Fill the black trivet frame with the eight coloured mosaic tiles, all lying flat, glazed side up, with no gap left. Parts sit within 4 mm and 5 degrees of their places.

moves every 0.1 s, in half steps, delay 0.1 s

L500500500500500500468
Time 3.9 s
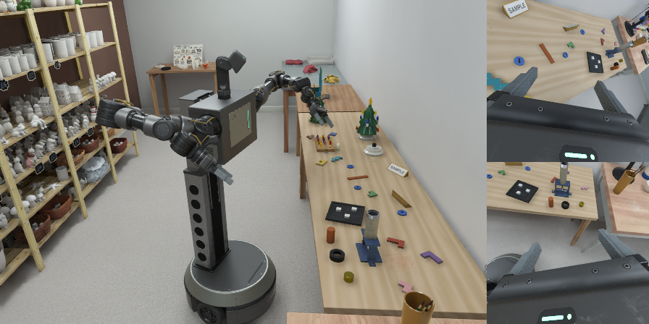C526 R482661545576564485508469405110e371602577 L606677722540562433441461429110e546634822

L500506502502498498500
L501518506505496493500
L500534512509496491500
L500548516509496491500
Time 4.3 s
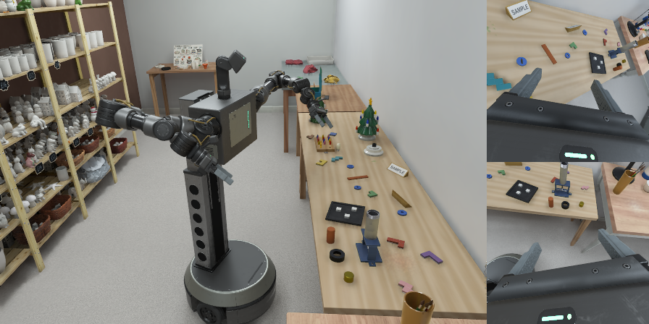C526 R482661545576564485508468405110e371603577 L606681723544563436441466426081e546633822

L503560520509496491500
L504570524509496491500
L502574528509494491500
L502576530509494491500
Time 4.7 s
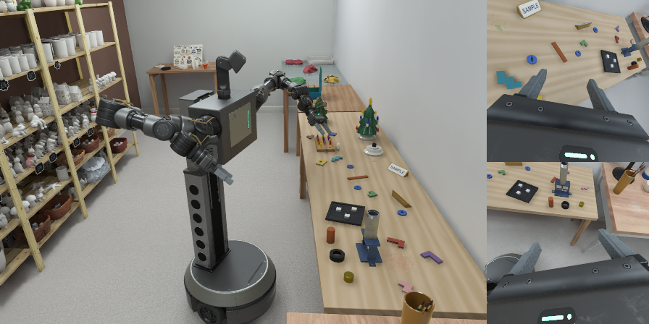C526 R482661545576564485508469405110e371602577 L607692727549564440442473423078e545633823

L502576530509494491500
L504576528511496490500
L504576528511496490500
L504576526509496491500
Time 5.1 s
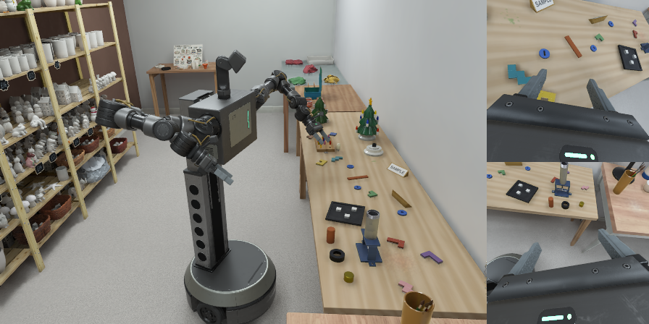C526 R482661545576564485508469405110e371602577 L607708733555564447443483420078e546634823

L502578526509494491500
L502576524509494491500
L501570518511496490500
L502558512511496490500
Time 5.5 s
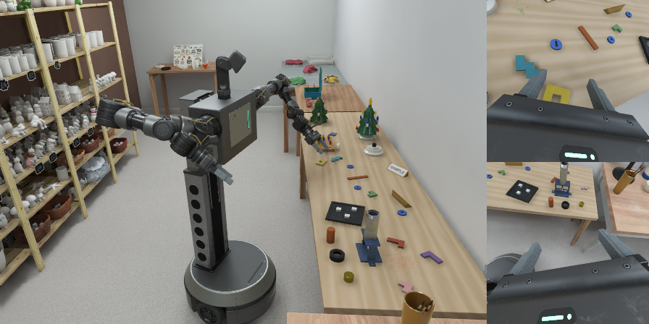C526 R482661545576564485508469405110e371602577 L608724738561564453445491417078e549640821

L501542508509496493500
L501528504507496493500
L498514500
L498506500
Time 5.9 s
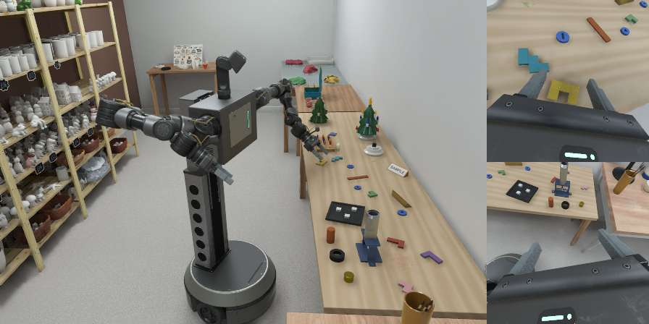C526 R482661545576564485508468405110e371602577 L608732739565563458447499415078e553647819

hold
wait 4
L502498498
hold
hold
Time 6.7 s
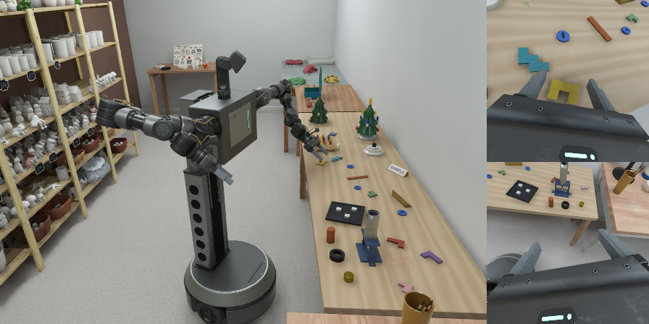C526 R482661545576564485508468405110e371602577 L608732739566563458447500415078e553648819

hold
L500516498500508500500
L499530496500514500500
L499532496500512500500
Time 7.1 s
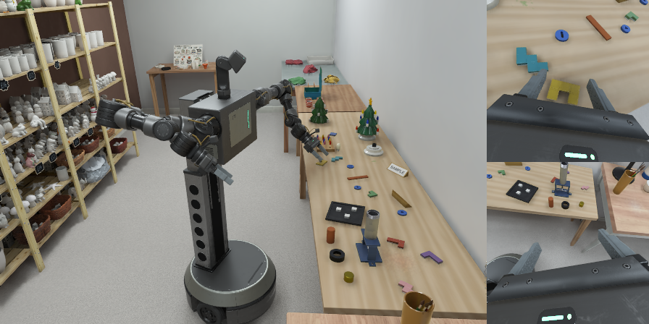C526 R482661545576564485508469405110e371602577 L608734739564563456444500417078e554649818

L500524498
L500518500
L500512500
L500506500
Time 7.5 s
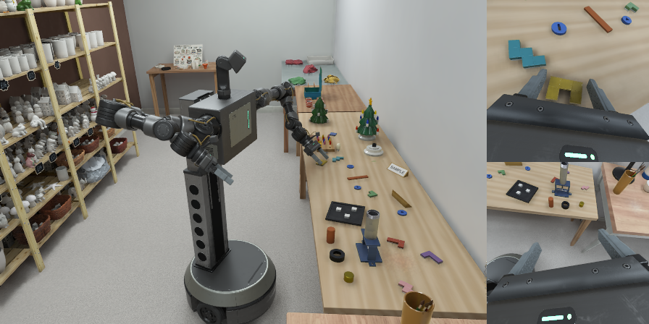C526 R482661545576564485508468405110e371602577 L608739738563563454441500419078e555652817

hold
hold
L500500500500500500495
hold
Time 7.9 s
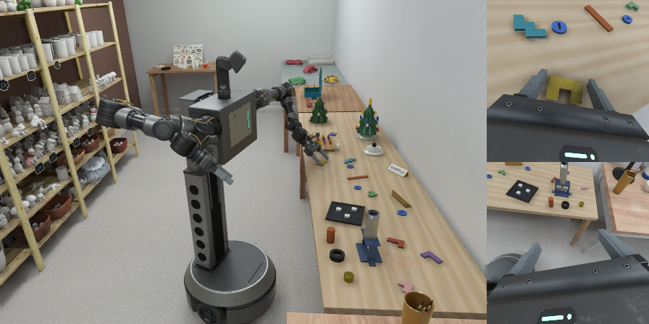C526 R482661545576564485508468405110e371602577 L608739738563563454441500419078e555652817

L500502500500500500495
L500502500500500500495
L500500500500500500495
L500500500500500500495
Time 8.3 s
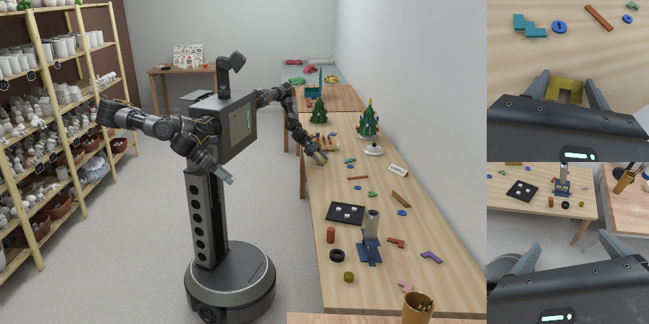C526 R482661545576564485508469405110e371603577 L608739738563563454441500419066e555652817

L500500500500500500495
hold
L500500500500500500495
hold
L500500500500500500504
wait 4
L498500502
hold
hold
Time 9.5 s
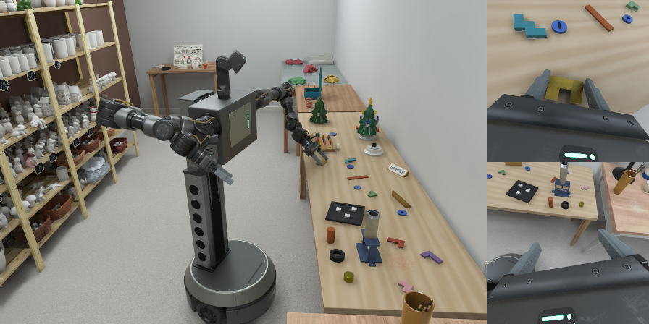C526 R482661545576564485508469405110e371603577 L608739739563563454441500419065e555652817

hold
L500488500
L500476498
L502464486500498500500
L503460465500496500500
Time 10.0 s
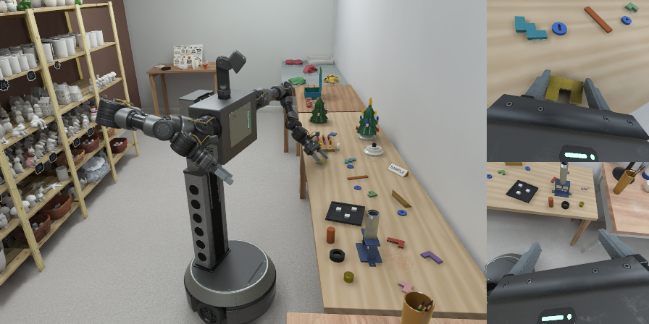C526 R482661545576564485508468405110e371602577 L608736739563563454441500419065e554650818

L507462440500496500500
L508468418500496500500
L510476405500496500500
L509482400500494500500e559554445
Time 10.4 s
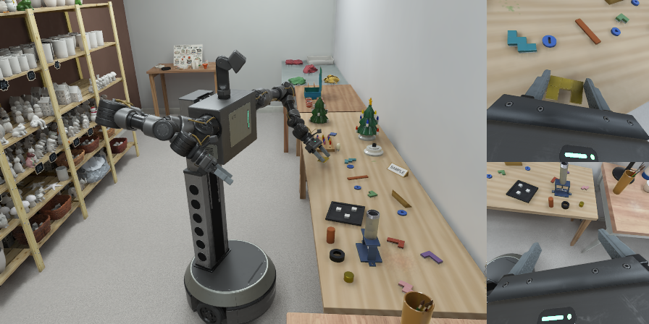C526 R482661545576564485508468405110e371602577 L609730728564563456443500418065e558653815

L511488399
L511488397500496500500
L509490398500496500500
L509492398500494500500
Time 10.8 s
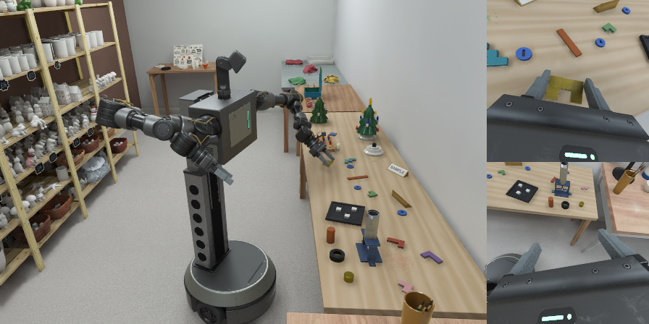C526 R482661545576564485508468405110e371602577 L612727705565563458446500416065e574667798

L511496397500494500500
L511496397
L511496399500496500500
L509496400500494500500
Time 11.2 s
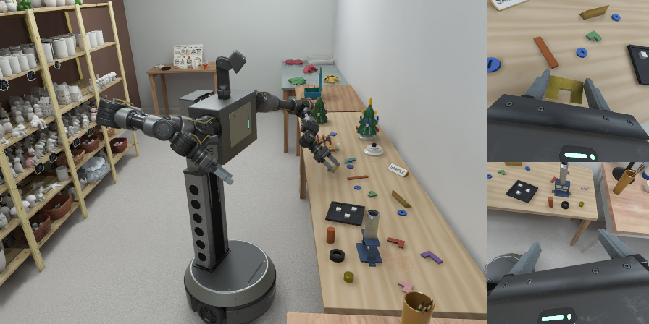C526 R482661545576564485508468405110e371602577 L614726686567563460449500414065e584671781

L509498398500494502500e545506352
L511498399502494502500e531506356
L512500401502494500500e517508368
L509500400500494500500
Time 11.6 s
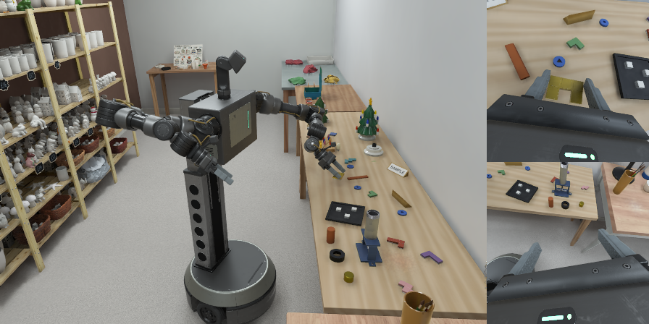C526 R482661545576564485508468405110e371602577 L617725665568563462452499412065e594673753

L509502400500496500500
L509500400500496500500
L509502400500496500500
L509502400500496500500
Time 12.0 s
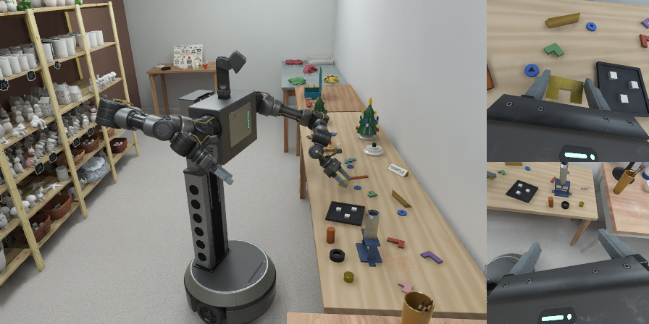C526 R482661545576564485508468405110e371602577 L619725645569563465455500411065e595674730

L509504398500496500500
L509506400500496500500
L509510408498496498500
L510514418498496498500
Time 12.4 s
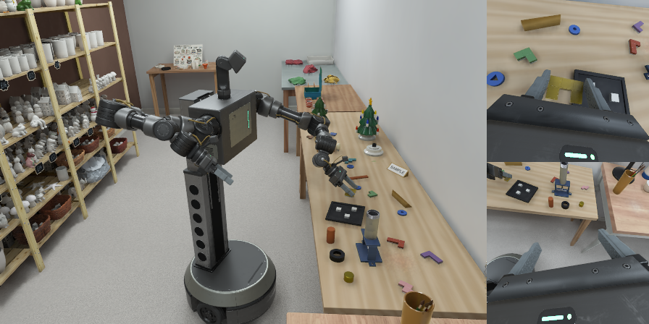C526 R482661545576564485508468405110e371602577 L621726624570563468458500409065e591673709

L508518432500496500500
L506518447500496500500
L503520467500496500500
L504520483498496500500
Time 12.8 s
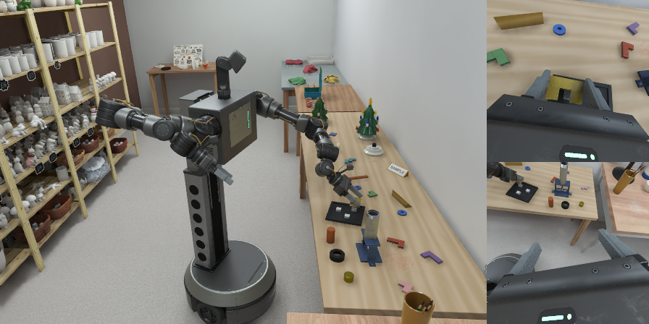C526 R482661545576564485508469405110e371602577 L623729609571563470461500408065e585672694

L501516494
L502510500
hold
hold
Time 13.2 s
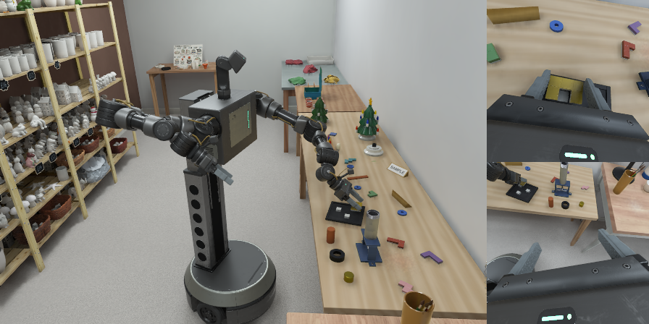C526 R482661545576564485508469405110e371603577 L624733606572563471463499407065e583673692

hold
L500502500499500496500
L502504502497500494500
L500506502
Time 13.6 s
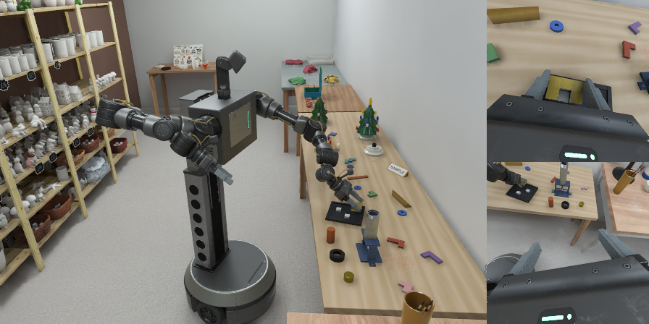C526 R482661545576564485508469405110e371603577 L624733606573561470463500407065e583673692

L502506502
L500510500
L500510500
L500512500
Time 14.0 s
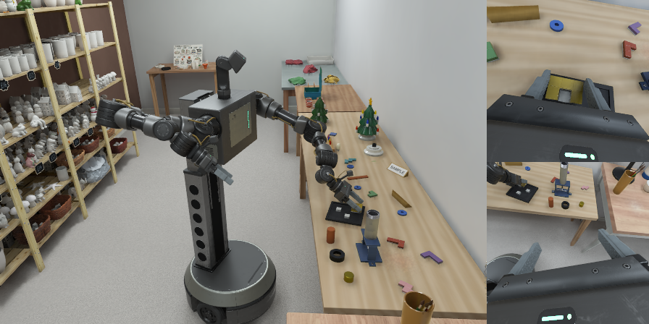C526 R482661545576564485508469405110e371603577 L624735607573561470463499407065e583673692

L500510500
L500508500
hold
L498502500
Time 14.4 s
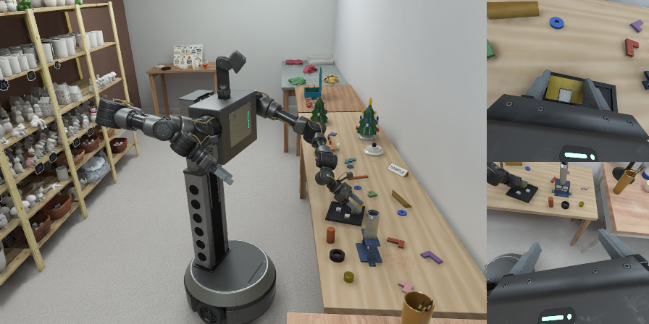C526 R482661545576564485508469405110e371603577 L624737606573561470463499407065e583674692

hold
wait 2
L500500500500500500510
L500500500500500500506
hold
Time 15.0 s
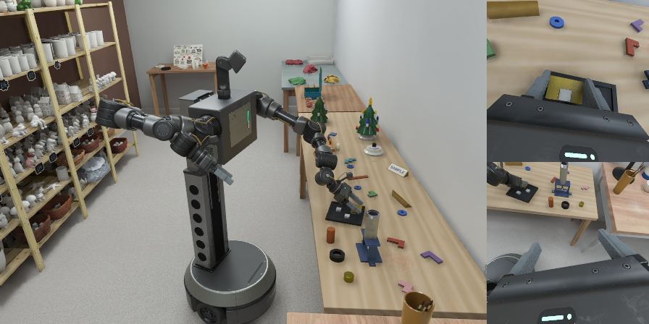C526 R482661545576564485508469405110e371603577 L624737607573561470463499407065e583674692

hold
hold
L500500502
hold
hold
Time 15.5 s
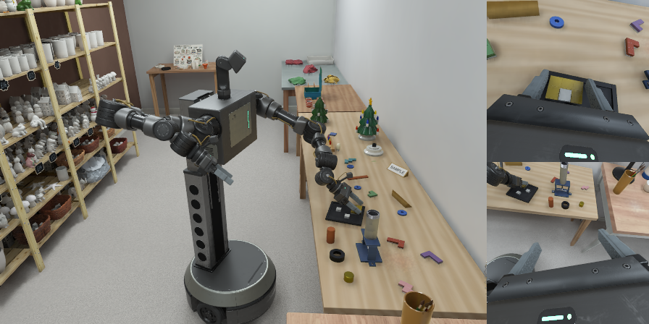C526 R482661545576564485508469405110e371603577 L624737607573561470463499407071e583674692

hold
L500488500
L501476504500502500500
L501468520500510500500
L500468540500520500495
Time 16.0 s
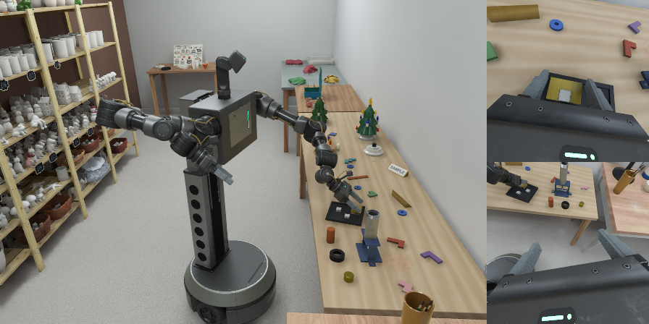C526 R482661545576564485508469405110e371603577 L623733608573561468460499408071e585672695

L501472564500528502500
L502480585502530502495
L503486601502528502495
L499490605502528502500
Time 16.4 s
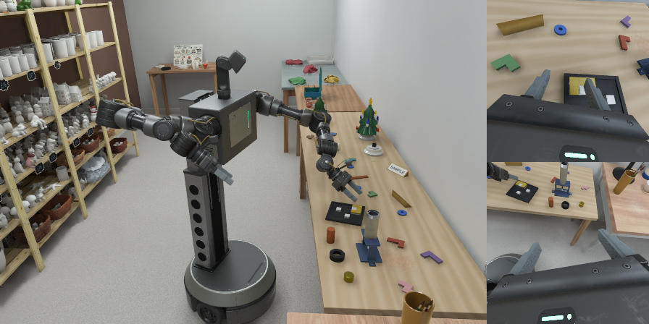C526 R482661545576564485508469405110e371603577 L624729621566561457445500416066e593668710

L500492607500528502495
L500494609500528502495
L502494611502530502495
L502496611502530502495
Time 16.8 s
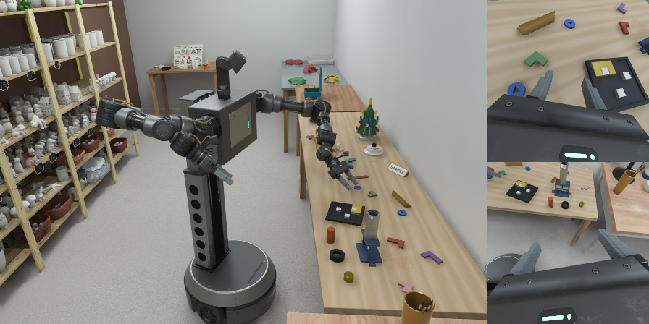C526 R482661545576564485508469405110e371603577 L623727643556563445430500429053e599661738

L502496609502528502495
L500496607500528502495e474474623
L500498607500528502495e467474616
L500498609502528502495
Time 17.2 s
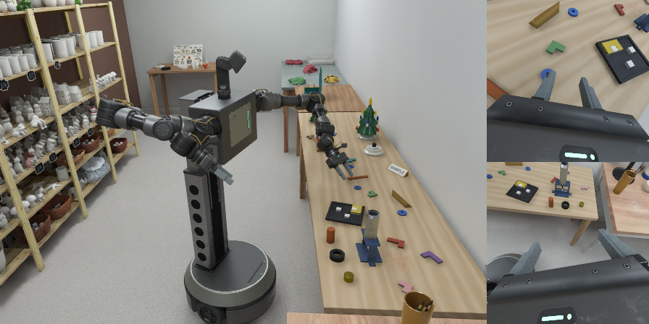C526 R482661545576564485508469405110e371603577 L623726665543564436417500444043e595656765

L500498609502528502495
L502500609502528502495
L502502609502528500496
L500500609502530500500
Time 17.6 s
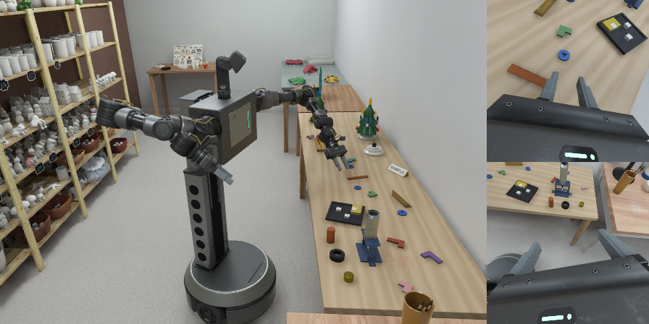C526 R482661545576564485508469405110e371603577 L623726690528565429407500464034e583651791

L500500609502528502500
L500500607502528502500
L500504607502528502500
L500506607502528502500
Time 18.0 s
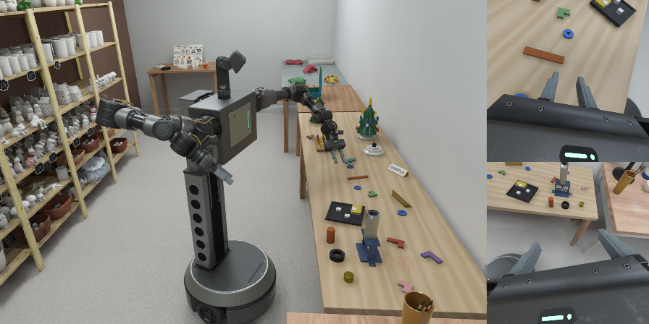C526 R482661545576564485508469405110e371603577 L622726710515566426402500481034e575649801

L500508607502528502500
L501508605502528500500
L500512597502528500500
L500516585502528500500
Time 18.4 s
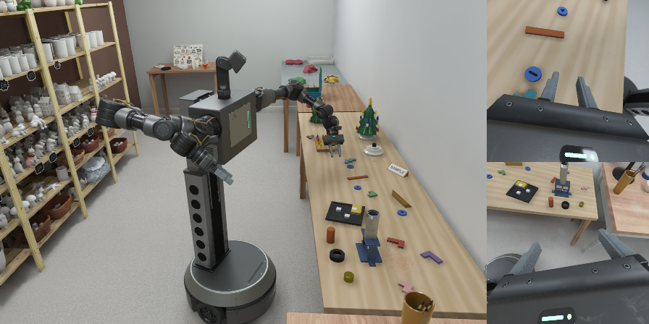C526 R482661545576564485508468405110e371603577 L622728732500567426400501500034e570648807

L500522565502530500500e527494476
L501526544502528502500
L502522524502520500500
L499518510502512500500
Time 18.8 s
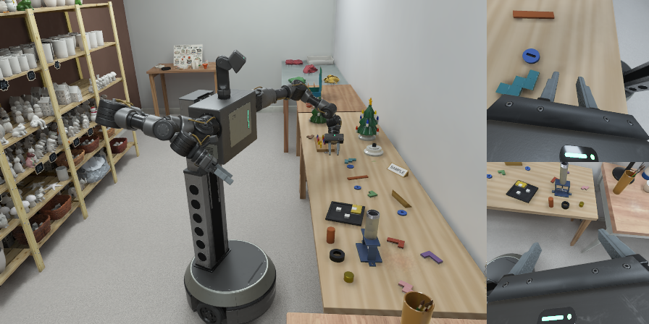C526 R482661545576564485508468405110e371602577 L622732744486568428402500519034e573647803

L499510504502506500500
hold
hold
L500500498
hold
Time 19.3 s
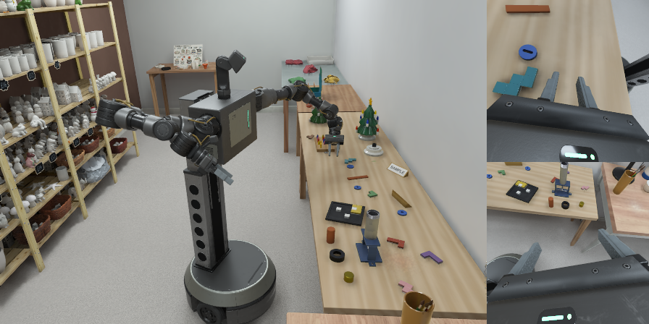C526 R482661545576564485508468405110e371602577 L622734745483568429403500523034e576647800

hold
L508494497
L517486491
L528478486500502500500
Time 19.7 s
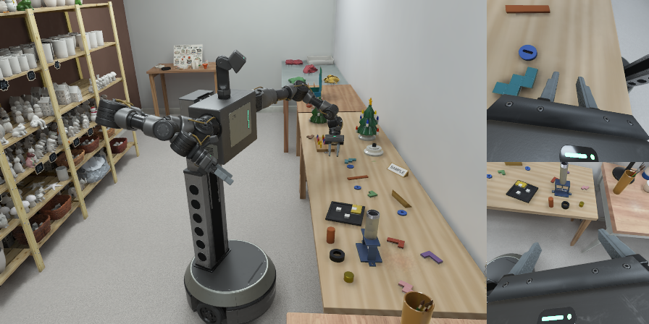C526 R482661545576564485508468405110e371602577 L622733745483568429403500523034e576647800

L534476483
L539478480
L541482480
L543492479
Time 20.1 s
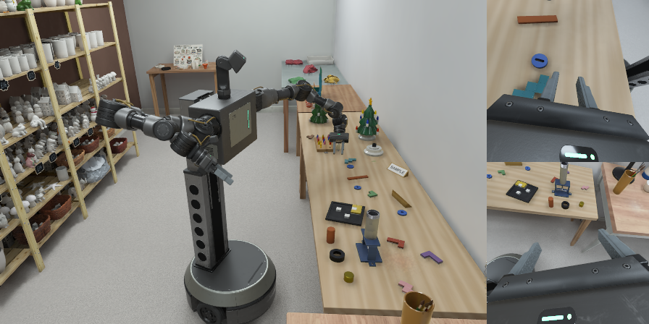C526 R482661545576564485508469405110e371602577 L629729742483568429403500524034e581646795

L543502479500502500500
L536518483
L526530486
L515530494
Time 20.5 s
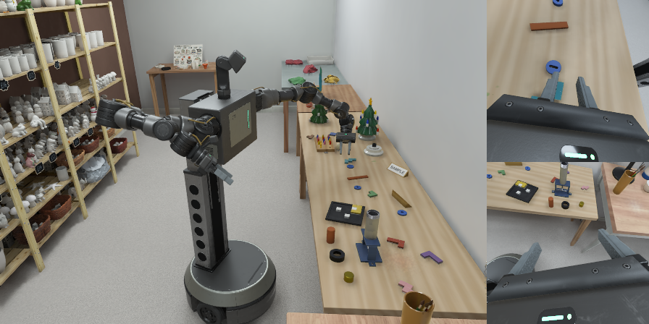C526 R482661545576564485508468405110e371602577 L637729738482568429403500525034e587648785

L506522497
L502510500
L500504500
hold
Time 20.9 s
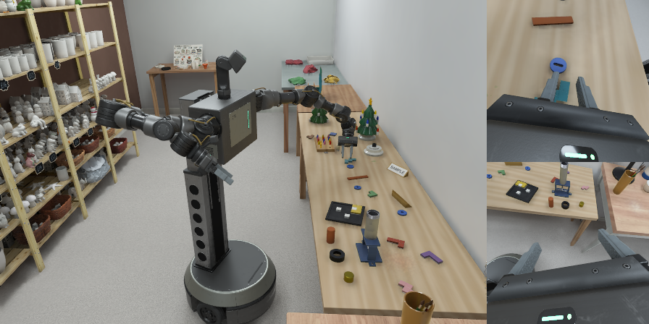C526 R482661545576564485508468405110e371602577 L639734737482568429403500525034e589651782

hold
L500508500
L502518502
L502524502
L500524500
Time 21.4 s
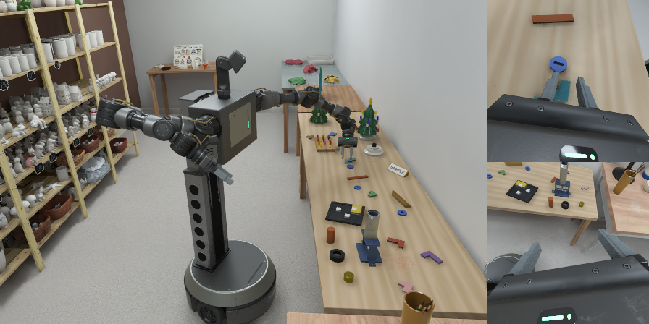C526 R482661545576564485508468405110e371602577 L639736737482568429403500525034e589654780

L500518500
L498512500
L500506500
hold
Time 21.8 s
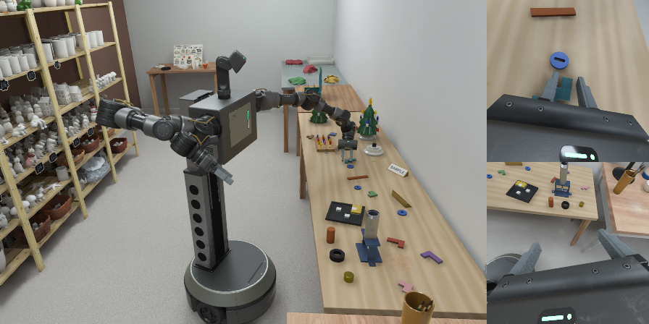C526 R482661545576564485508469405110e371602577 L639739737482568429403500525034e589656779

hold
L500500500500500500495
hold
hold
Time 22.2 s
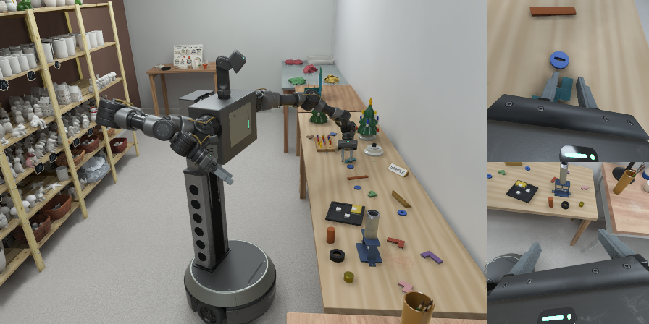C526 R482661545576564485508469405110e371602577 L640740737482568429403500525033e589656779

L500500500500500500495
hold
L500500500500500500495
hold
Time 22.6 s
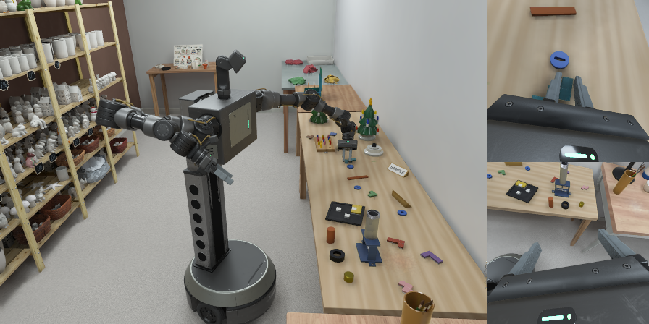C526 R482661545576564485508469405110e371602577 L640740737482568429403500525024e589656779

L500500500500500500495
hold
L500500500500500500495
hold
L500500500500500500504
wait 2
L500488500
L498476498500498500500
L496464484500490500500
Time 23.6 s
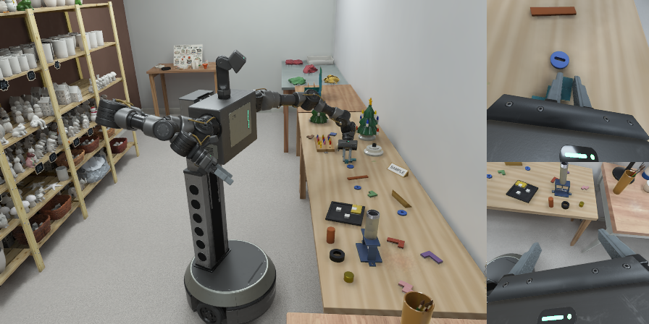C526 R482661545576564485508469405110e371603577 L640739737482568429403500525020e589656779

L491460467500480500500
L483462442500476500500
L476468423500474500500
L474476409500474500500
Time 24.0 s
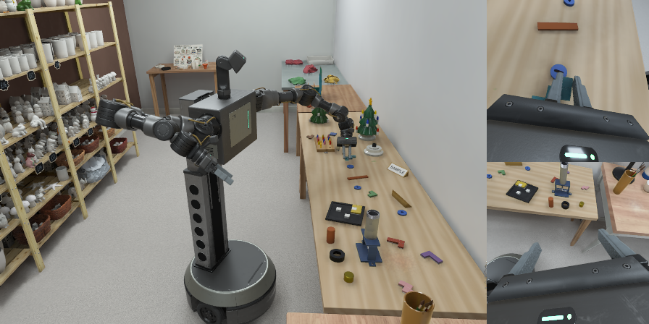C526 R482661545576564485508468405110e371602577 L638732731490568428401500514020e585651788

L473480403500474500500
L473484399498474500500
L471488401498474498500
L471492399498474498500
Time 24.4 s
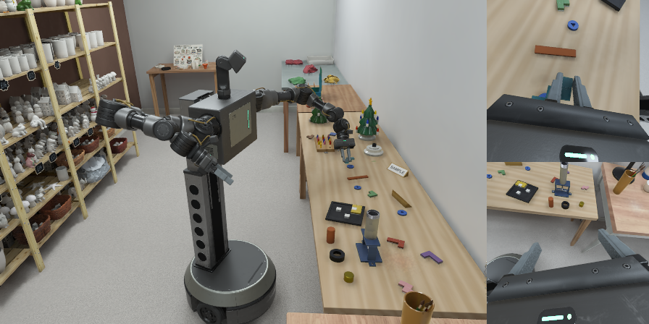C526 R482661545576564485508469405110e371602577 L633728711503569427400500495020e581651793

L471494399500474500500
L471494399500474500500
L471494401500476500500e527510453
L471494401500474500500e532510443
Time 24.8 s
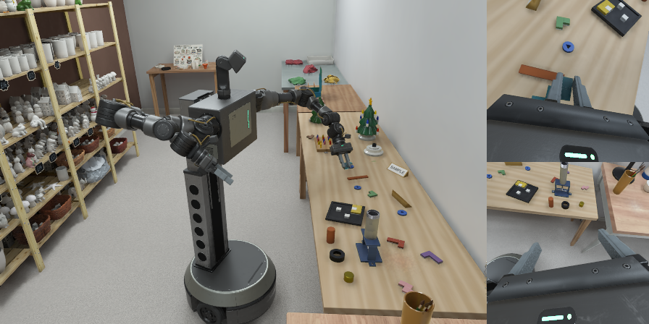C526 R482661545576564485508468405110e371602577 L627727691517568429403500477020e584654789

L471496401500474500500e534514430
L471498401500474500500e535516420
L471498401500474500500
L471498401500474498500
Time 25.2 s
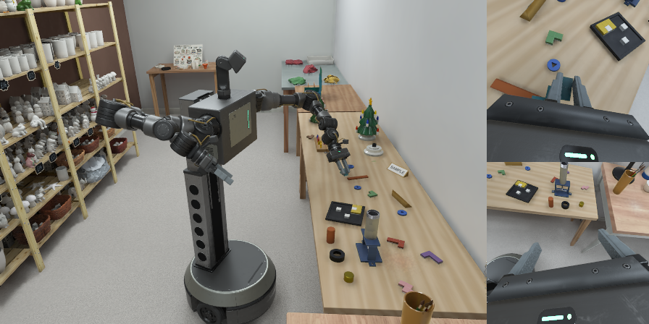C526 R482661545576564485508468405110e371602577 L622726670529568433408500460020e591657775

L471498401500476498500
L471498399500474500500
L471498401502474500500
L471498401502474500500e510504361
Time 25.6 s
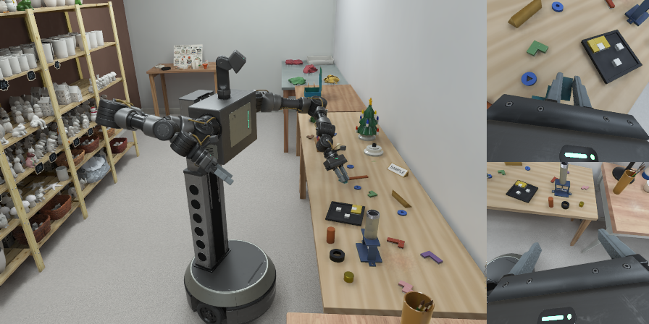C526 R482661545576564485508468405110e371603577 L615726647542568440418500442020e598661747

L471500401500474500500e499504359
L469502399500474500500
L469504401500474500500
L469506401500474500500
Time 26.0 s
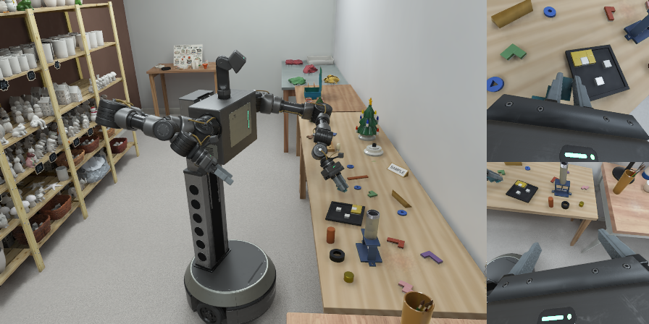C526 R482661545576564485508468405110e371602577 L610726629551568448428500430020e598662725

L472508405500474500500
L472510409500474500500
L476514419500474500500
L480518436500474500500
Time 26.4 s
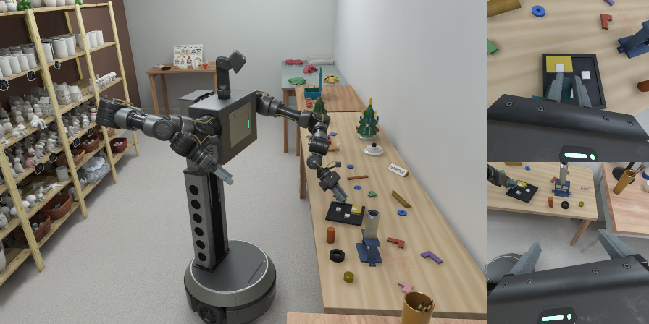C526 R482661545576564485508468405110e371602577 L605727609560568458442500418020e588667697

L485520452500474500500
L489520469500478500500
L495518482500482498500
L499514494500490500500
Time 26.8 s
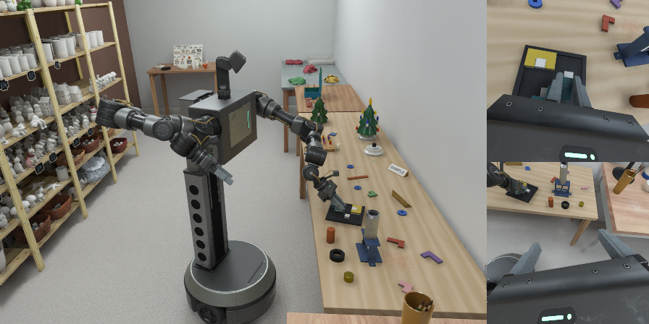C526 R482661545576564485508469405110e371602577 L602731598566568469458500409020e576670680

L500510500500496500500
hold
hold
hold
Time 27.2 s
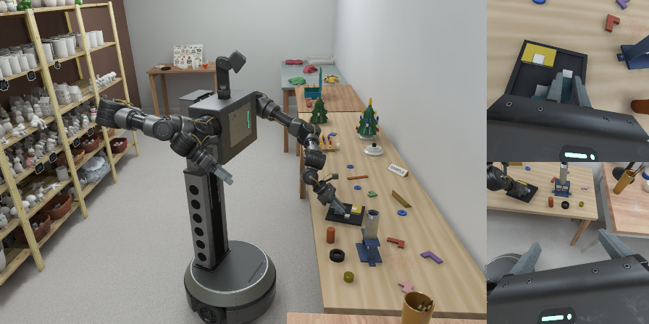C526 R482661545576564485508469405110e371603577 L602733597568568472462500408020e573671677

L500502500
L500504500
L500508502
L500508502
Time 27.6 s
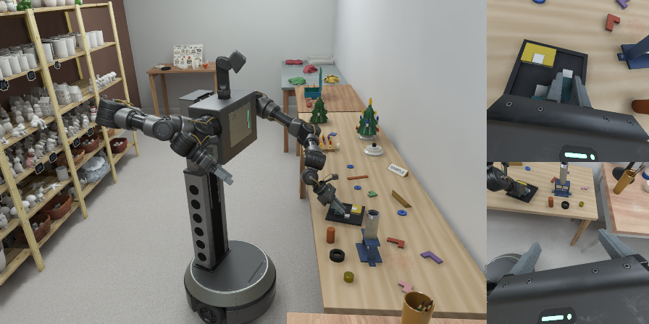C526 R482661545576564485508469405110e371603577 L602734597568568472462500408020e573672677

L500510502
L500510500
L500512500
L500510500
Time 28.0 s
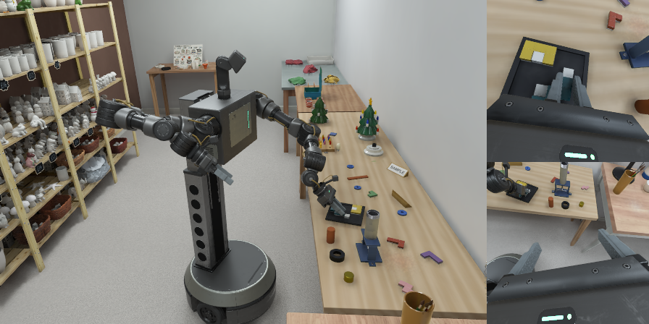C526 R482661545576564485508469405110e371603577 L602736597568568472462500408020e573672677

L500508500
L500504500
hold
hold
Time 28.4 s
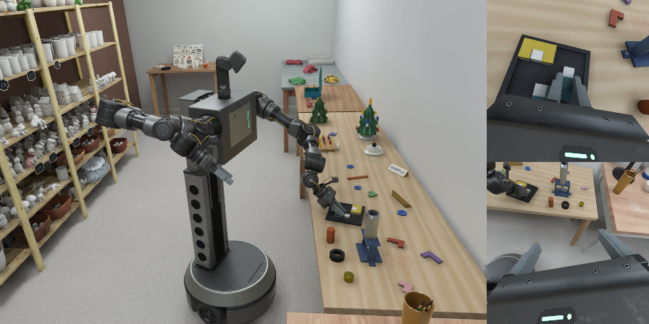C526 R482661545576564485508469405110e371603577 L602737597568568472462500408020e573673677

L500502500500500500510
L500502502500500500506
hold
L500500500
hold
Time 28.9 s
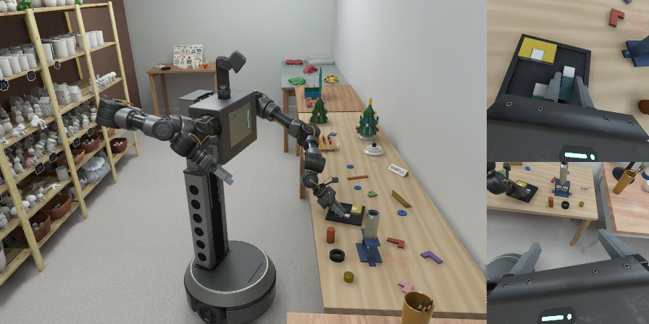C526 R482661545576564485508469405110e371603577 L602738597568568472462500408026e573673677

hold
L500488500
L500474502
L503458508501494504500
L504450514503490508530
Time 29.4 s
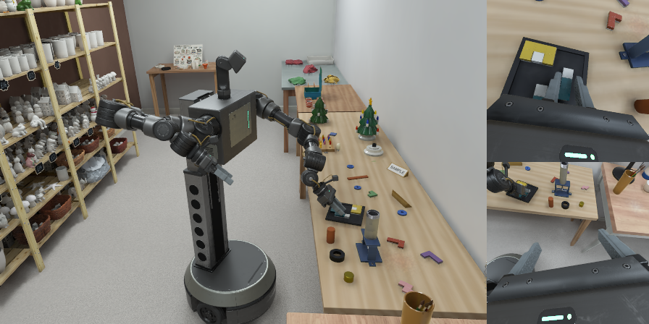C526 R482661545576564485508469405110e371603577 L602734598568568472462500407026e573672677

L505454521503490506500
L506466527503492504500
L507476531503492504500
L504476528501494504500e514464500
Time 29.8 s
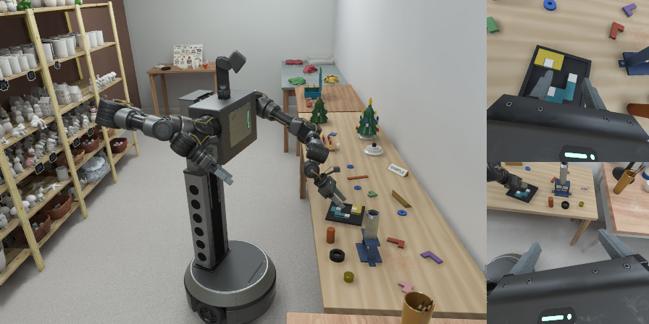C526 R482661545576564485508469405110e371603577 L603726602566571478468500405056e574670677

L508476537501494504500e526410496
L514472567503490506500e537374507
L520474596505486509500e542376526
L522478610504484512500e545396544
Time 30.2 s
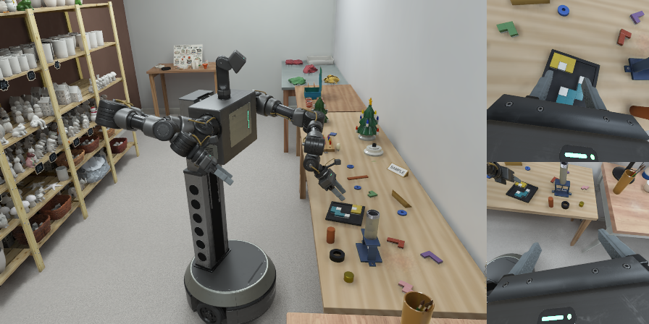C526 R482661545576564485508469405110e371603577 L604721612565574481473500404056e579656678

L525482614504484512500e540414555
L523486612504484512500e535420558
L520488608504486512500e529422556
L520490606503486510500e523420559
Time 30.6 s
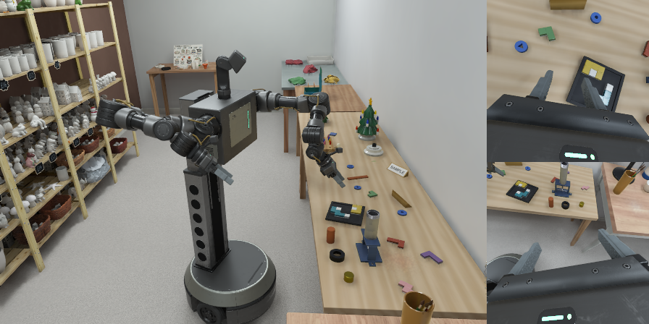C526 R482661545576564485508469405110e371603577 L609717635561578489484499401056e587637688

L520492608503486510500e517422558
L521492612501484510500e518438566
L521492612501484510500e524462579
L520494610501484510500e527480589
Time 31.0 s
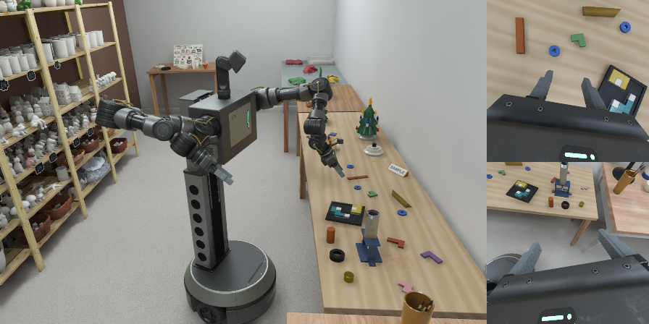C526 R482661545576564485508469405110e371603577 L612715657557582496494500400056e591622701

L522496608501484510500e526486593
L522498608501484508500e522490596
L520496608501486506500e517492599
L520496608501486506500e511492600
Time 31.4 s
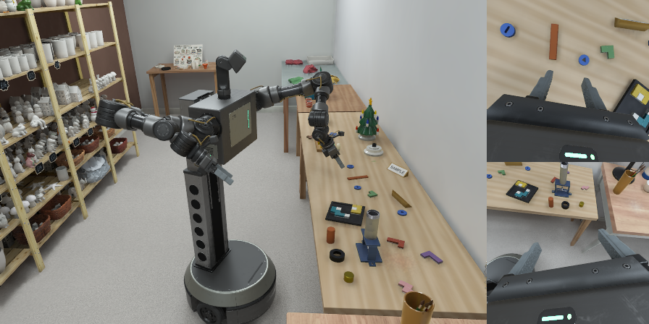C526 R482661545576564485508469405110e371603577 L617714682552586503506500400056e597618725

L520496608499484506500
L520498608499482506500
L520498610499484506500
L522500610501484506500
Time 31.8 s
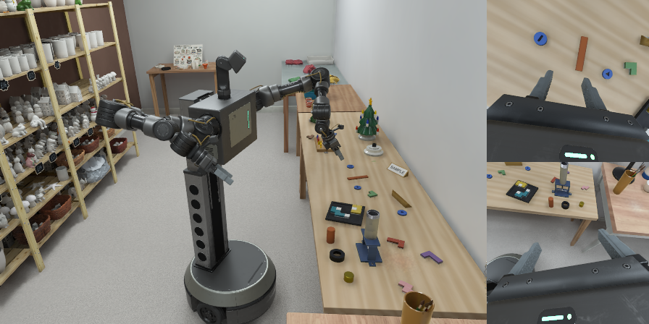C526 R482661545576564485508469405110e371603577 L620714701548588507516500401056e597618741

L522500608501484504500
L520500608500482502500
L520498608500482502500
L520498608500484502500
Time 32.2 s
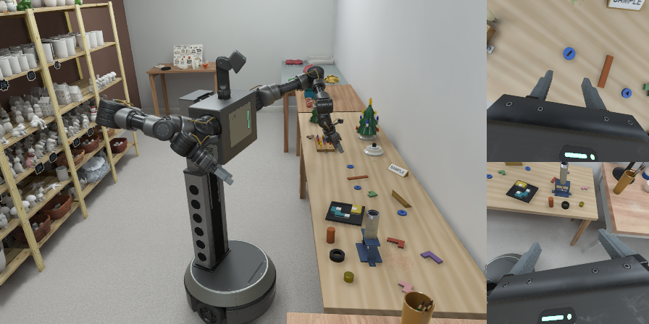C526 R482661545576564485508469405110e371603577 L624714724544589512527500404056e594620764

L520500610500484502500
L520502608500484500500
L520502606500482500500
L520502606500482498500e455520577
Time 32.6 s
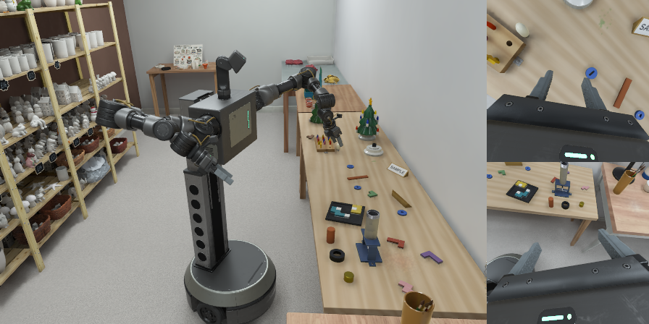C526 R482661545576564485508469405110e371603577 L628714749541589518540500408056e584626788

L520500608502482498500
L520500608502484498500
L520502608502484498500
L518504609501484496500
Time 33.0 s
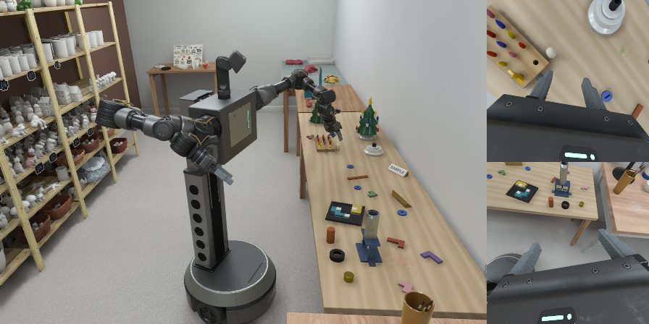C526 R482661545576564485508469405110e371603577 L632714768540589522549500413056e576629799

L518504609503482495500
L520504608503482495500e460538542
L520504606503484495500
L518506609505484495500
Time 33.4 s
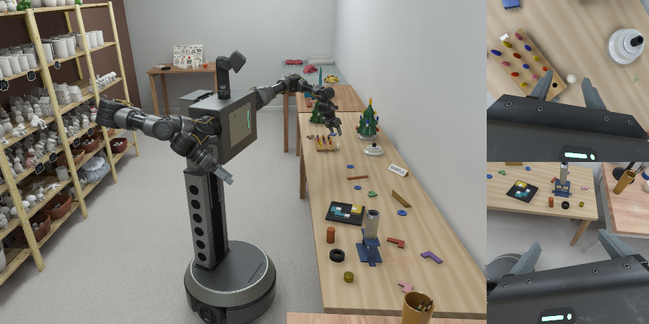C526 R482661545576564485508469405110e371603577 L635715790539588528559500419056e567636809

L520506608505484495500
L520508608505484495500
L520508606505484493500
L520510604505484493500
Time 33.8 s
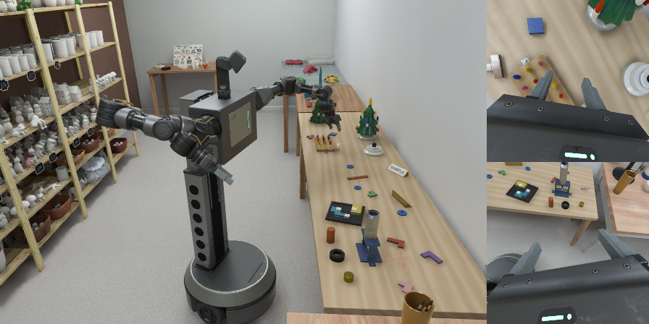C526 R482661545576564485508469405110e371603577 L639717813538586535568500427056e561641814

L520512606505486493500
L522514606505486493500
L522516604507484493500
L521522602507484495500
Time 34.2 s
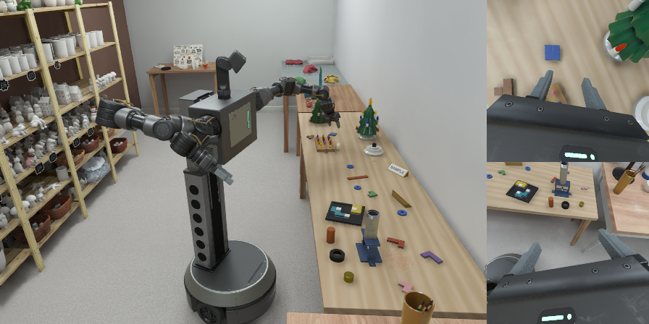C526 R482661545576564485508468405110e371603577 L642719835537583542575500434056e559643816

L521528598507486495500
L519536584507486493500
L514542565507486493500e535524466
L508546541507486495500e533534467
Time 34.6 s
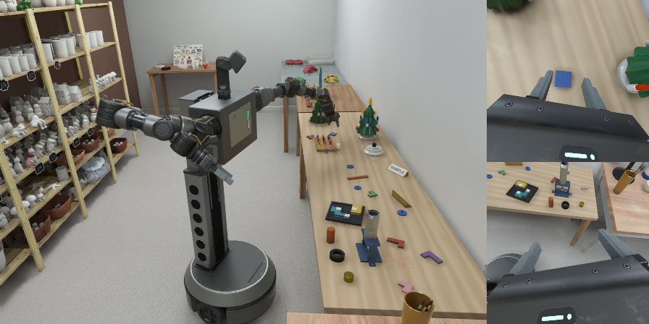C526 R482661545576564485508468405110e371603577 L645726854535579550582500443056e565644811

L505544521507486495500e530532469
L505534505505490495500e524520474
L502522500504492497500
hold
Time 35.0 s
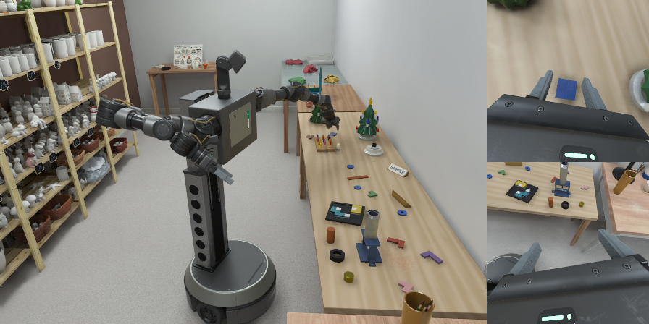C526 R482661545576564485508468405110e371603577 L646734859533576556587500450056e571649805

L500502498
hold
hold
L504508497
L508516497
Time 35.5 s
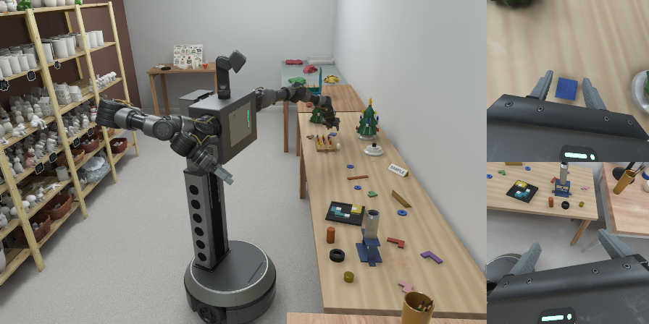C526 R482661545576564485508468405110e371603577 L646735858532576557587500451056e573651803

L506522497502500500500
L502522500
L500518500
L500512500
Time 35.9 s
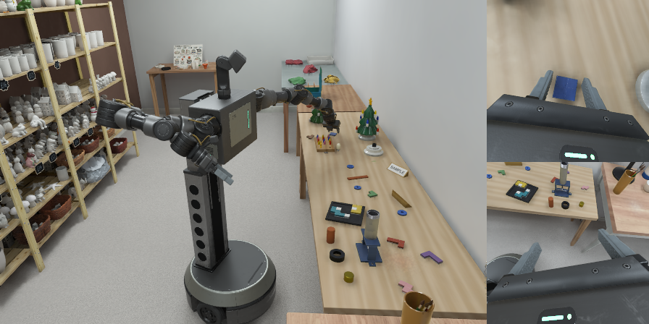C526 R482661545576564485508469405110e371603577 L647739858532575557587500451056e574653801

hold
hold
hold
L500500500500500500495
hold
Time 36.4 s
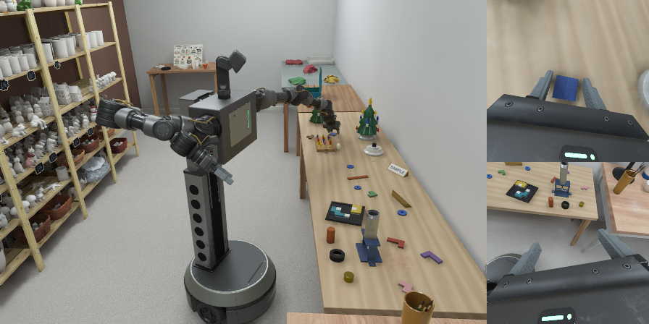C526 R482661545576564485508469405110e371603577 L647740858532575557587500451056e575655800

L500502500500500500495
L500500500500500500495
hold
L500498500500500500495
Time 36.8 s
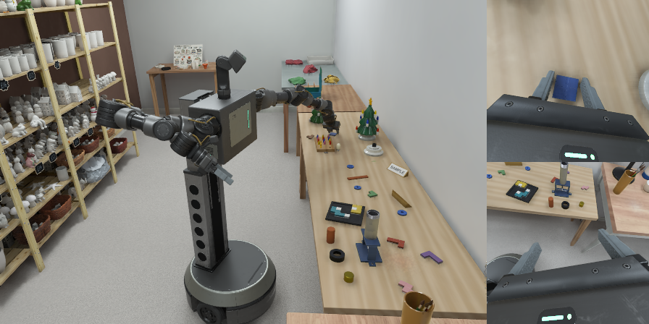C526 R482661545576564485508469405110e371603577 L647740858532575557587500451046e575655800

L500500500500500500495
hold
L500500500500500500495
L500500500500500500495
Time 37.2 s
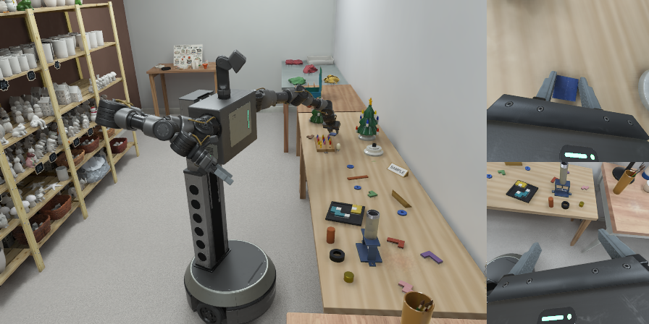C526 R482661545576564485508469405110e371603577 L647740858532575558587500451043e575655800

hold
L500500500500500500495
L500500500500500500504
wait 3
L500488500
L500474498500502500500
L499456494500512500500
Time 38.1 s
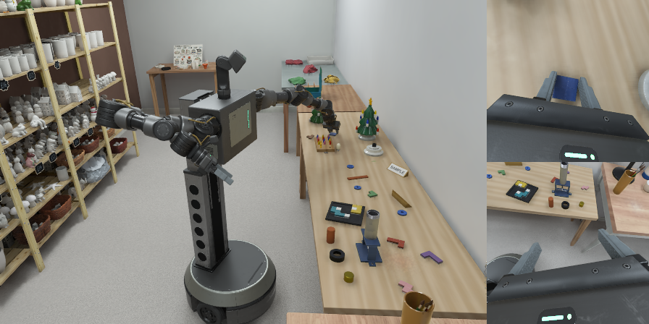C526 R482661545576564485508468405110e371603577 L647739858532575557587500451042e575654800

L498444484500522500500
L492442463500528500500
L487444437500532500500
L483452416500536500500
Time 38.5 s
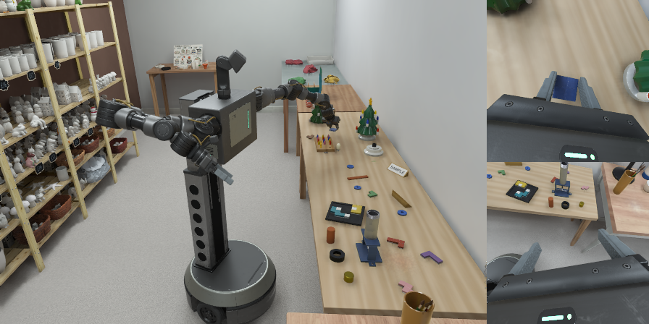C526 R482661545576564485508468405110e371603577 L647729854539575553580500441042e566647810

L481464402498536500500
L480474394498536500500
L480478392500536500500
L478484390500536500500
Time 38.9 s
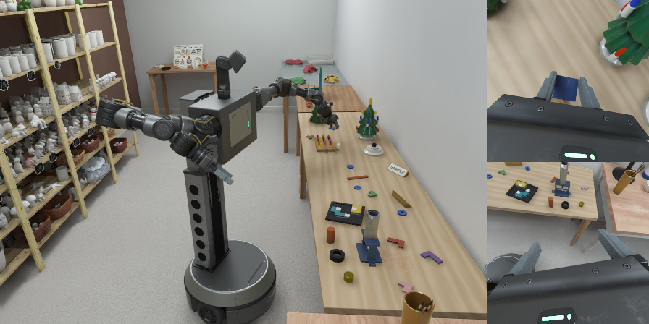C526 R482661545576564485508468405110e371603577 L643721835551575542563500423042e551645820

L478488390500536500500
L478490390498536500500
L478492390498534500500
L479494388498534500500
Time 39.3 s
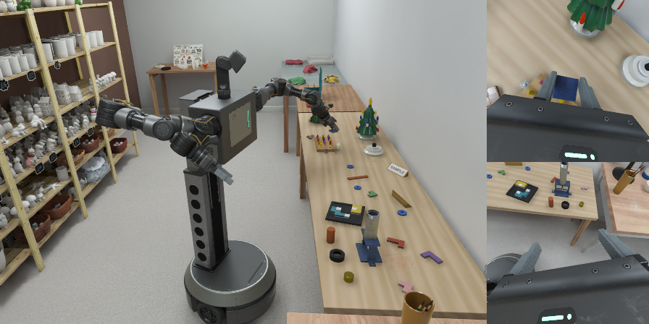C526 R482661545576564485508468405110e371603577 L639718813560575528542500409042e545645823

L478494390500536502500
L477494388500536502500e507504495
L478496390500536500500
L478496390498536500500
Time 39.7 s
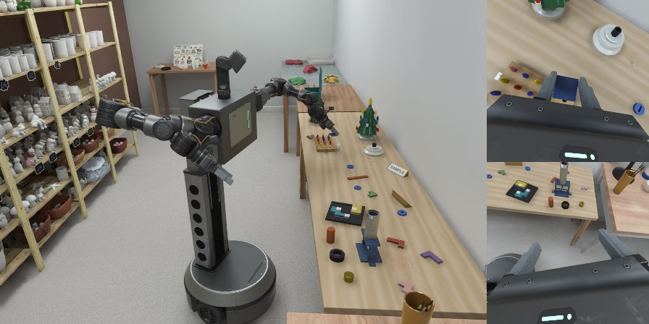C526 R482661545576564485508468405110e371603577 L635716791565575513519501402042e545645823

L476498390498536500500
L478498390498534500500
L477498388500536500500
L478496390500536500500
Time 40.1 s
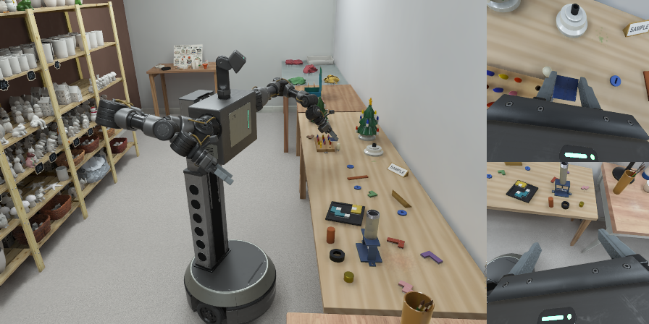C526 R482661545576564485508468405110e371603577 L631716768566575496494500400042e550645821

L476498390500536500500
L476498390500534502500
L475498388500534502500
L476500390500536500500
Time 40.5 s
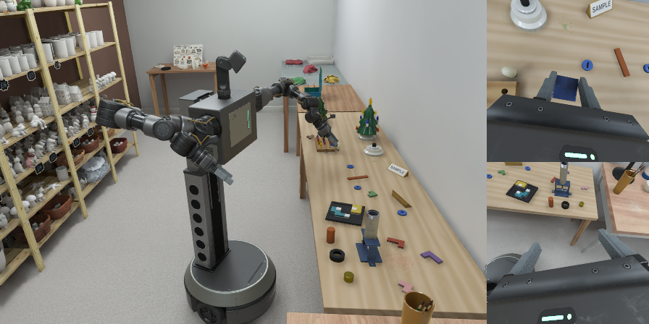C526 R482661545576564485508468405110e371603577 L626715746563575480470501405042e559644815

L476500390498536500500e552492458
L476500392498536500500
L476498392500534500500
L474502393500534500500
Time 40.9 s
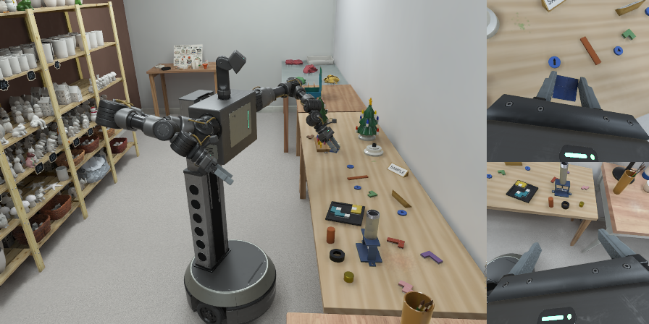C526 R482661545576564485508468405110e371603577 L622715723556575465447500415042e570643807

L476500390500534500500
L476502390500536500500
L474502391500536500500e552496428
L474502391498536500500e548494426
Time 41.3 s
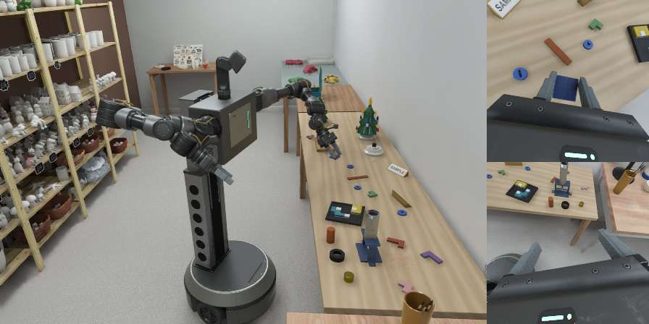C526 R482661545576564485508468405110e371603577 L617715701546576453428501431042e581643794

L476502392498534500500
L474504393500534500500
L474506393500534500500
L474506395500536500500
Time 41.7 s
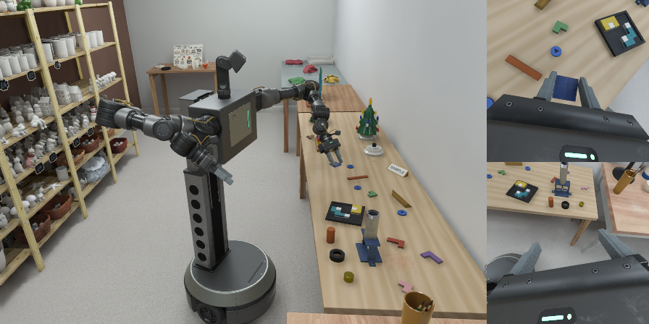C526 R482661545576564485508469405110e371602577 L612716678533575443413500451042e591643778

L474506395500536500500e531502412
L474506395500534500500e524500405
L474508393500534500500e522502404
L474510393498534500500
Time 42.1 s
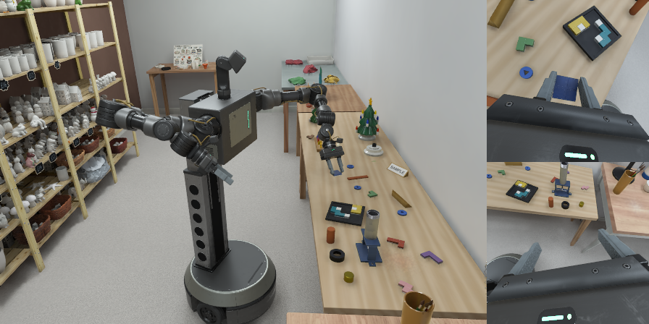C526 R482661545576564485508468405110e371603577 L607718657517576437403500474042e598644759

L474516393500534500500
L476516394500536500500
L477522398500536500500
L478528408498534500500
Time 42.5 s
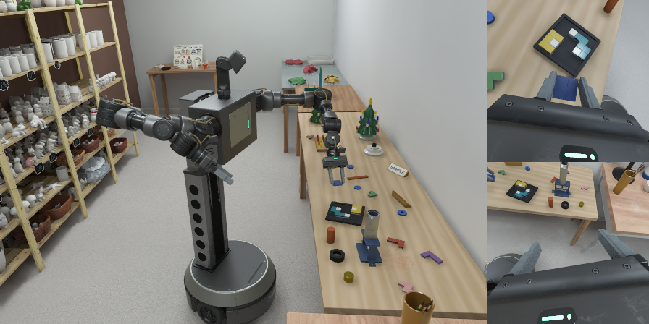C526 R482661545576564485508468405110e371603577 L602721634501576435400500498042e600646738

L480532422498534500500
L486534444500534498500
L488538461500532498500
L493534481500526500500
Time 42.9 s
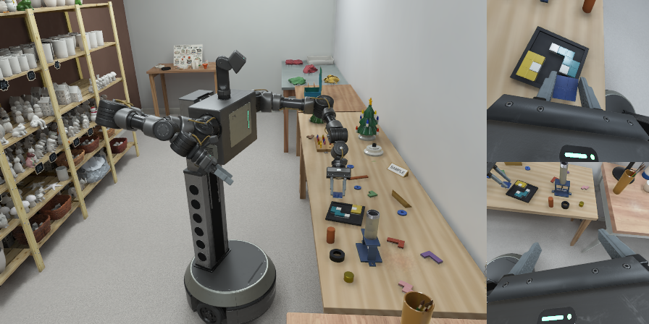C526 R482661545576564485508469405110e371603577 L599727618485575436403500523042e599650720

L497526492500520500500
L500516498
L500510500500504500500
hold
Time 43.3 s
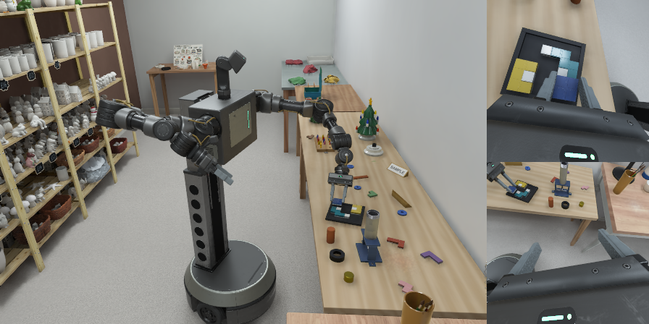C526 R482661545576564485508469405110e371603577 L598733615476575439407500537042e597653713

hold
hold
L500502500
L502504502
L502508502
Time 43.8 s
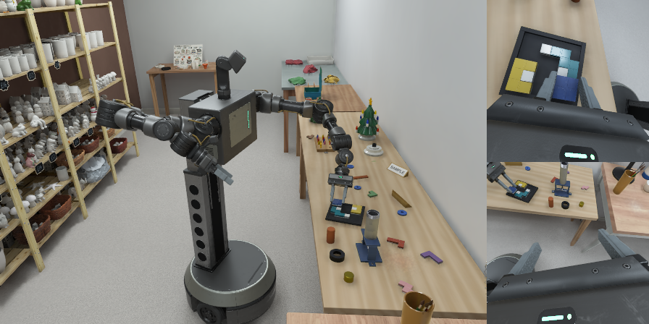C526 R482661545576564485508469405110e371603577 L598733615475575439407500538042e597654713

L502510502
L500510500
L500510500
L500510500
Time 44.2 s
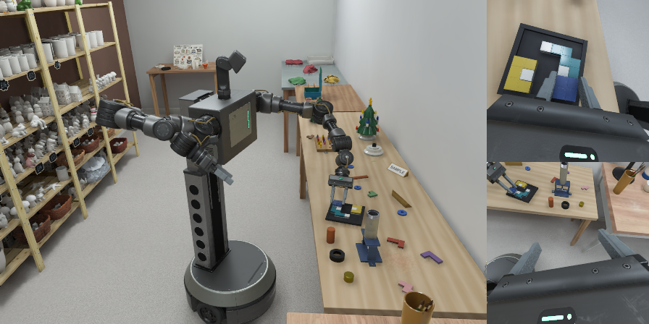C526 R482661545576564485508469405110e371603577 L598735615475575439407500538042e596655712

L500510500
L500508500
hold
hold
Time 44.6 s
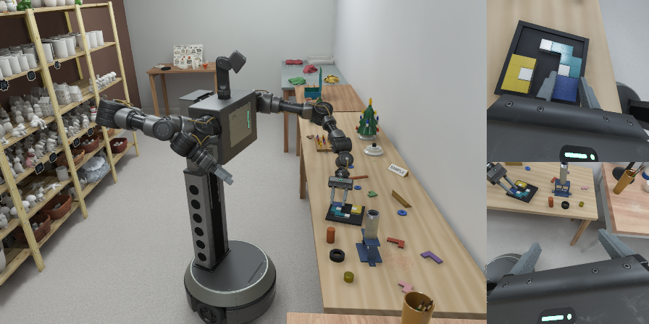C526 R482661545576564485508469405110e371603577 L598737615475575439407500538042e596656712

hold
L500500500500500500510
L500500500500500500506
hold
hold
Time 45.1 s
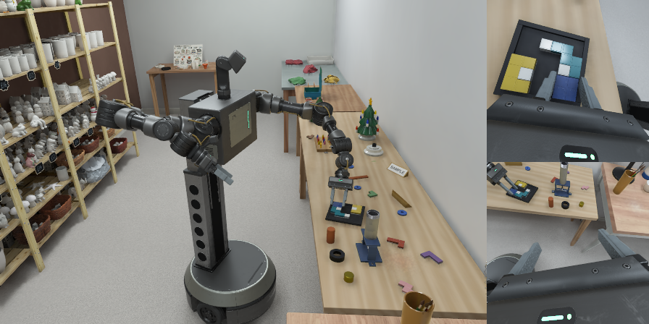C526 R482661545576564485508469405110e371603577 L598738615475575439407500538052e596656712

hold
hold
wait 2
L500488500
L500474502
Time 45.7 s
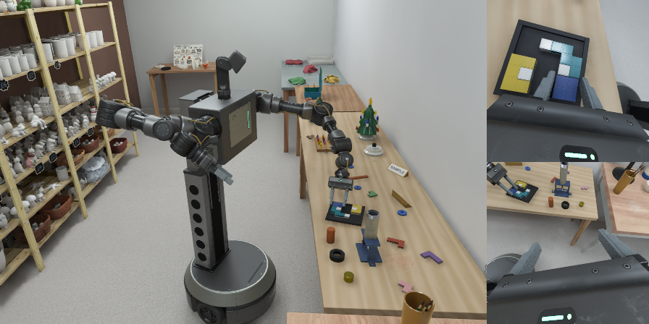C526 R482661545576564485508469405110e371603577 L598737615475575439407500538048e596656712

L501458506502494500500
L502446516504486497530
L502440538504482497500
L503442562506482499500e517448570
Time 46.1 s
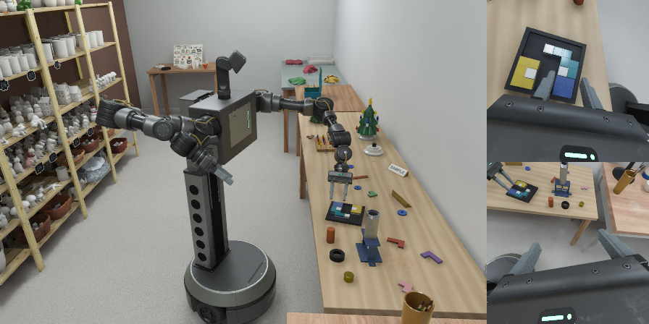C526 R482661545576564485508469405110e371603577 L598727618481577439405501530050e598649718

L504454584506482499500e515452585
L505462598506482499500
L504474607504484499500
L506478606504484499500
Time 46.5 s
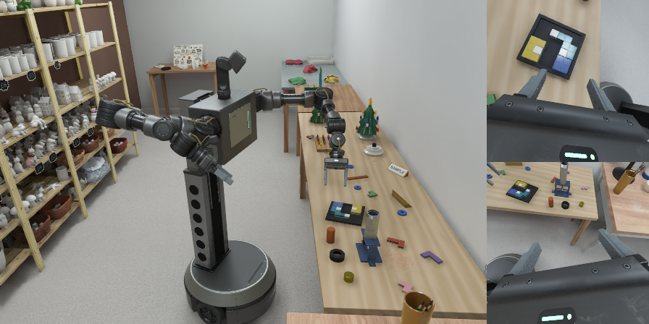C526 R482661545576564485508469405110e371603577 L599719635489579440402501519078e600642732

L506484608506484499500
L506486608506482501500
L504490609506482501500
L504490609504482501500e476484599
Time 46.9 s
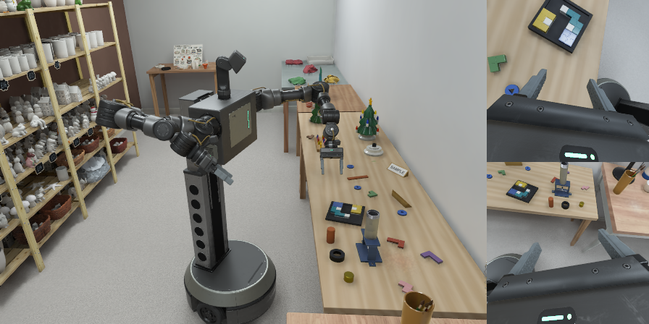C526 R482661545576564485508469405110e371603577 L600716657496581441400500507078e599639753

L504492609504484499500
L506494610506484499500
L504496609506484501500
L506496610506482501500
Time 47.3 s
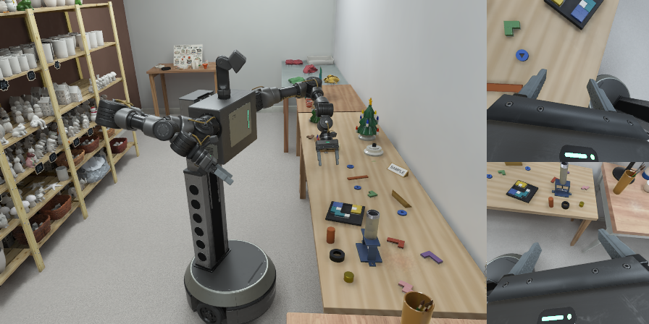C526 R482661545576564485508469405110e371603577 L600714679503583444400501495078e593636774

L506496608506482501500
L506496610506482501500
L504498609504484501500
L504498611504482501500
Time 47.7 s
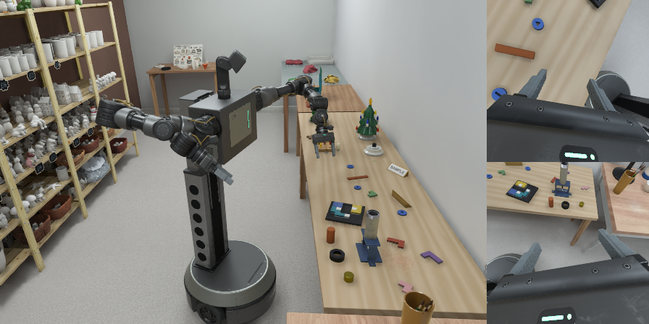C526 R482661545576564485508469405110e371603577 L601713702510585448402500482078e582637793

L504500609506482501500
L506498608506482501500
L506500608506484501500
L506500610507482503500
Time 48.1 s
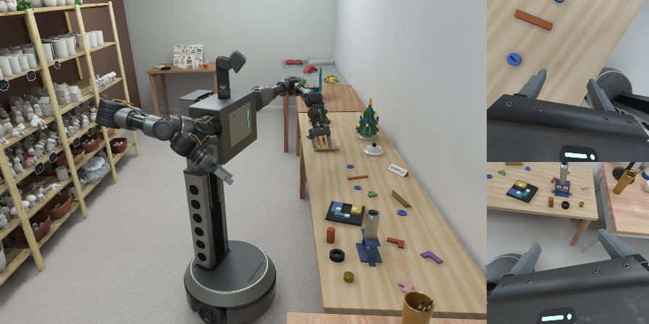C526 R482661545576564485508469405110e371603577 L602713724515587452405500470078e566640810

L504502611505482503500
L506502610504482501500e424526544
L506504608506484501500e431530537
L506502608506482501500
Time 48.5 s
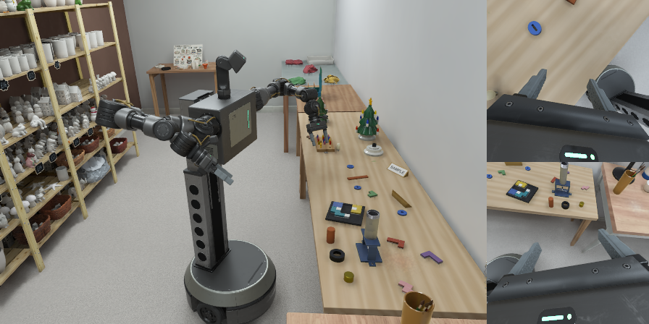C526 R482661545576564485508468405110e371603577 L602714749520588458410500457078e546647822

L504504611505482503500
L506504610505482503500
L506506610505482503500
L506506610507482503500
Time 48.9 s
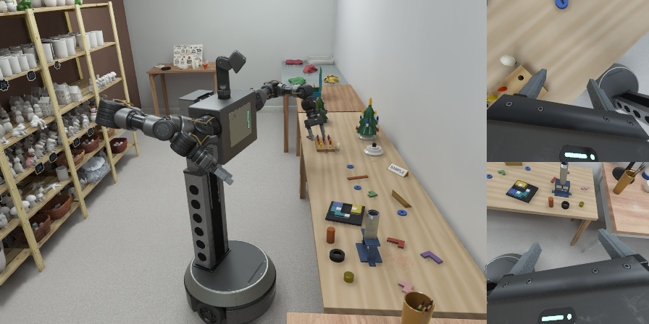C526 R482661545576564485508469405110e371603577 L603714769523590462415500448078e537650826

L504506611507482503500e459492512
L506506608507482503500e469478511
L506508610505482503500
L507510612505482503500e483478507
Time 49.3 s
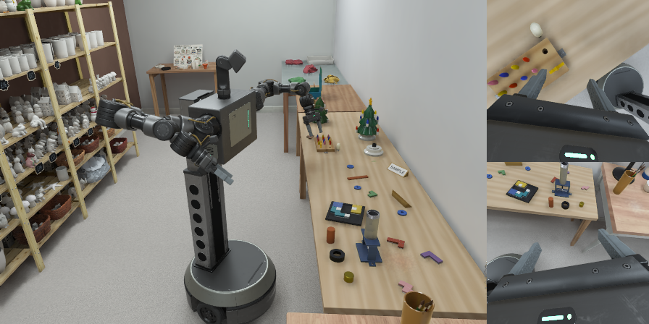C526 R482661545576564485508468405110e371603577 L604716792525592469422500437078e528648829

L506510610504482501500
L506514610507482503500
L506516608505482503500
L506520608505482503500
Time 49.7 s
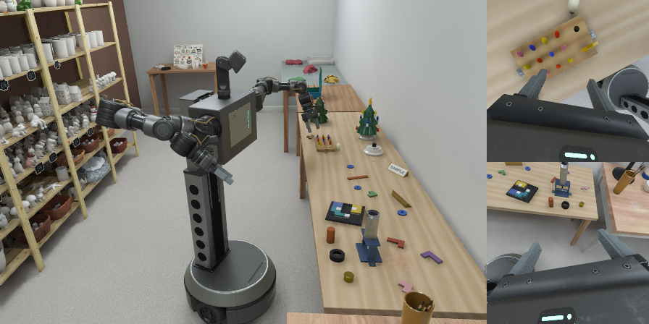C526 R482661545576564485508468405110e371603577 L604718814526593474431500428078e525645830

L506526606505484503500
L505532604505482503500e529502494
L505542590505482503500
L507548572505482503500
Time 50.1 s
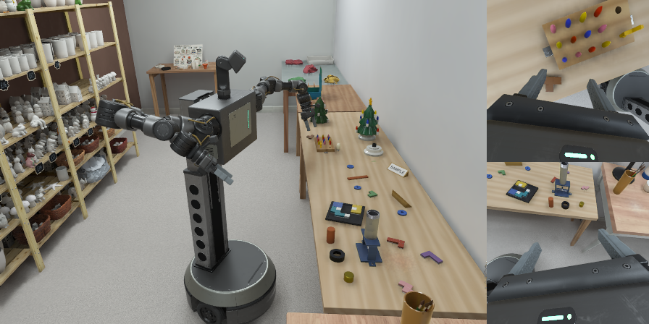C526 R482661545576564485508469405110e371603577 L605723836527594479440499420078e530643829

L503550548505482505500
L502544528505482503500
L502534512502486502500
L501522504502490502500
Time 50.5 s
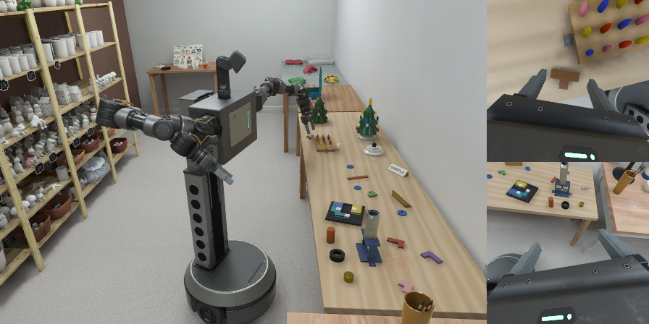C526 R482661545576564485508469405110e371603577 L605733845526595485450500413078e536645827

hold
L500504498
hold
L500500500
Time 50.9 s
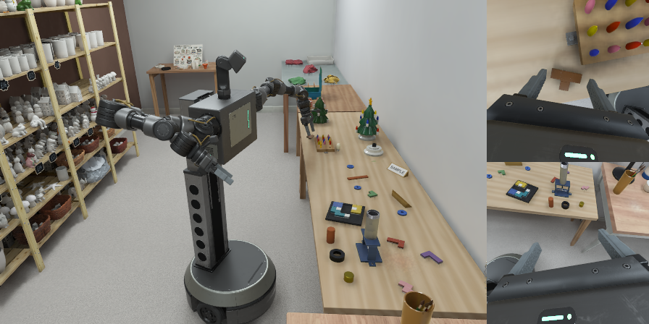C526 R482661545576564485508468405110e371603577 L605735845526596486453500412078e536646827

hold
L502504500
L504512499
L506518499
L502522500
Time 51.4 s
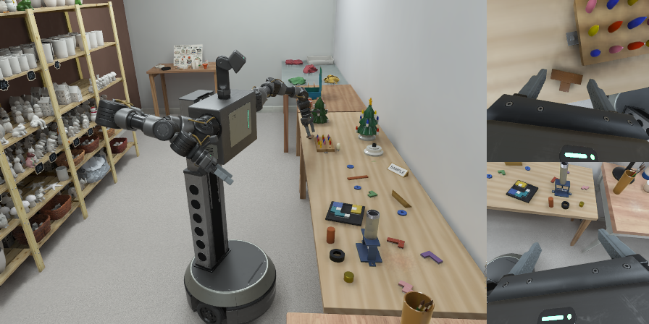C526 R482661545576564485508469405110e371603577 L606737845526596486453500412078e537646826

L500520500
L500516502
L500508500
L500504500
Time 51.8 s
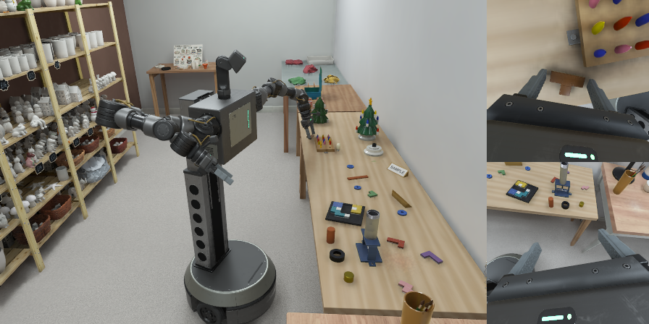C526 R482661545576564485508468405110e371603577 L606741845526596486453500412078e539647826

hold
hold
L500500500500498500495
hold
L500500500500500500495
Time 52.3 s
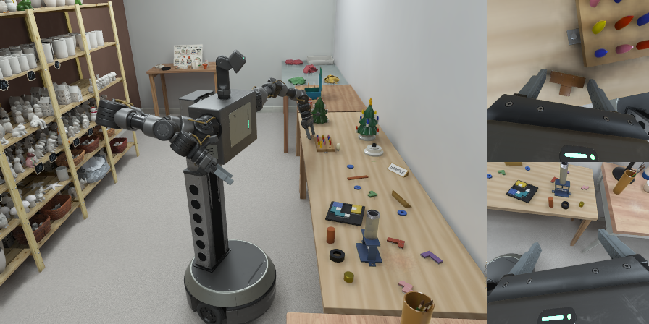C526 R482661545576564485508468405110e371603577 L606741845526596486453500412078e539647826

hold
L500500500500500500495
hold
L500500500500500500495
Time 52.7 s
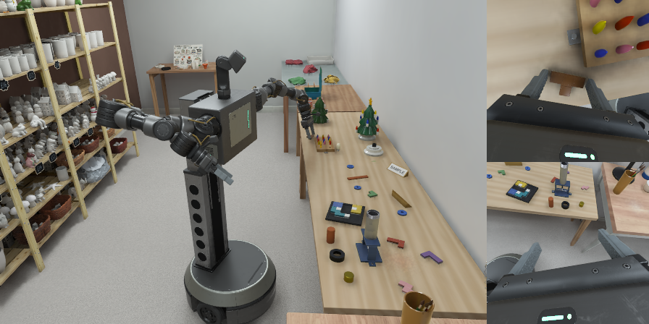C526 R482661545576564485508468405110e371603577 L606741845526596486453500412072e539647826

L500500500500500500495
hold
L500500500500500500495
L500500500500500500495
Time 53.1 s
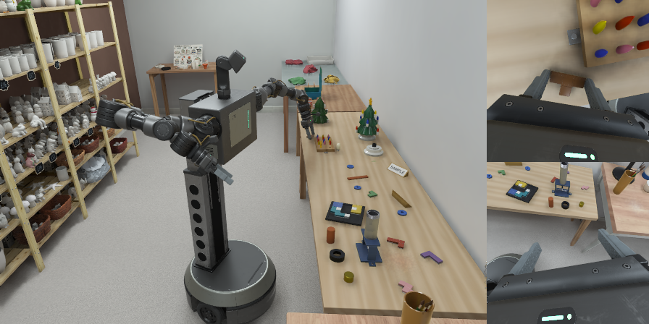C526 R482661545576564485508468405110e371603577 L606741845526596486453500412066e539647826

hold
L500500498500500500495
L500500498500500500504
hold
hold
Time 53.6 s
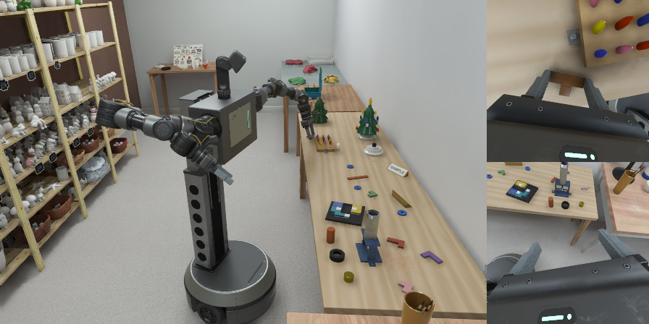C526 R482661545576564485508468405110e371603577 L606741845526596486453500412065e539647826

L500488500
L500474500
L497456496497500496500e475498510
L494444489497500492500e456498515
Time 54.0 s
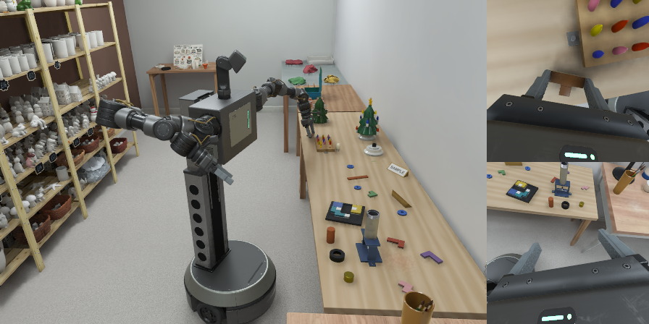C526 R482661545576564485508468405110e371603577 L606738845526596486453500412065e538646826

L491436467495500491500e442498519
L488434445495500493500
L490440421495500493500
L492450406495500491500
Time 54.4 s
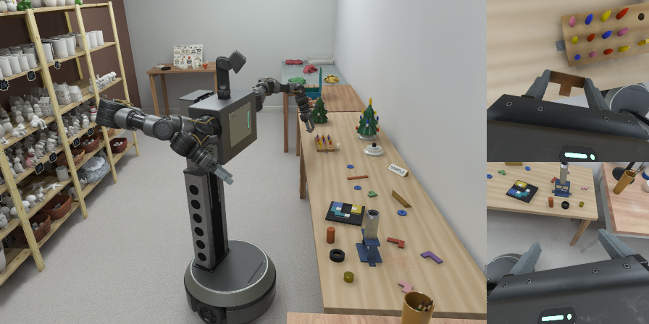C526 R482661545576564485508468405110e371603577 L604725837532593484454501411065e527646829

L497462397495502491500e456516506
L500468393493502491500
L506474390493500491500
L510478389493500491500
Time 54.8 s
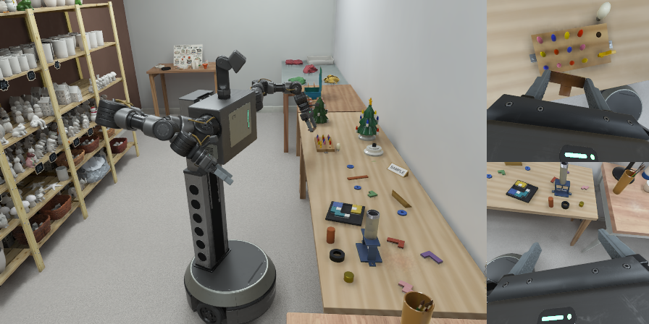C526 R482661545576564485508468405110e371603577 L604716814539590480454501411065e517648831

L512478389495500491500e512510498
L514480389495500493500e522510497
L516482390495500493500e531510493
L518482392493502491500
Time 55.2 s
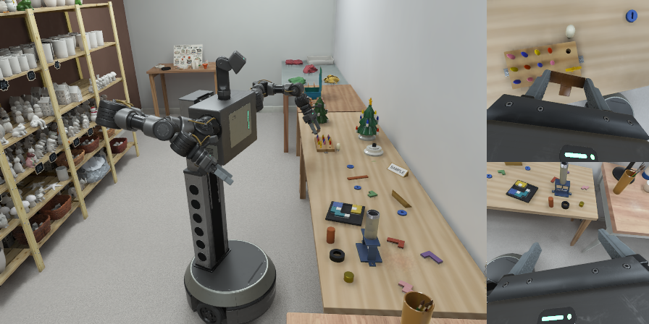C526 R482661545576564485508469405110e371603577 L607713794544587478454501411065e519650831

L520482392493502491500
L518488392495500493500
L523484394
L527484393e595480470
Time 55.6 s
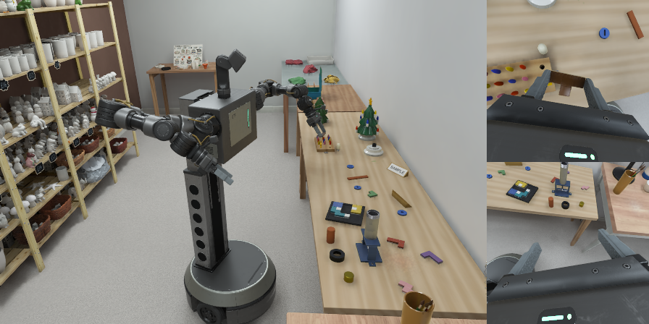C526 R482661545576564485508469405110e371602577 L611710772548584475454500411065e529649829

L529486393503502504500e613478455
L529488393503502508500
L531488394503500510500
L533488394505500509500
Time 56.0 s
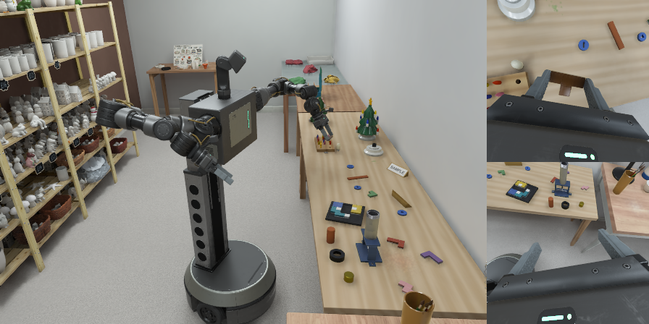C526 R482661545576564485508468405110e371603577 L618707750546586476453500412065e550644820

L533488396505500509500
L537488395505500507500
L539490397505500507500
L541490397505500509500e581466393
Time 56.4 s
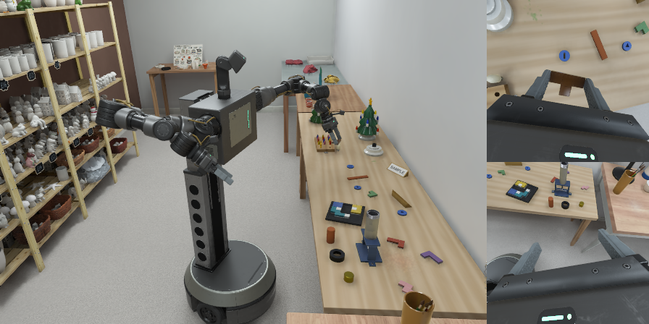C526 R482661545576564485508468405110e371603577 L625705729540589479453500412065e574637803

L544490398505500509500
L548492402505500507500
L548496412505500507500
L545502425503500508500
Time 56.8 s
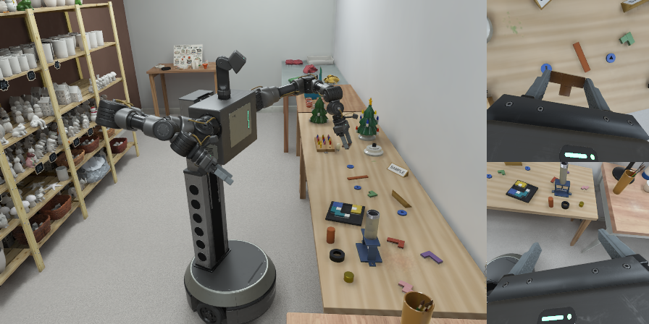C526 R482661545576564485508468405110e371603577 L636703707533593483453500412065e592631775

L540510445503500508500
L533516463503500508500
L519518481505500507500
L509516493505500507500
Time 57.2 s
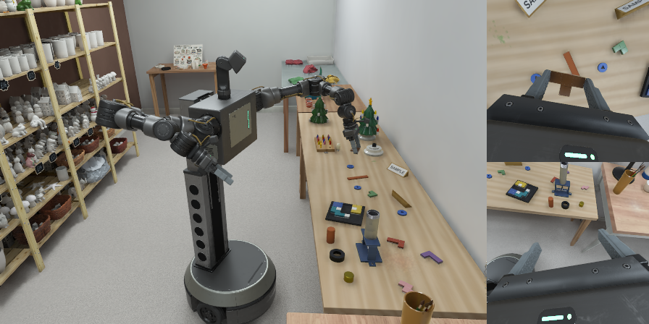C526 R482661545576564485508468405110e371603577 L643706699528595485453500412065e596631764

L502510500
hold
hold
hold
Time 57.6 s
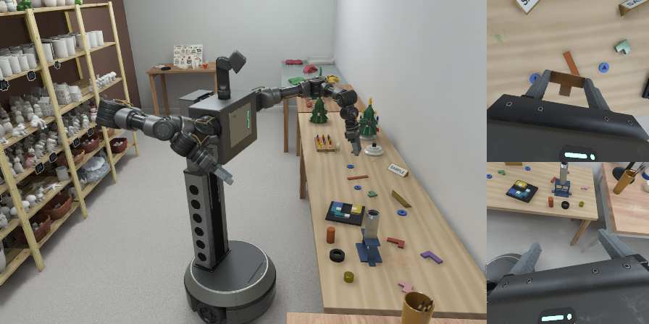C526 R482661545576564485508469405110e371603577 L643708698526596487453500412065e597632760

hold
R500496500 L500494500
R500484500e500482500 L500482500e500478500
R500468500e500464500 L500466500e500462500
R498452500e500452502 L500452498e500452500
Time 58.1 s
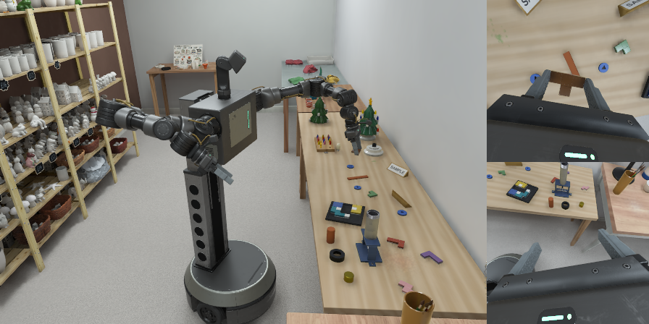C526 R482659545576564485508469405110e371599577 L643705698526596487453500411065e597628760

R498444500e501450504 L498446500e500450500
R500446500e501450504 L500446500e500450502
R500452500e500454500 L500452500e500454502
R500458500e500458498 L500458500e500456500
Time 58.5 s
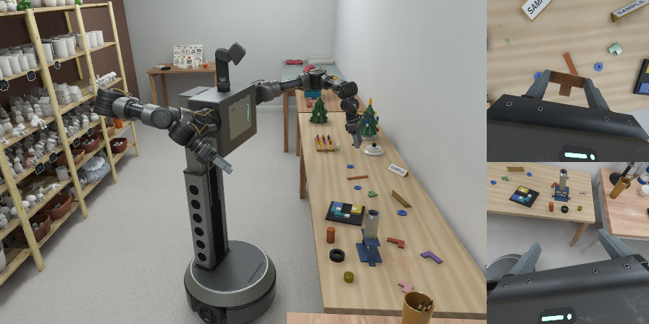C526 R482649545576564485508468405110e371591578 L643695698526596486453500412065e597620760

R500456500e500456498 L500456500e500454502
R500464500e501458496 L498464500e500458502
R500476500e501470494 L500476500e500470502
hold
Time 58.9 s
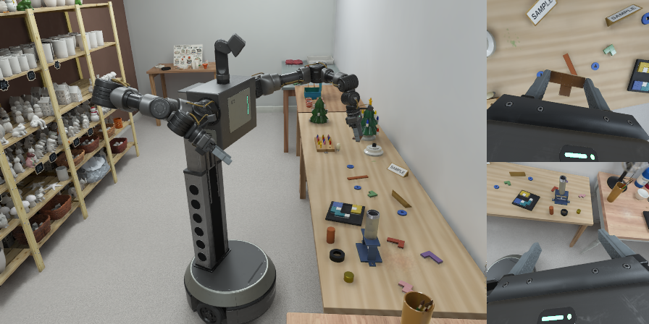C526 R482641545576564485508469405110e371582578 L643687698526596487453500412065e597611760

hold
L500500500
hold
hold
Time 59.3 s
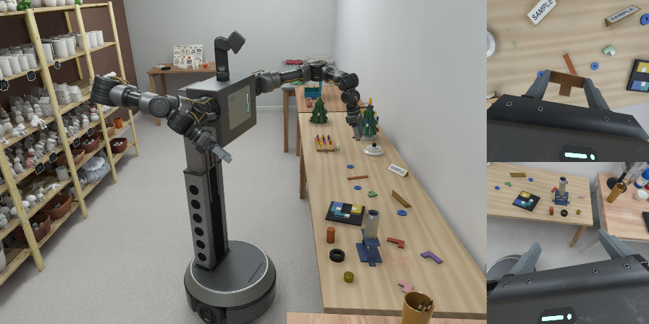C526 R482640545576564485508469405110e371581577 L643686698526596487453500411065e597609760

B500500499
B500500495
B500500488
B500500481
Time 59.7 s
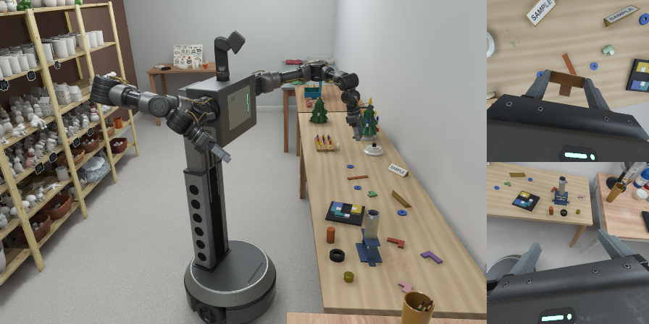C526 R480640545576564485507468405110e371581578 L643686697526596486453500412065e597609759

B500500475
L498498498 B500500469
R498500500 L500498498 B500500463
R498500500 B500500457
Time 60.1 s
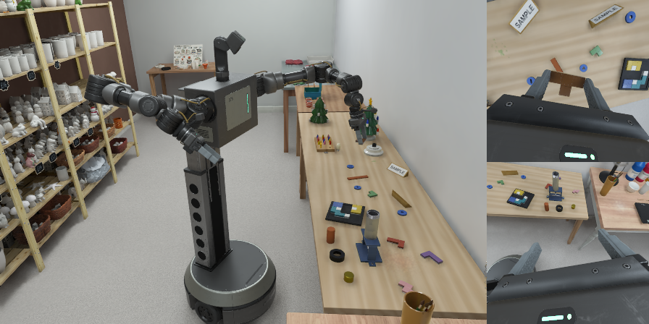C526 R467640544574564477498468405110e360581587 L643686679524596484444500417065e604609745

L500500498 B500500453
B500500448
R498498500e503492504 B500500442
L498498498 B500500437
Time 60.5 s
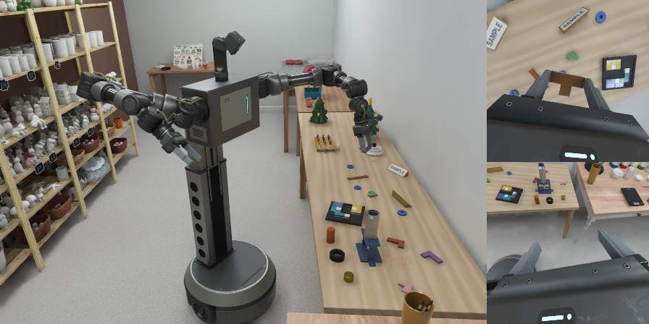C526 R448640544570564468486469406110e350581599 L641686655522596481434500425065e609609729

B500500433
R498500500 B500500431
B500500427
R498500500 B500500423
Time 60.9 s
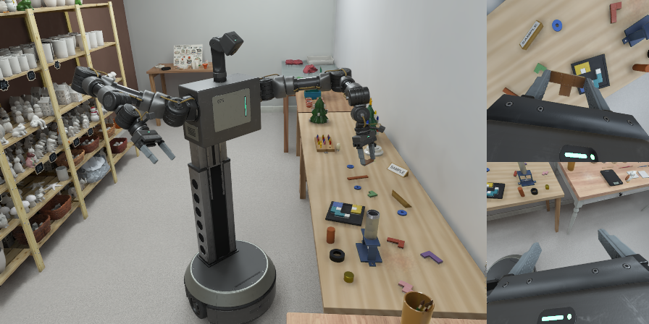C526 R415640551561564453465469412110e331580629 L628686614517596476419500442065e615609690

B500500419
B500500417
B500500417
B500500416
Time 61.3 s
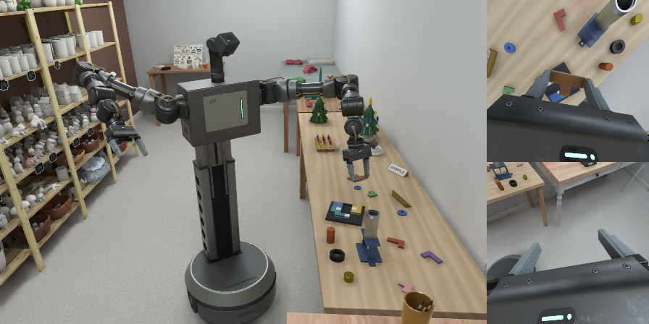C526 R387640563550564441447469421110e323580654 L609686580512596473408500461065e612609661

L500500500 B500500415
B500500413
B500500412
B500500414
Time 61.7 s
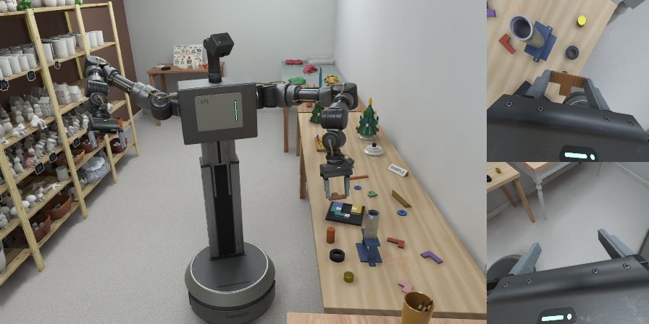C526 R358640586533564430428469438110e319580690 L576686545504596471401500485065e601609623

B500500415
L500498500 B500500417
B500500419
B500500421
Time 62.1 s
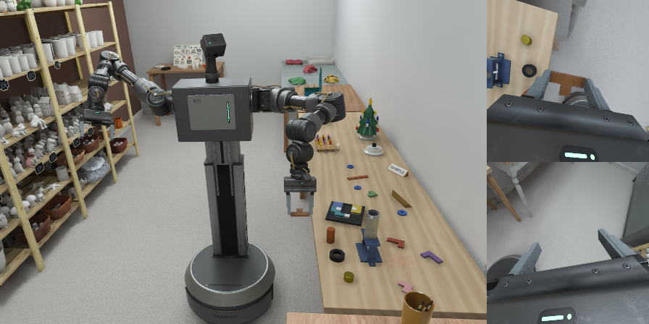C526 R333640619512564424414469460110e327580733 L532686518496596471401500514065e574609583

B500500423
B500500426
B500500430
L502500502 B500500435
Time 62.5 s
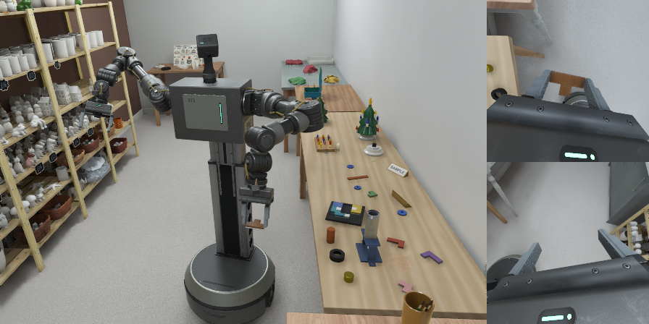C526 R322640645497564423408469478110e336580756 L497686507491596472406500533065e554609565

B500500439
B500500443
L502498500 B500500448
R500500498 B500500453
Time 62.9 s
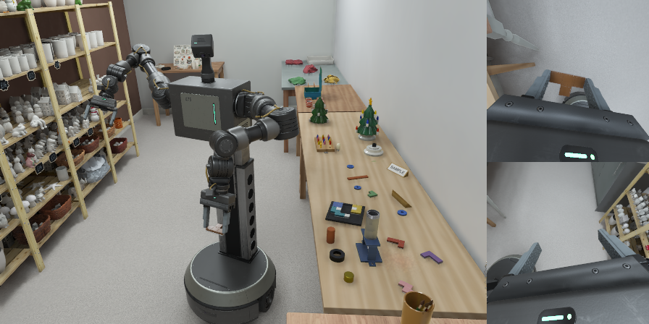C526 R317640670483564425405469495110e351580777 L464686504486596474413500549065e530609549

B500500458
L502500500 B500500465
B500500471
B500500476
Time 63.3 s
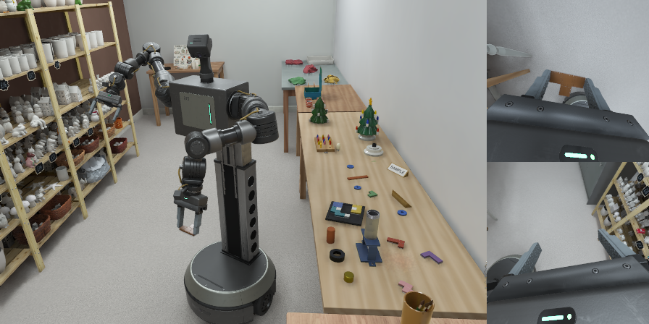C526 R316640687474564427405469506110e363580790 L442686504483596476419500559065e512609541

R502500498 L502500500 B500500481
R502500498 L504500499 B500500488
hold
B502500502
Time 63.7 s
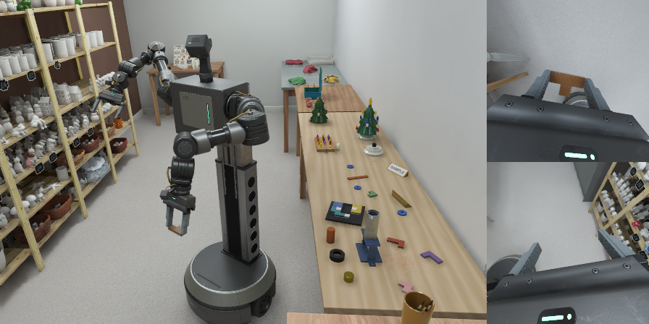C526 R316640694471564429406469511110e369580796 L434686505482596477422500563065e503609539

B505500508
B510500516
B515500524
R497500494 L499502496 B520501530
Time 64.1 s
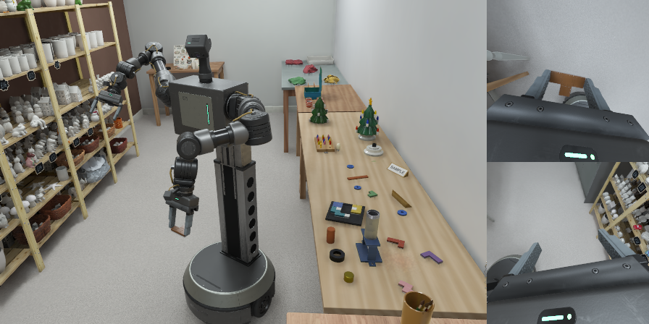C526 R314639688473563428405468508110e366580792 L438685503482596476421500561065e505609538

B524501536
R499500494 L502502498 B528501542
B533501548
B536502554
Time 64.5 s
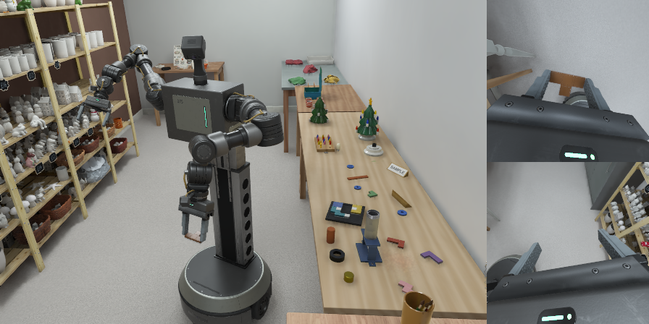C526 R309640662481564425405469497110e349580773 L453686492485596475414500551065e515609536

L502502498 B540502560
B542503564
B546503568
B548503571
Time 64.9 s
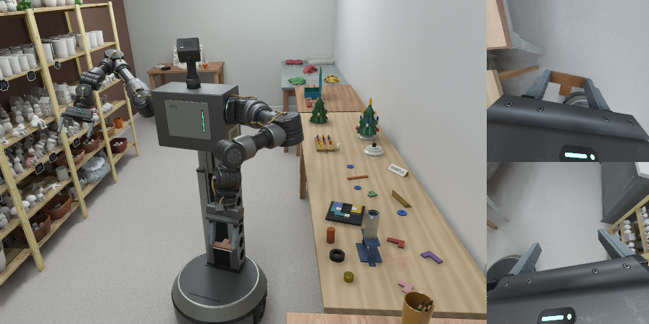C526 R306640619496564423407469479110e326580738 L480686480490596472406500534065e532609534

R504500497 L502500500 B551503574
B553504580
B554504582
B555505582
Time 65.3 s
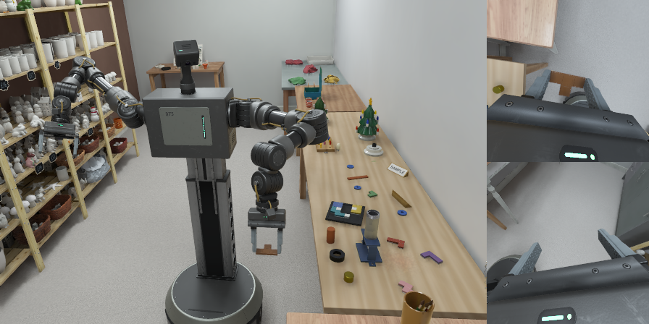C526 R314640567513564424414469459110e306580689 L515686472497596471401501512065e553609536

B556505583
L504500501 B557505584
B557505582
R502498500 B556505582
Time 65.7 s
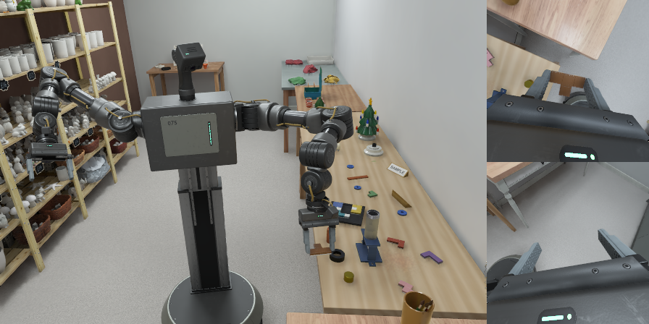C526 R336640513532564430428469438110e298580629 L555686472504596471401500486065e575609544

B555505582
B554505580
B553504576
R501498504 B551504574
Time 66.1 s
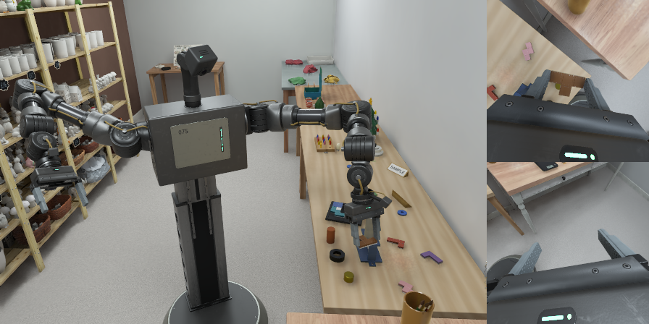C526 R371640468549564440445469422110e305580570 L593686482511596473407500462065e595609557

B548504571
L498498502 B546504569
B543503563
B540503558
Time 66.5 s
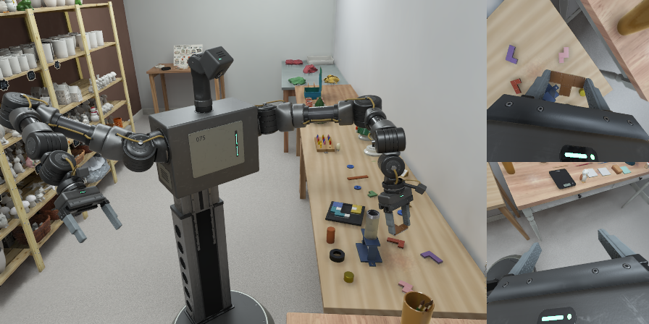C526 R409640436560564452463469412110e323580521 L622686497517596476418500443065e609609572

R498498502 B536503553
B533503548
L498498500 B529502540
B524502531
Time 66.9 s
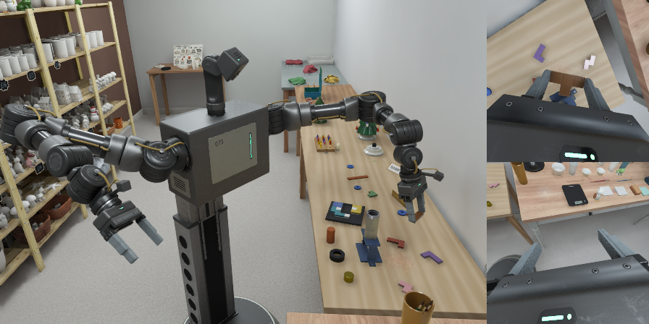C526 R442640419567564463478469408110e344580486 L642686514520596479428500430065e617609586

R496500503 B519501525
R494500503 B515501519
L496496501 B511501514
R494498503 L498498498 B506501508
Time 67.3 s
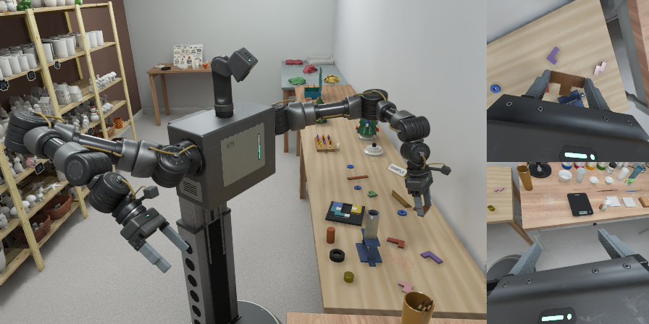C526 R458640412570564468485469406110e357580470 L651686522522596481434500425065e620609593

hold
hold
hold
R500500500
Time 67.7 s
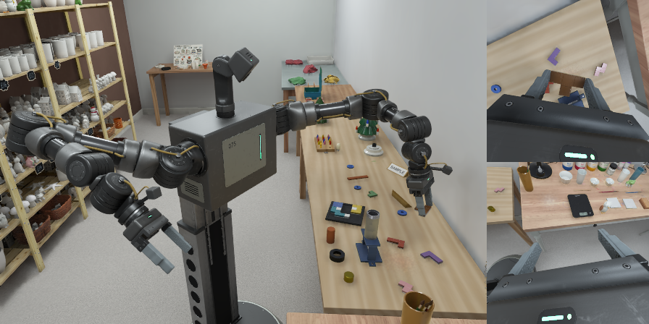C526 R458640412570564468485468406110e359580469 L652686522522596481434500425065e621609592

hold
hold
hold
hold
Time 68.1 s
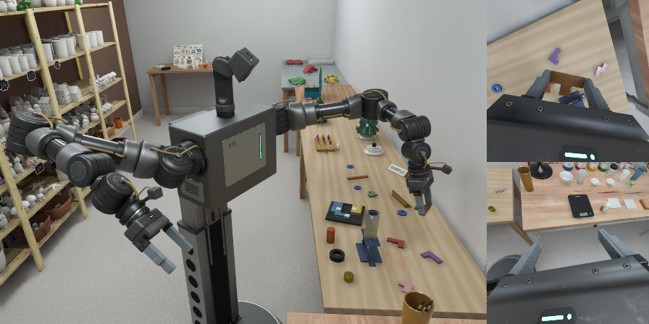C526 R460640411570564468486469406110e359580468 L652686523522596481434500425065e621609593

hold
hold
L497506509500492500500 B500500500
L491514522500482500500
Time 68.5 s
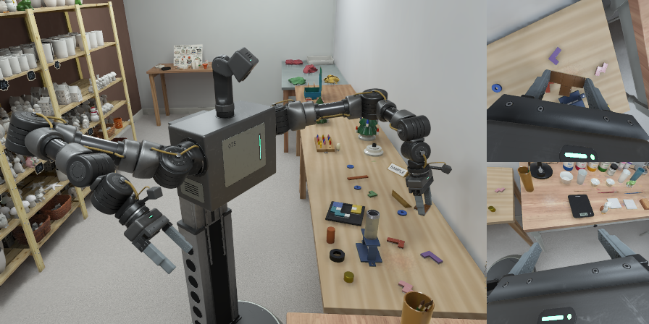C526 R459640411570564468486469406110e360580468 L652686523522596481435500424065e621609593

L485522537500470500500
L478526546500466500500
L476530554500462500500e498500531
L474532558500462500500e498494527
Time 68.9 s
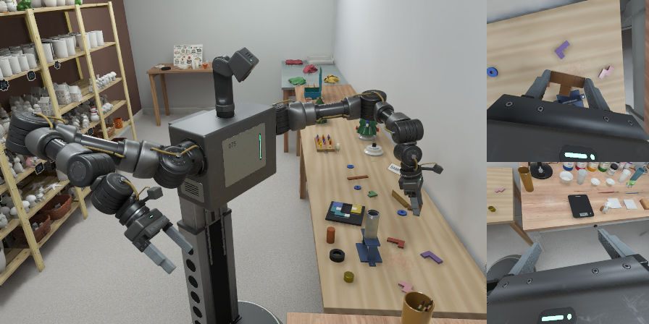C526 R459640411570564468486469406110e360580468 L648691530526596486452500413065e621612597

L473532561500462500500e498492525
L473532561500462502500e498496525
L473532561500462502500
L473532561500462500500
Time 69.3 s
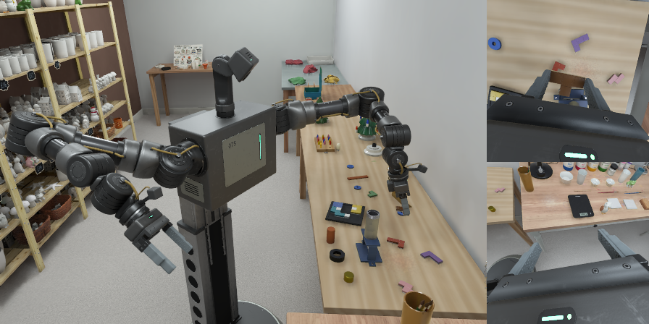C526 R459640411570564468486469406110e359580468 L643697542528596493477500403065e621611603

L472530559502462500500e498502516
L471530561502460500500e498496514
L470528559500462500500e498504514
L471530561500462500500e497510523
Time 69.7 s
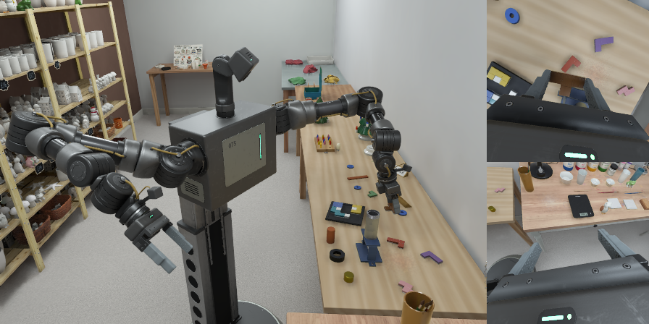C526 R459640411570564468486468406110e359580468 L637703555530596502504500400065e620612607

L471530561500462502500
L471530561500462502500
L471530561500462500500
L471530561500462500500
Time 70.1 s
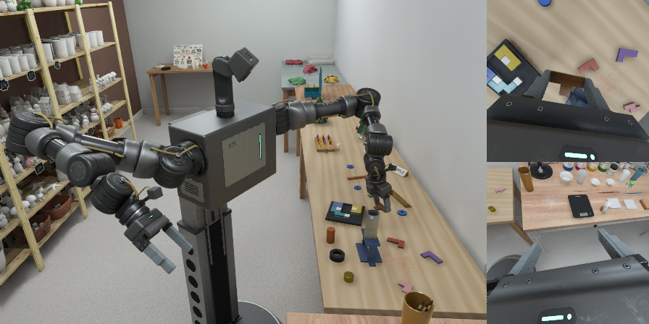C526 R459640411570564468486468406110e359580468 L631710567528596509531500405065e619614612

L470528559502462500500
L470528559502462500500
L470530559500462500500
L470532559500462500500
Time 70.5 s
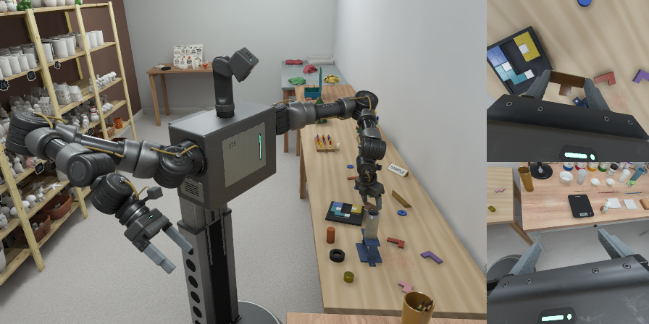C526 R459640411570564468486469406110e359580468 L624716580524596517558500418065e618619619

L468534559500462500500
L470534557500462500500
L472538555500462500500e492518526
L473540550500462502500e493514521
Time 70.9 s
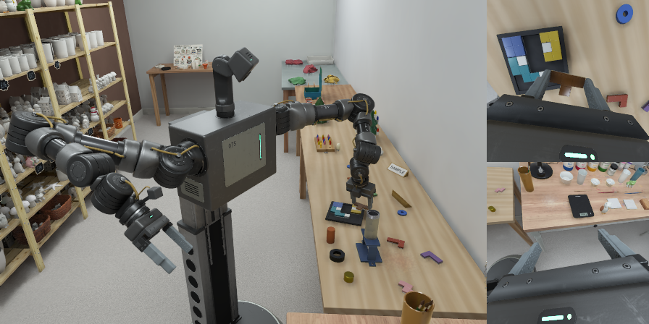C526 R459640411570564468486469406110e359580468 L618723591519596522576500434065e617623623

L476542544500462502500e491526520
L482540531500464500500e494528511
L489534520500472500500e496522503
L493526509500480500500e501510496
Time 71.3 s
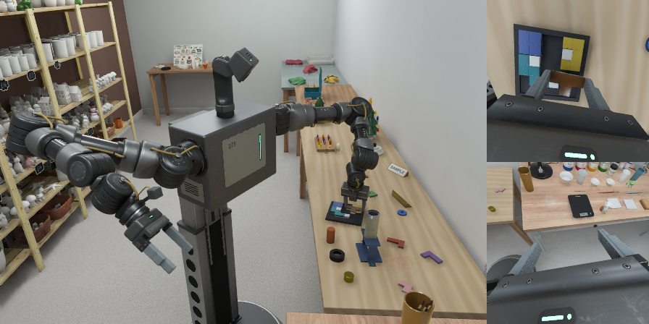C526 R459639411570564468486468406110e360580468 L614731599513596527590500456065e615628627

L496518503500490500500
L498510500
hold
hold
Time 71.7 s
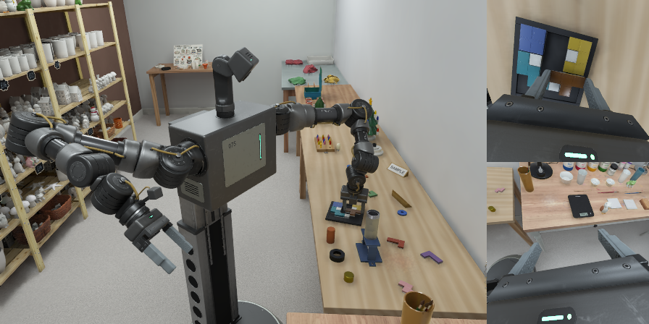C526 R459640411570564468486469406110e359580468 L613735599511596528593501462065e615629626

hold
L500500500
L500504500
L500506500
L500508500
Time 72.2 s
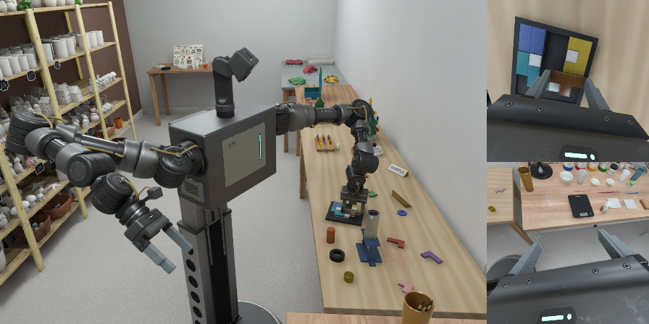C526 R459640411570564468486469406110e359580468 L613735600511596528593501462065e615630626

L500510500
L500512500
L500512500
L500510500
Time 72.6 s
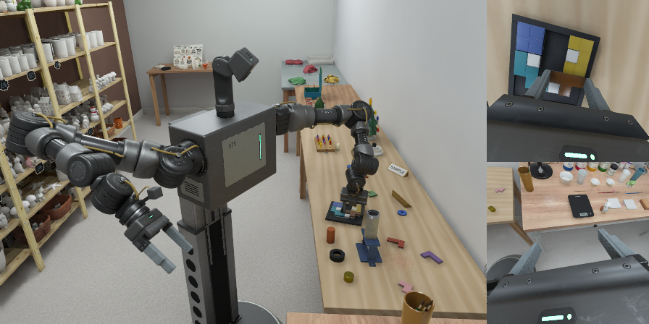C526 R459640411570564468486468406110e359580468 L613737600511596528593501462065e615631625

L500506500
L500504500
hold
hold
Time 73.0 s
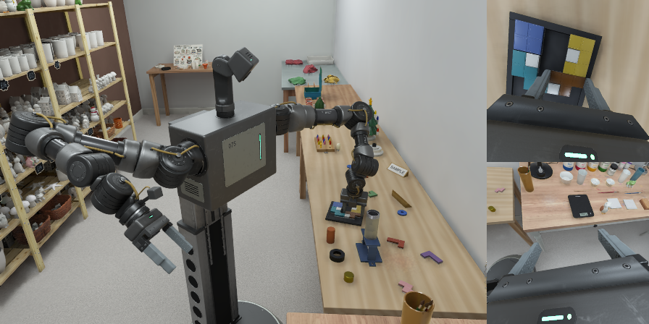C526 R459640411570564468486468406110e359580468 L613739600511596528592500462065e615632625

L500500500500500500510
L500500500500500500506
hold
hold
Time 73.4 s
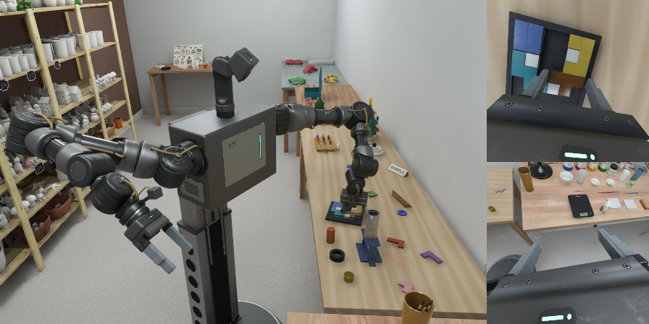C526 R459640411570564468486469406110e359580468 L613739600511596527592500462071e615632625

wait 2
L500488500
L502474500
L514458496506508497500
L525450492511516494508
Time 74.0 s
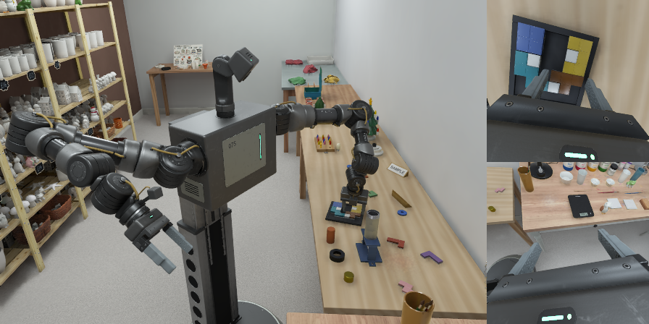C526 R459640411570564468486468406110e359580468 L613735600511595528592500462071e615631625

L548450481515520492500
L568456468515520492500e518474447
L582464455515520492500e521466422
L587472449515520490500e520468414
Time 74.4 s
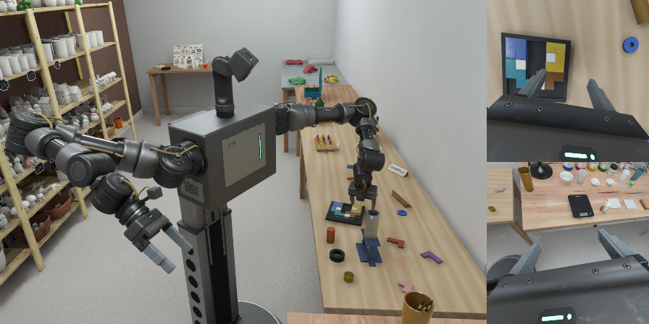C526 R459640411570564468486468406110e359580468 L624726595520592534586500449079e618626619

L586480441515522490500
L583484435515522490500
L579488430512520488500
L576492424512520488500
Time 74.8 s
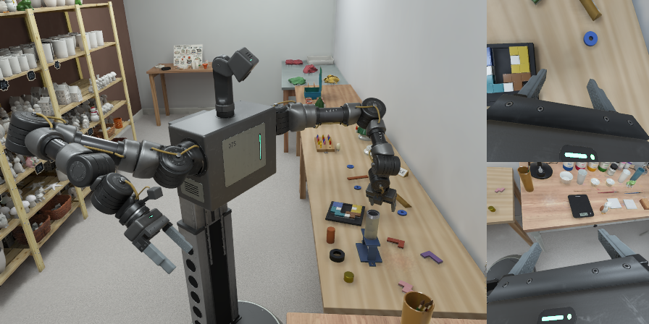C526 R459640411570564468486468406110e359580468 L642722583531586540578501437079e621622602

L571496421512520488500e498506405
L567498417510522488500e492508406
L562502412510522486500
L557504411510522486500
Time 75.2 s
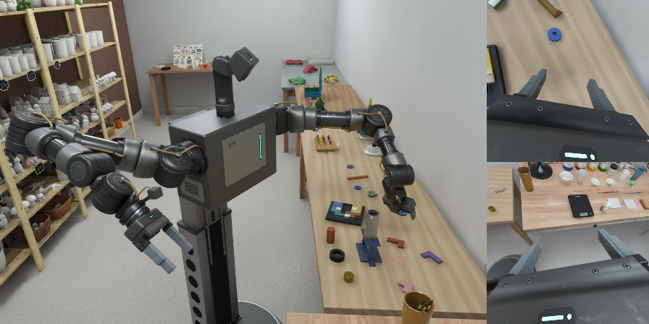C526 R459640411570564468486469406110e359580468 L656721567544580541568501427079e621623583

L553508409510520486500
L549510408508520485500
L540516403508522485500
L534520402508522485500e462554419
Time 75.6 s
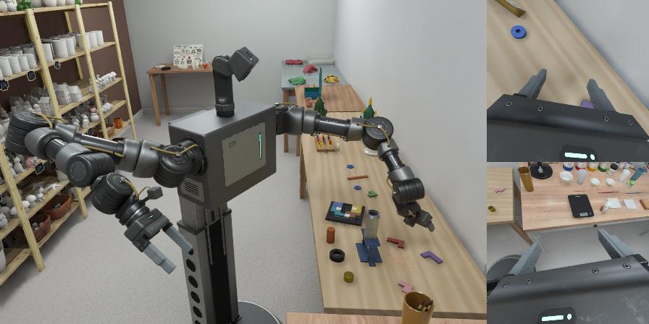C526 R459640411570564468486468406110e359580468 L668723546558571539555500417079e615631560

L527528409508522485500e460566433
L519536420508520485500e458570448
L510538444506520485500e467562467
L503540463506520485500e478554489
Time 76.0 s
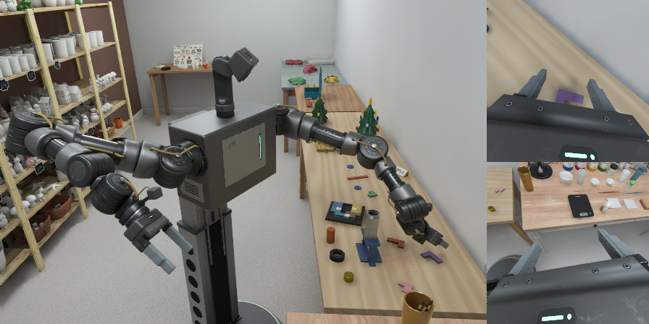C526 R459640411570564468486469406110e359580468 L673728530569564535545500410079e609641549

L501532482504516487500e488538502
L499524494503510491500e495526507
L500512498499506496500
hold
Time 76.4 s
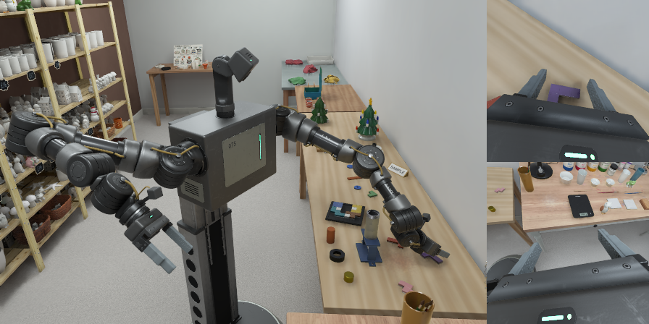C526 R459640411570564468486468406110e360580468 L673734527576557529536500407079e606650548

hold
L493508497
L489518494500498500500
L489524496
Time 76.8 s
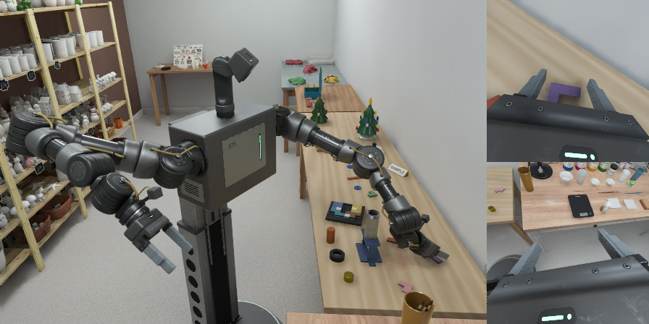C526 R459640411570564468486468406110e360580468 L672735526577557529535500406079e606650548

L495522497
L500516500
L500512502
L500506502
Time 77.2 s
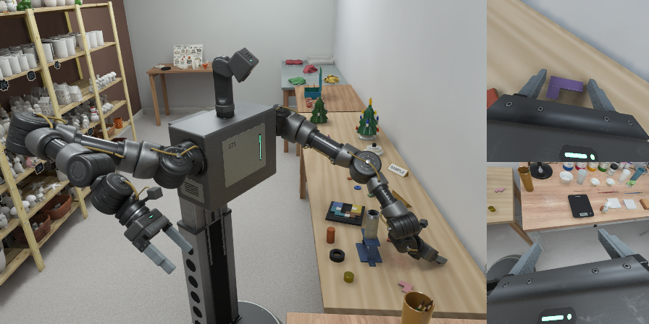C526 R459640411570564468486469406110e360580468 L671739526576557529536500407079e603654546

L500502500
hold
L500500498500500500495
hold
L500502500500500500495
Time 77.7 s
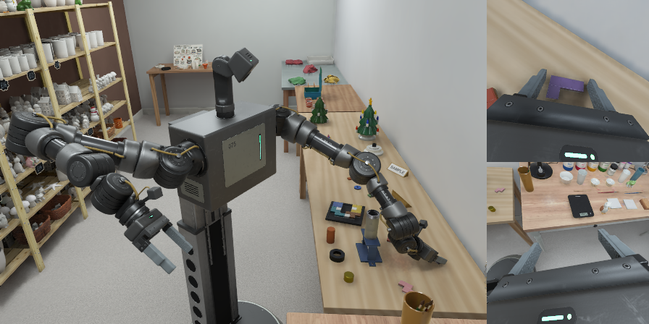C526 R459640411570564468486469406110e360580468 L671739526576557529536500407079e602655546

hold
L500500500500500500495
hold
L500500500500500500495
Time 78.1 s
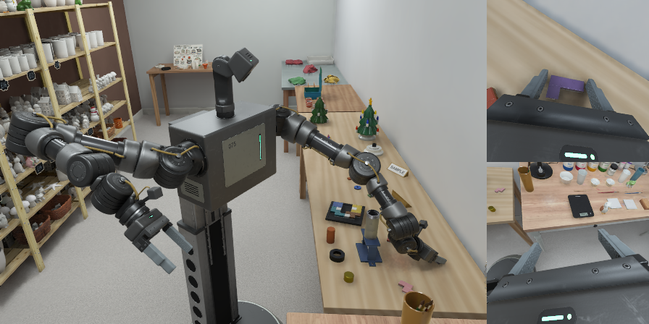C526 R459640411570564468486469406110e360580468 L671740526576557529536500407070e602655546

L500500500500500500495
hold
L500500500500500500495
L500500500500500500495
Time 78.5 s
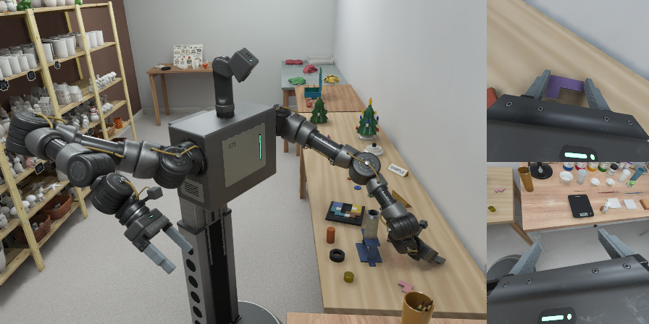C526 R459640411570564468486469406110e360580468 L671740526576557529536500407066e602655546

hold
L500500502500500500495
hold
L500500500500500500504
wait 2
L500488502
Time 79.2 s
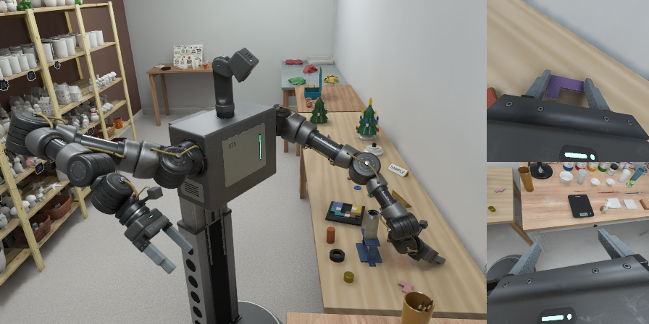C526 R459640411570564468486469406110e360580468 L671740526576557529536500407065e602655546

L502474502500502500500
L505458503497508507500
L503452508496516513500
L504448516495524519500
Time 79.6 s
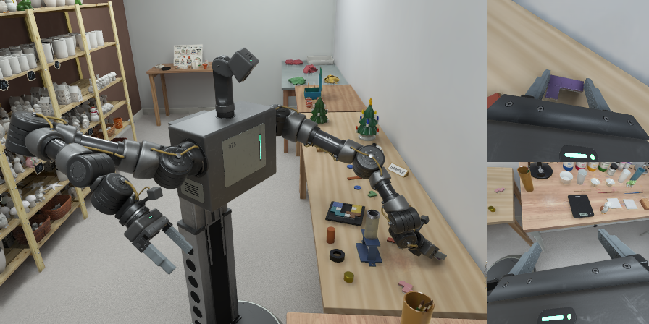C526 R459640411570564468486469406110e359580468 L672734526576560526532500405065e606650549

L502452526495528523500
L499456535496530525500e554428621
L494462539498532525500
L490468542498532525500
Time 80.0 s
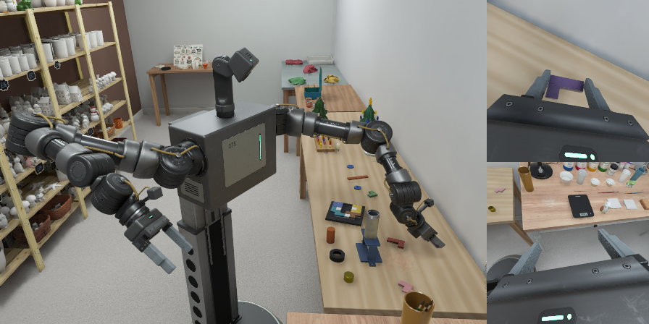C526 R459640411570564468486469406110e359580468 L672724531569571510513500401065e618634568

L486474544500534524500
L483480547502534524500e510466610
L479484548502534524500e504480611
L476486546501534522500
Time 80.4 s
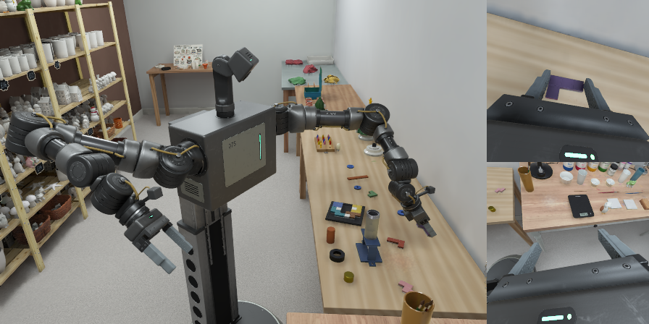C526 R459640411570564468486469406110e359580468 L668719540557582495490501401065e622624591

L475488546503534520500
L473490547505534518500
L470492545507536517500
L468494543506536515500
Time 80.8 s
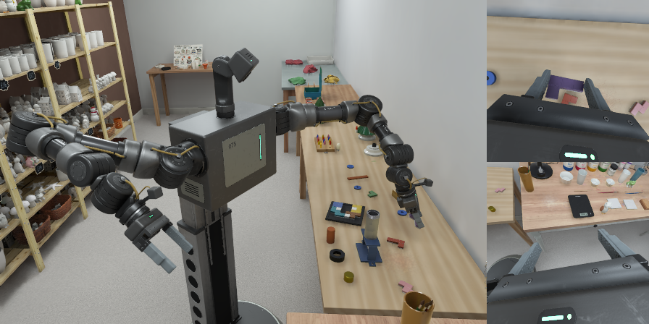C526 R459639411570564468486468406110e360580468 L663717550543589484466500406065e620621609

L466496541506536511500e485502565
L464498542505536509500e485506563
L464498542505538507500
L461496540503540506500
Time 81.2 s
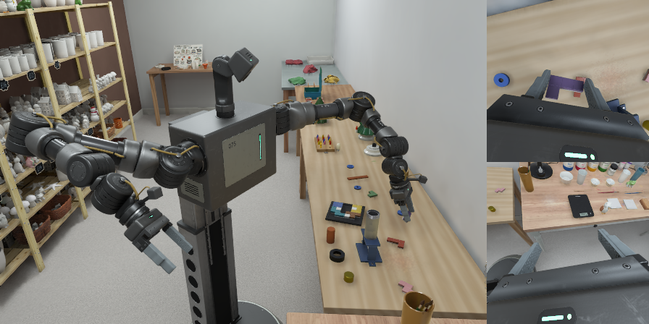C526 R459640411570564468486469406110e359580468 L655716558531593479443500418065e617621622

L459498540502540502500
L459500538500538500500
L457500539498538498500
L457500537495538497500
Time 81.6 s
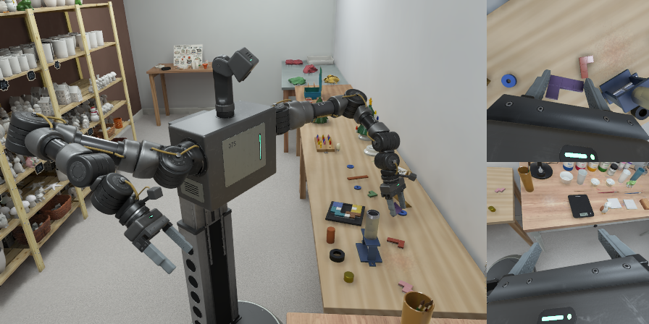C526 R459640411570564468486469406110e359580468 L647716566523593472423500437065e612621634

L455502537493538497500
L455502535489538496500
L455504535487538496500
L453504535485536494500
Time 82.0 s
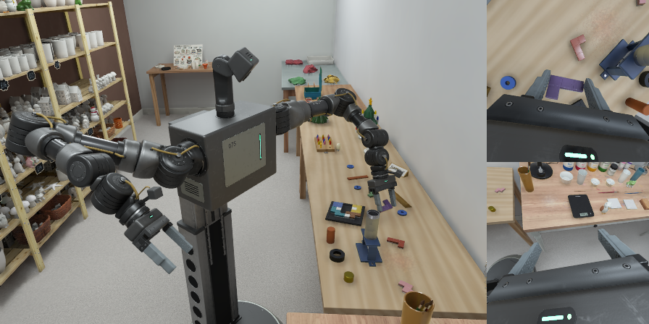C526 R459640411570564468486469406110e359580468 L638716573517591462408500460065e604623647

L453506535483536496500
L450508532481534497500
L452508529481532497500
L461508524484528498500
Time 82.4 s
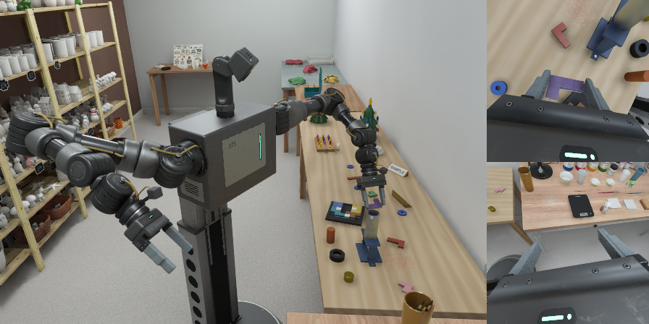C526 R459640411570564468486468406110e359580468 L628718580508585448401500484065e594625659

L470506517486522500500
L475506512488516500500
L473508512490516499500
L475510512490516499500
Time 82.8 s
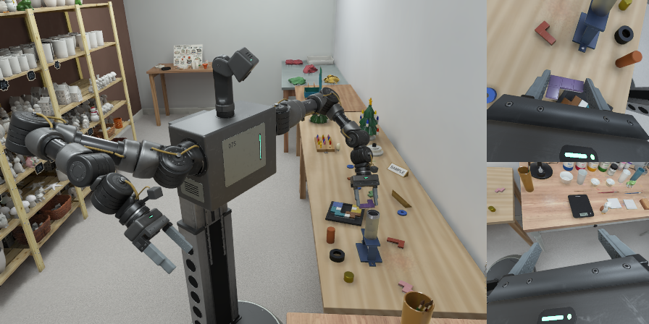C526 R459640411570564468486469406110e359580468 L622719583501579439400500499065e589625664

L475510512488516502500
L475510512488514502500
L475510510488516502500
L477514507488516502500
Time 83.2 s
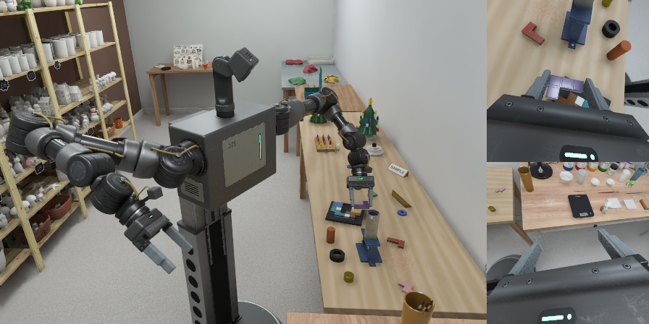C526 R459640411570564468486468406110e359580468 L616721586492574433401500511065e588625665

L479516505488516502500
L479516505488516502500
L479518505488516502500
L478528503484520504500
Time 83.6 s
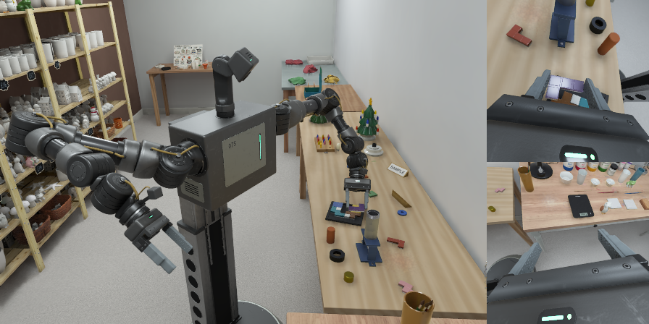C526 R459640411570564468486469406110e359580468 L612724587484568429402500521065e590626663

Re500500500 L478538501481524507500e538526458
L484538502483522507500
L488534502487516506500
L494520499492510503500
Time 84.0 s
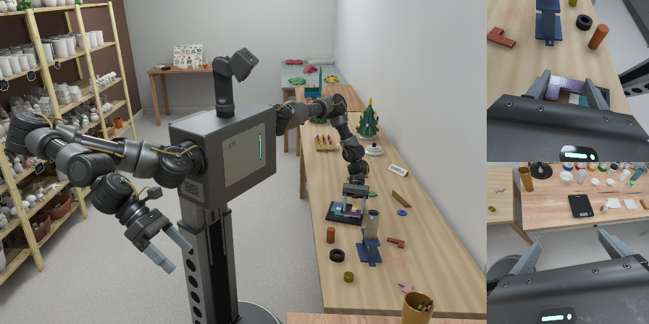C526 R459640411570564468486469406110e359580468 L608731587471559425407500536065e596630657

L498508500
hold
hold
hold
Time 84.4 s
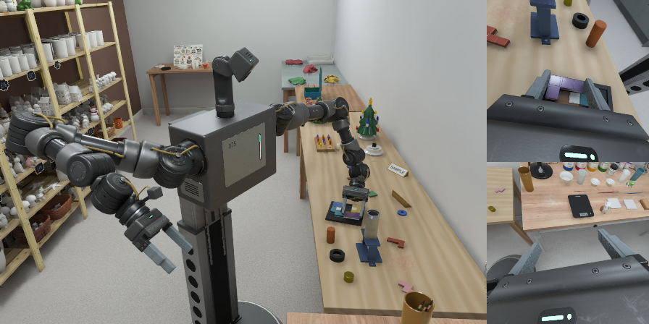C526 R459640411570564468486468406110e359580468 L608733587469557424407500538065e598633654

hold
L500504498
L499506496
L500508498
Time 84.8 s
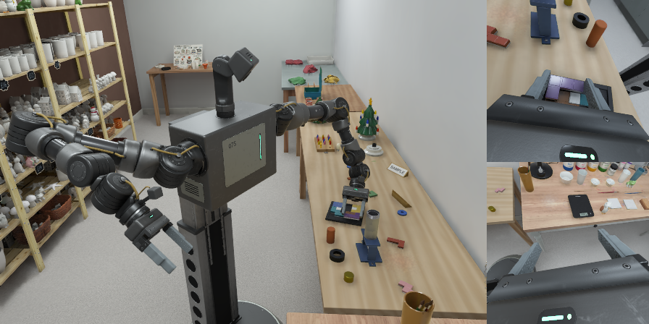C526 R459640411570564468486468406110e359580468 L608734587469557424407500538065e598633654

L500508498
L500510500
L500512500
L500512502
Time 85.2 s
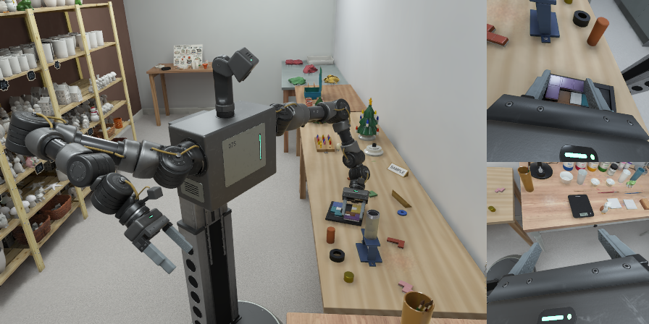C526 R459640411570564468486469406110e359580468 L608735587469557424407500538065e599634652

L500510500
L498506500
L500504500
L500502500
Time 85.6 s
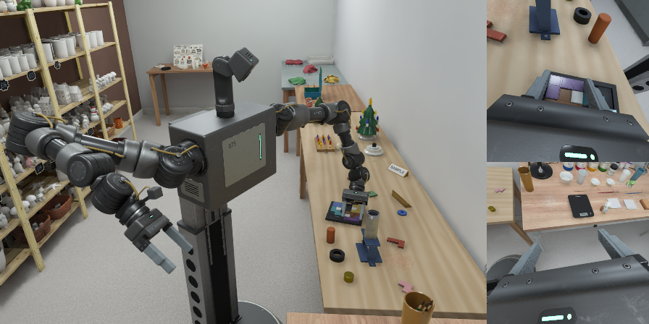C526 R459640411570564468486469406110e359580468 L607737587469557424407500538065e600636651

hold
hold
L500502500500500500510
L500502500500500500506
hold
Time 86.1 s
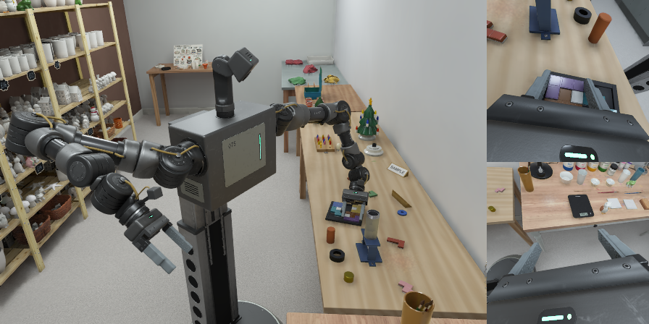C526 R459640411570564468486469406110e359580468 L608737587469557424407500538066e600636651

hold
hold
hold
L500488500
L504476497502500500500
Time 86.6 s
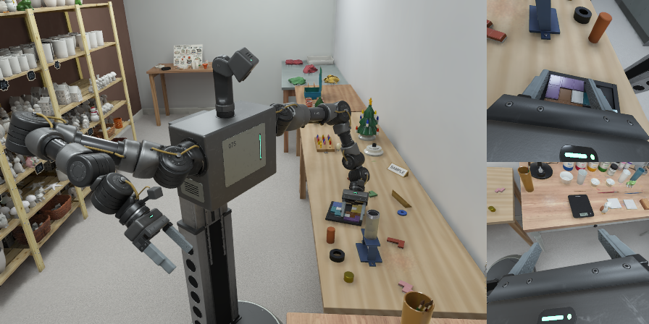C526 R459640411570564468486468406110e359580468 L607738587469557424407500538071e599636651

L512464488509500495500
L524460474519502491508
L539466460527504488500
L551476448530506487500
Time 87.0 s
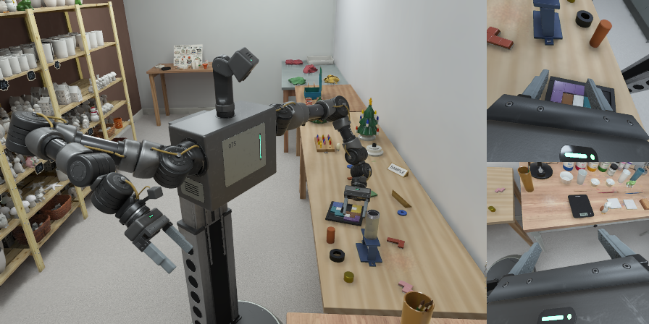C526 R459639412570564468486468406110e360580468 L610731584471563428407500538071e598631654

L558486441530506487500
L561490436530506485500
L564494438530504485500
L562496438530504485500
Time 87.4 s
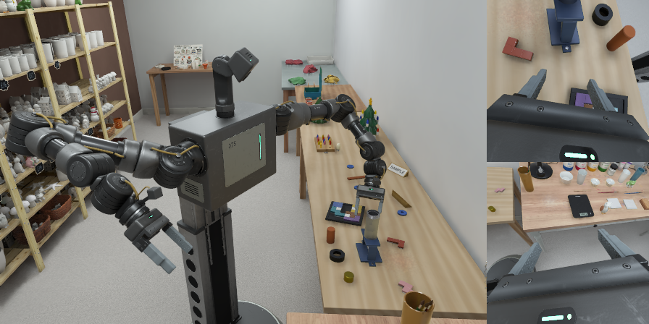C526 R459640411570564468486468406110e359580468 L621728573475579444409500542079e604629646

L560500441530504485500
L560504439530504483500
L562512438530504483500e543494384
L558518443528504484500e537494381
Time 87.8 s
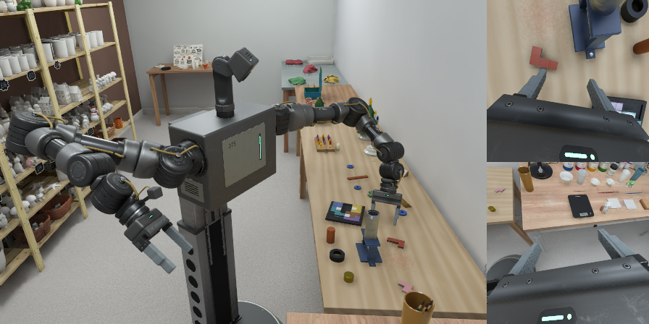C526 R459640411570564468486468406110e359580468 L634728561482591463410500544079e614629628

L544526457528504486500
L528532474526504486500
L514530486521504489500
L503522495511502492500
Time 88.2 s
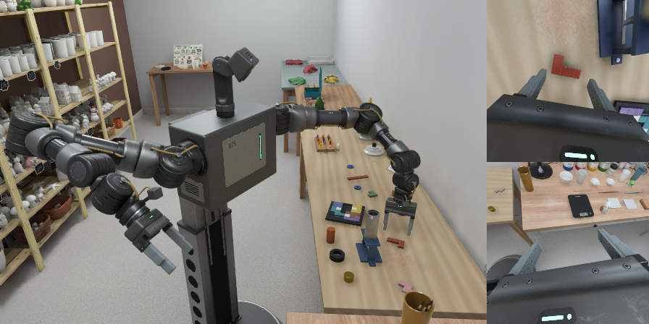C526 R459640411570564468486469406110e359580468 L644733552490598482412500547079e620629606

L500512500
L498506502502500498500
hold
L500500500
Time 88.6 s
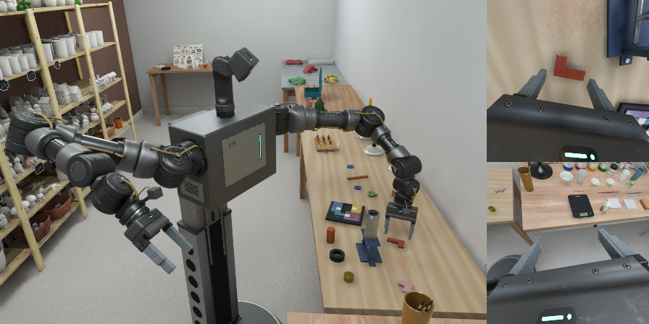C526 R459640411570564468486468406110e359580468 L644736551494599488412500548079e621630602

hold
L498504498
L491510497500496500500
L491518497
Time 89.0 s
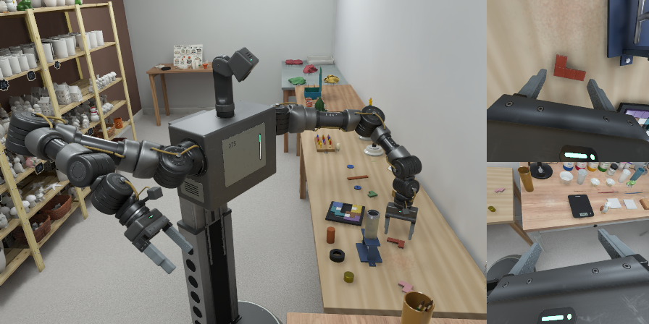C526 R459640411570564468486469406110e359580468 L644736551494599488412500548079e621630602

L496520499
L500520500
L500516502
L500510502
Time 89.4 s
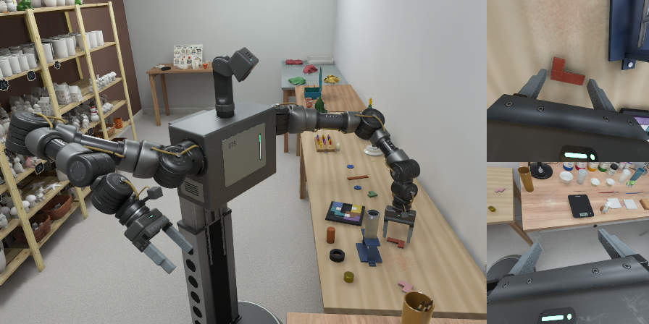C526 R459640411570564468486469406110e359580468 L643740551494599488411500546079e621633601

hold
L500500500
L500498500500500500495
L500500500
L500500500500500500495
hold
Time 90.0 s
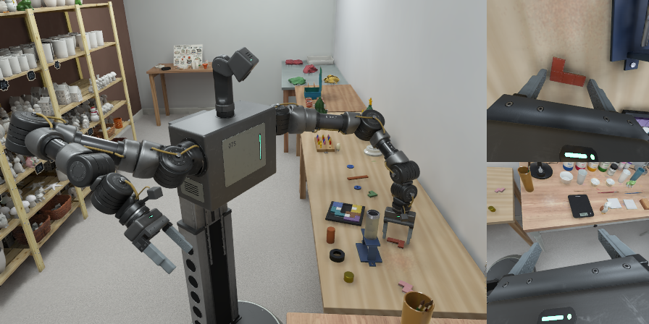C526 R459640411570564468486469406110e359580468 L643741551494599488411500546079e620634600

L500500500
hold
hold
L500500500500500500495
hold
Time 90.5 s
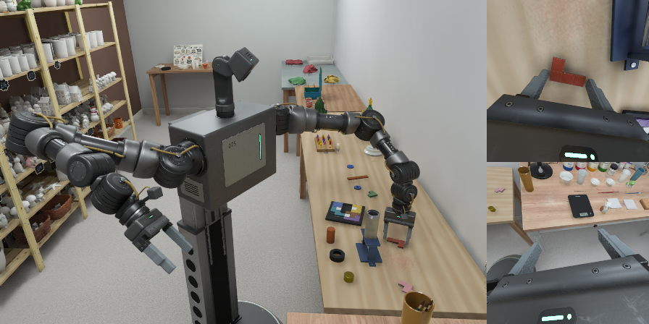C526 R459640411570564468486469406110e359580468 L643741551494599488411500546074e620634600

L500500500500500500495
hold
L500500500500500500495
hold
L500500500500500500495
hold
L500500500500500500504
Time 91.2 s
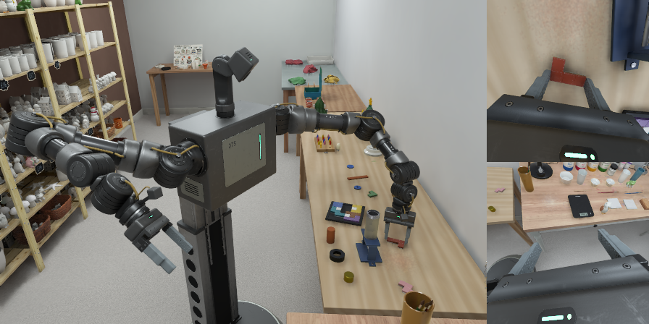C526 R459640411570564468486469406110e359580468 L643741551494599488411500546065e620634600

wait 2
L500488500
L500476500500498500500
L500468500500488500500
L496470503500478500500
L493474507500470500500
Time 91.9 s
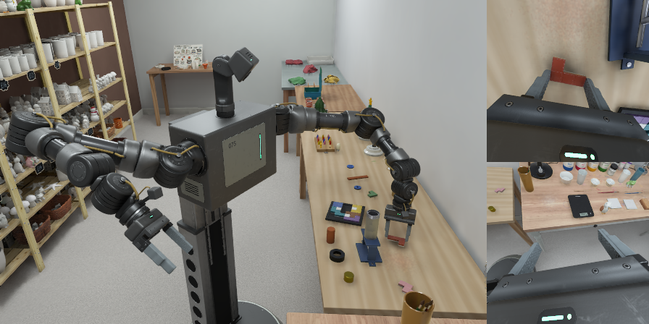C526 R459640411570564468486469406110e359580468 L643737551495599488409500541065e621631603

L489476510500464500500
L486480512500460500500
L484484515500460500500
L482486517500462502500
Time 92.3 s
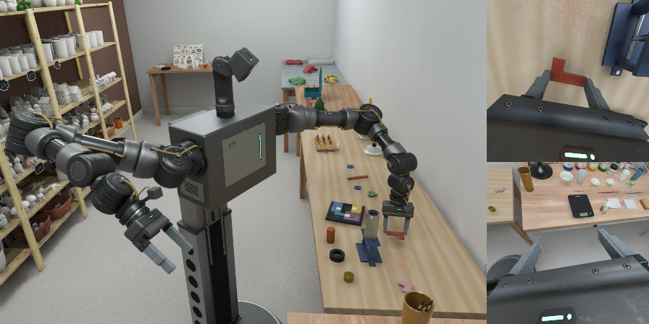C526 R459640411570564468486469406110e359580468 L641732553498599487402501520065e620630608

L482488517500462500500
L480490517500460500500
L478492517500460500500
L480492517500462500500
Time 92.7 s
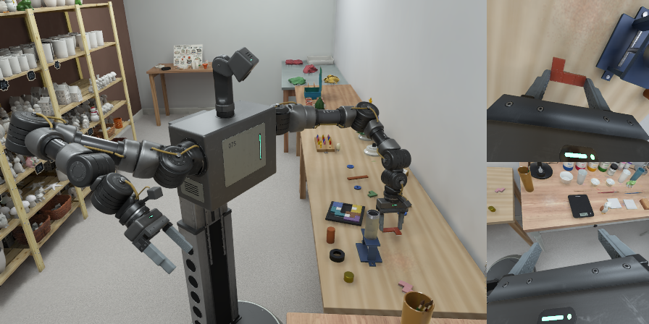C526 R459640411570564468486469406110e359580468 L638730556502599487400501493065e619629615

L481494519500462500500
L481494519500460500500
L479496519500460502500e495492521
L479496519500462502500
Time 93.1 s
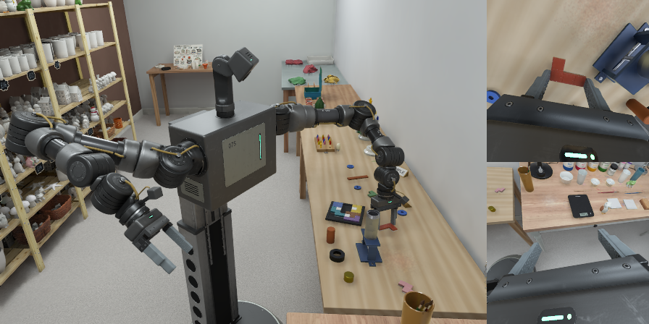C526 R459640411570564468486469406110e359580468 L634729560505599487406501465065e617629620

L481496519500462500500
L479496521500460500500
L479496521500460500500
L479496521500460500500
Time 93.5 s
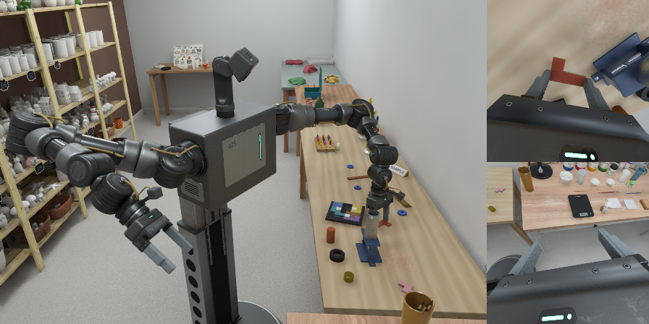C526 R459640411570564468486469406110e359580468 L629728564508599489419500441065e616629624

L479498519500462500500
L479498519500460500500
L479498521500460500500
L479498521500462500500
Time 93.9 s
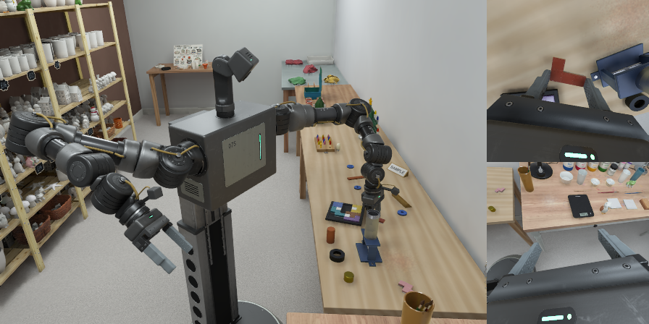C526 R459640411570564468486469406110e359580468 L625727568511599492439500421065e615629627

L479498521500462500500
L477498522500460500500
L477498522500460500500
L477498522500460502500
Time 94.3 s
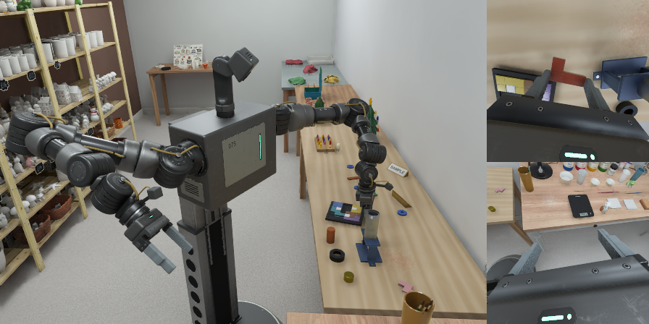C526 R459640411570564468486468406110e359580468 L620727572513599495463500407065e614630629

L477498522500462502500
L477500522500462500500e498498500
L477500522502462500500e502496500
L477500520502460500500e502500500
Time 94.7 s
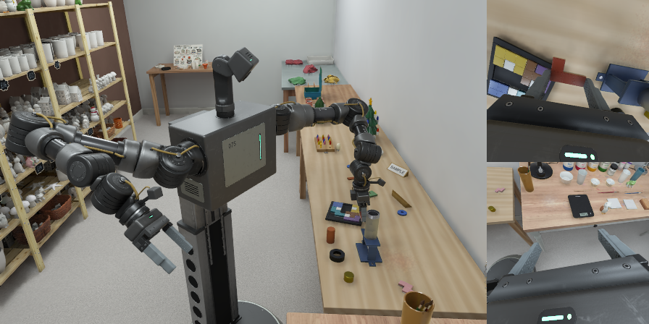C526 R459640411570564468486468406110e359580468 L616727576513599499490500400065e613630631

L475500522500460500500e498500502
L475500522500460500500
L477500522500460500500
L475502522500460502500
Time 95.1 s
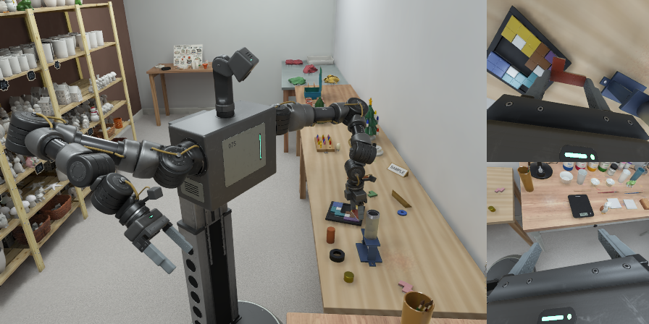C526 R459640411570564468486469406110e359580468 L611727581514599503518500402065e613629631

L475502522500460500500
L475502522500462500500
L475502522500462500500
L475504522500462500500
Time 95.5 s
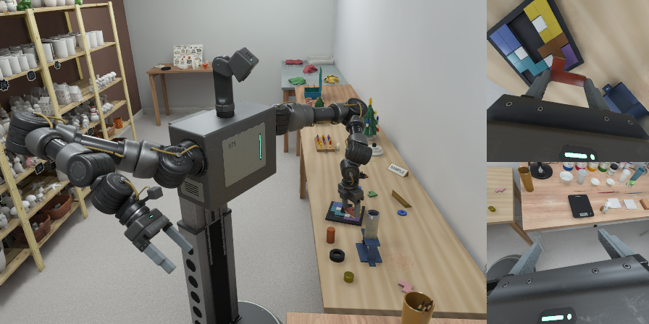C526 R459640411570564468486469406110e359580468 L606727585512599506545500411065e612630632

L475504520500460500500
L475506520500460502500
L475506520500460502500
L475508520502462500500
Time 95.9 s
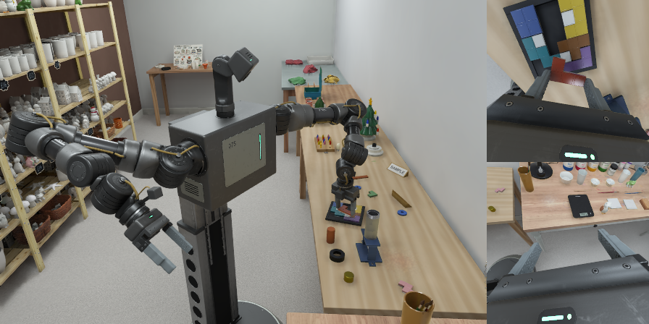C526 R459640411570564468486469406110e359580468 L600728589510599509568500427065e612631633

L475510520502462500500
L476514518500462500500
L480518515500464500500
L485522510500470500500e501506496
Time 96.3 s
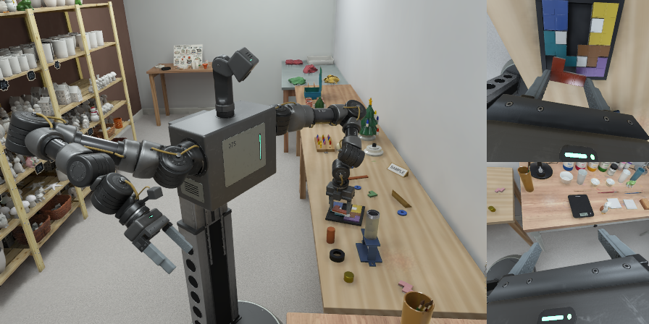C526 R459640411570564468486469406110e359580468 L595730593507599512585500448065e611633634

L491520507500480500500
L496514503500490500500
L498508500
L500504498
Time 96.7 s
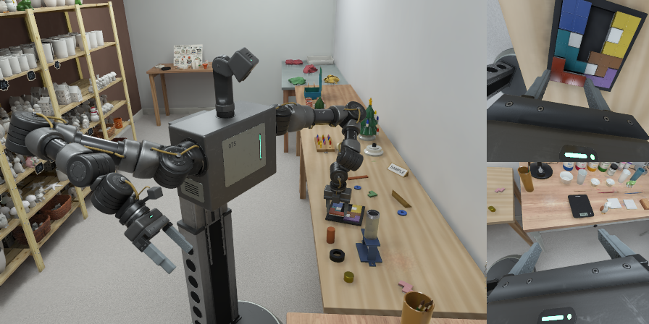C526 R459640411570564468486469406110e359580468 L593734595505599513592500462065e611634633

L500502500
hold
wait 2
L498502502
L498504502
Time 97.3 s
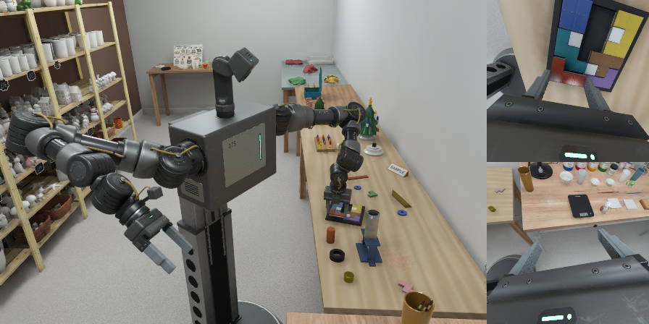C526 R459640411570564468486469406110e359580468 L593735595505599513592500462065e611635633

L500506502
L500508500
L500510500
L500510500
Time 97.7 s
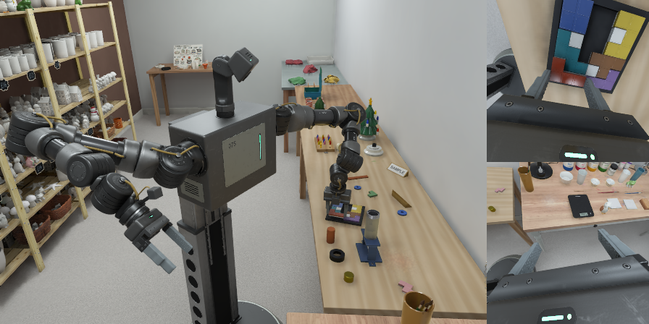C526 R459640411570564468486468406110e359580468 L593736595505599513592500462065e611635633

L500508500498500500500
hold
L500502500
hold
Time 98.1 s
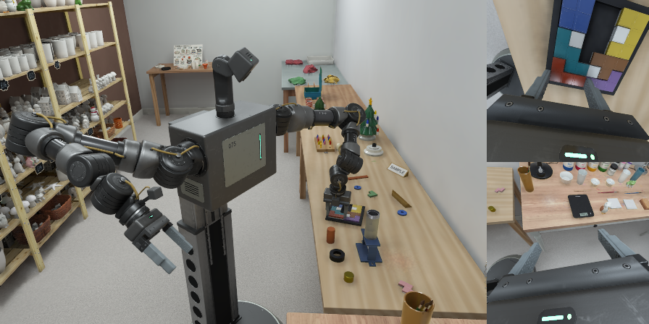C526 R459640411570564468486469406110e359580468 L593738595505599512592500462065e611636633

hold
hold
L500500500500500500510
L500500500500500500506
hold
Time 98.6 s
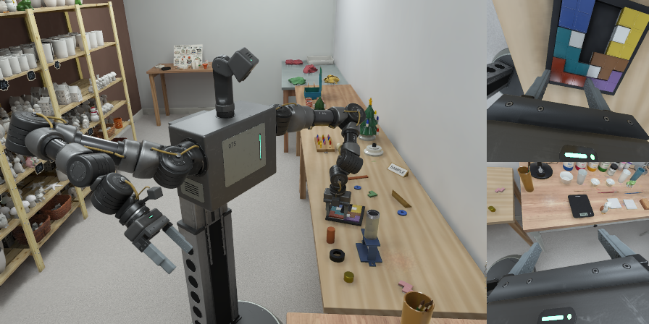C526 R459640411570564468486469406110e359580468 L593738595505599512592500462072e611636633

hold
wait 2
L500488500
L502476500498500500500
L519470493490504503500
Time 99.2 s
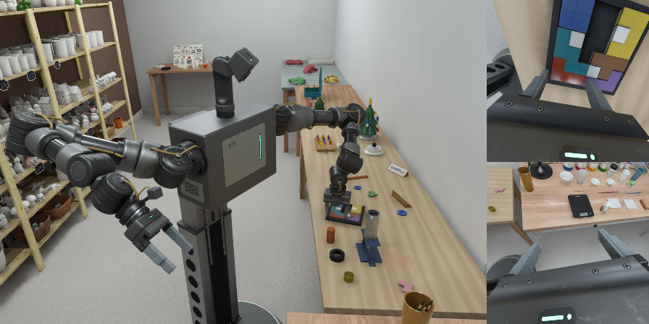C526 R459640411570564468486469406110e359580468 L593737595505599512592500462071e611636634

L538472484483506509495
L560476471477508511500
L574482457475510512495
L583488445475510512495
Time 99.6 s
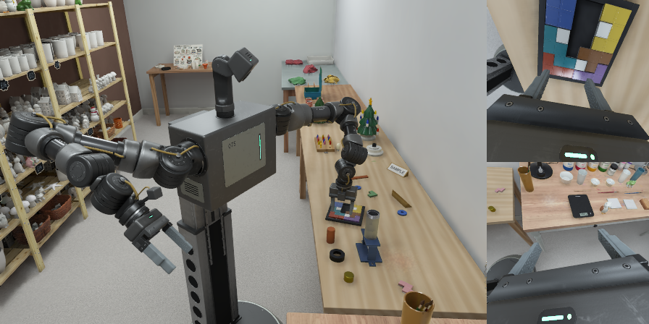C526 R459640412570564468486468406110e359580468 L602731591499600500591500458066e606630643

L582490437477510511500
L577492432477510511495
L572494427477512511496e525500454
L565496424479512511500
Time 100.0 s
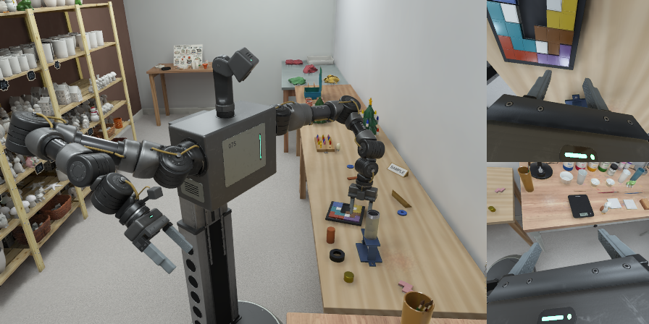C526 R459640411570564468486469406110e359580468 L618729578490598484587501451057e609630638

L563496418479514511500
L556498415481516511500
L551498409485518510500
L545498406493520505500
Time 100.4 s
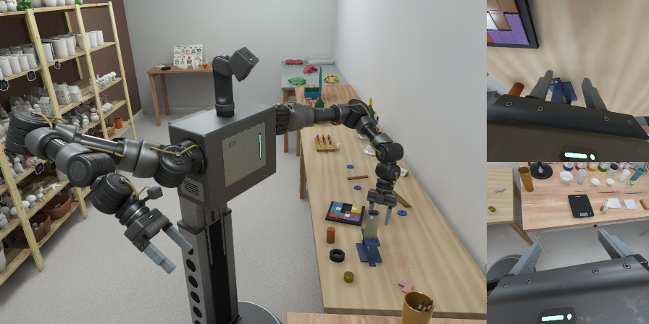C526 R459640411570564468486468406110e359580468 L631729561480594472581500442057e616632623

L540498405500522498500
L532498404509520491500e522494375
L526498401514518486500
L520496400517514481500
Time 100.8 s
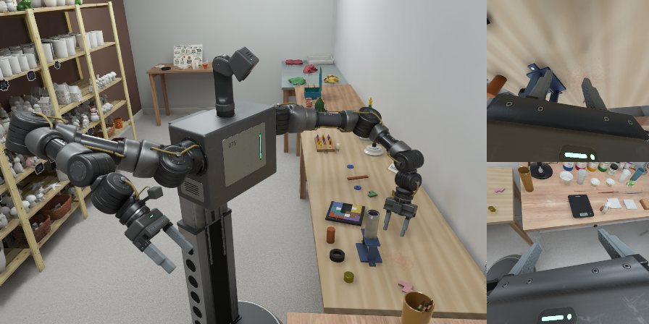C526 R460640411570564468486468406110e359580468 L638728544477594475573500431057e620633604

L513498399517512481500
L505500398517512481500
L499502397517510479500
L493502398515510478500
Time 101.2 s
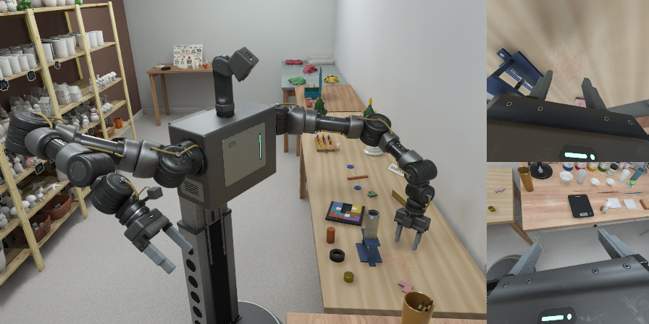C526 R459640411570564468486468406110e359580468 L642728524486598489566501425057e620631577

L485504399515510478500
L479506402515510480500
L472508405517508479500
L469512412517508477500
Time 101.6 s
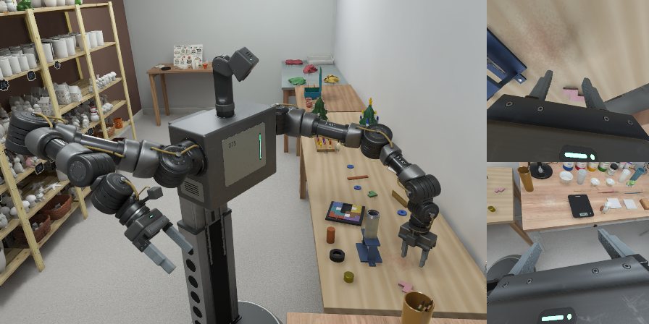C526 R459640411570564468486468406110e359580468 L639729503500600500560500420057e611632551

L466516422515508478500
L471520440515508478500
L475522457513508478500e416538424
L486520476510506482500e441528454
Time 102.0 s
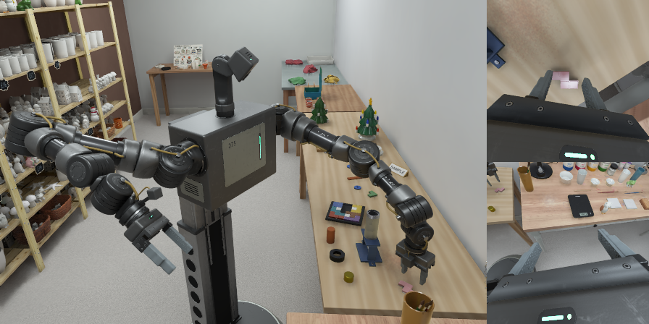C526 R459640411570564468486469406110e359580468 L633732486518598512555501417057e589640523

L494516489506504489500e462520475
Le478512489
L500504500500500498500
hold
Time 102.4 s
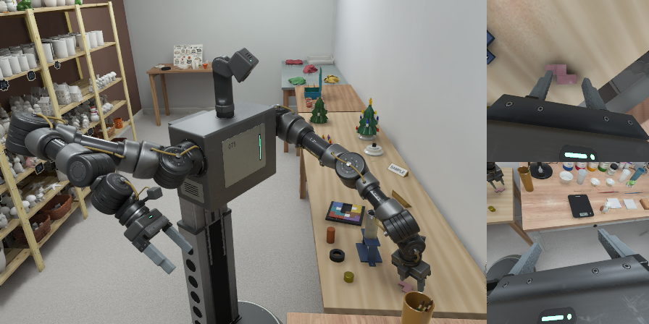C526 R459640411570564468486469406110e360580468 L631735484524596516553500415057e584643520

hold
hold
L500496502502508498500
L502494502503518495500
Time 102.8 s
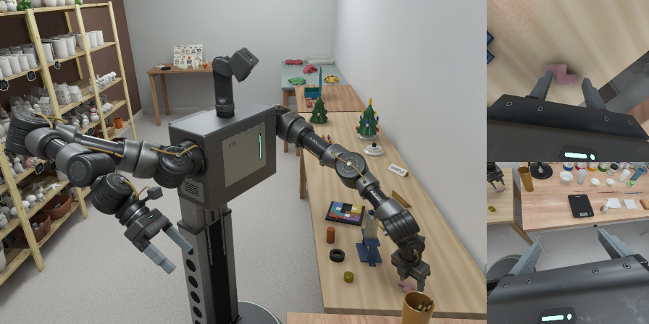C526 R459640411570564468486469406110e359580468 L631735484525596515553500415057e585642521

L502492502503528491500
L500490502504534489500
L500490502504538489500e537474529
L500492502504540489500e538490535
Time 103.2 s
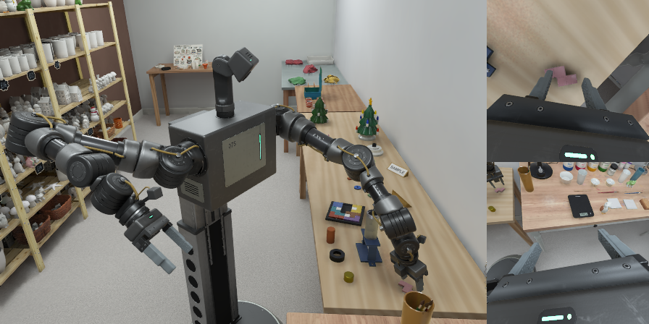C526 R459640411570564468486469406110e359580468 L631733484534593512535500406057e592636525

L500492502502540490500e540492539
L502492502502538488500
L502490502500538488500
L500492502500540488500
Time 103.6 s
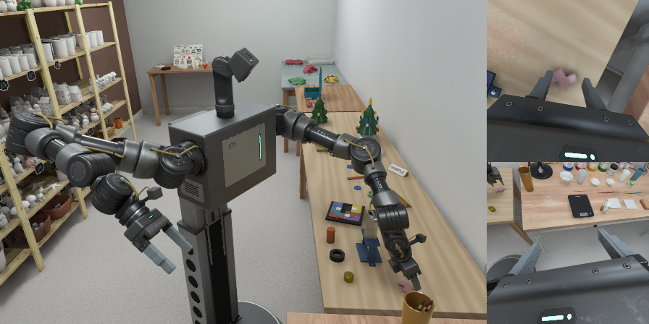C526 R459640411570564468486469406110e359580468 L632732484542590505511500401057e598635531

L501494506498538488500e532490536
L499498506498538488500
L501500506496538488500e533498546
L501504504496540488500e532510550
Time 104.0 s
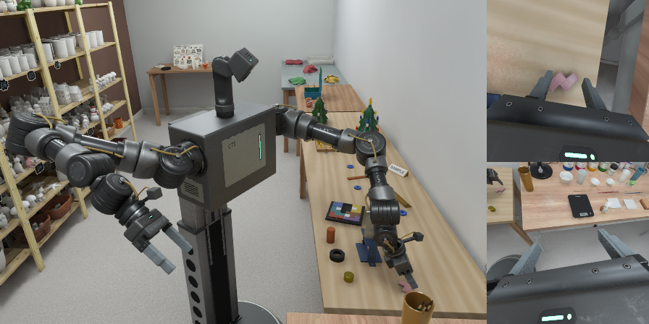C526 R459640411570564468486469406110e359580468 L631731485550586492483500401057e604632538

L498506502496538488500
L498508502494538489500e530508552
L498508500494540489500e529514556
L498508502492540489500e530516564
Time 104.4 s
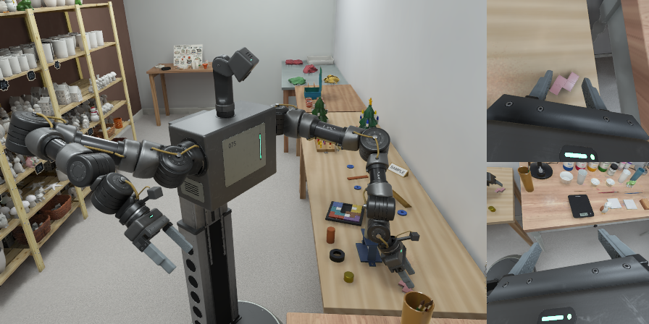C526 R459640411570564468486469406110e359580468 L631732485552582475457500410057e609633547

L498506500493536491500e525518561
L500508500493530493500e520520556
L500508498495522495500e512520541
L500508498497514496500e506518525
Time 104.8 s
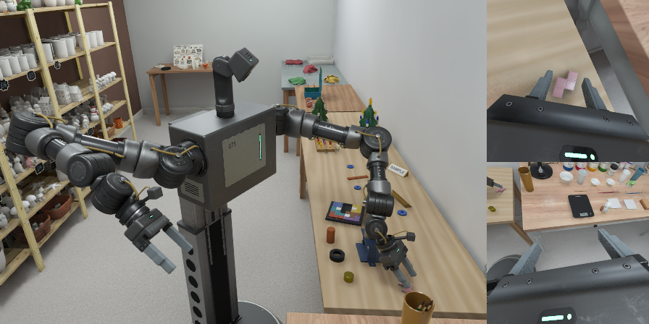C526 R459639412570564468486468406110e359580468 L631733485549576458435500424057e615637561

hold
hold
hold
L500500502
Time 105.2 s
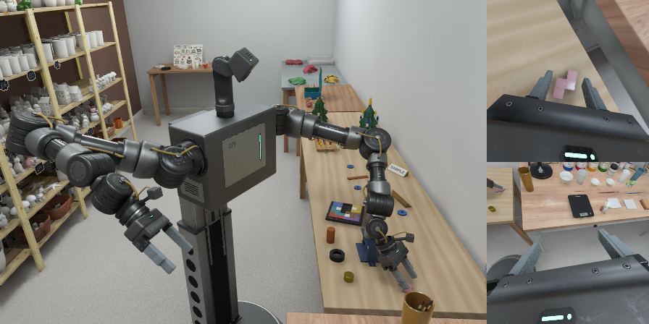C526 R459640411570564468486469406110e359580468 L631734485548575455431501427057e615639563

hold
hold
L500508500
L500516500
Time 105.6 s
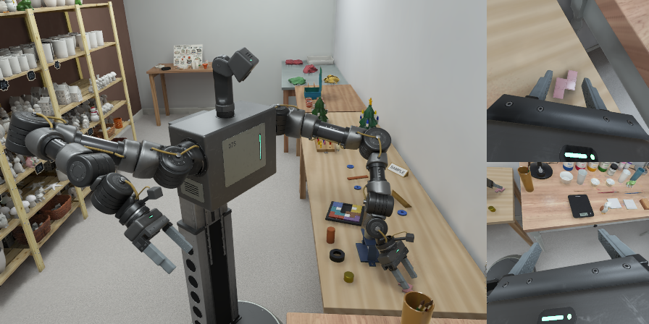C526 R459640411570564468486469406110e359580468 L631734485548575455432500427057e615639563

L500522502
L500520500
L500518500
L500512500
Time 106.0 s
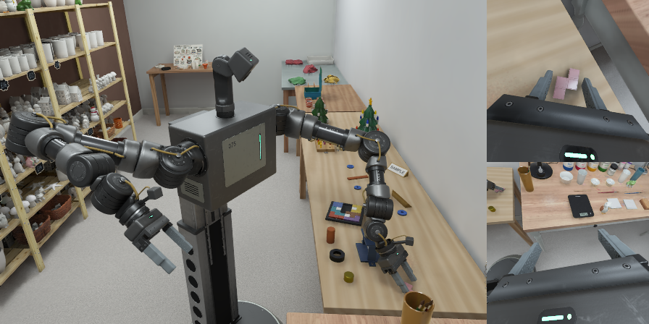C526 R459640411570564468486469406110e359580468 L631738485548576455432501427057e614641562

L498506500
hold
L500500500
L500500500498500500495
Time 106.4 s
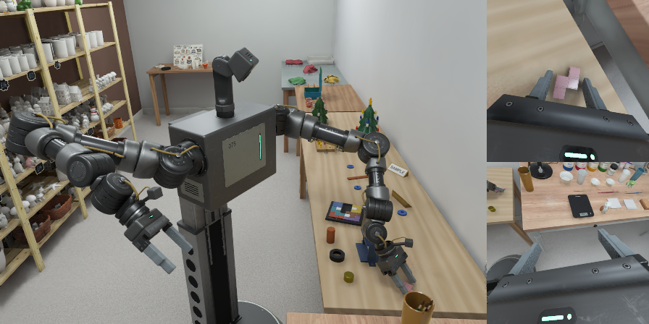C526 R459640411570564468486469406110e359580468 L631740485548576455432501427057e614643562

hold
L500500502500500500495
L500500500500500500495
hold
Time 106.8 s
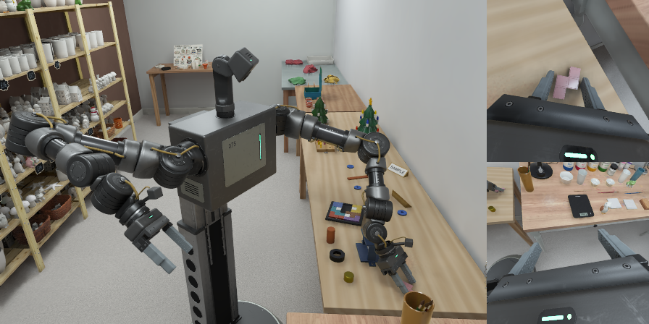C526 R459640411570564468486469406110e359580468 L631740485548575455432500427052e614643562

L500500500500500500495
hold
L500500500500500500495
hold
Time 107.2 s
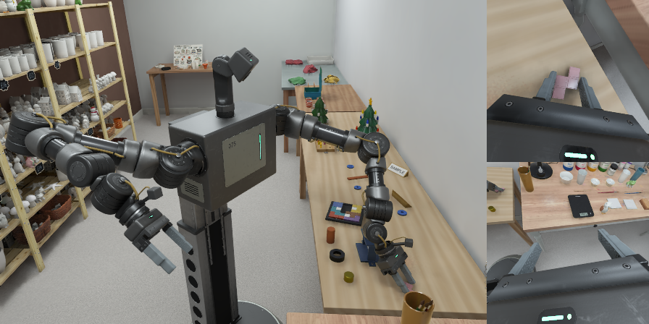C526 R459640411570564468486469406110e359580468 L631740485548575455432500427043e614643562

L500500500500500500495
L500500500500500500504
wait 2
L500488500
L500474500
L500456500500506500500
L500442500500512500500
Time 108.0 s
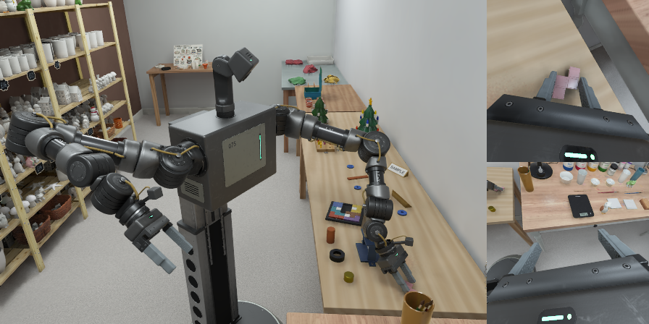C526 R459640411570564468486469406110e359580468 L631737485548575455432500427043e615641563

L500424502500516500500e518440526
L499412504500516500500e518426528
L499400508500516500500e520420538
L496396511500516500500
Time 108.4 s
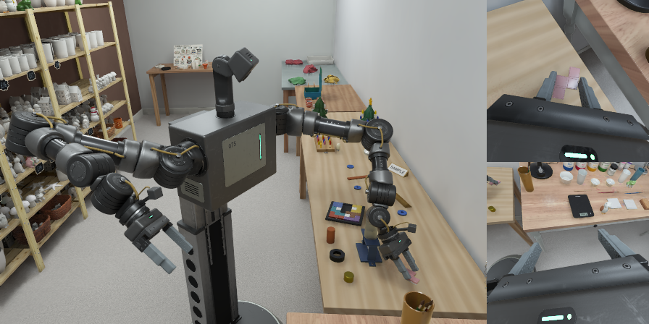C526 R459640411570564468486469406110e359580468 L631723485544575450425500434043e618630568

L494392517500516500500
L496394525500516500500
L495396535500516502500
L493404546500516502500e501432575
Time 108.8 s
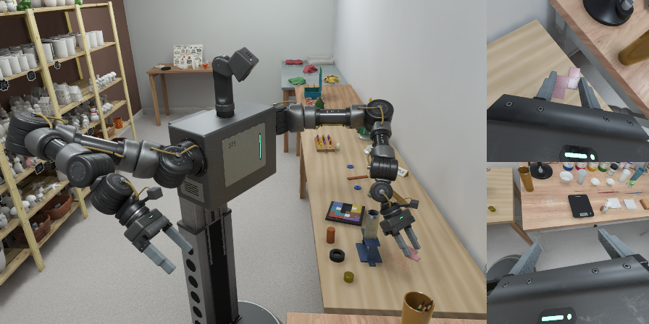C526 R459640411570564468486469406110e359580468 L630699490537575445417500444043e621611582

L489410560500516500500
L486418571500516500500
L486430581502516500500
L485440589500518500500
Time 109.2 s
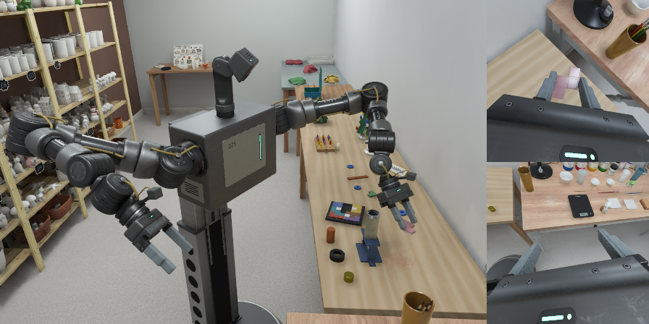C526 R459640411570564468486469406110e359580468 L627683500531575442412500453043e620603596

L484452593500516500500
L484462599500516502500
L483470604502516502500
L481478606500516500500
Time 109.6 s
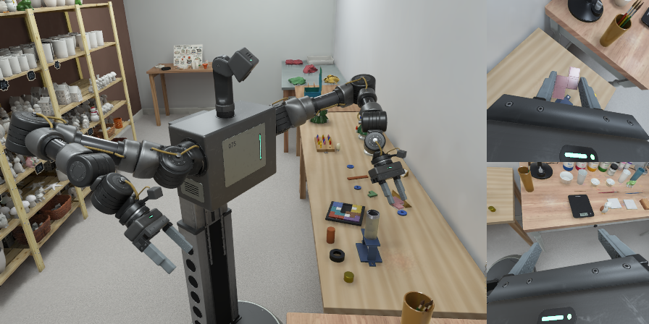C526 R459640411570564468486469406110e359580468 L624672519524575438407500463043e615601621

L481484606500516500500
L482490608500516500500
L482498608502516500500
L482504608502516502500
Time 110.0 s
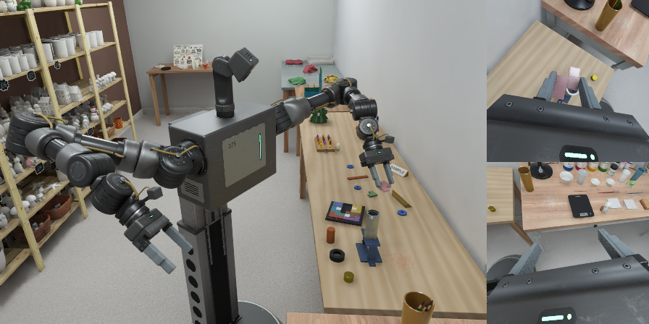C526 R459640411570564468486469406110e359580468 L619668543517575436403500475043e601614652

L482510610500516502500
L482514608500516502500
L481522606500516500500
L481528604502516500500
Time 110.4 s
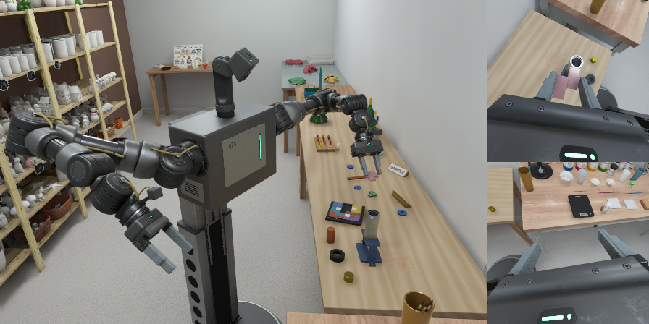C526 R459640411570564468486469406110e359580468 L615670562510575434401500485043e588626665

L483540602502516500500
L484548597502516502500
L484558593500516502500e430520535
L485566587500516500500e440498531
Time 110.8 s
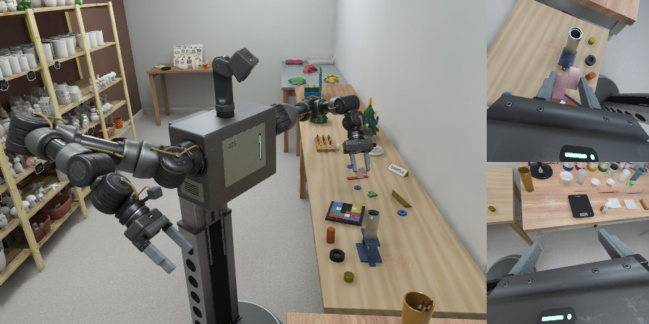C526 R459640411570564468486469406110e359580468 L611678585501575434400500498043e568639676

L487578577502516500500e455490523
L490588566502516500500
L491596550500516500500
L494600539500516500500e506504497
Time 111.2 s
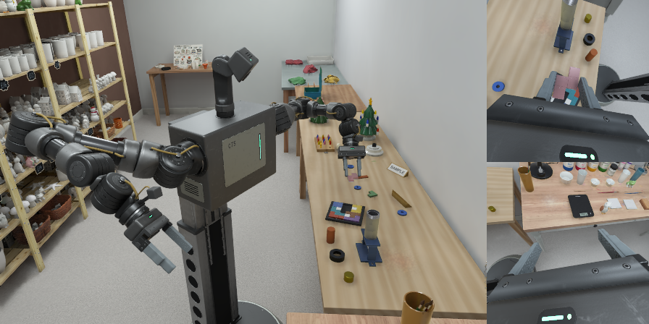C526 R459639412570564468486468406110e359580468 L608692598494575434400500509043e561637679

L496606529502516500500e519502491
L497604519502516498500e534500485
L496598511502516500500e549486479
L499586506500516500500e564472470
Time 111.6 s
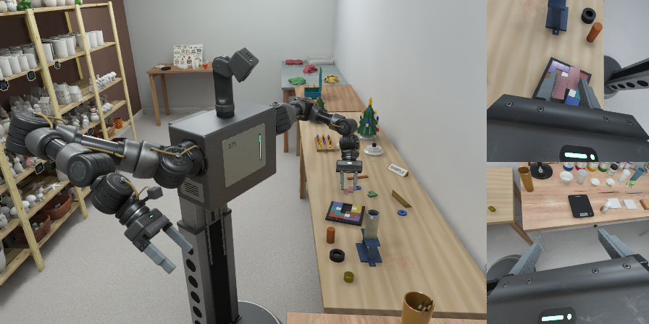C526 R459639411570564468486468406110e359580468 L607716605486575435402500522043e568637676

L501574506500516500500e573464463
L501558506502514498500
L499542504502514498500
L496530501500514500500
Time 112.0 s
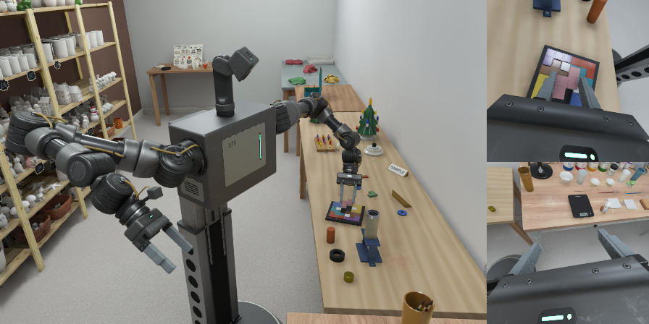C526 R459640411570564468486469406110e359580468 L607729606479575437405500531043e579631671

L498516498500510500500
L500508498
hold
hold
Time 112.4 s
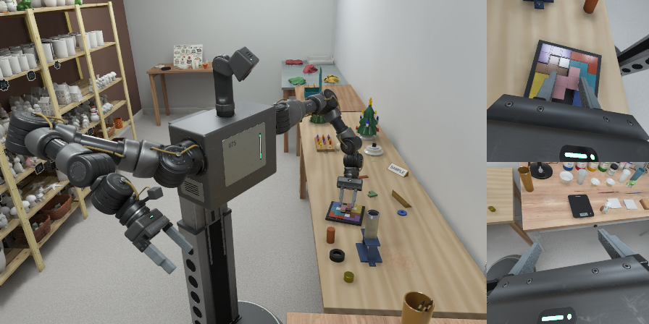C526 R460640411570564468486469406110e359580468 L606733606475575439407500538043e588627665

hold
hold
L502502500
L502506502500498500500
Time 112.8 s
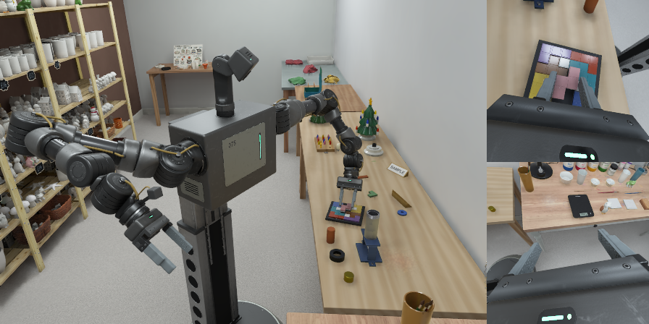C526 R459640411570564468486469406110e359580468 L606733606475575439407500537043e588627664

L500508502
L500508500
L500510500
L500510500
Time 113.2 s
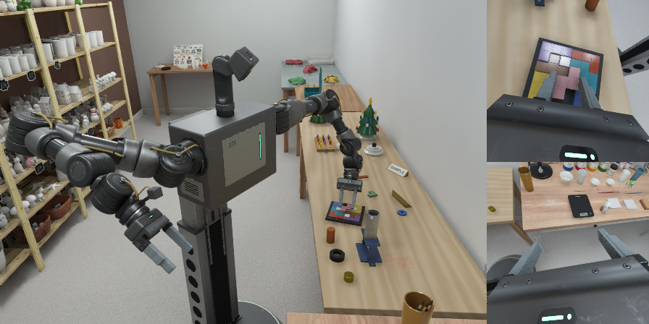C526 R459640411570564468486468406110e359580468 L606735606476575439407500537043e589627663

L498508500
L500504500
L500502500
hold
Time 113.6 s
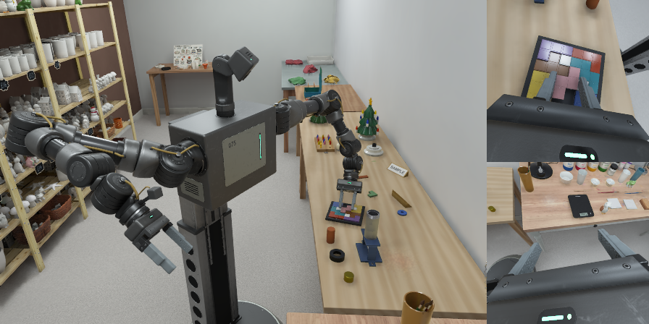C526 R459640411570564468486468406110e359580468 L606736606476575439407500537043e591627662

hold
hold
L500500500500500500510
L500500500500500500506
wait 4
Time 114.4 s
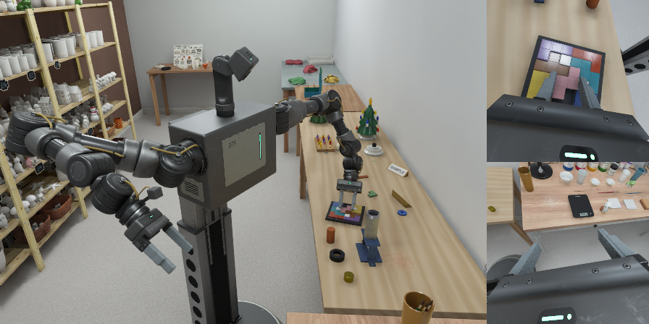C526 R459640411570564468486468406110e359580468 L606737606476575439407500537049e591627662

hold
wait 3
L500488500
L502476502500498500500
L513466508506492497500e467490533
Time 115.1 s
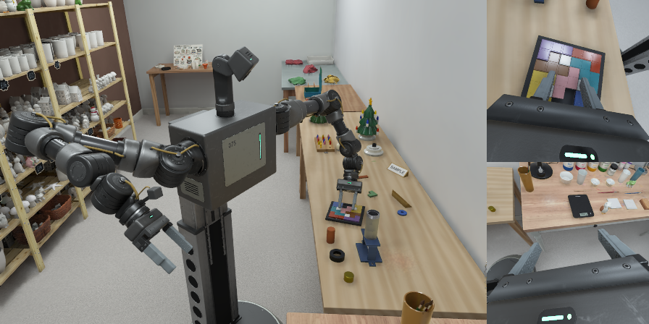C526 R459640411570564468486469406110e359580468 L606736606476575439407500537049e590627662

L525462521514484496508e461482534
L544466540519476495500e466480529
L562474551521472495500e477482520
L573486558523470494500
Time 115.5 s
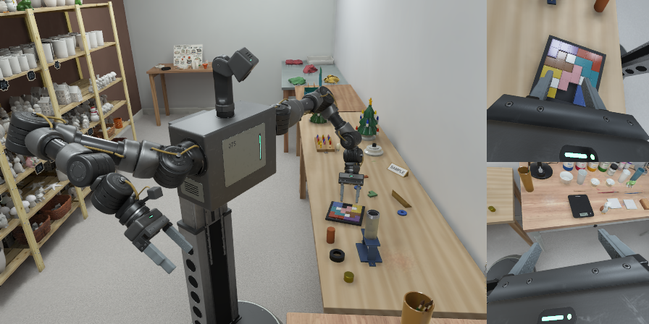C526 R459640411570564468486468406110e359580468 L611729610484581443404500527057e583624669

L576494562524472496500
L578498563524472496500
L576500563524470498500
L576504563524470498500
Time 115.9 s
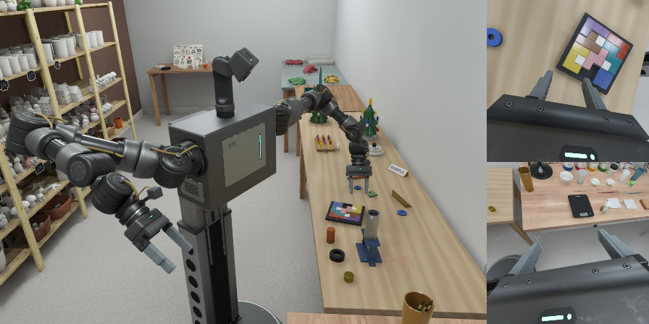C526 R459640411570564468486468406110e359580468 L626727623497589455400500507057e582622669

L576508563524470500500
L574514560525472502500
L565522553525472502500
L550532539525472502500
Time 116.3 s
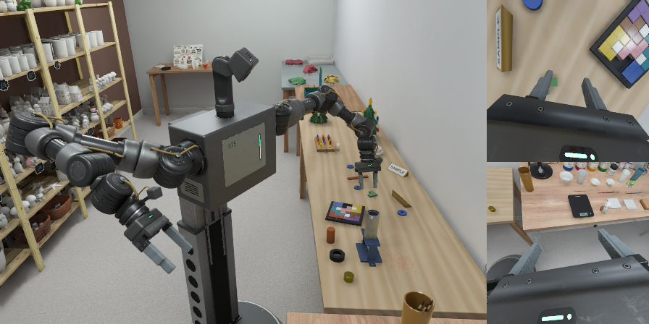C526 R459640411570564468486468406110e359580468 L643729638504596473401499483057e591624662

L532536526521476503500
L516530514515482504500
L507520507509490503500
L500512502
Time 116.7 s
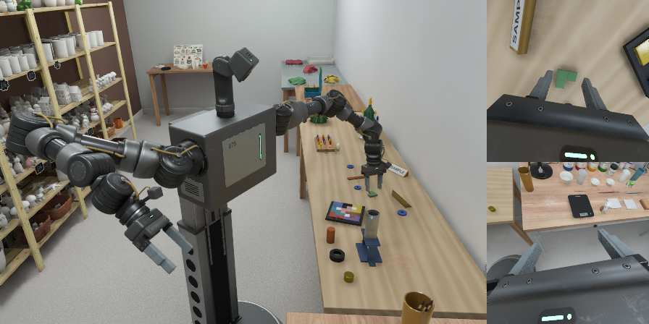C526 R459640411570564468486468406110e359580468 L649734642505599485405500469057e596627657

L498504500502498500500
hold
hold
L500500500
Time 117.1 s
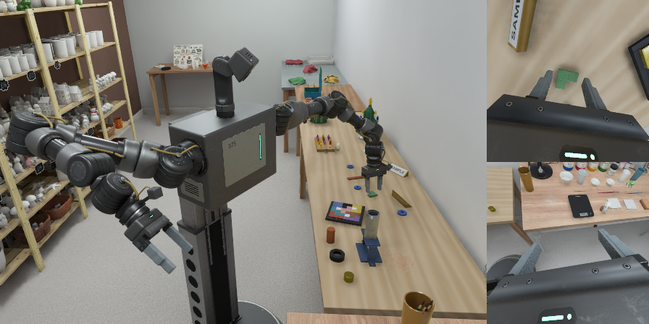C526 R459640411570564468486468406110e359580468 L649736643504599487406500467057e597627656

L500504500
L498512500
L498518500
L498520500
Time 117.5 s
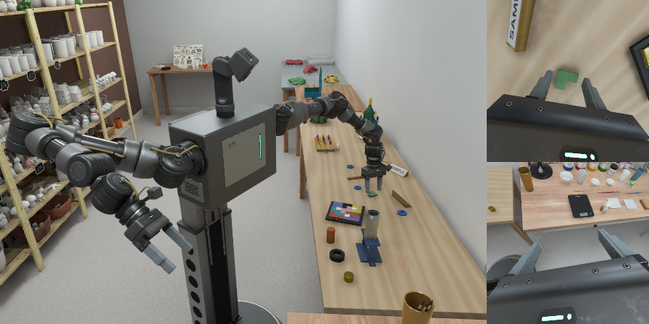C526 R459640411570564468486469406110e359580468 L649737643504599487406500467057e597628656

L498520500
L500514500
L500508500
L500504500
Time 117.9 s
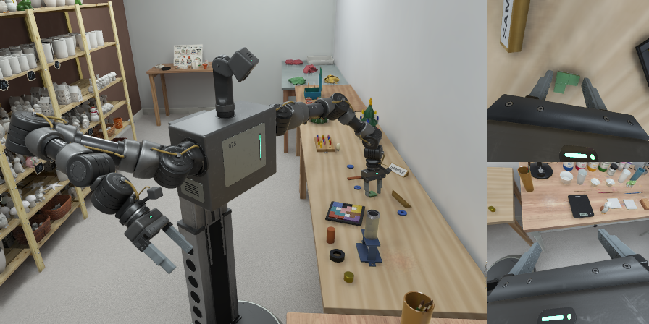C526 R459640411570564468486469406110e359580468 L649741643504599487406500467057e598629654

hold
hold
L500500500500502500495
hold
L500500500500500500495
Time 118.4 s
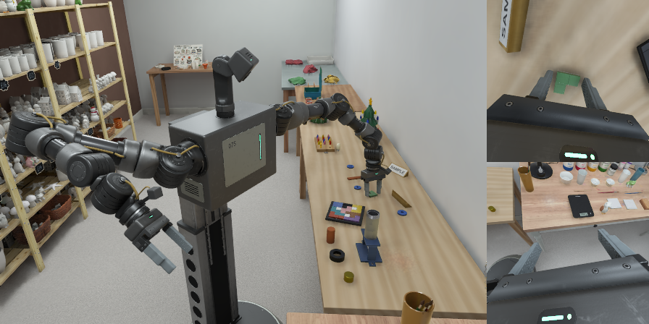C526 R459640411570564468486468406110e359580468 L649741643504599487406500467057e598629654

L500500500500498500495
hold
L500500500500500500495
L500500500500502500495
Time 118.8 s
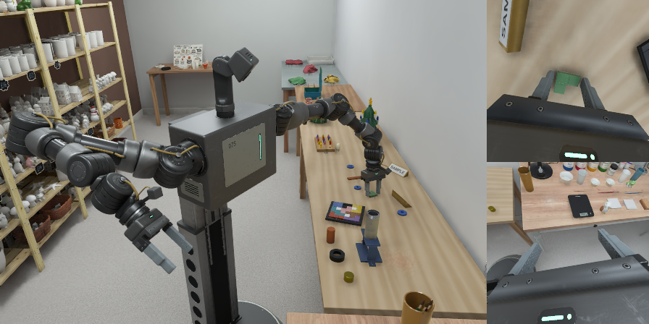C526 R459640411570564468486468406110e359580468 L649741643504599487406500467047e598630654

L500500500500500500495
L500500500500500500495
hold
L500500500500500500495
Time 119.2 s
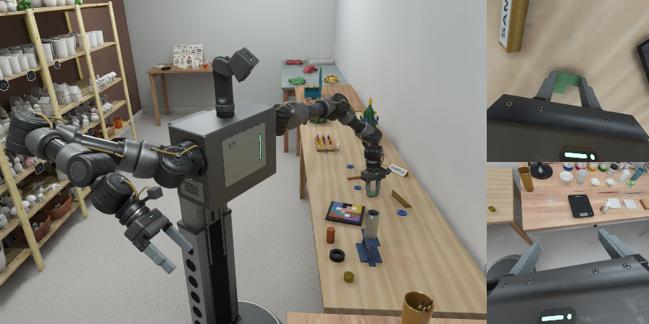C526 R459640411570564468486468406110e359580468 L649741643504599487406500467043e598630654

L500500500500500500504
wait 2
L500488500
L500478500500498500500
L500470498500488500500
L498470498500478500500
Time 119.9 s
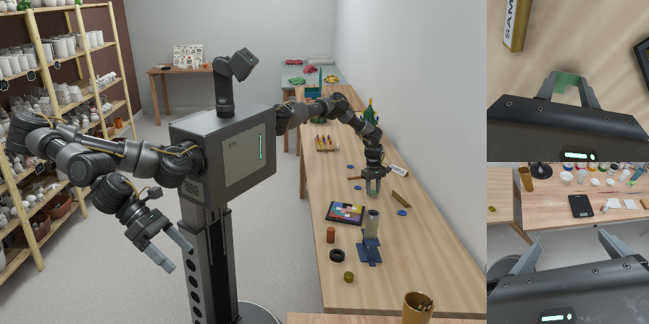C526 R459640411570564468486468406110e359580468 L649739643505599487406500466043e598629655

L495470495500468500500
L491474493500462500500
L486478490500460500500
L484480486500460500500
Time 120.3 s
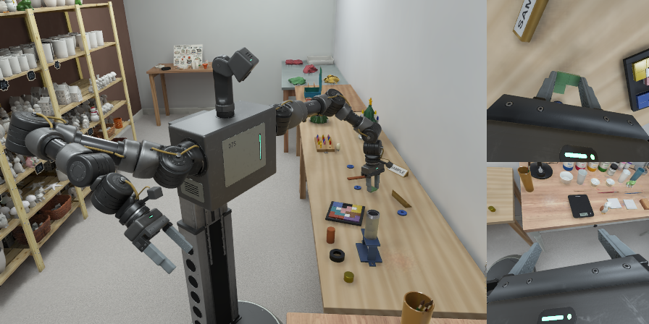C526 R459640411570564468486468406110e359580468 L648733642508599488416500445043e594626659

L482484485498462500500
L480488485498462500500
L480490485500460500500
L478490485500460502500
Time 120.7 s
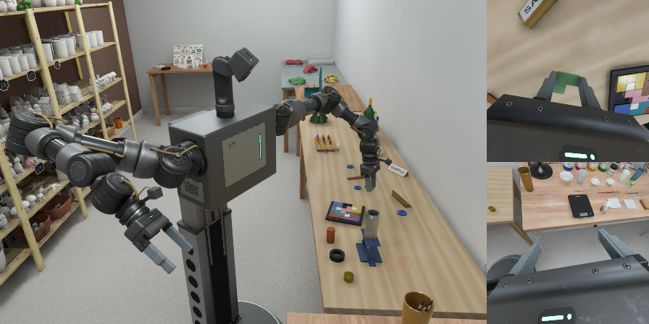C526 R459640411570564468486468406110e359580468 L644730638511599490435500424043e590624663

Re500500500 L478492485500460502500e486502512
L478494485500460500500
L480494485500460500500
L476496487500460502500
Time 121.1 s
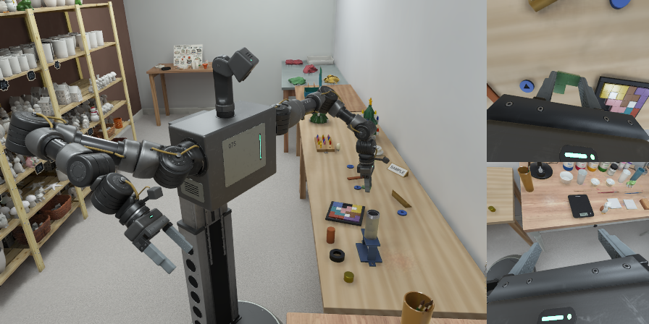C526 R459640411570564468486468406110e359580468 L639728635513599494459500409043e588624665

L477496483500460500500
L477496483500460500500
L476496485500462500500
L476496485500460500500
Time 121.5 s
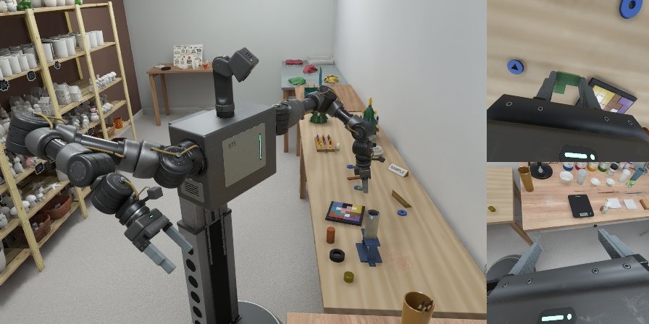C526 R459640411570564468486468406110e359580468 L635727632514599498486500401043e587623666

L476498485500460500500
L476498485500460500500
L476498485500460500500
L475498483500460500500
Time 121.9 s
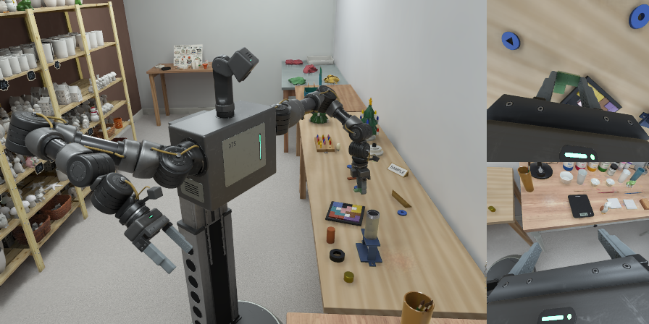C526 R459640411570564468486468406110e359580468 L630727629514599502514499401043e586623666

L475500483500460502500
L475500483500460502500
L473502484500460500500
L474502486500460500500
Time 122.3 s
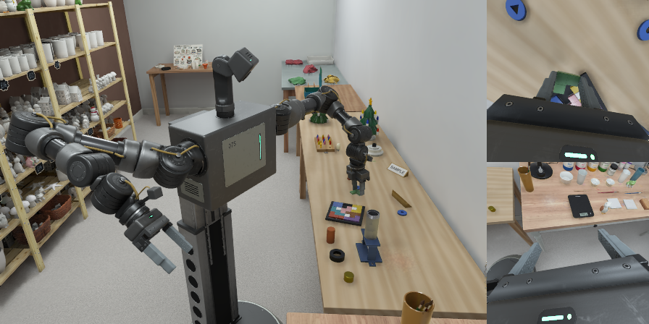C526 R459640411570564468486468406110e359580468 L625727626513599506542500409043e588623665

L474502486500460500500
L473502484500460500500
L473504484500460500500
L473506484500460500500
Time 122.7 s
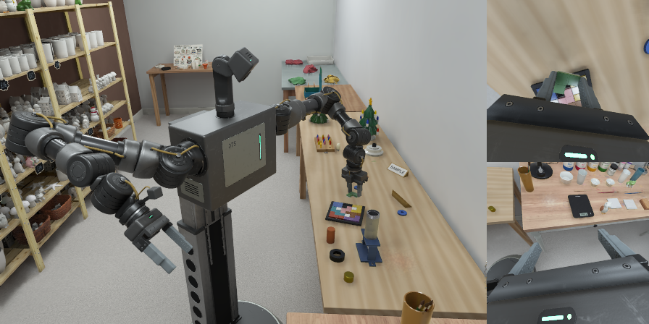C526 R459640411570564468486468406110e359580468 L619727622511599509565499424043e591624663

L475510483500460502500
L476512485500460502500
L478516487500462500500
L480520489500464500500
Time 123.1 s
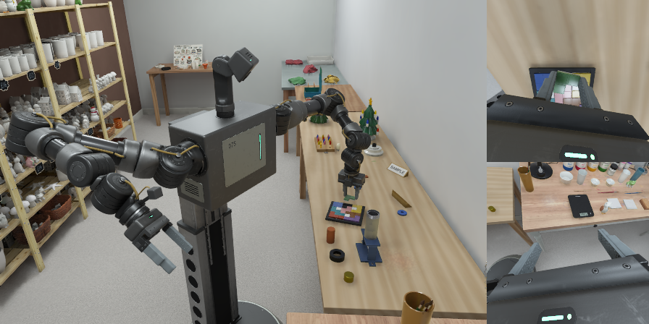C526 R459640411570564468486469406110e359580468 L614729619508599512584500446043e594625659

L485522492500470500500
L491522495500480500500
L496516499500490500500
L498510500
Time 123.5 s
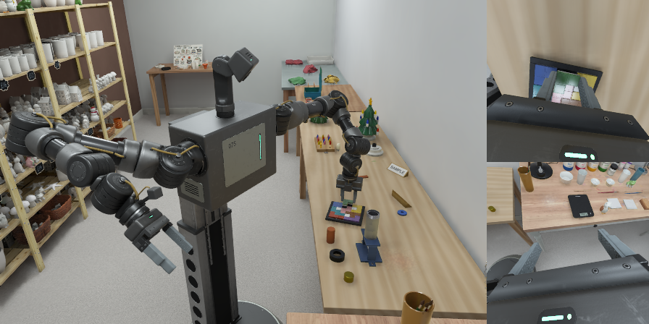C526 R459640411570564468486469406110e359580468 L612734618506599513592500462043e597627656

L500504500
hold
hold
L500500498
L500504498
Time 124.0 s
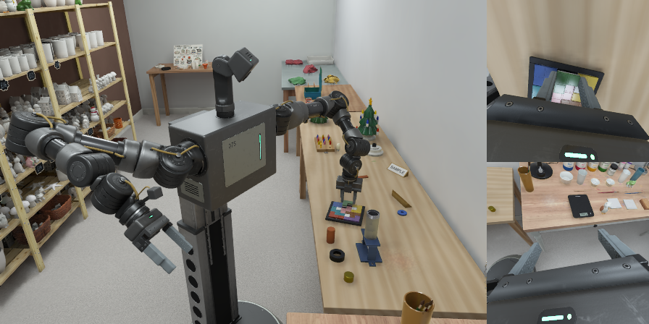C526 R459640411570564468486469406110e359580468 L612735618505599513593500462043e598627655

L498506500
L498508502
L500510500
L500510500
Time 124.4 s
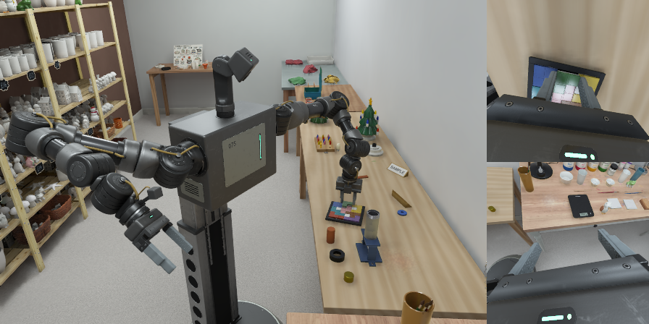C526 R459640411570564468486468406110e359580468 L611736618506599513593500462043e598628655

L500508500
hold
L500502500
hold
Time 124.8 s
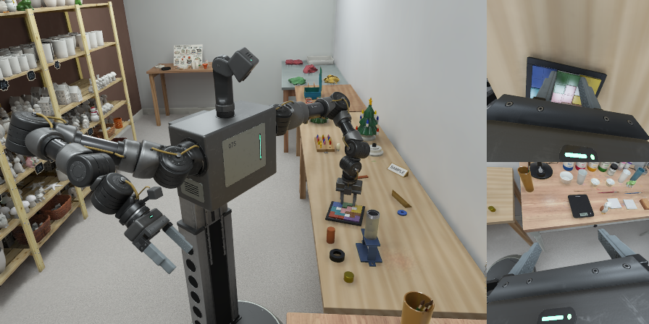C526 R459640411570564468486468406110e359580468 L611738618505599513593500462043e599628654

hold
hold
L500500500500500500510
L500500500500500500506
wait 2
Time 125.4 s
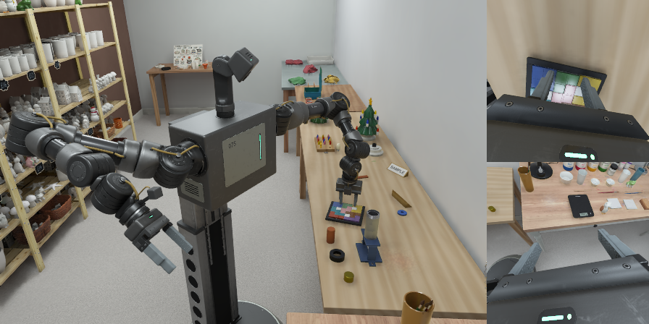C526 R459640411570564468486468406110e359580468 L611738618505599513593500462049e599628654

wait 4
L500488500
L500474500
L500460498
L497454494500500500540
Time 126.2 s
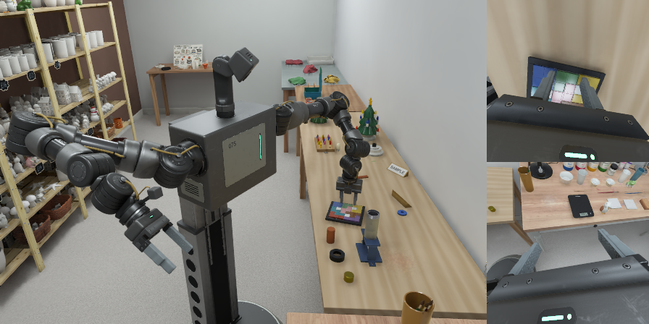C526 R459640411570564468486468406110e359580468 L612735618505599513593500462049e598627655

L497450490500500500540
L494448489500500500540
L494448485500500500540
L492450485500500500528
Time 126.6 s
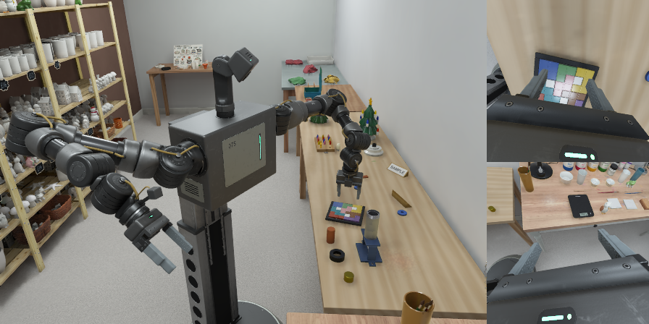C526 R459640411570564468486468406110e359580468 L611725616506599513593500462082e596625657

L492454485
L492456485
L494468487
L497480490
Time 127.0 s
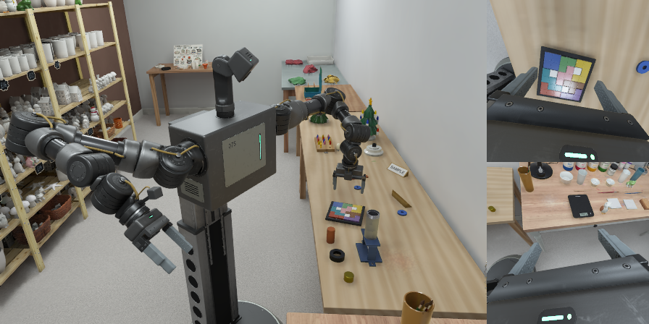C526 R459640411570564468486468406110e359580468 L609716613506599513593499462110e595624658

hold
hold
L500500500
hold
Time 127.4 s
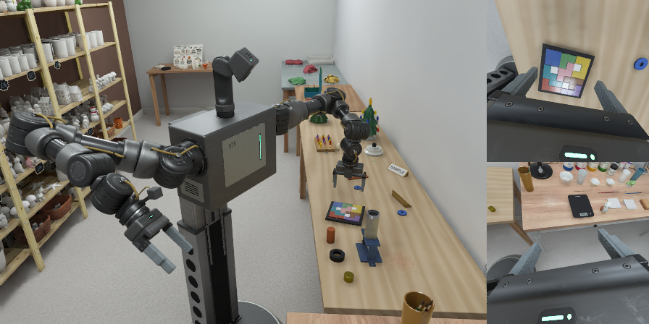C526 R459640411570564468486469406110e359580468 L609713612506599513593499462110e596623658

hold
hold
hold
hold
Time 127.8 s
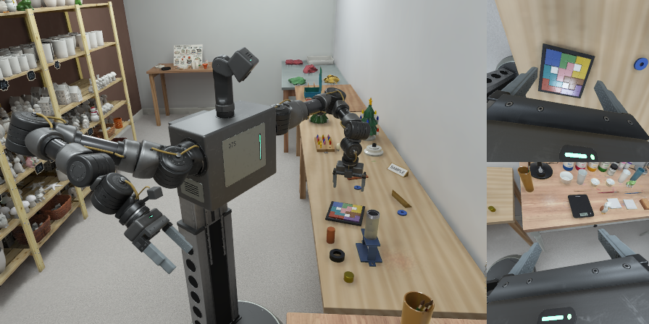C526 R459640411570564468486469406110e359580468 L609713612506599513593500462110e596623657

hold
hold
hold
hold
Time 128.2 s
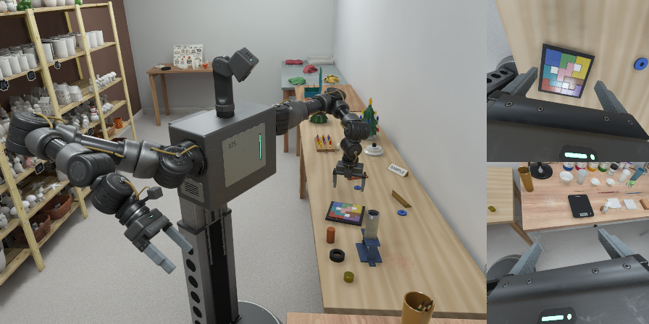C526 R459640411570564468486469406110e359580468 L609713612506599513593500462110e596623657

done
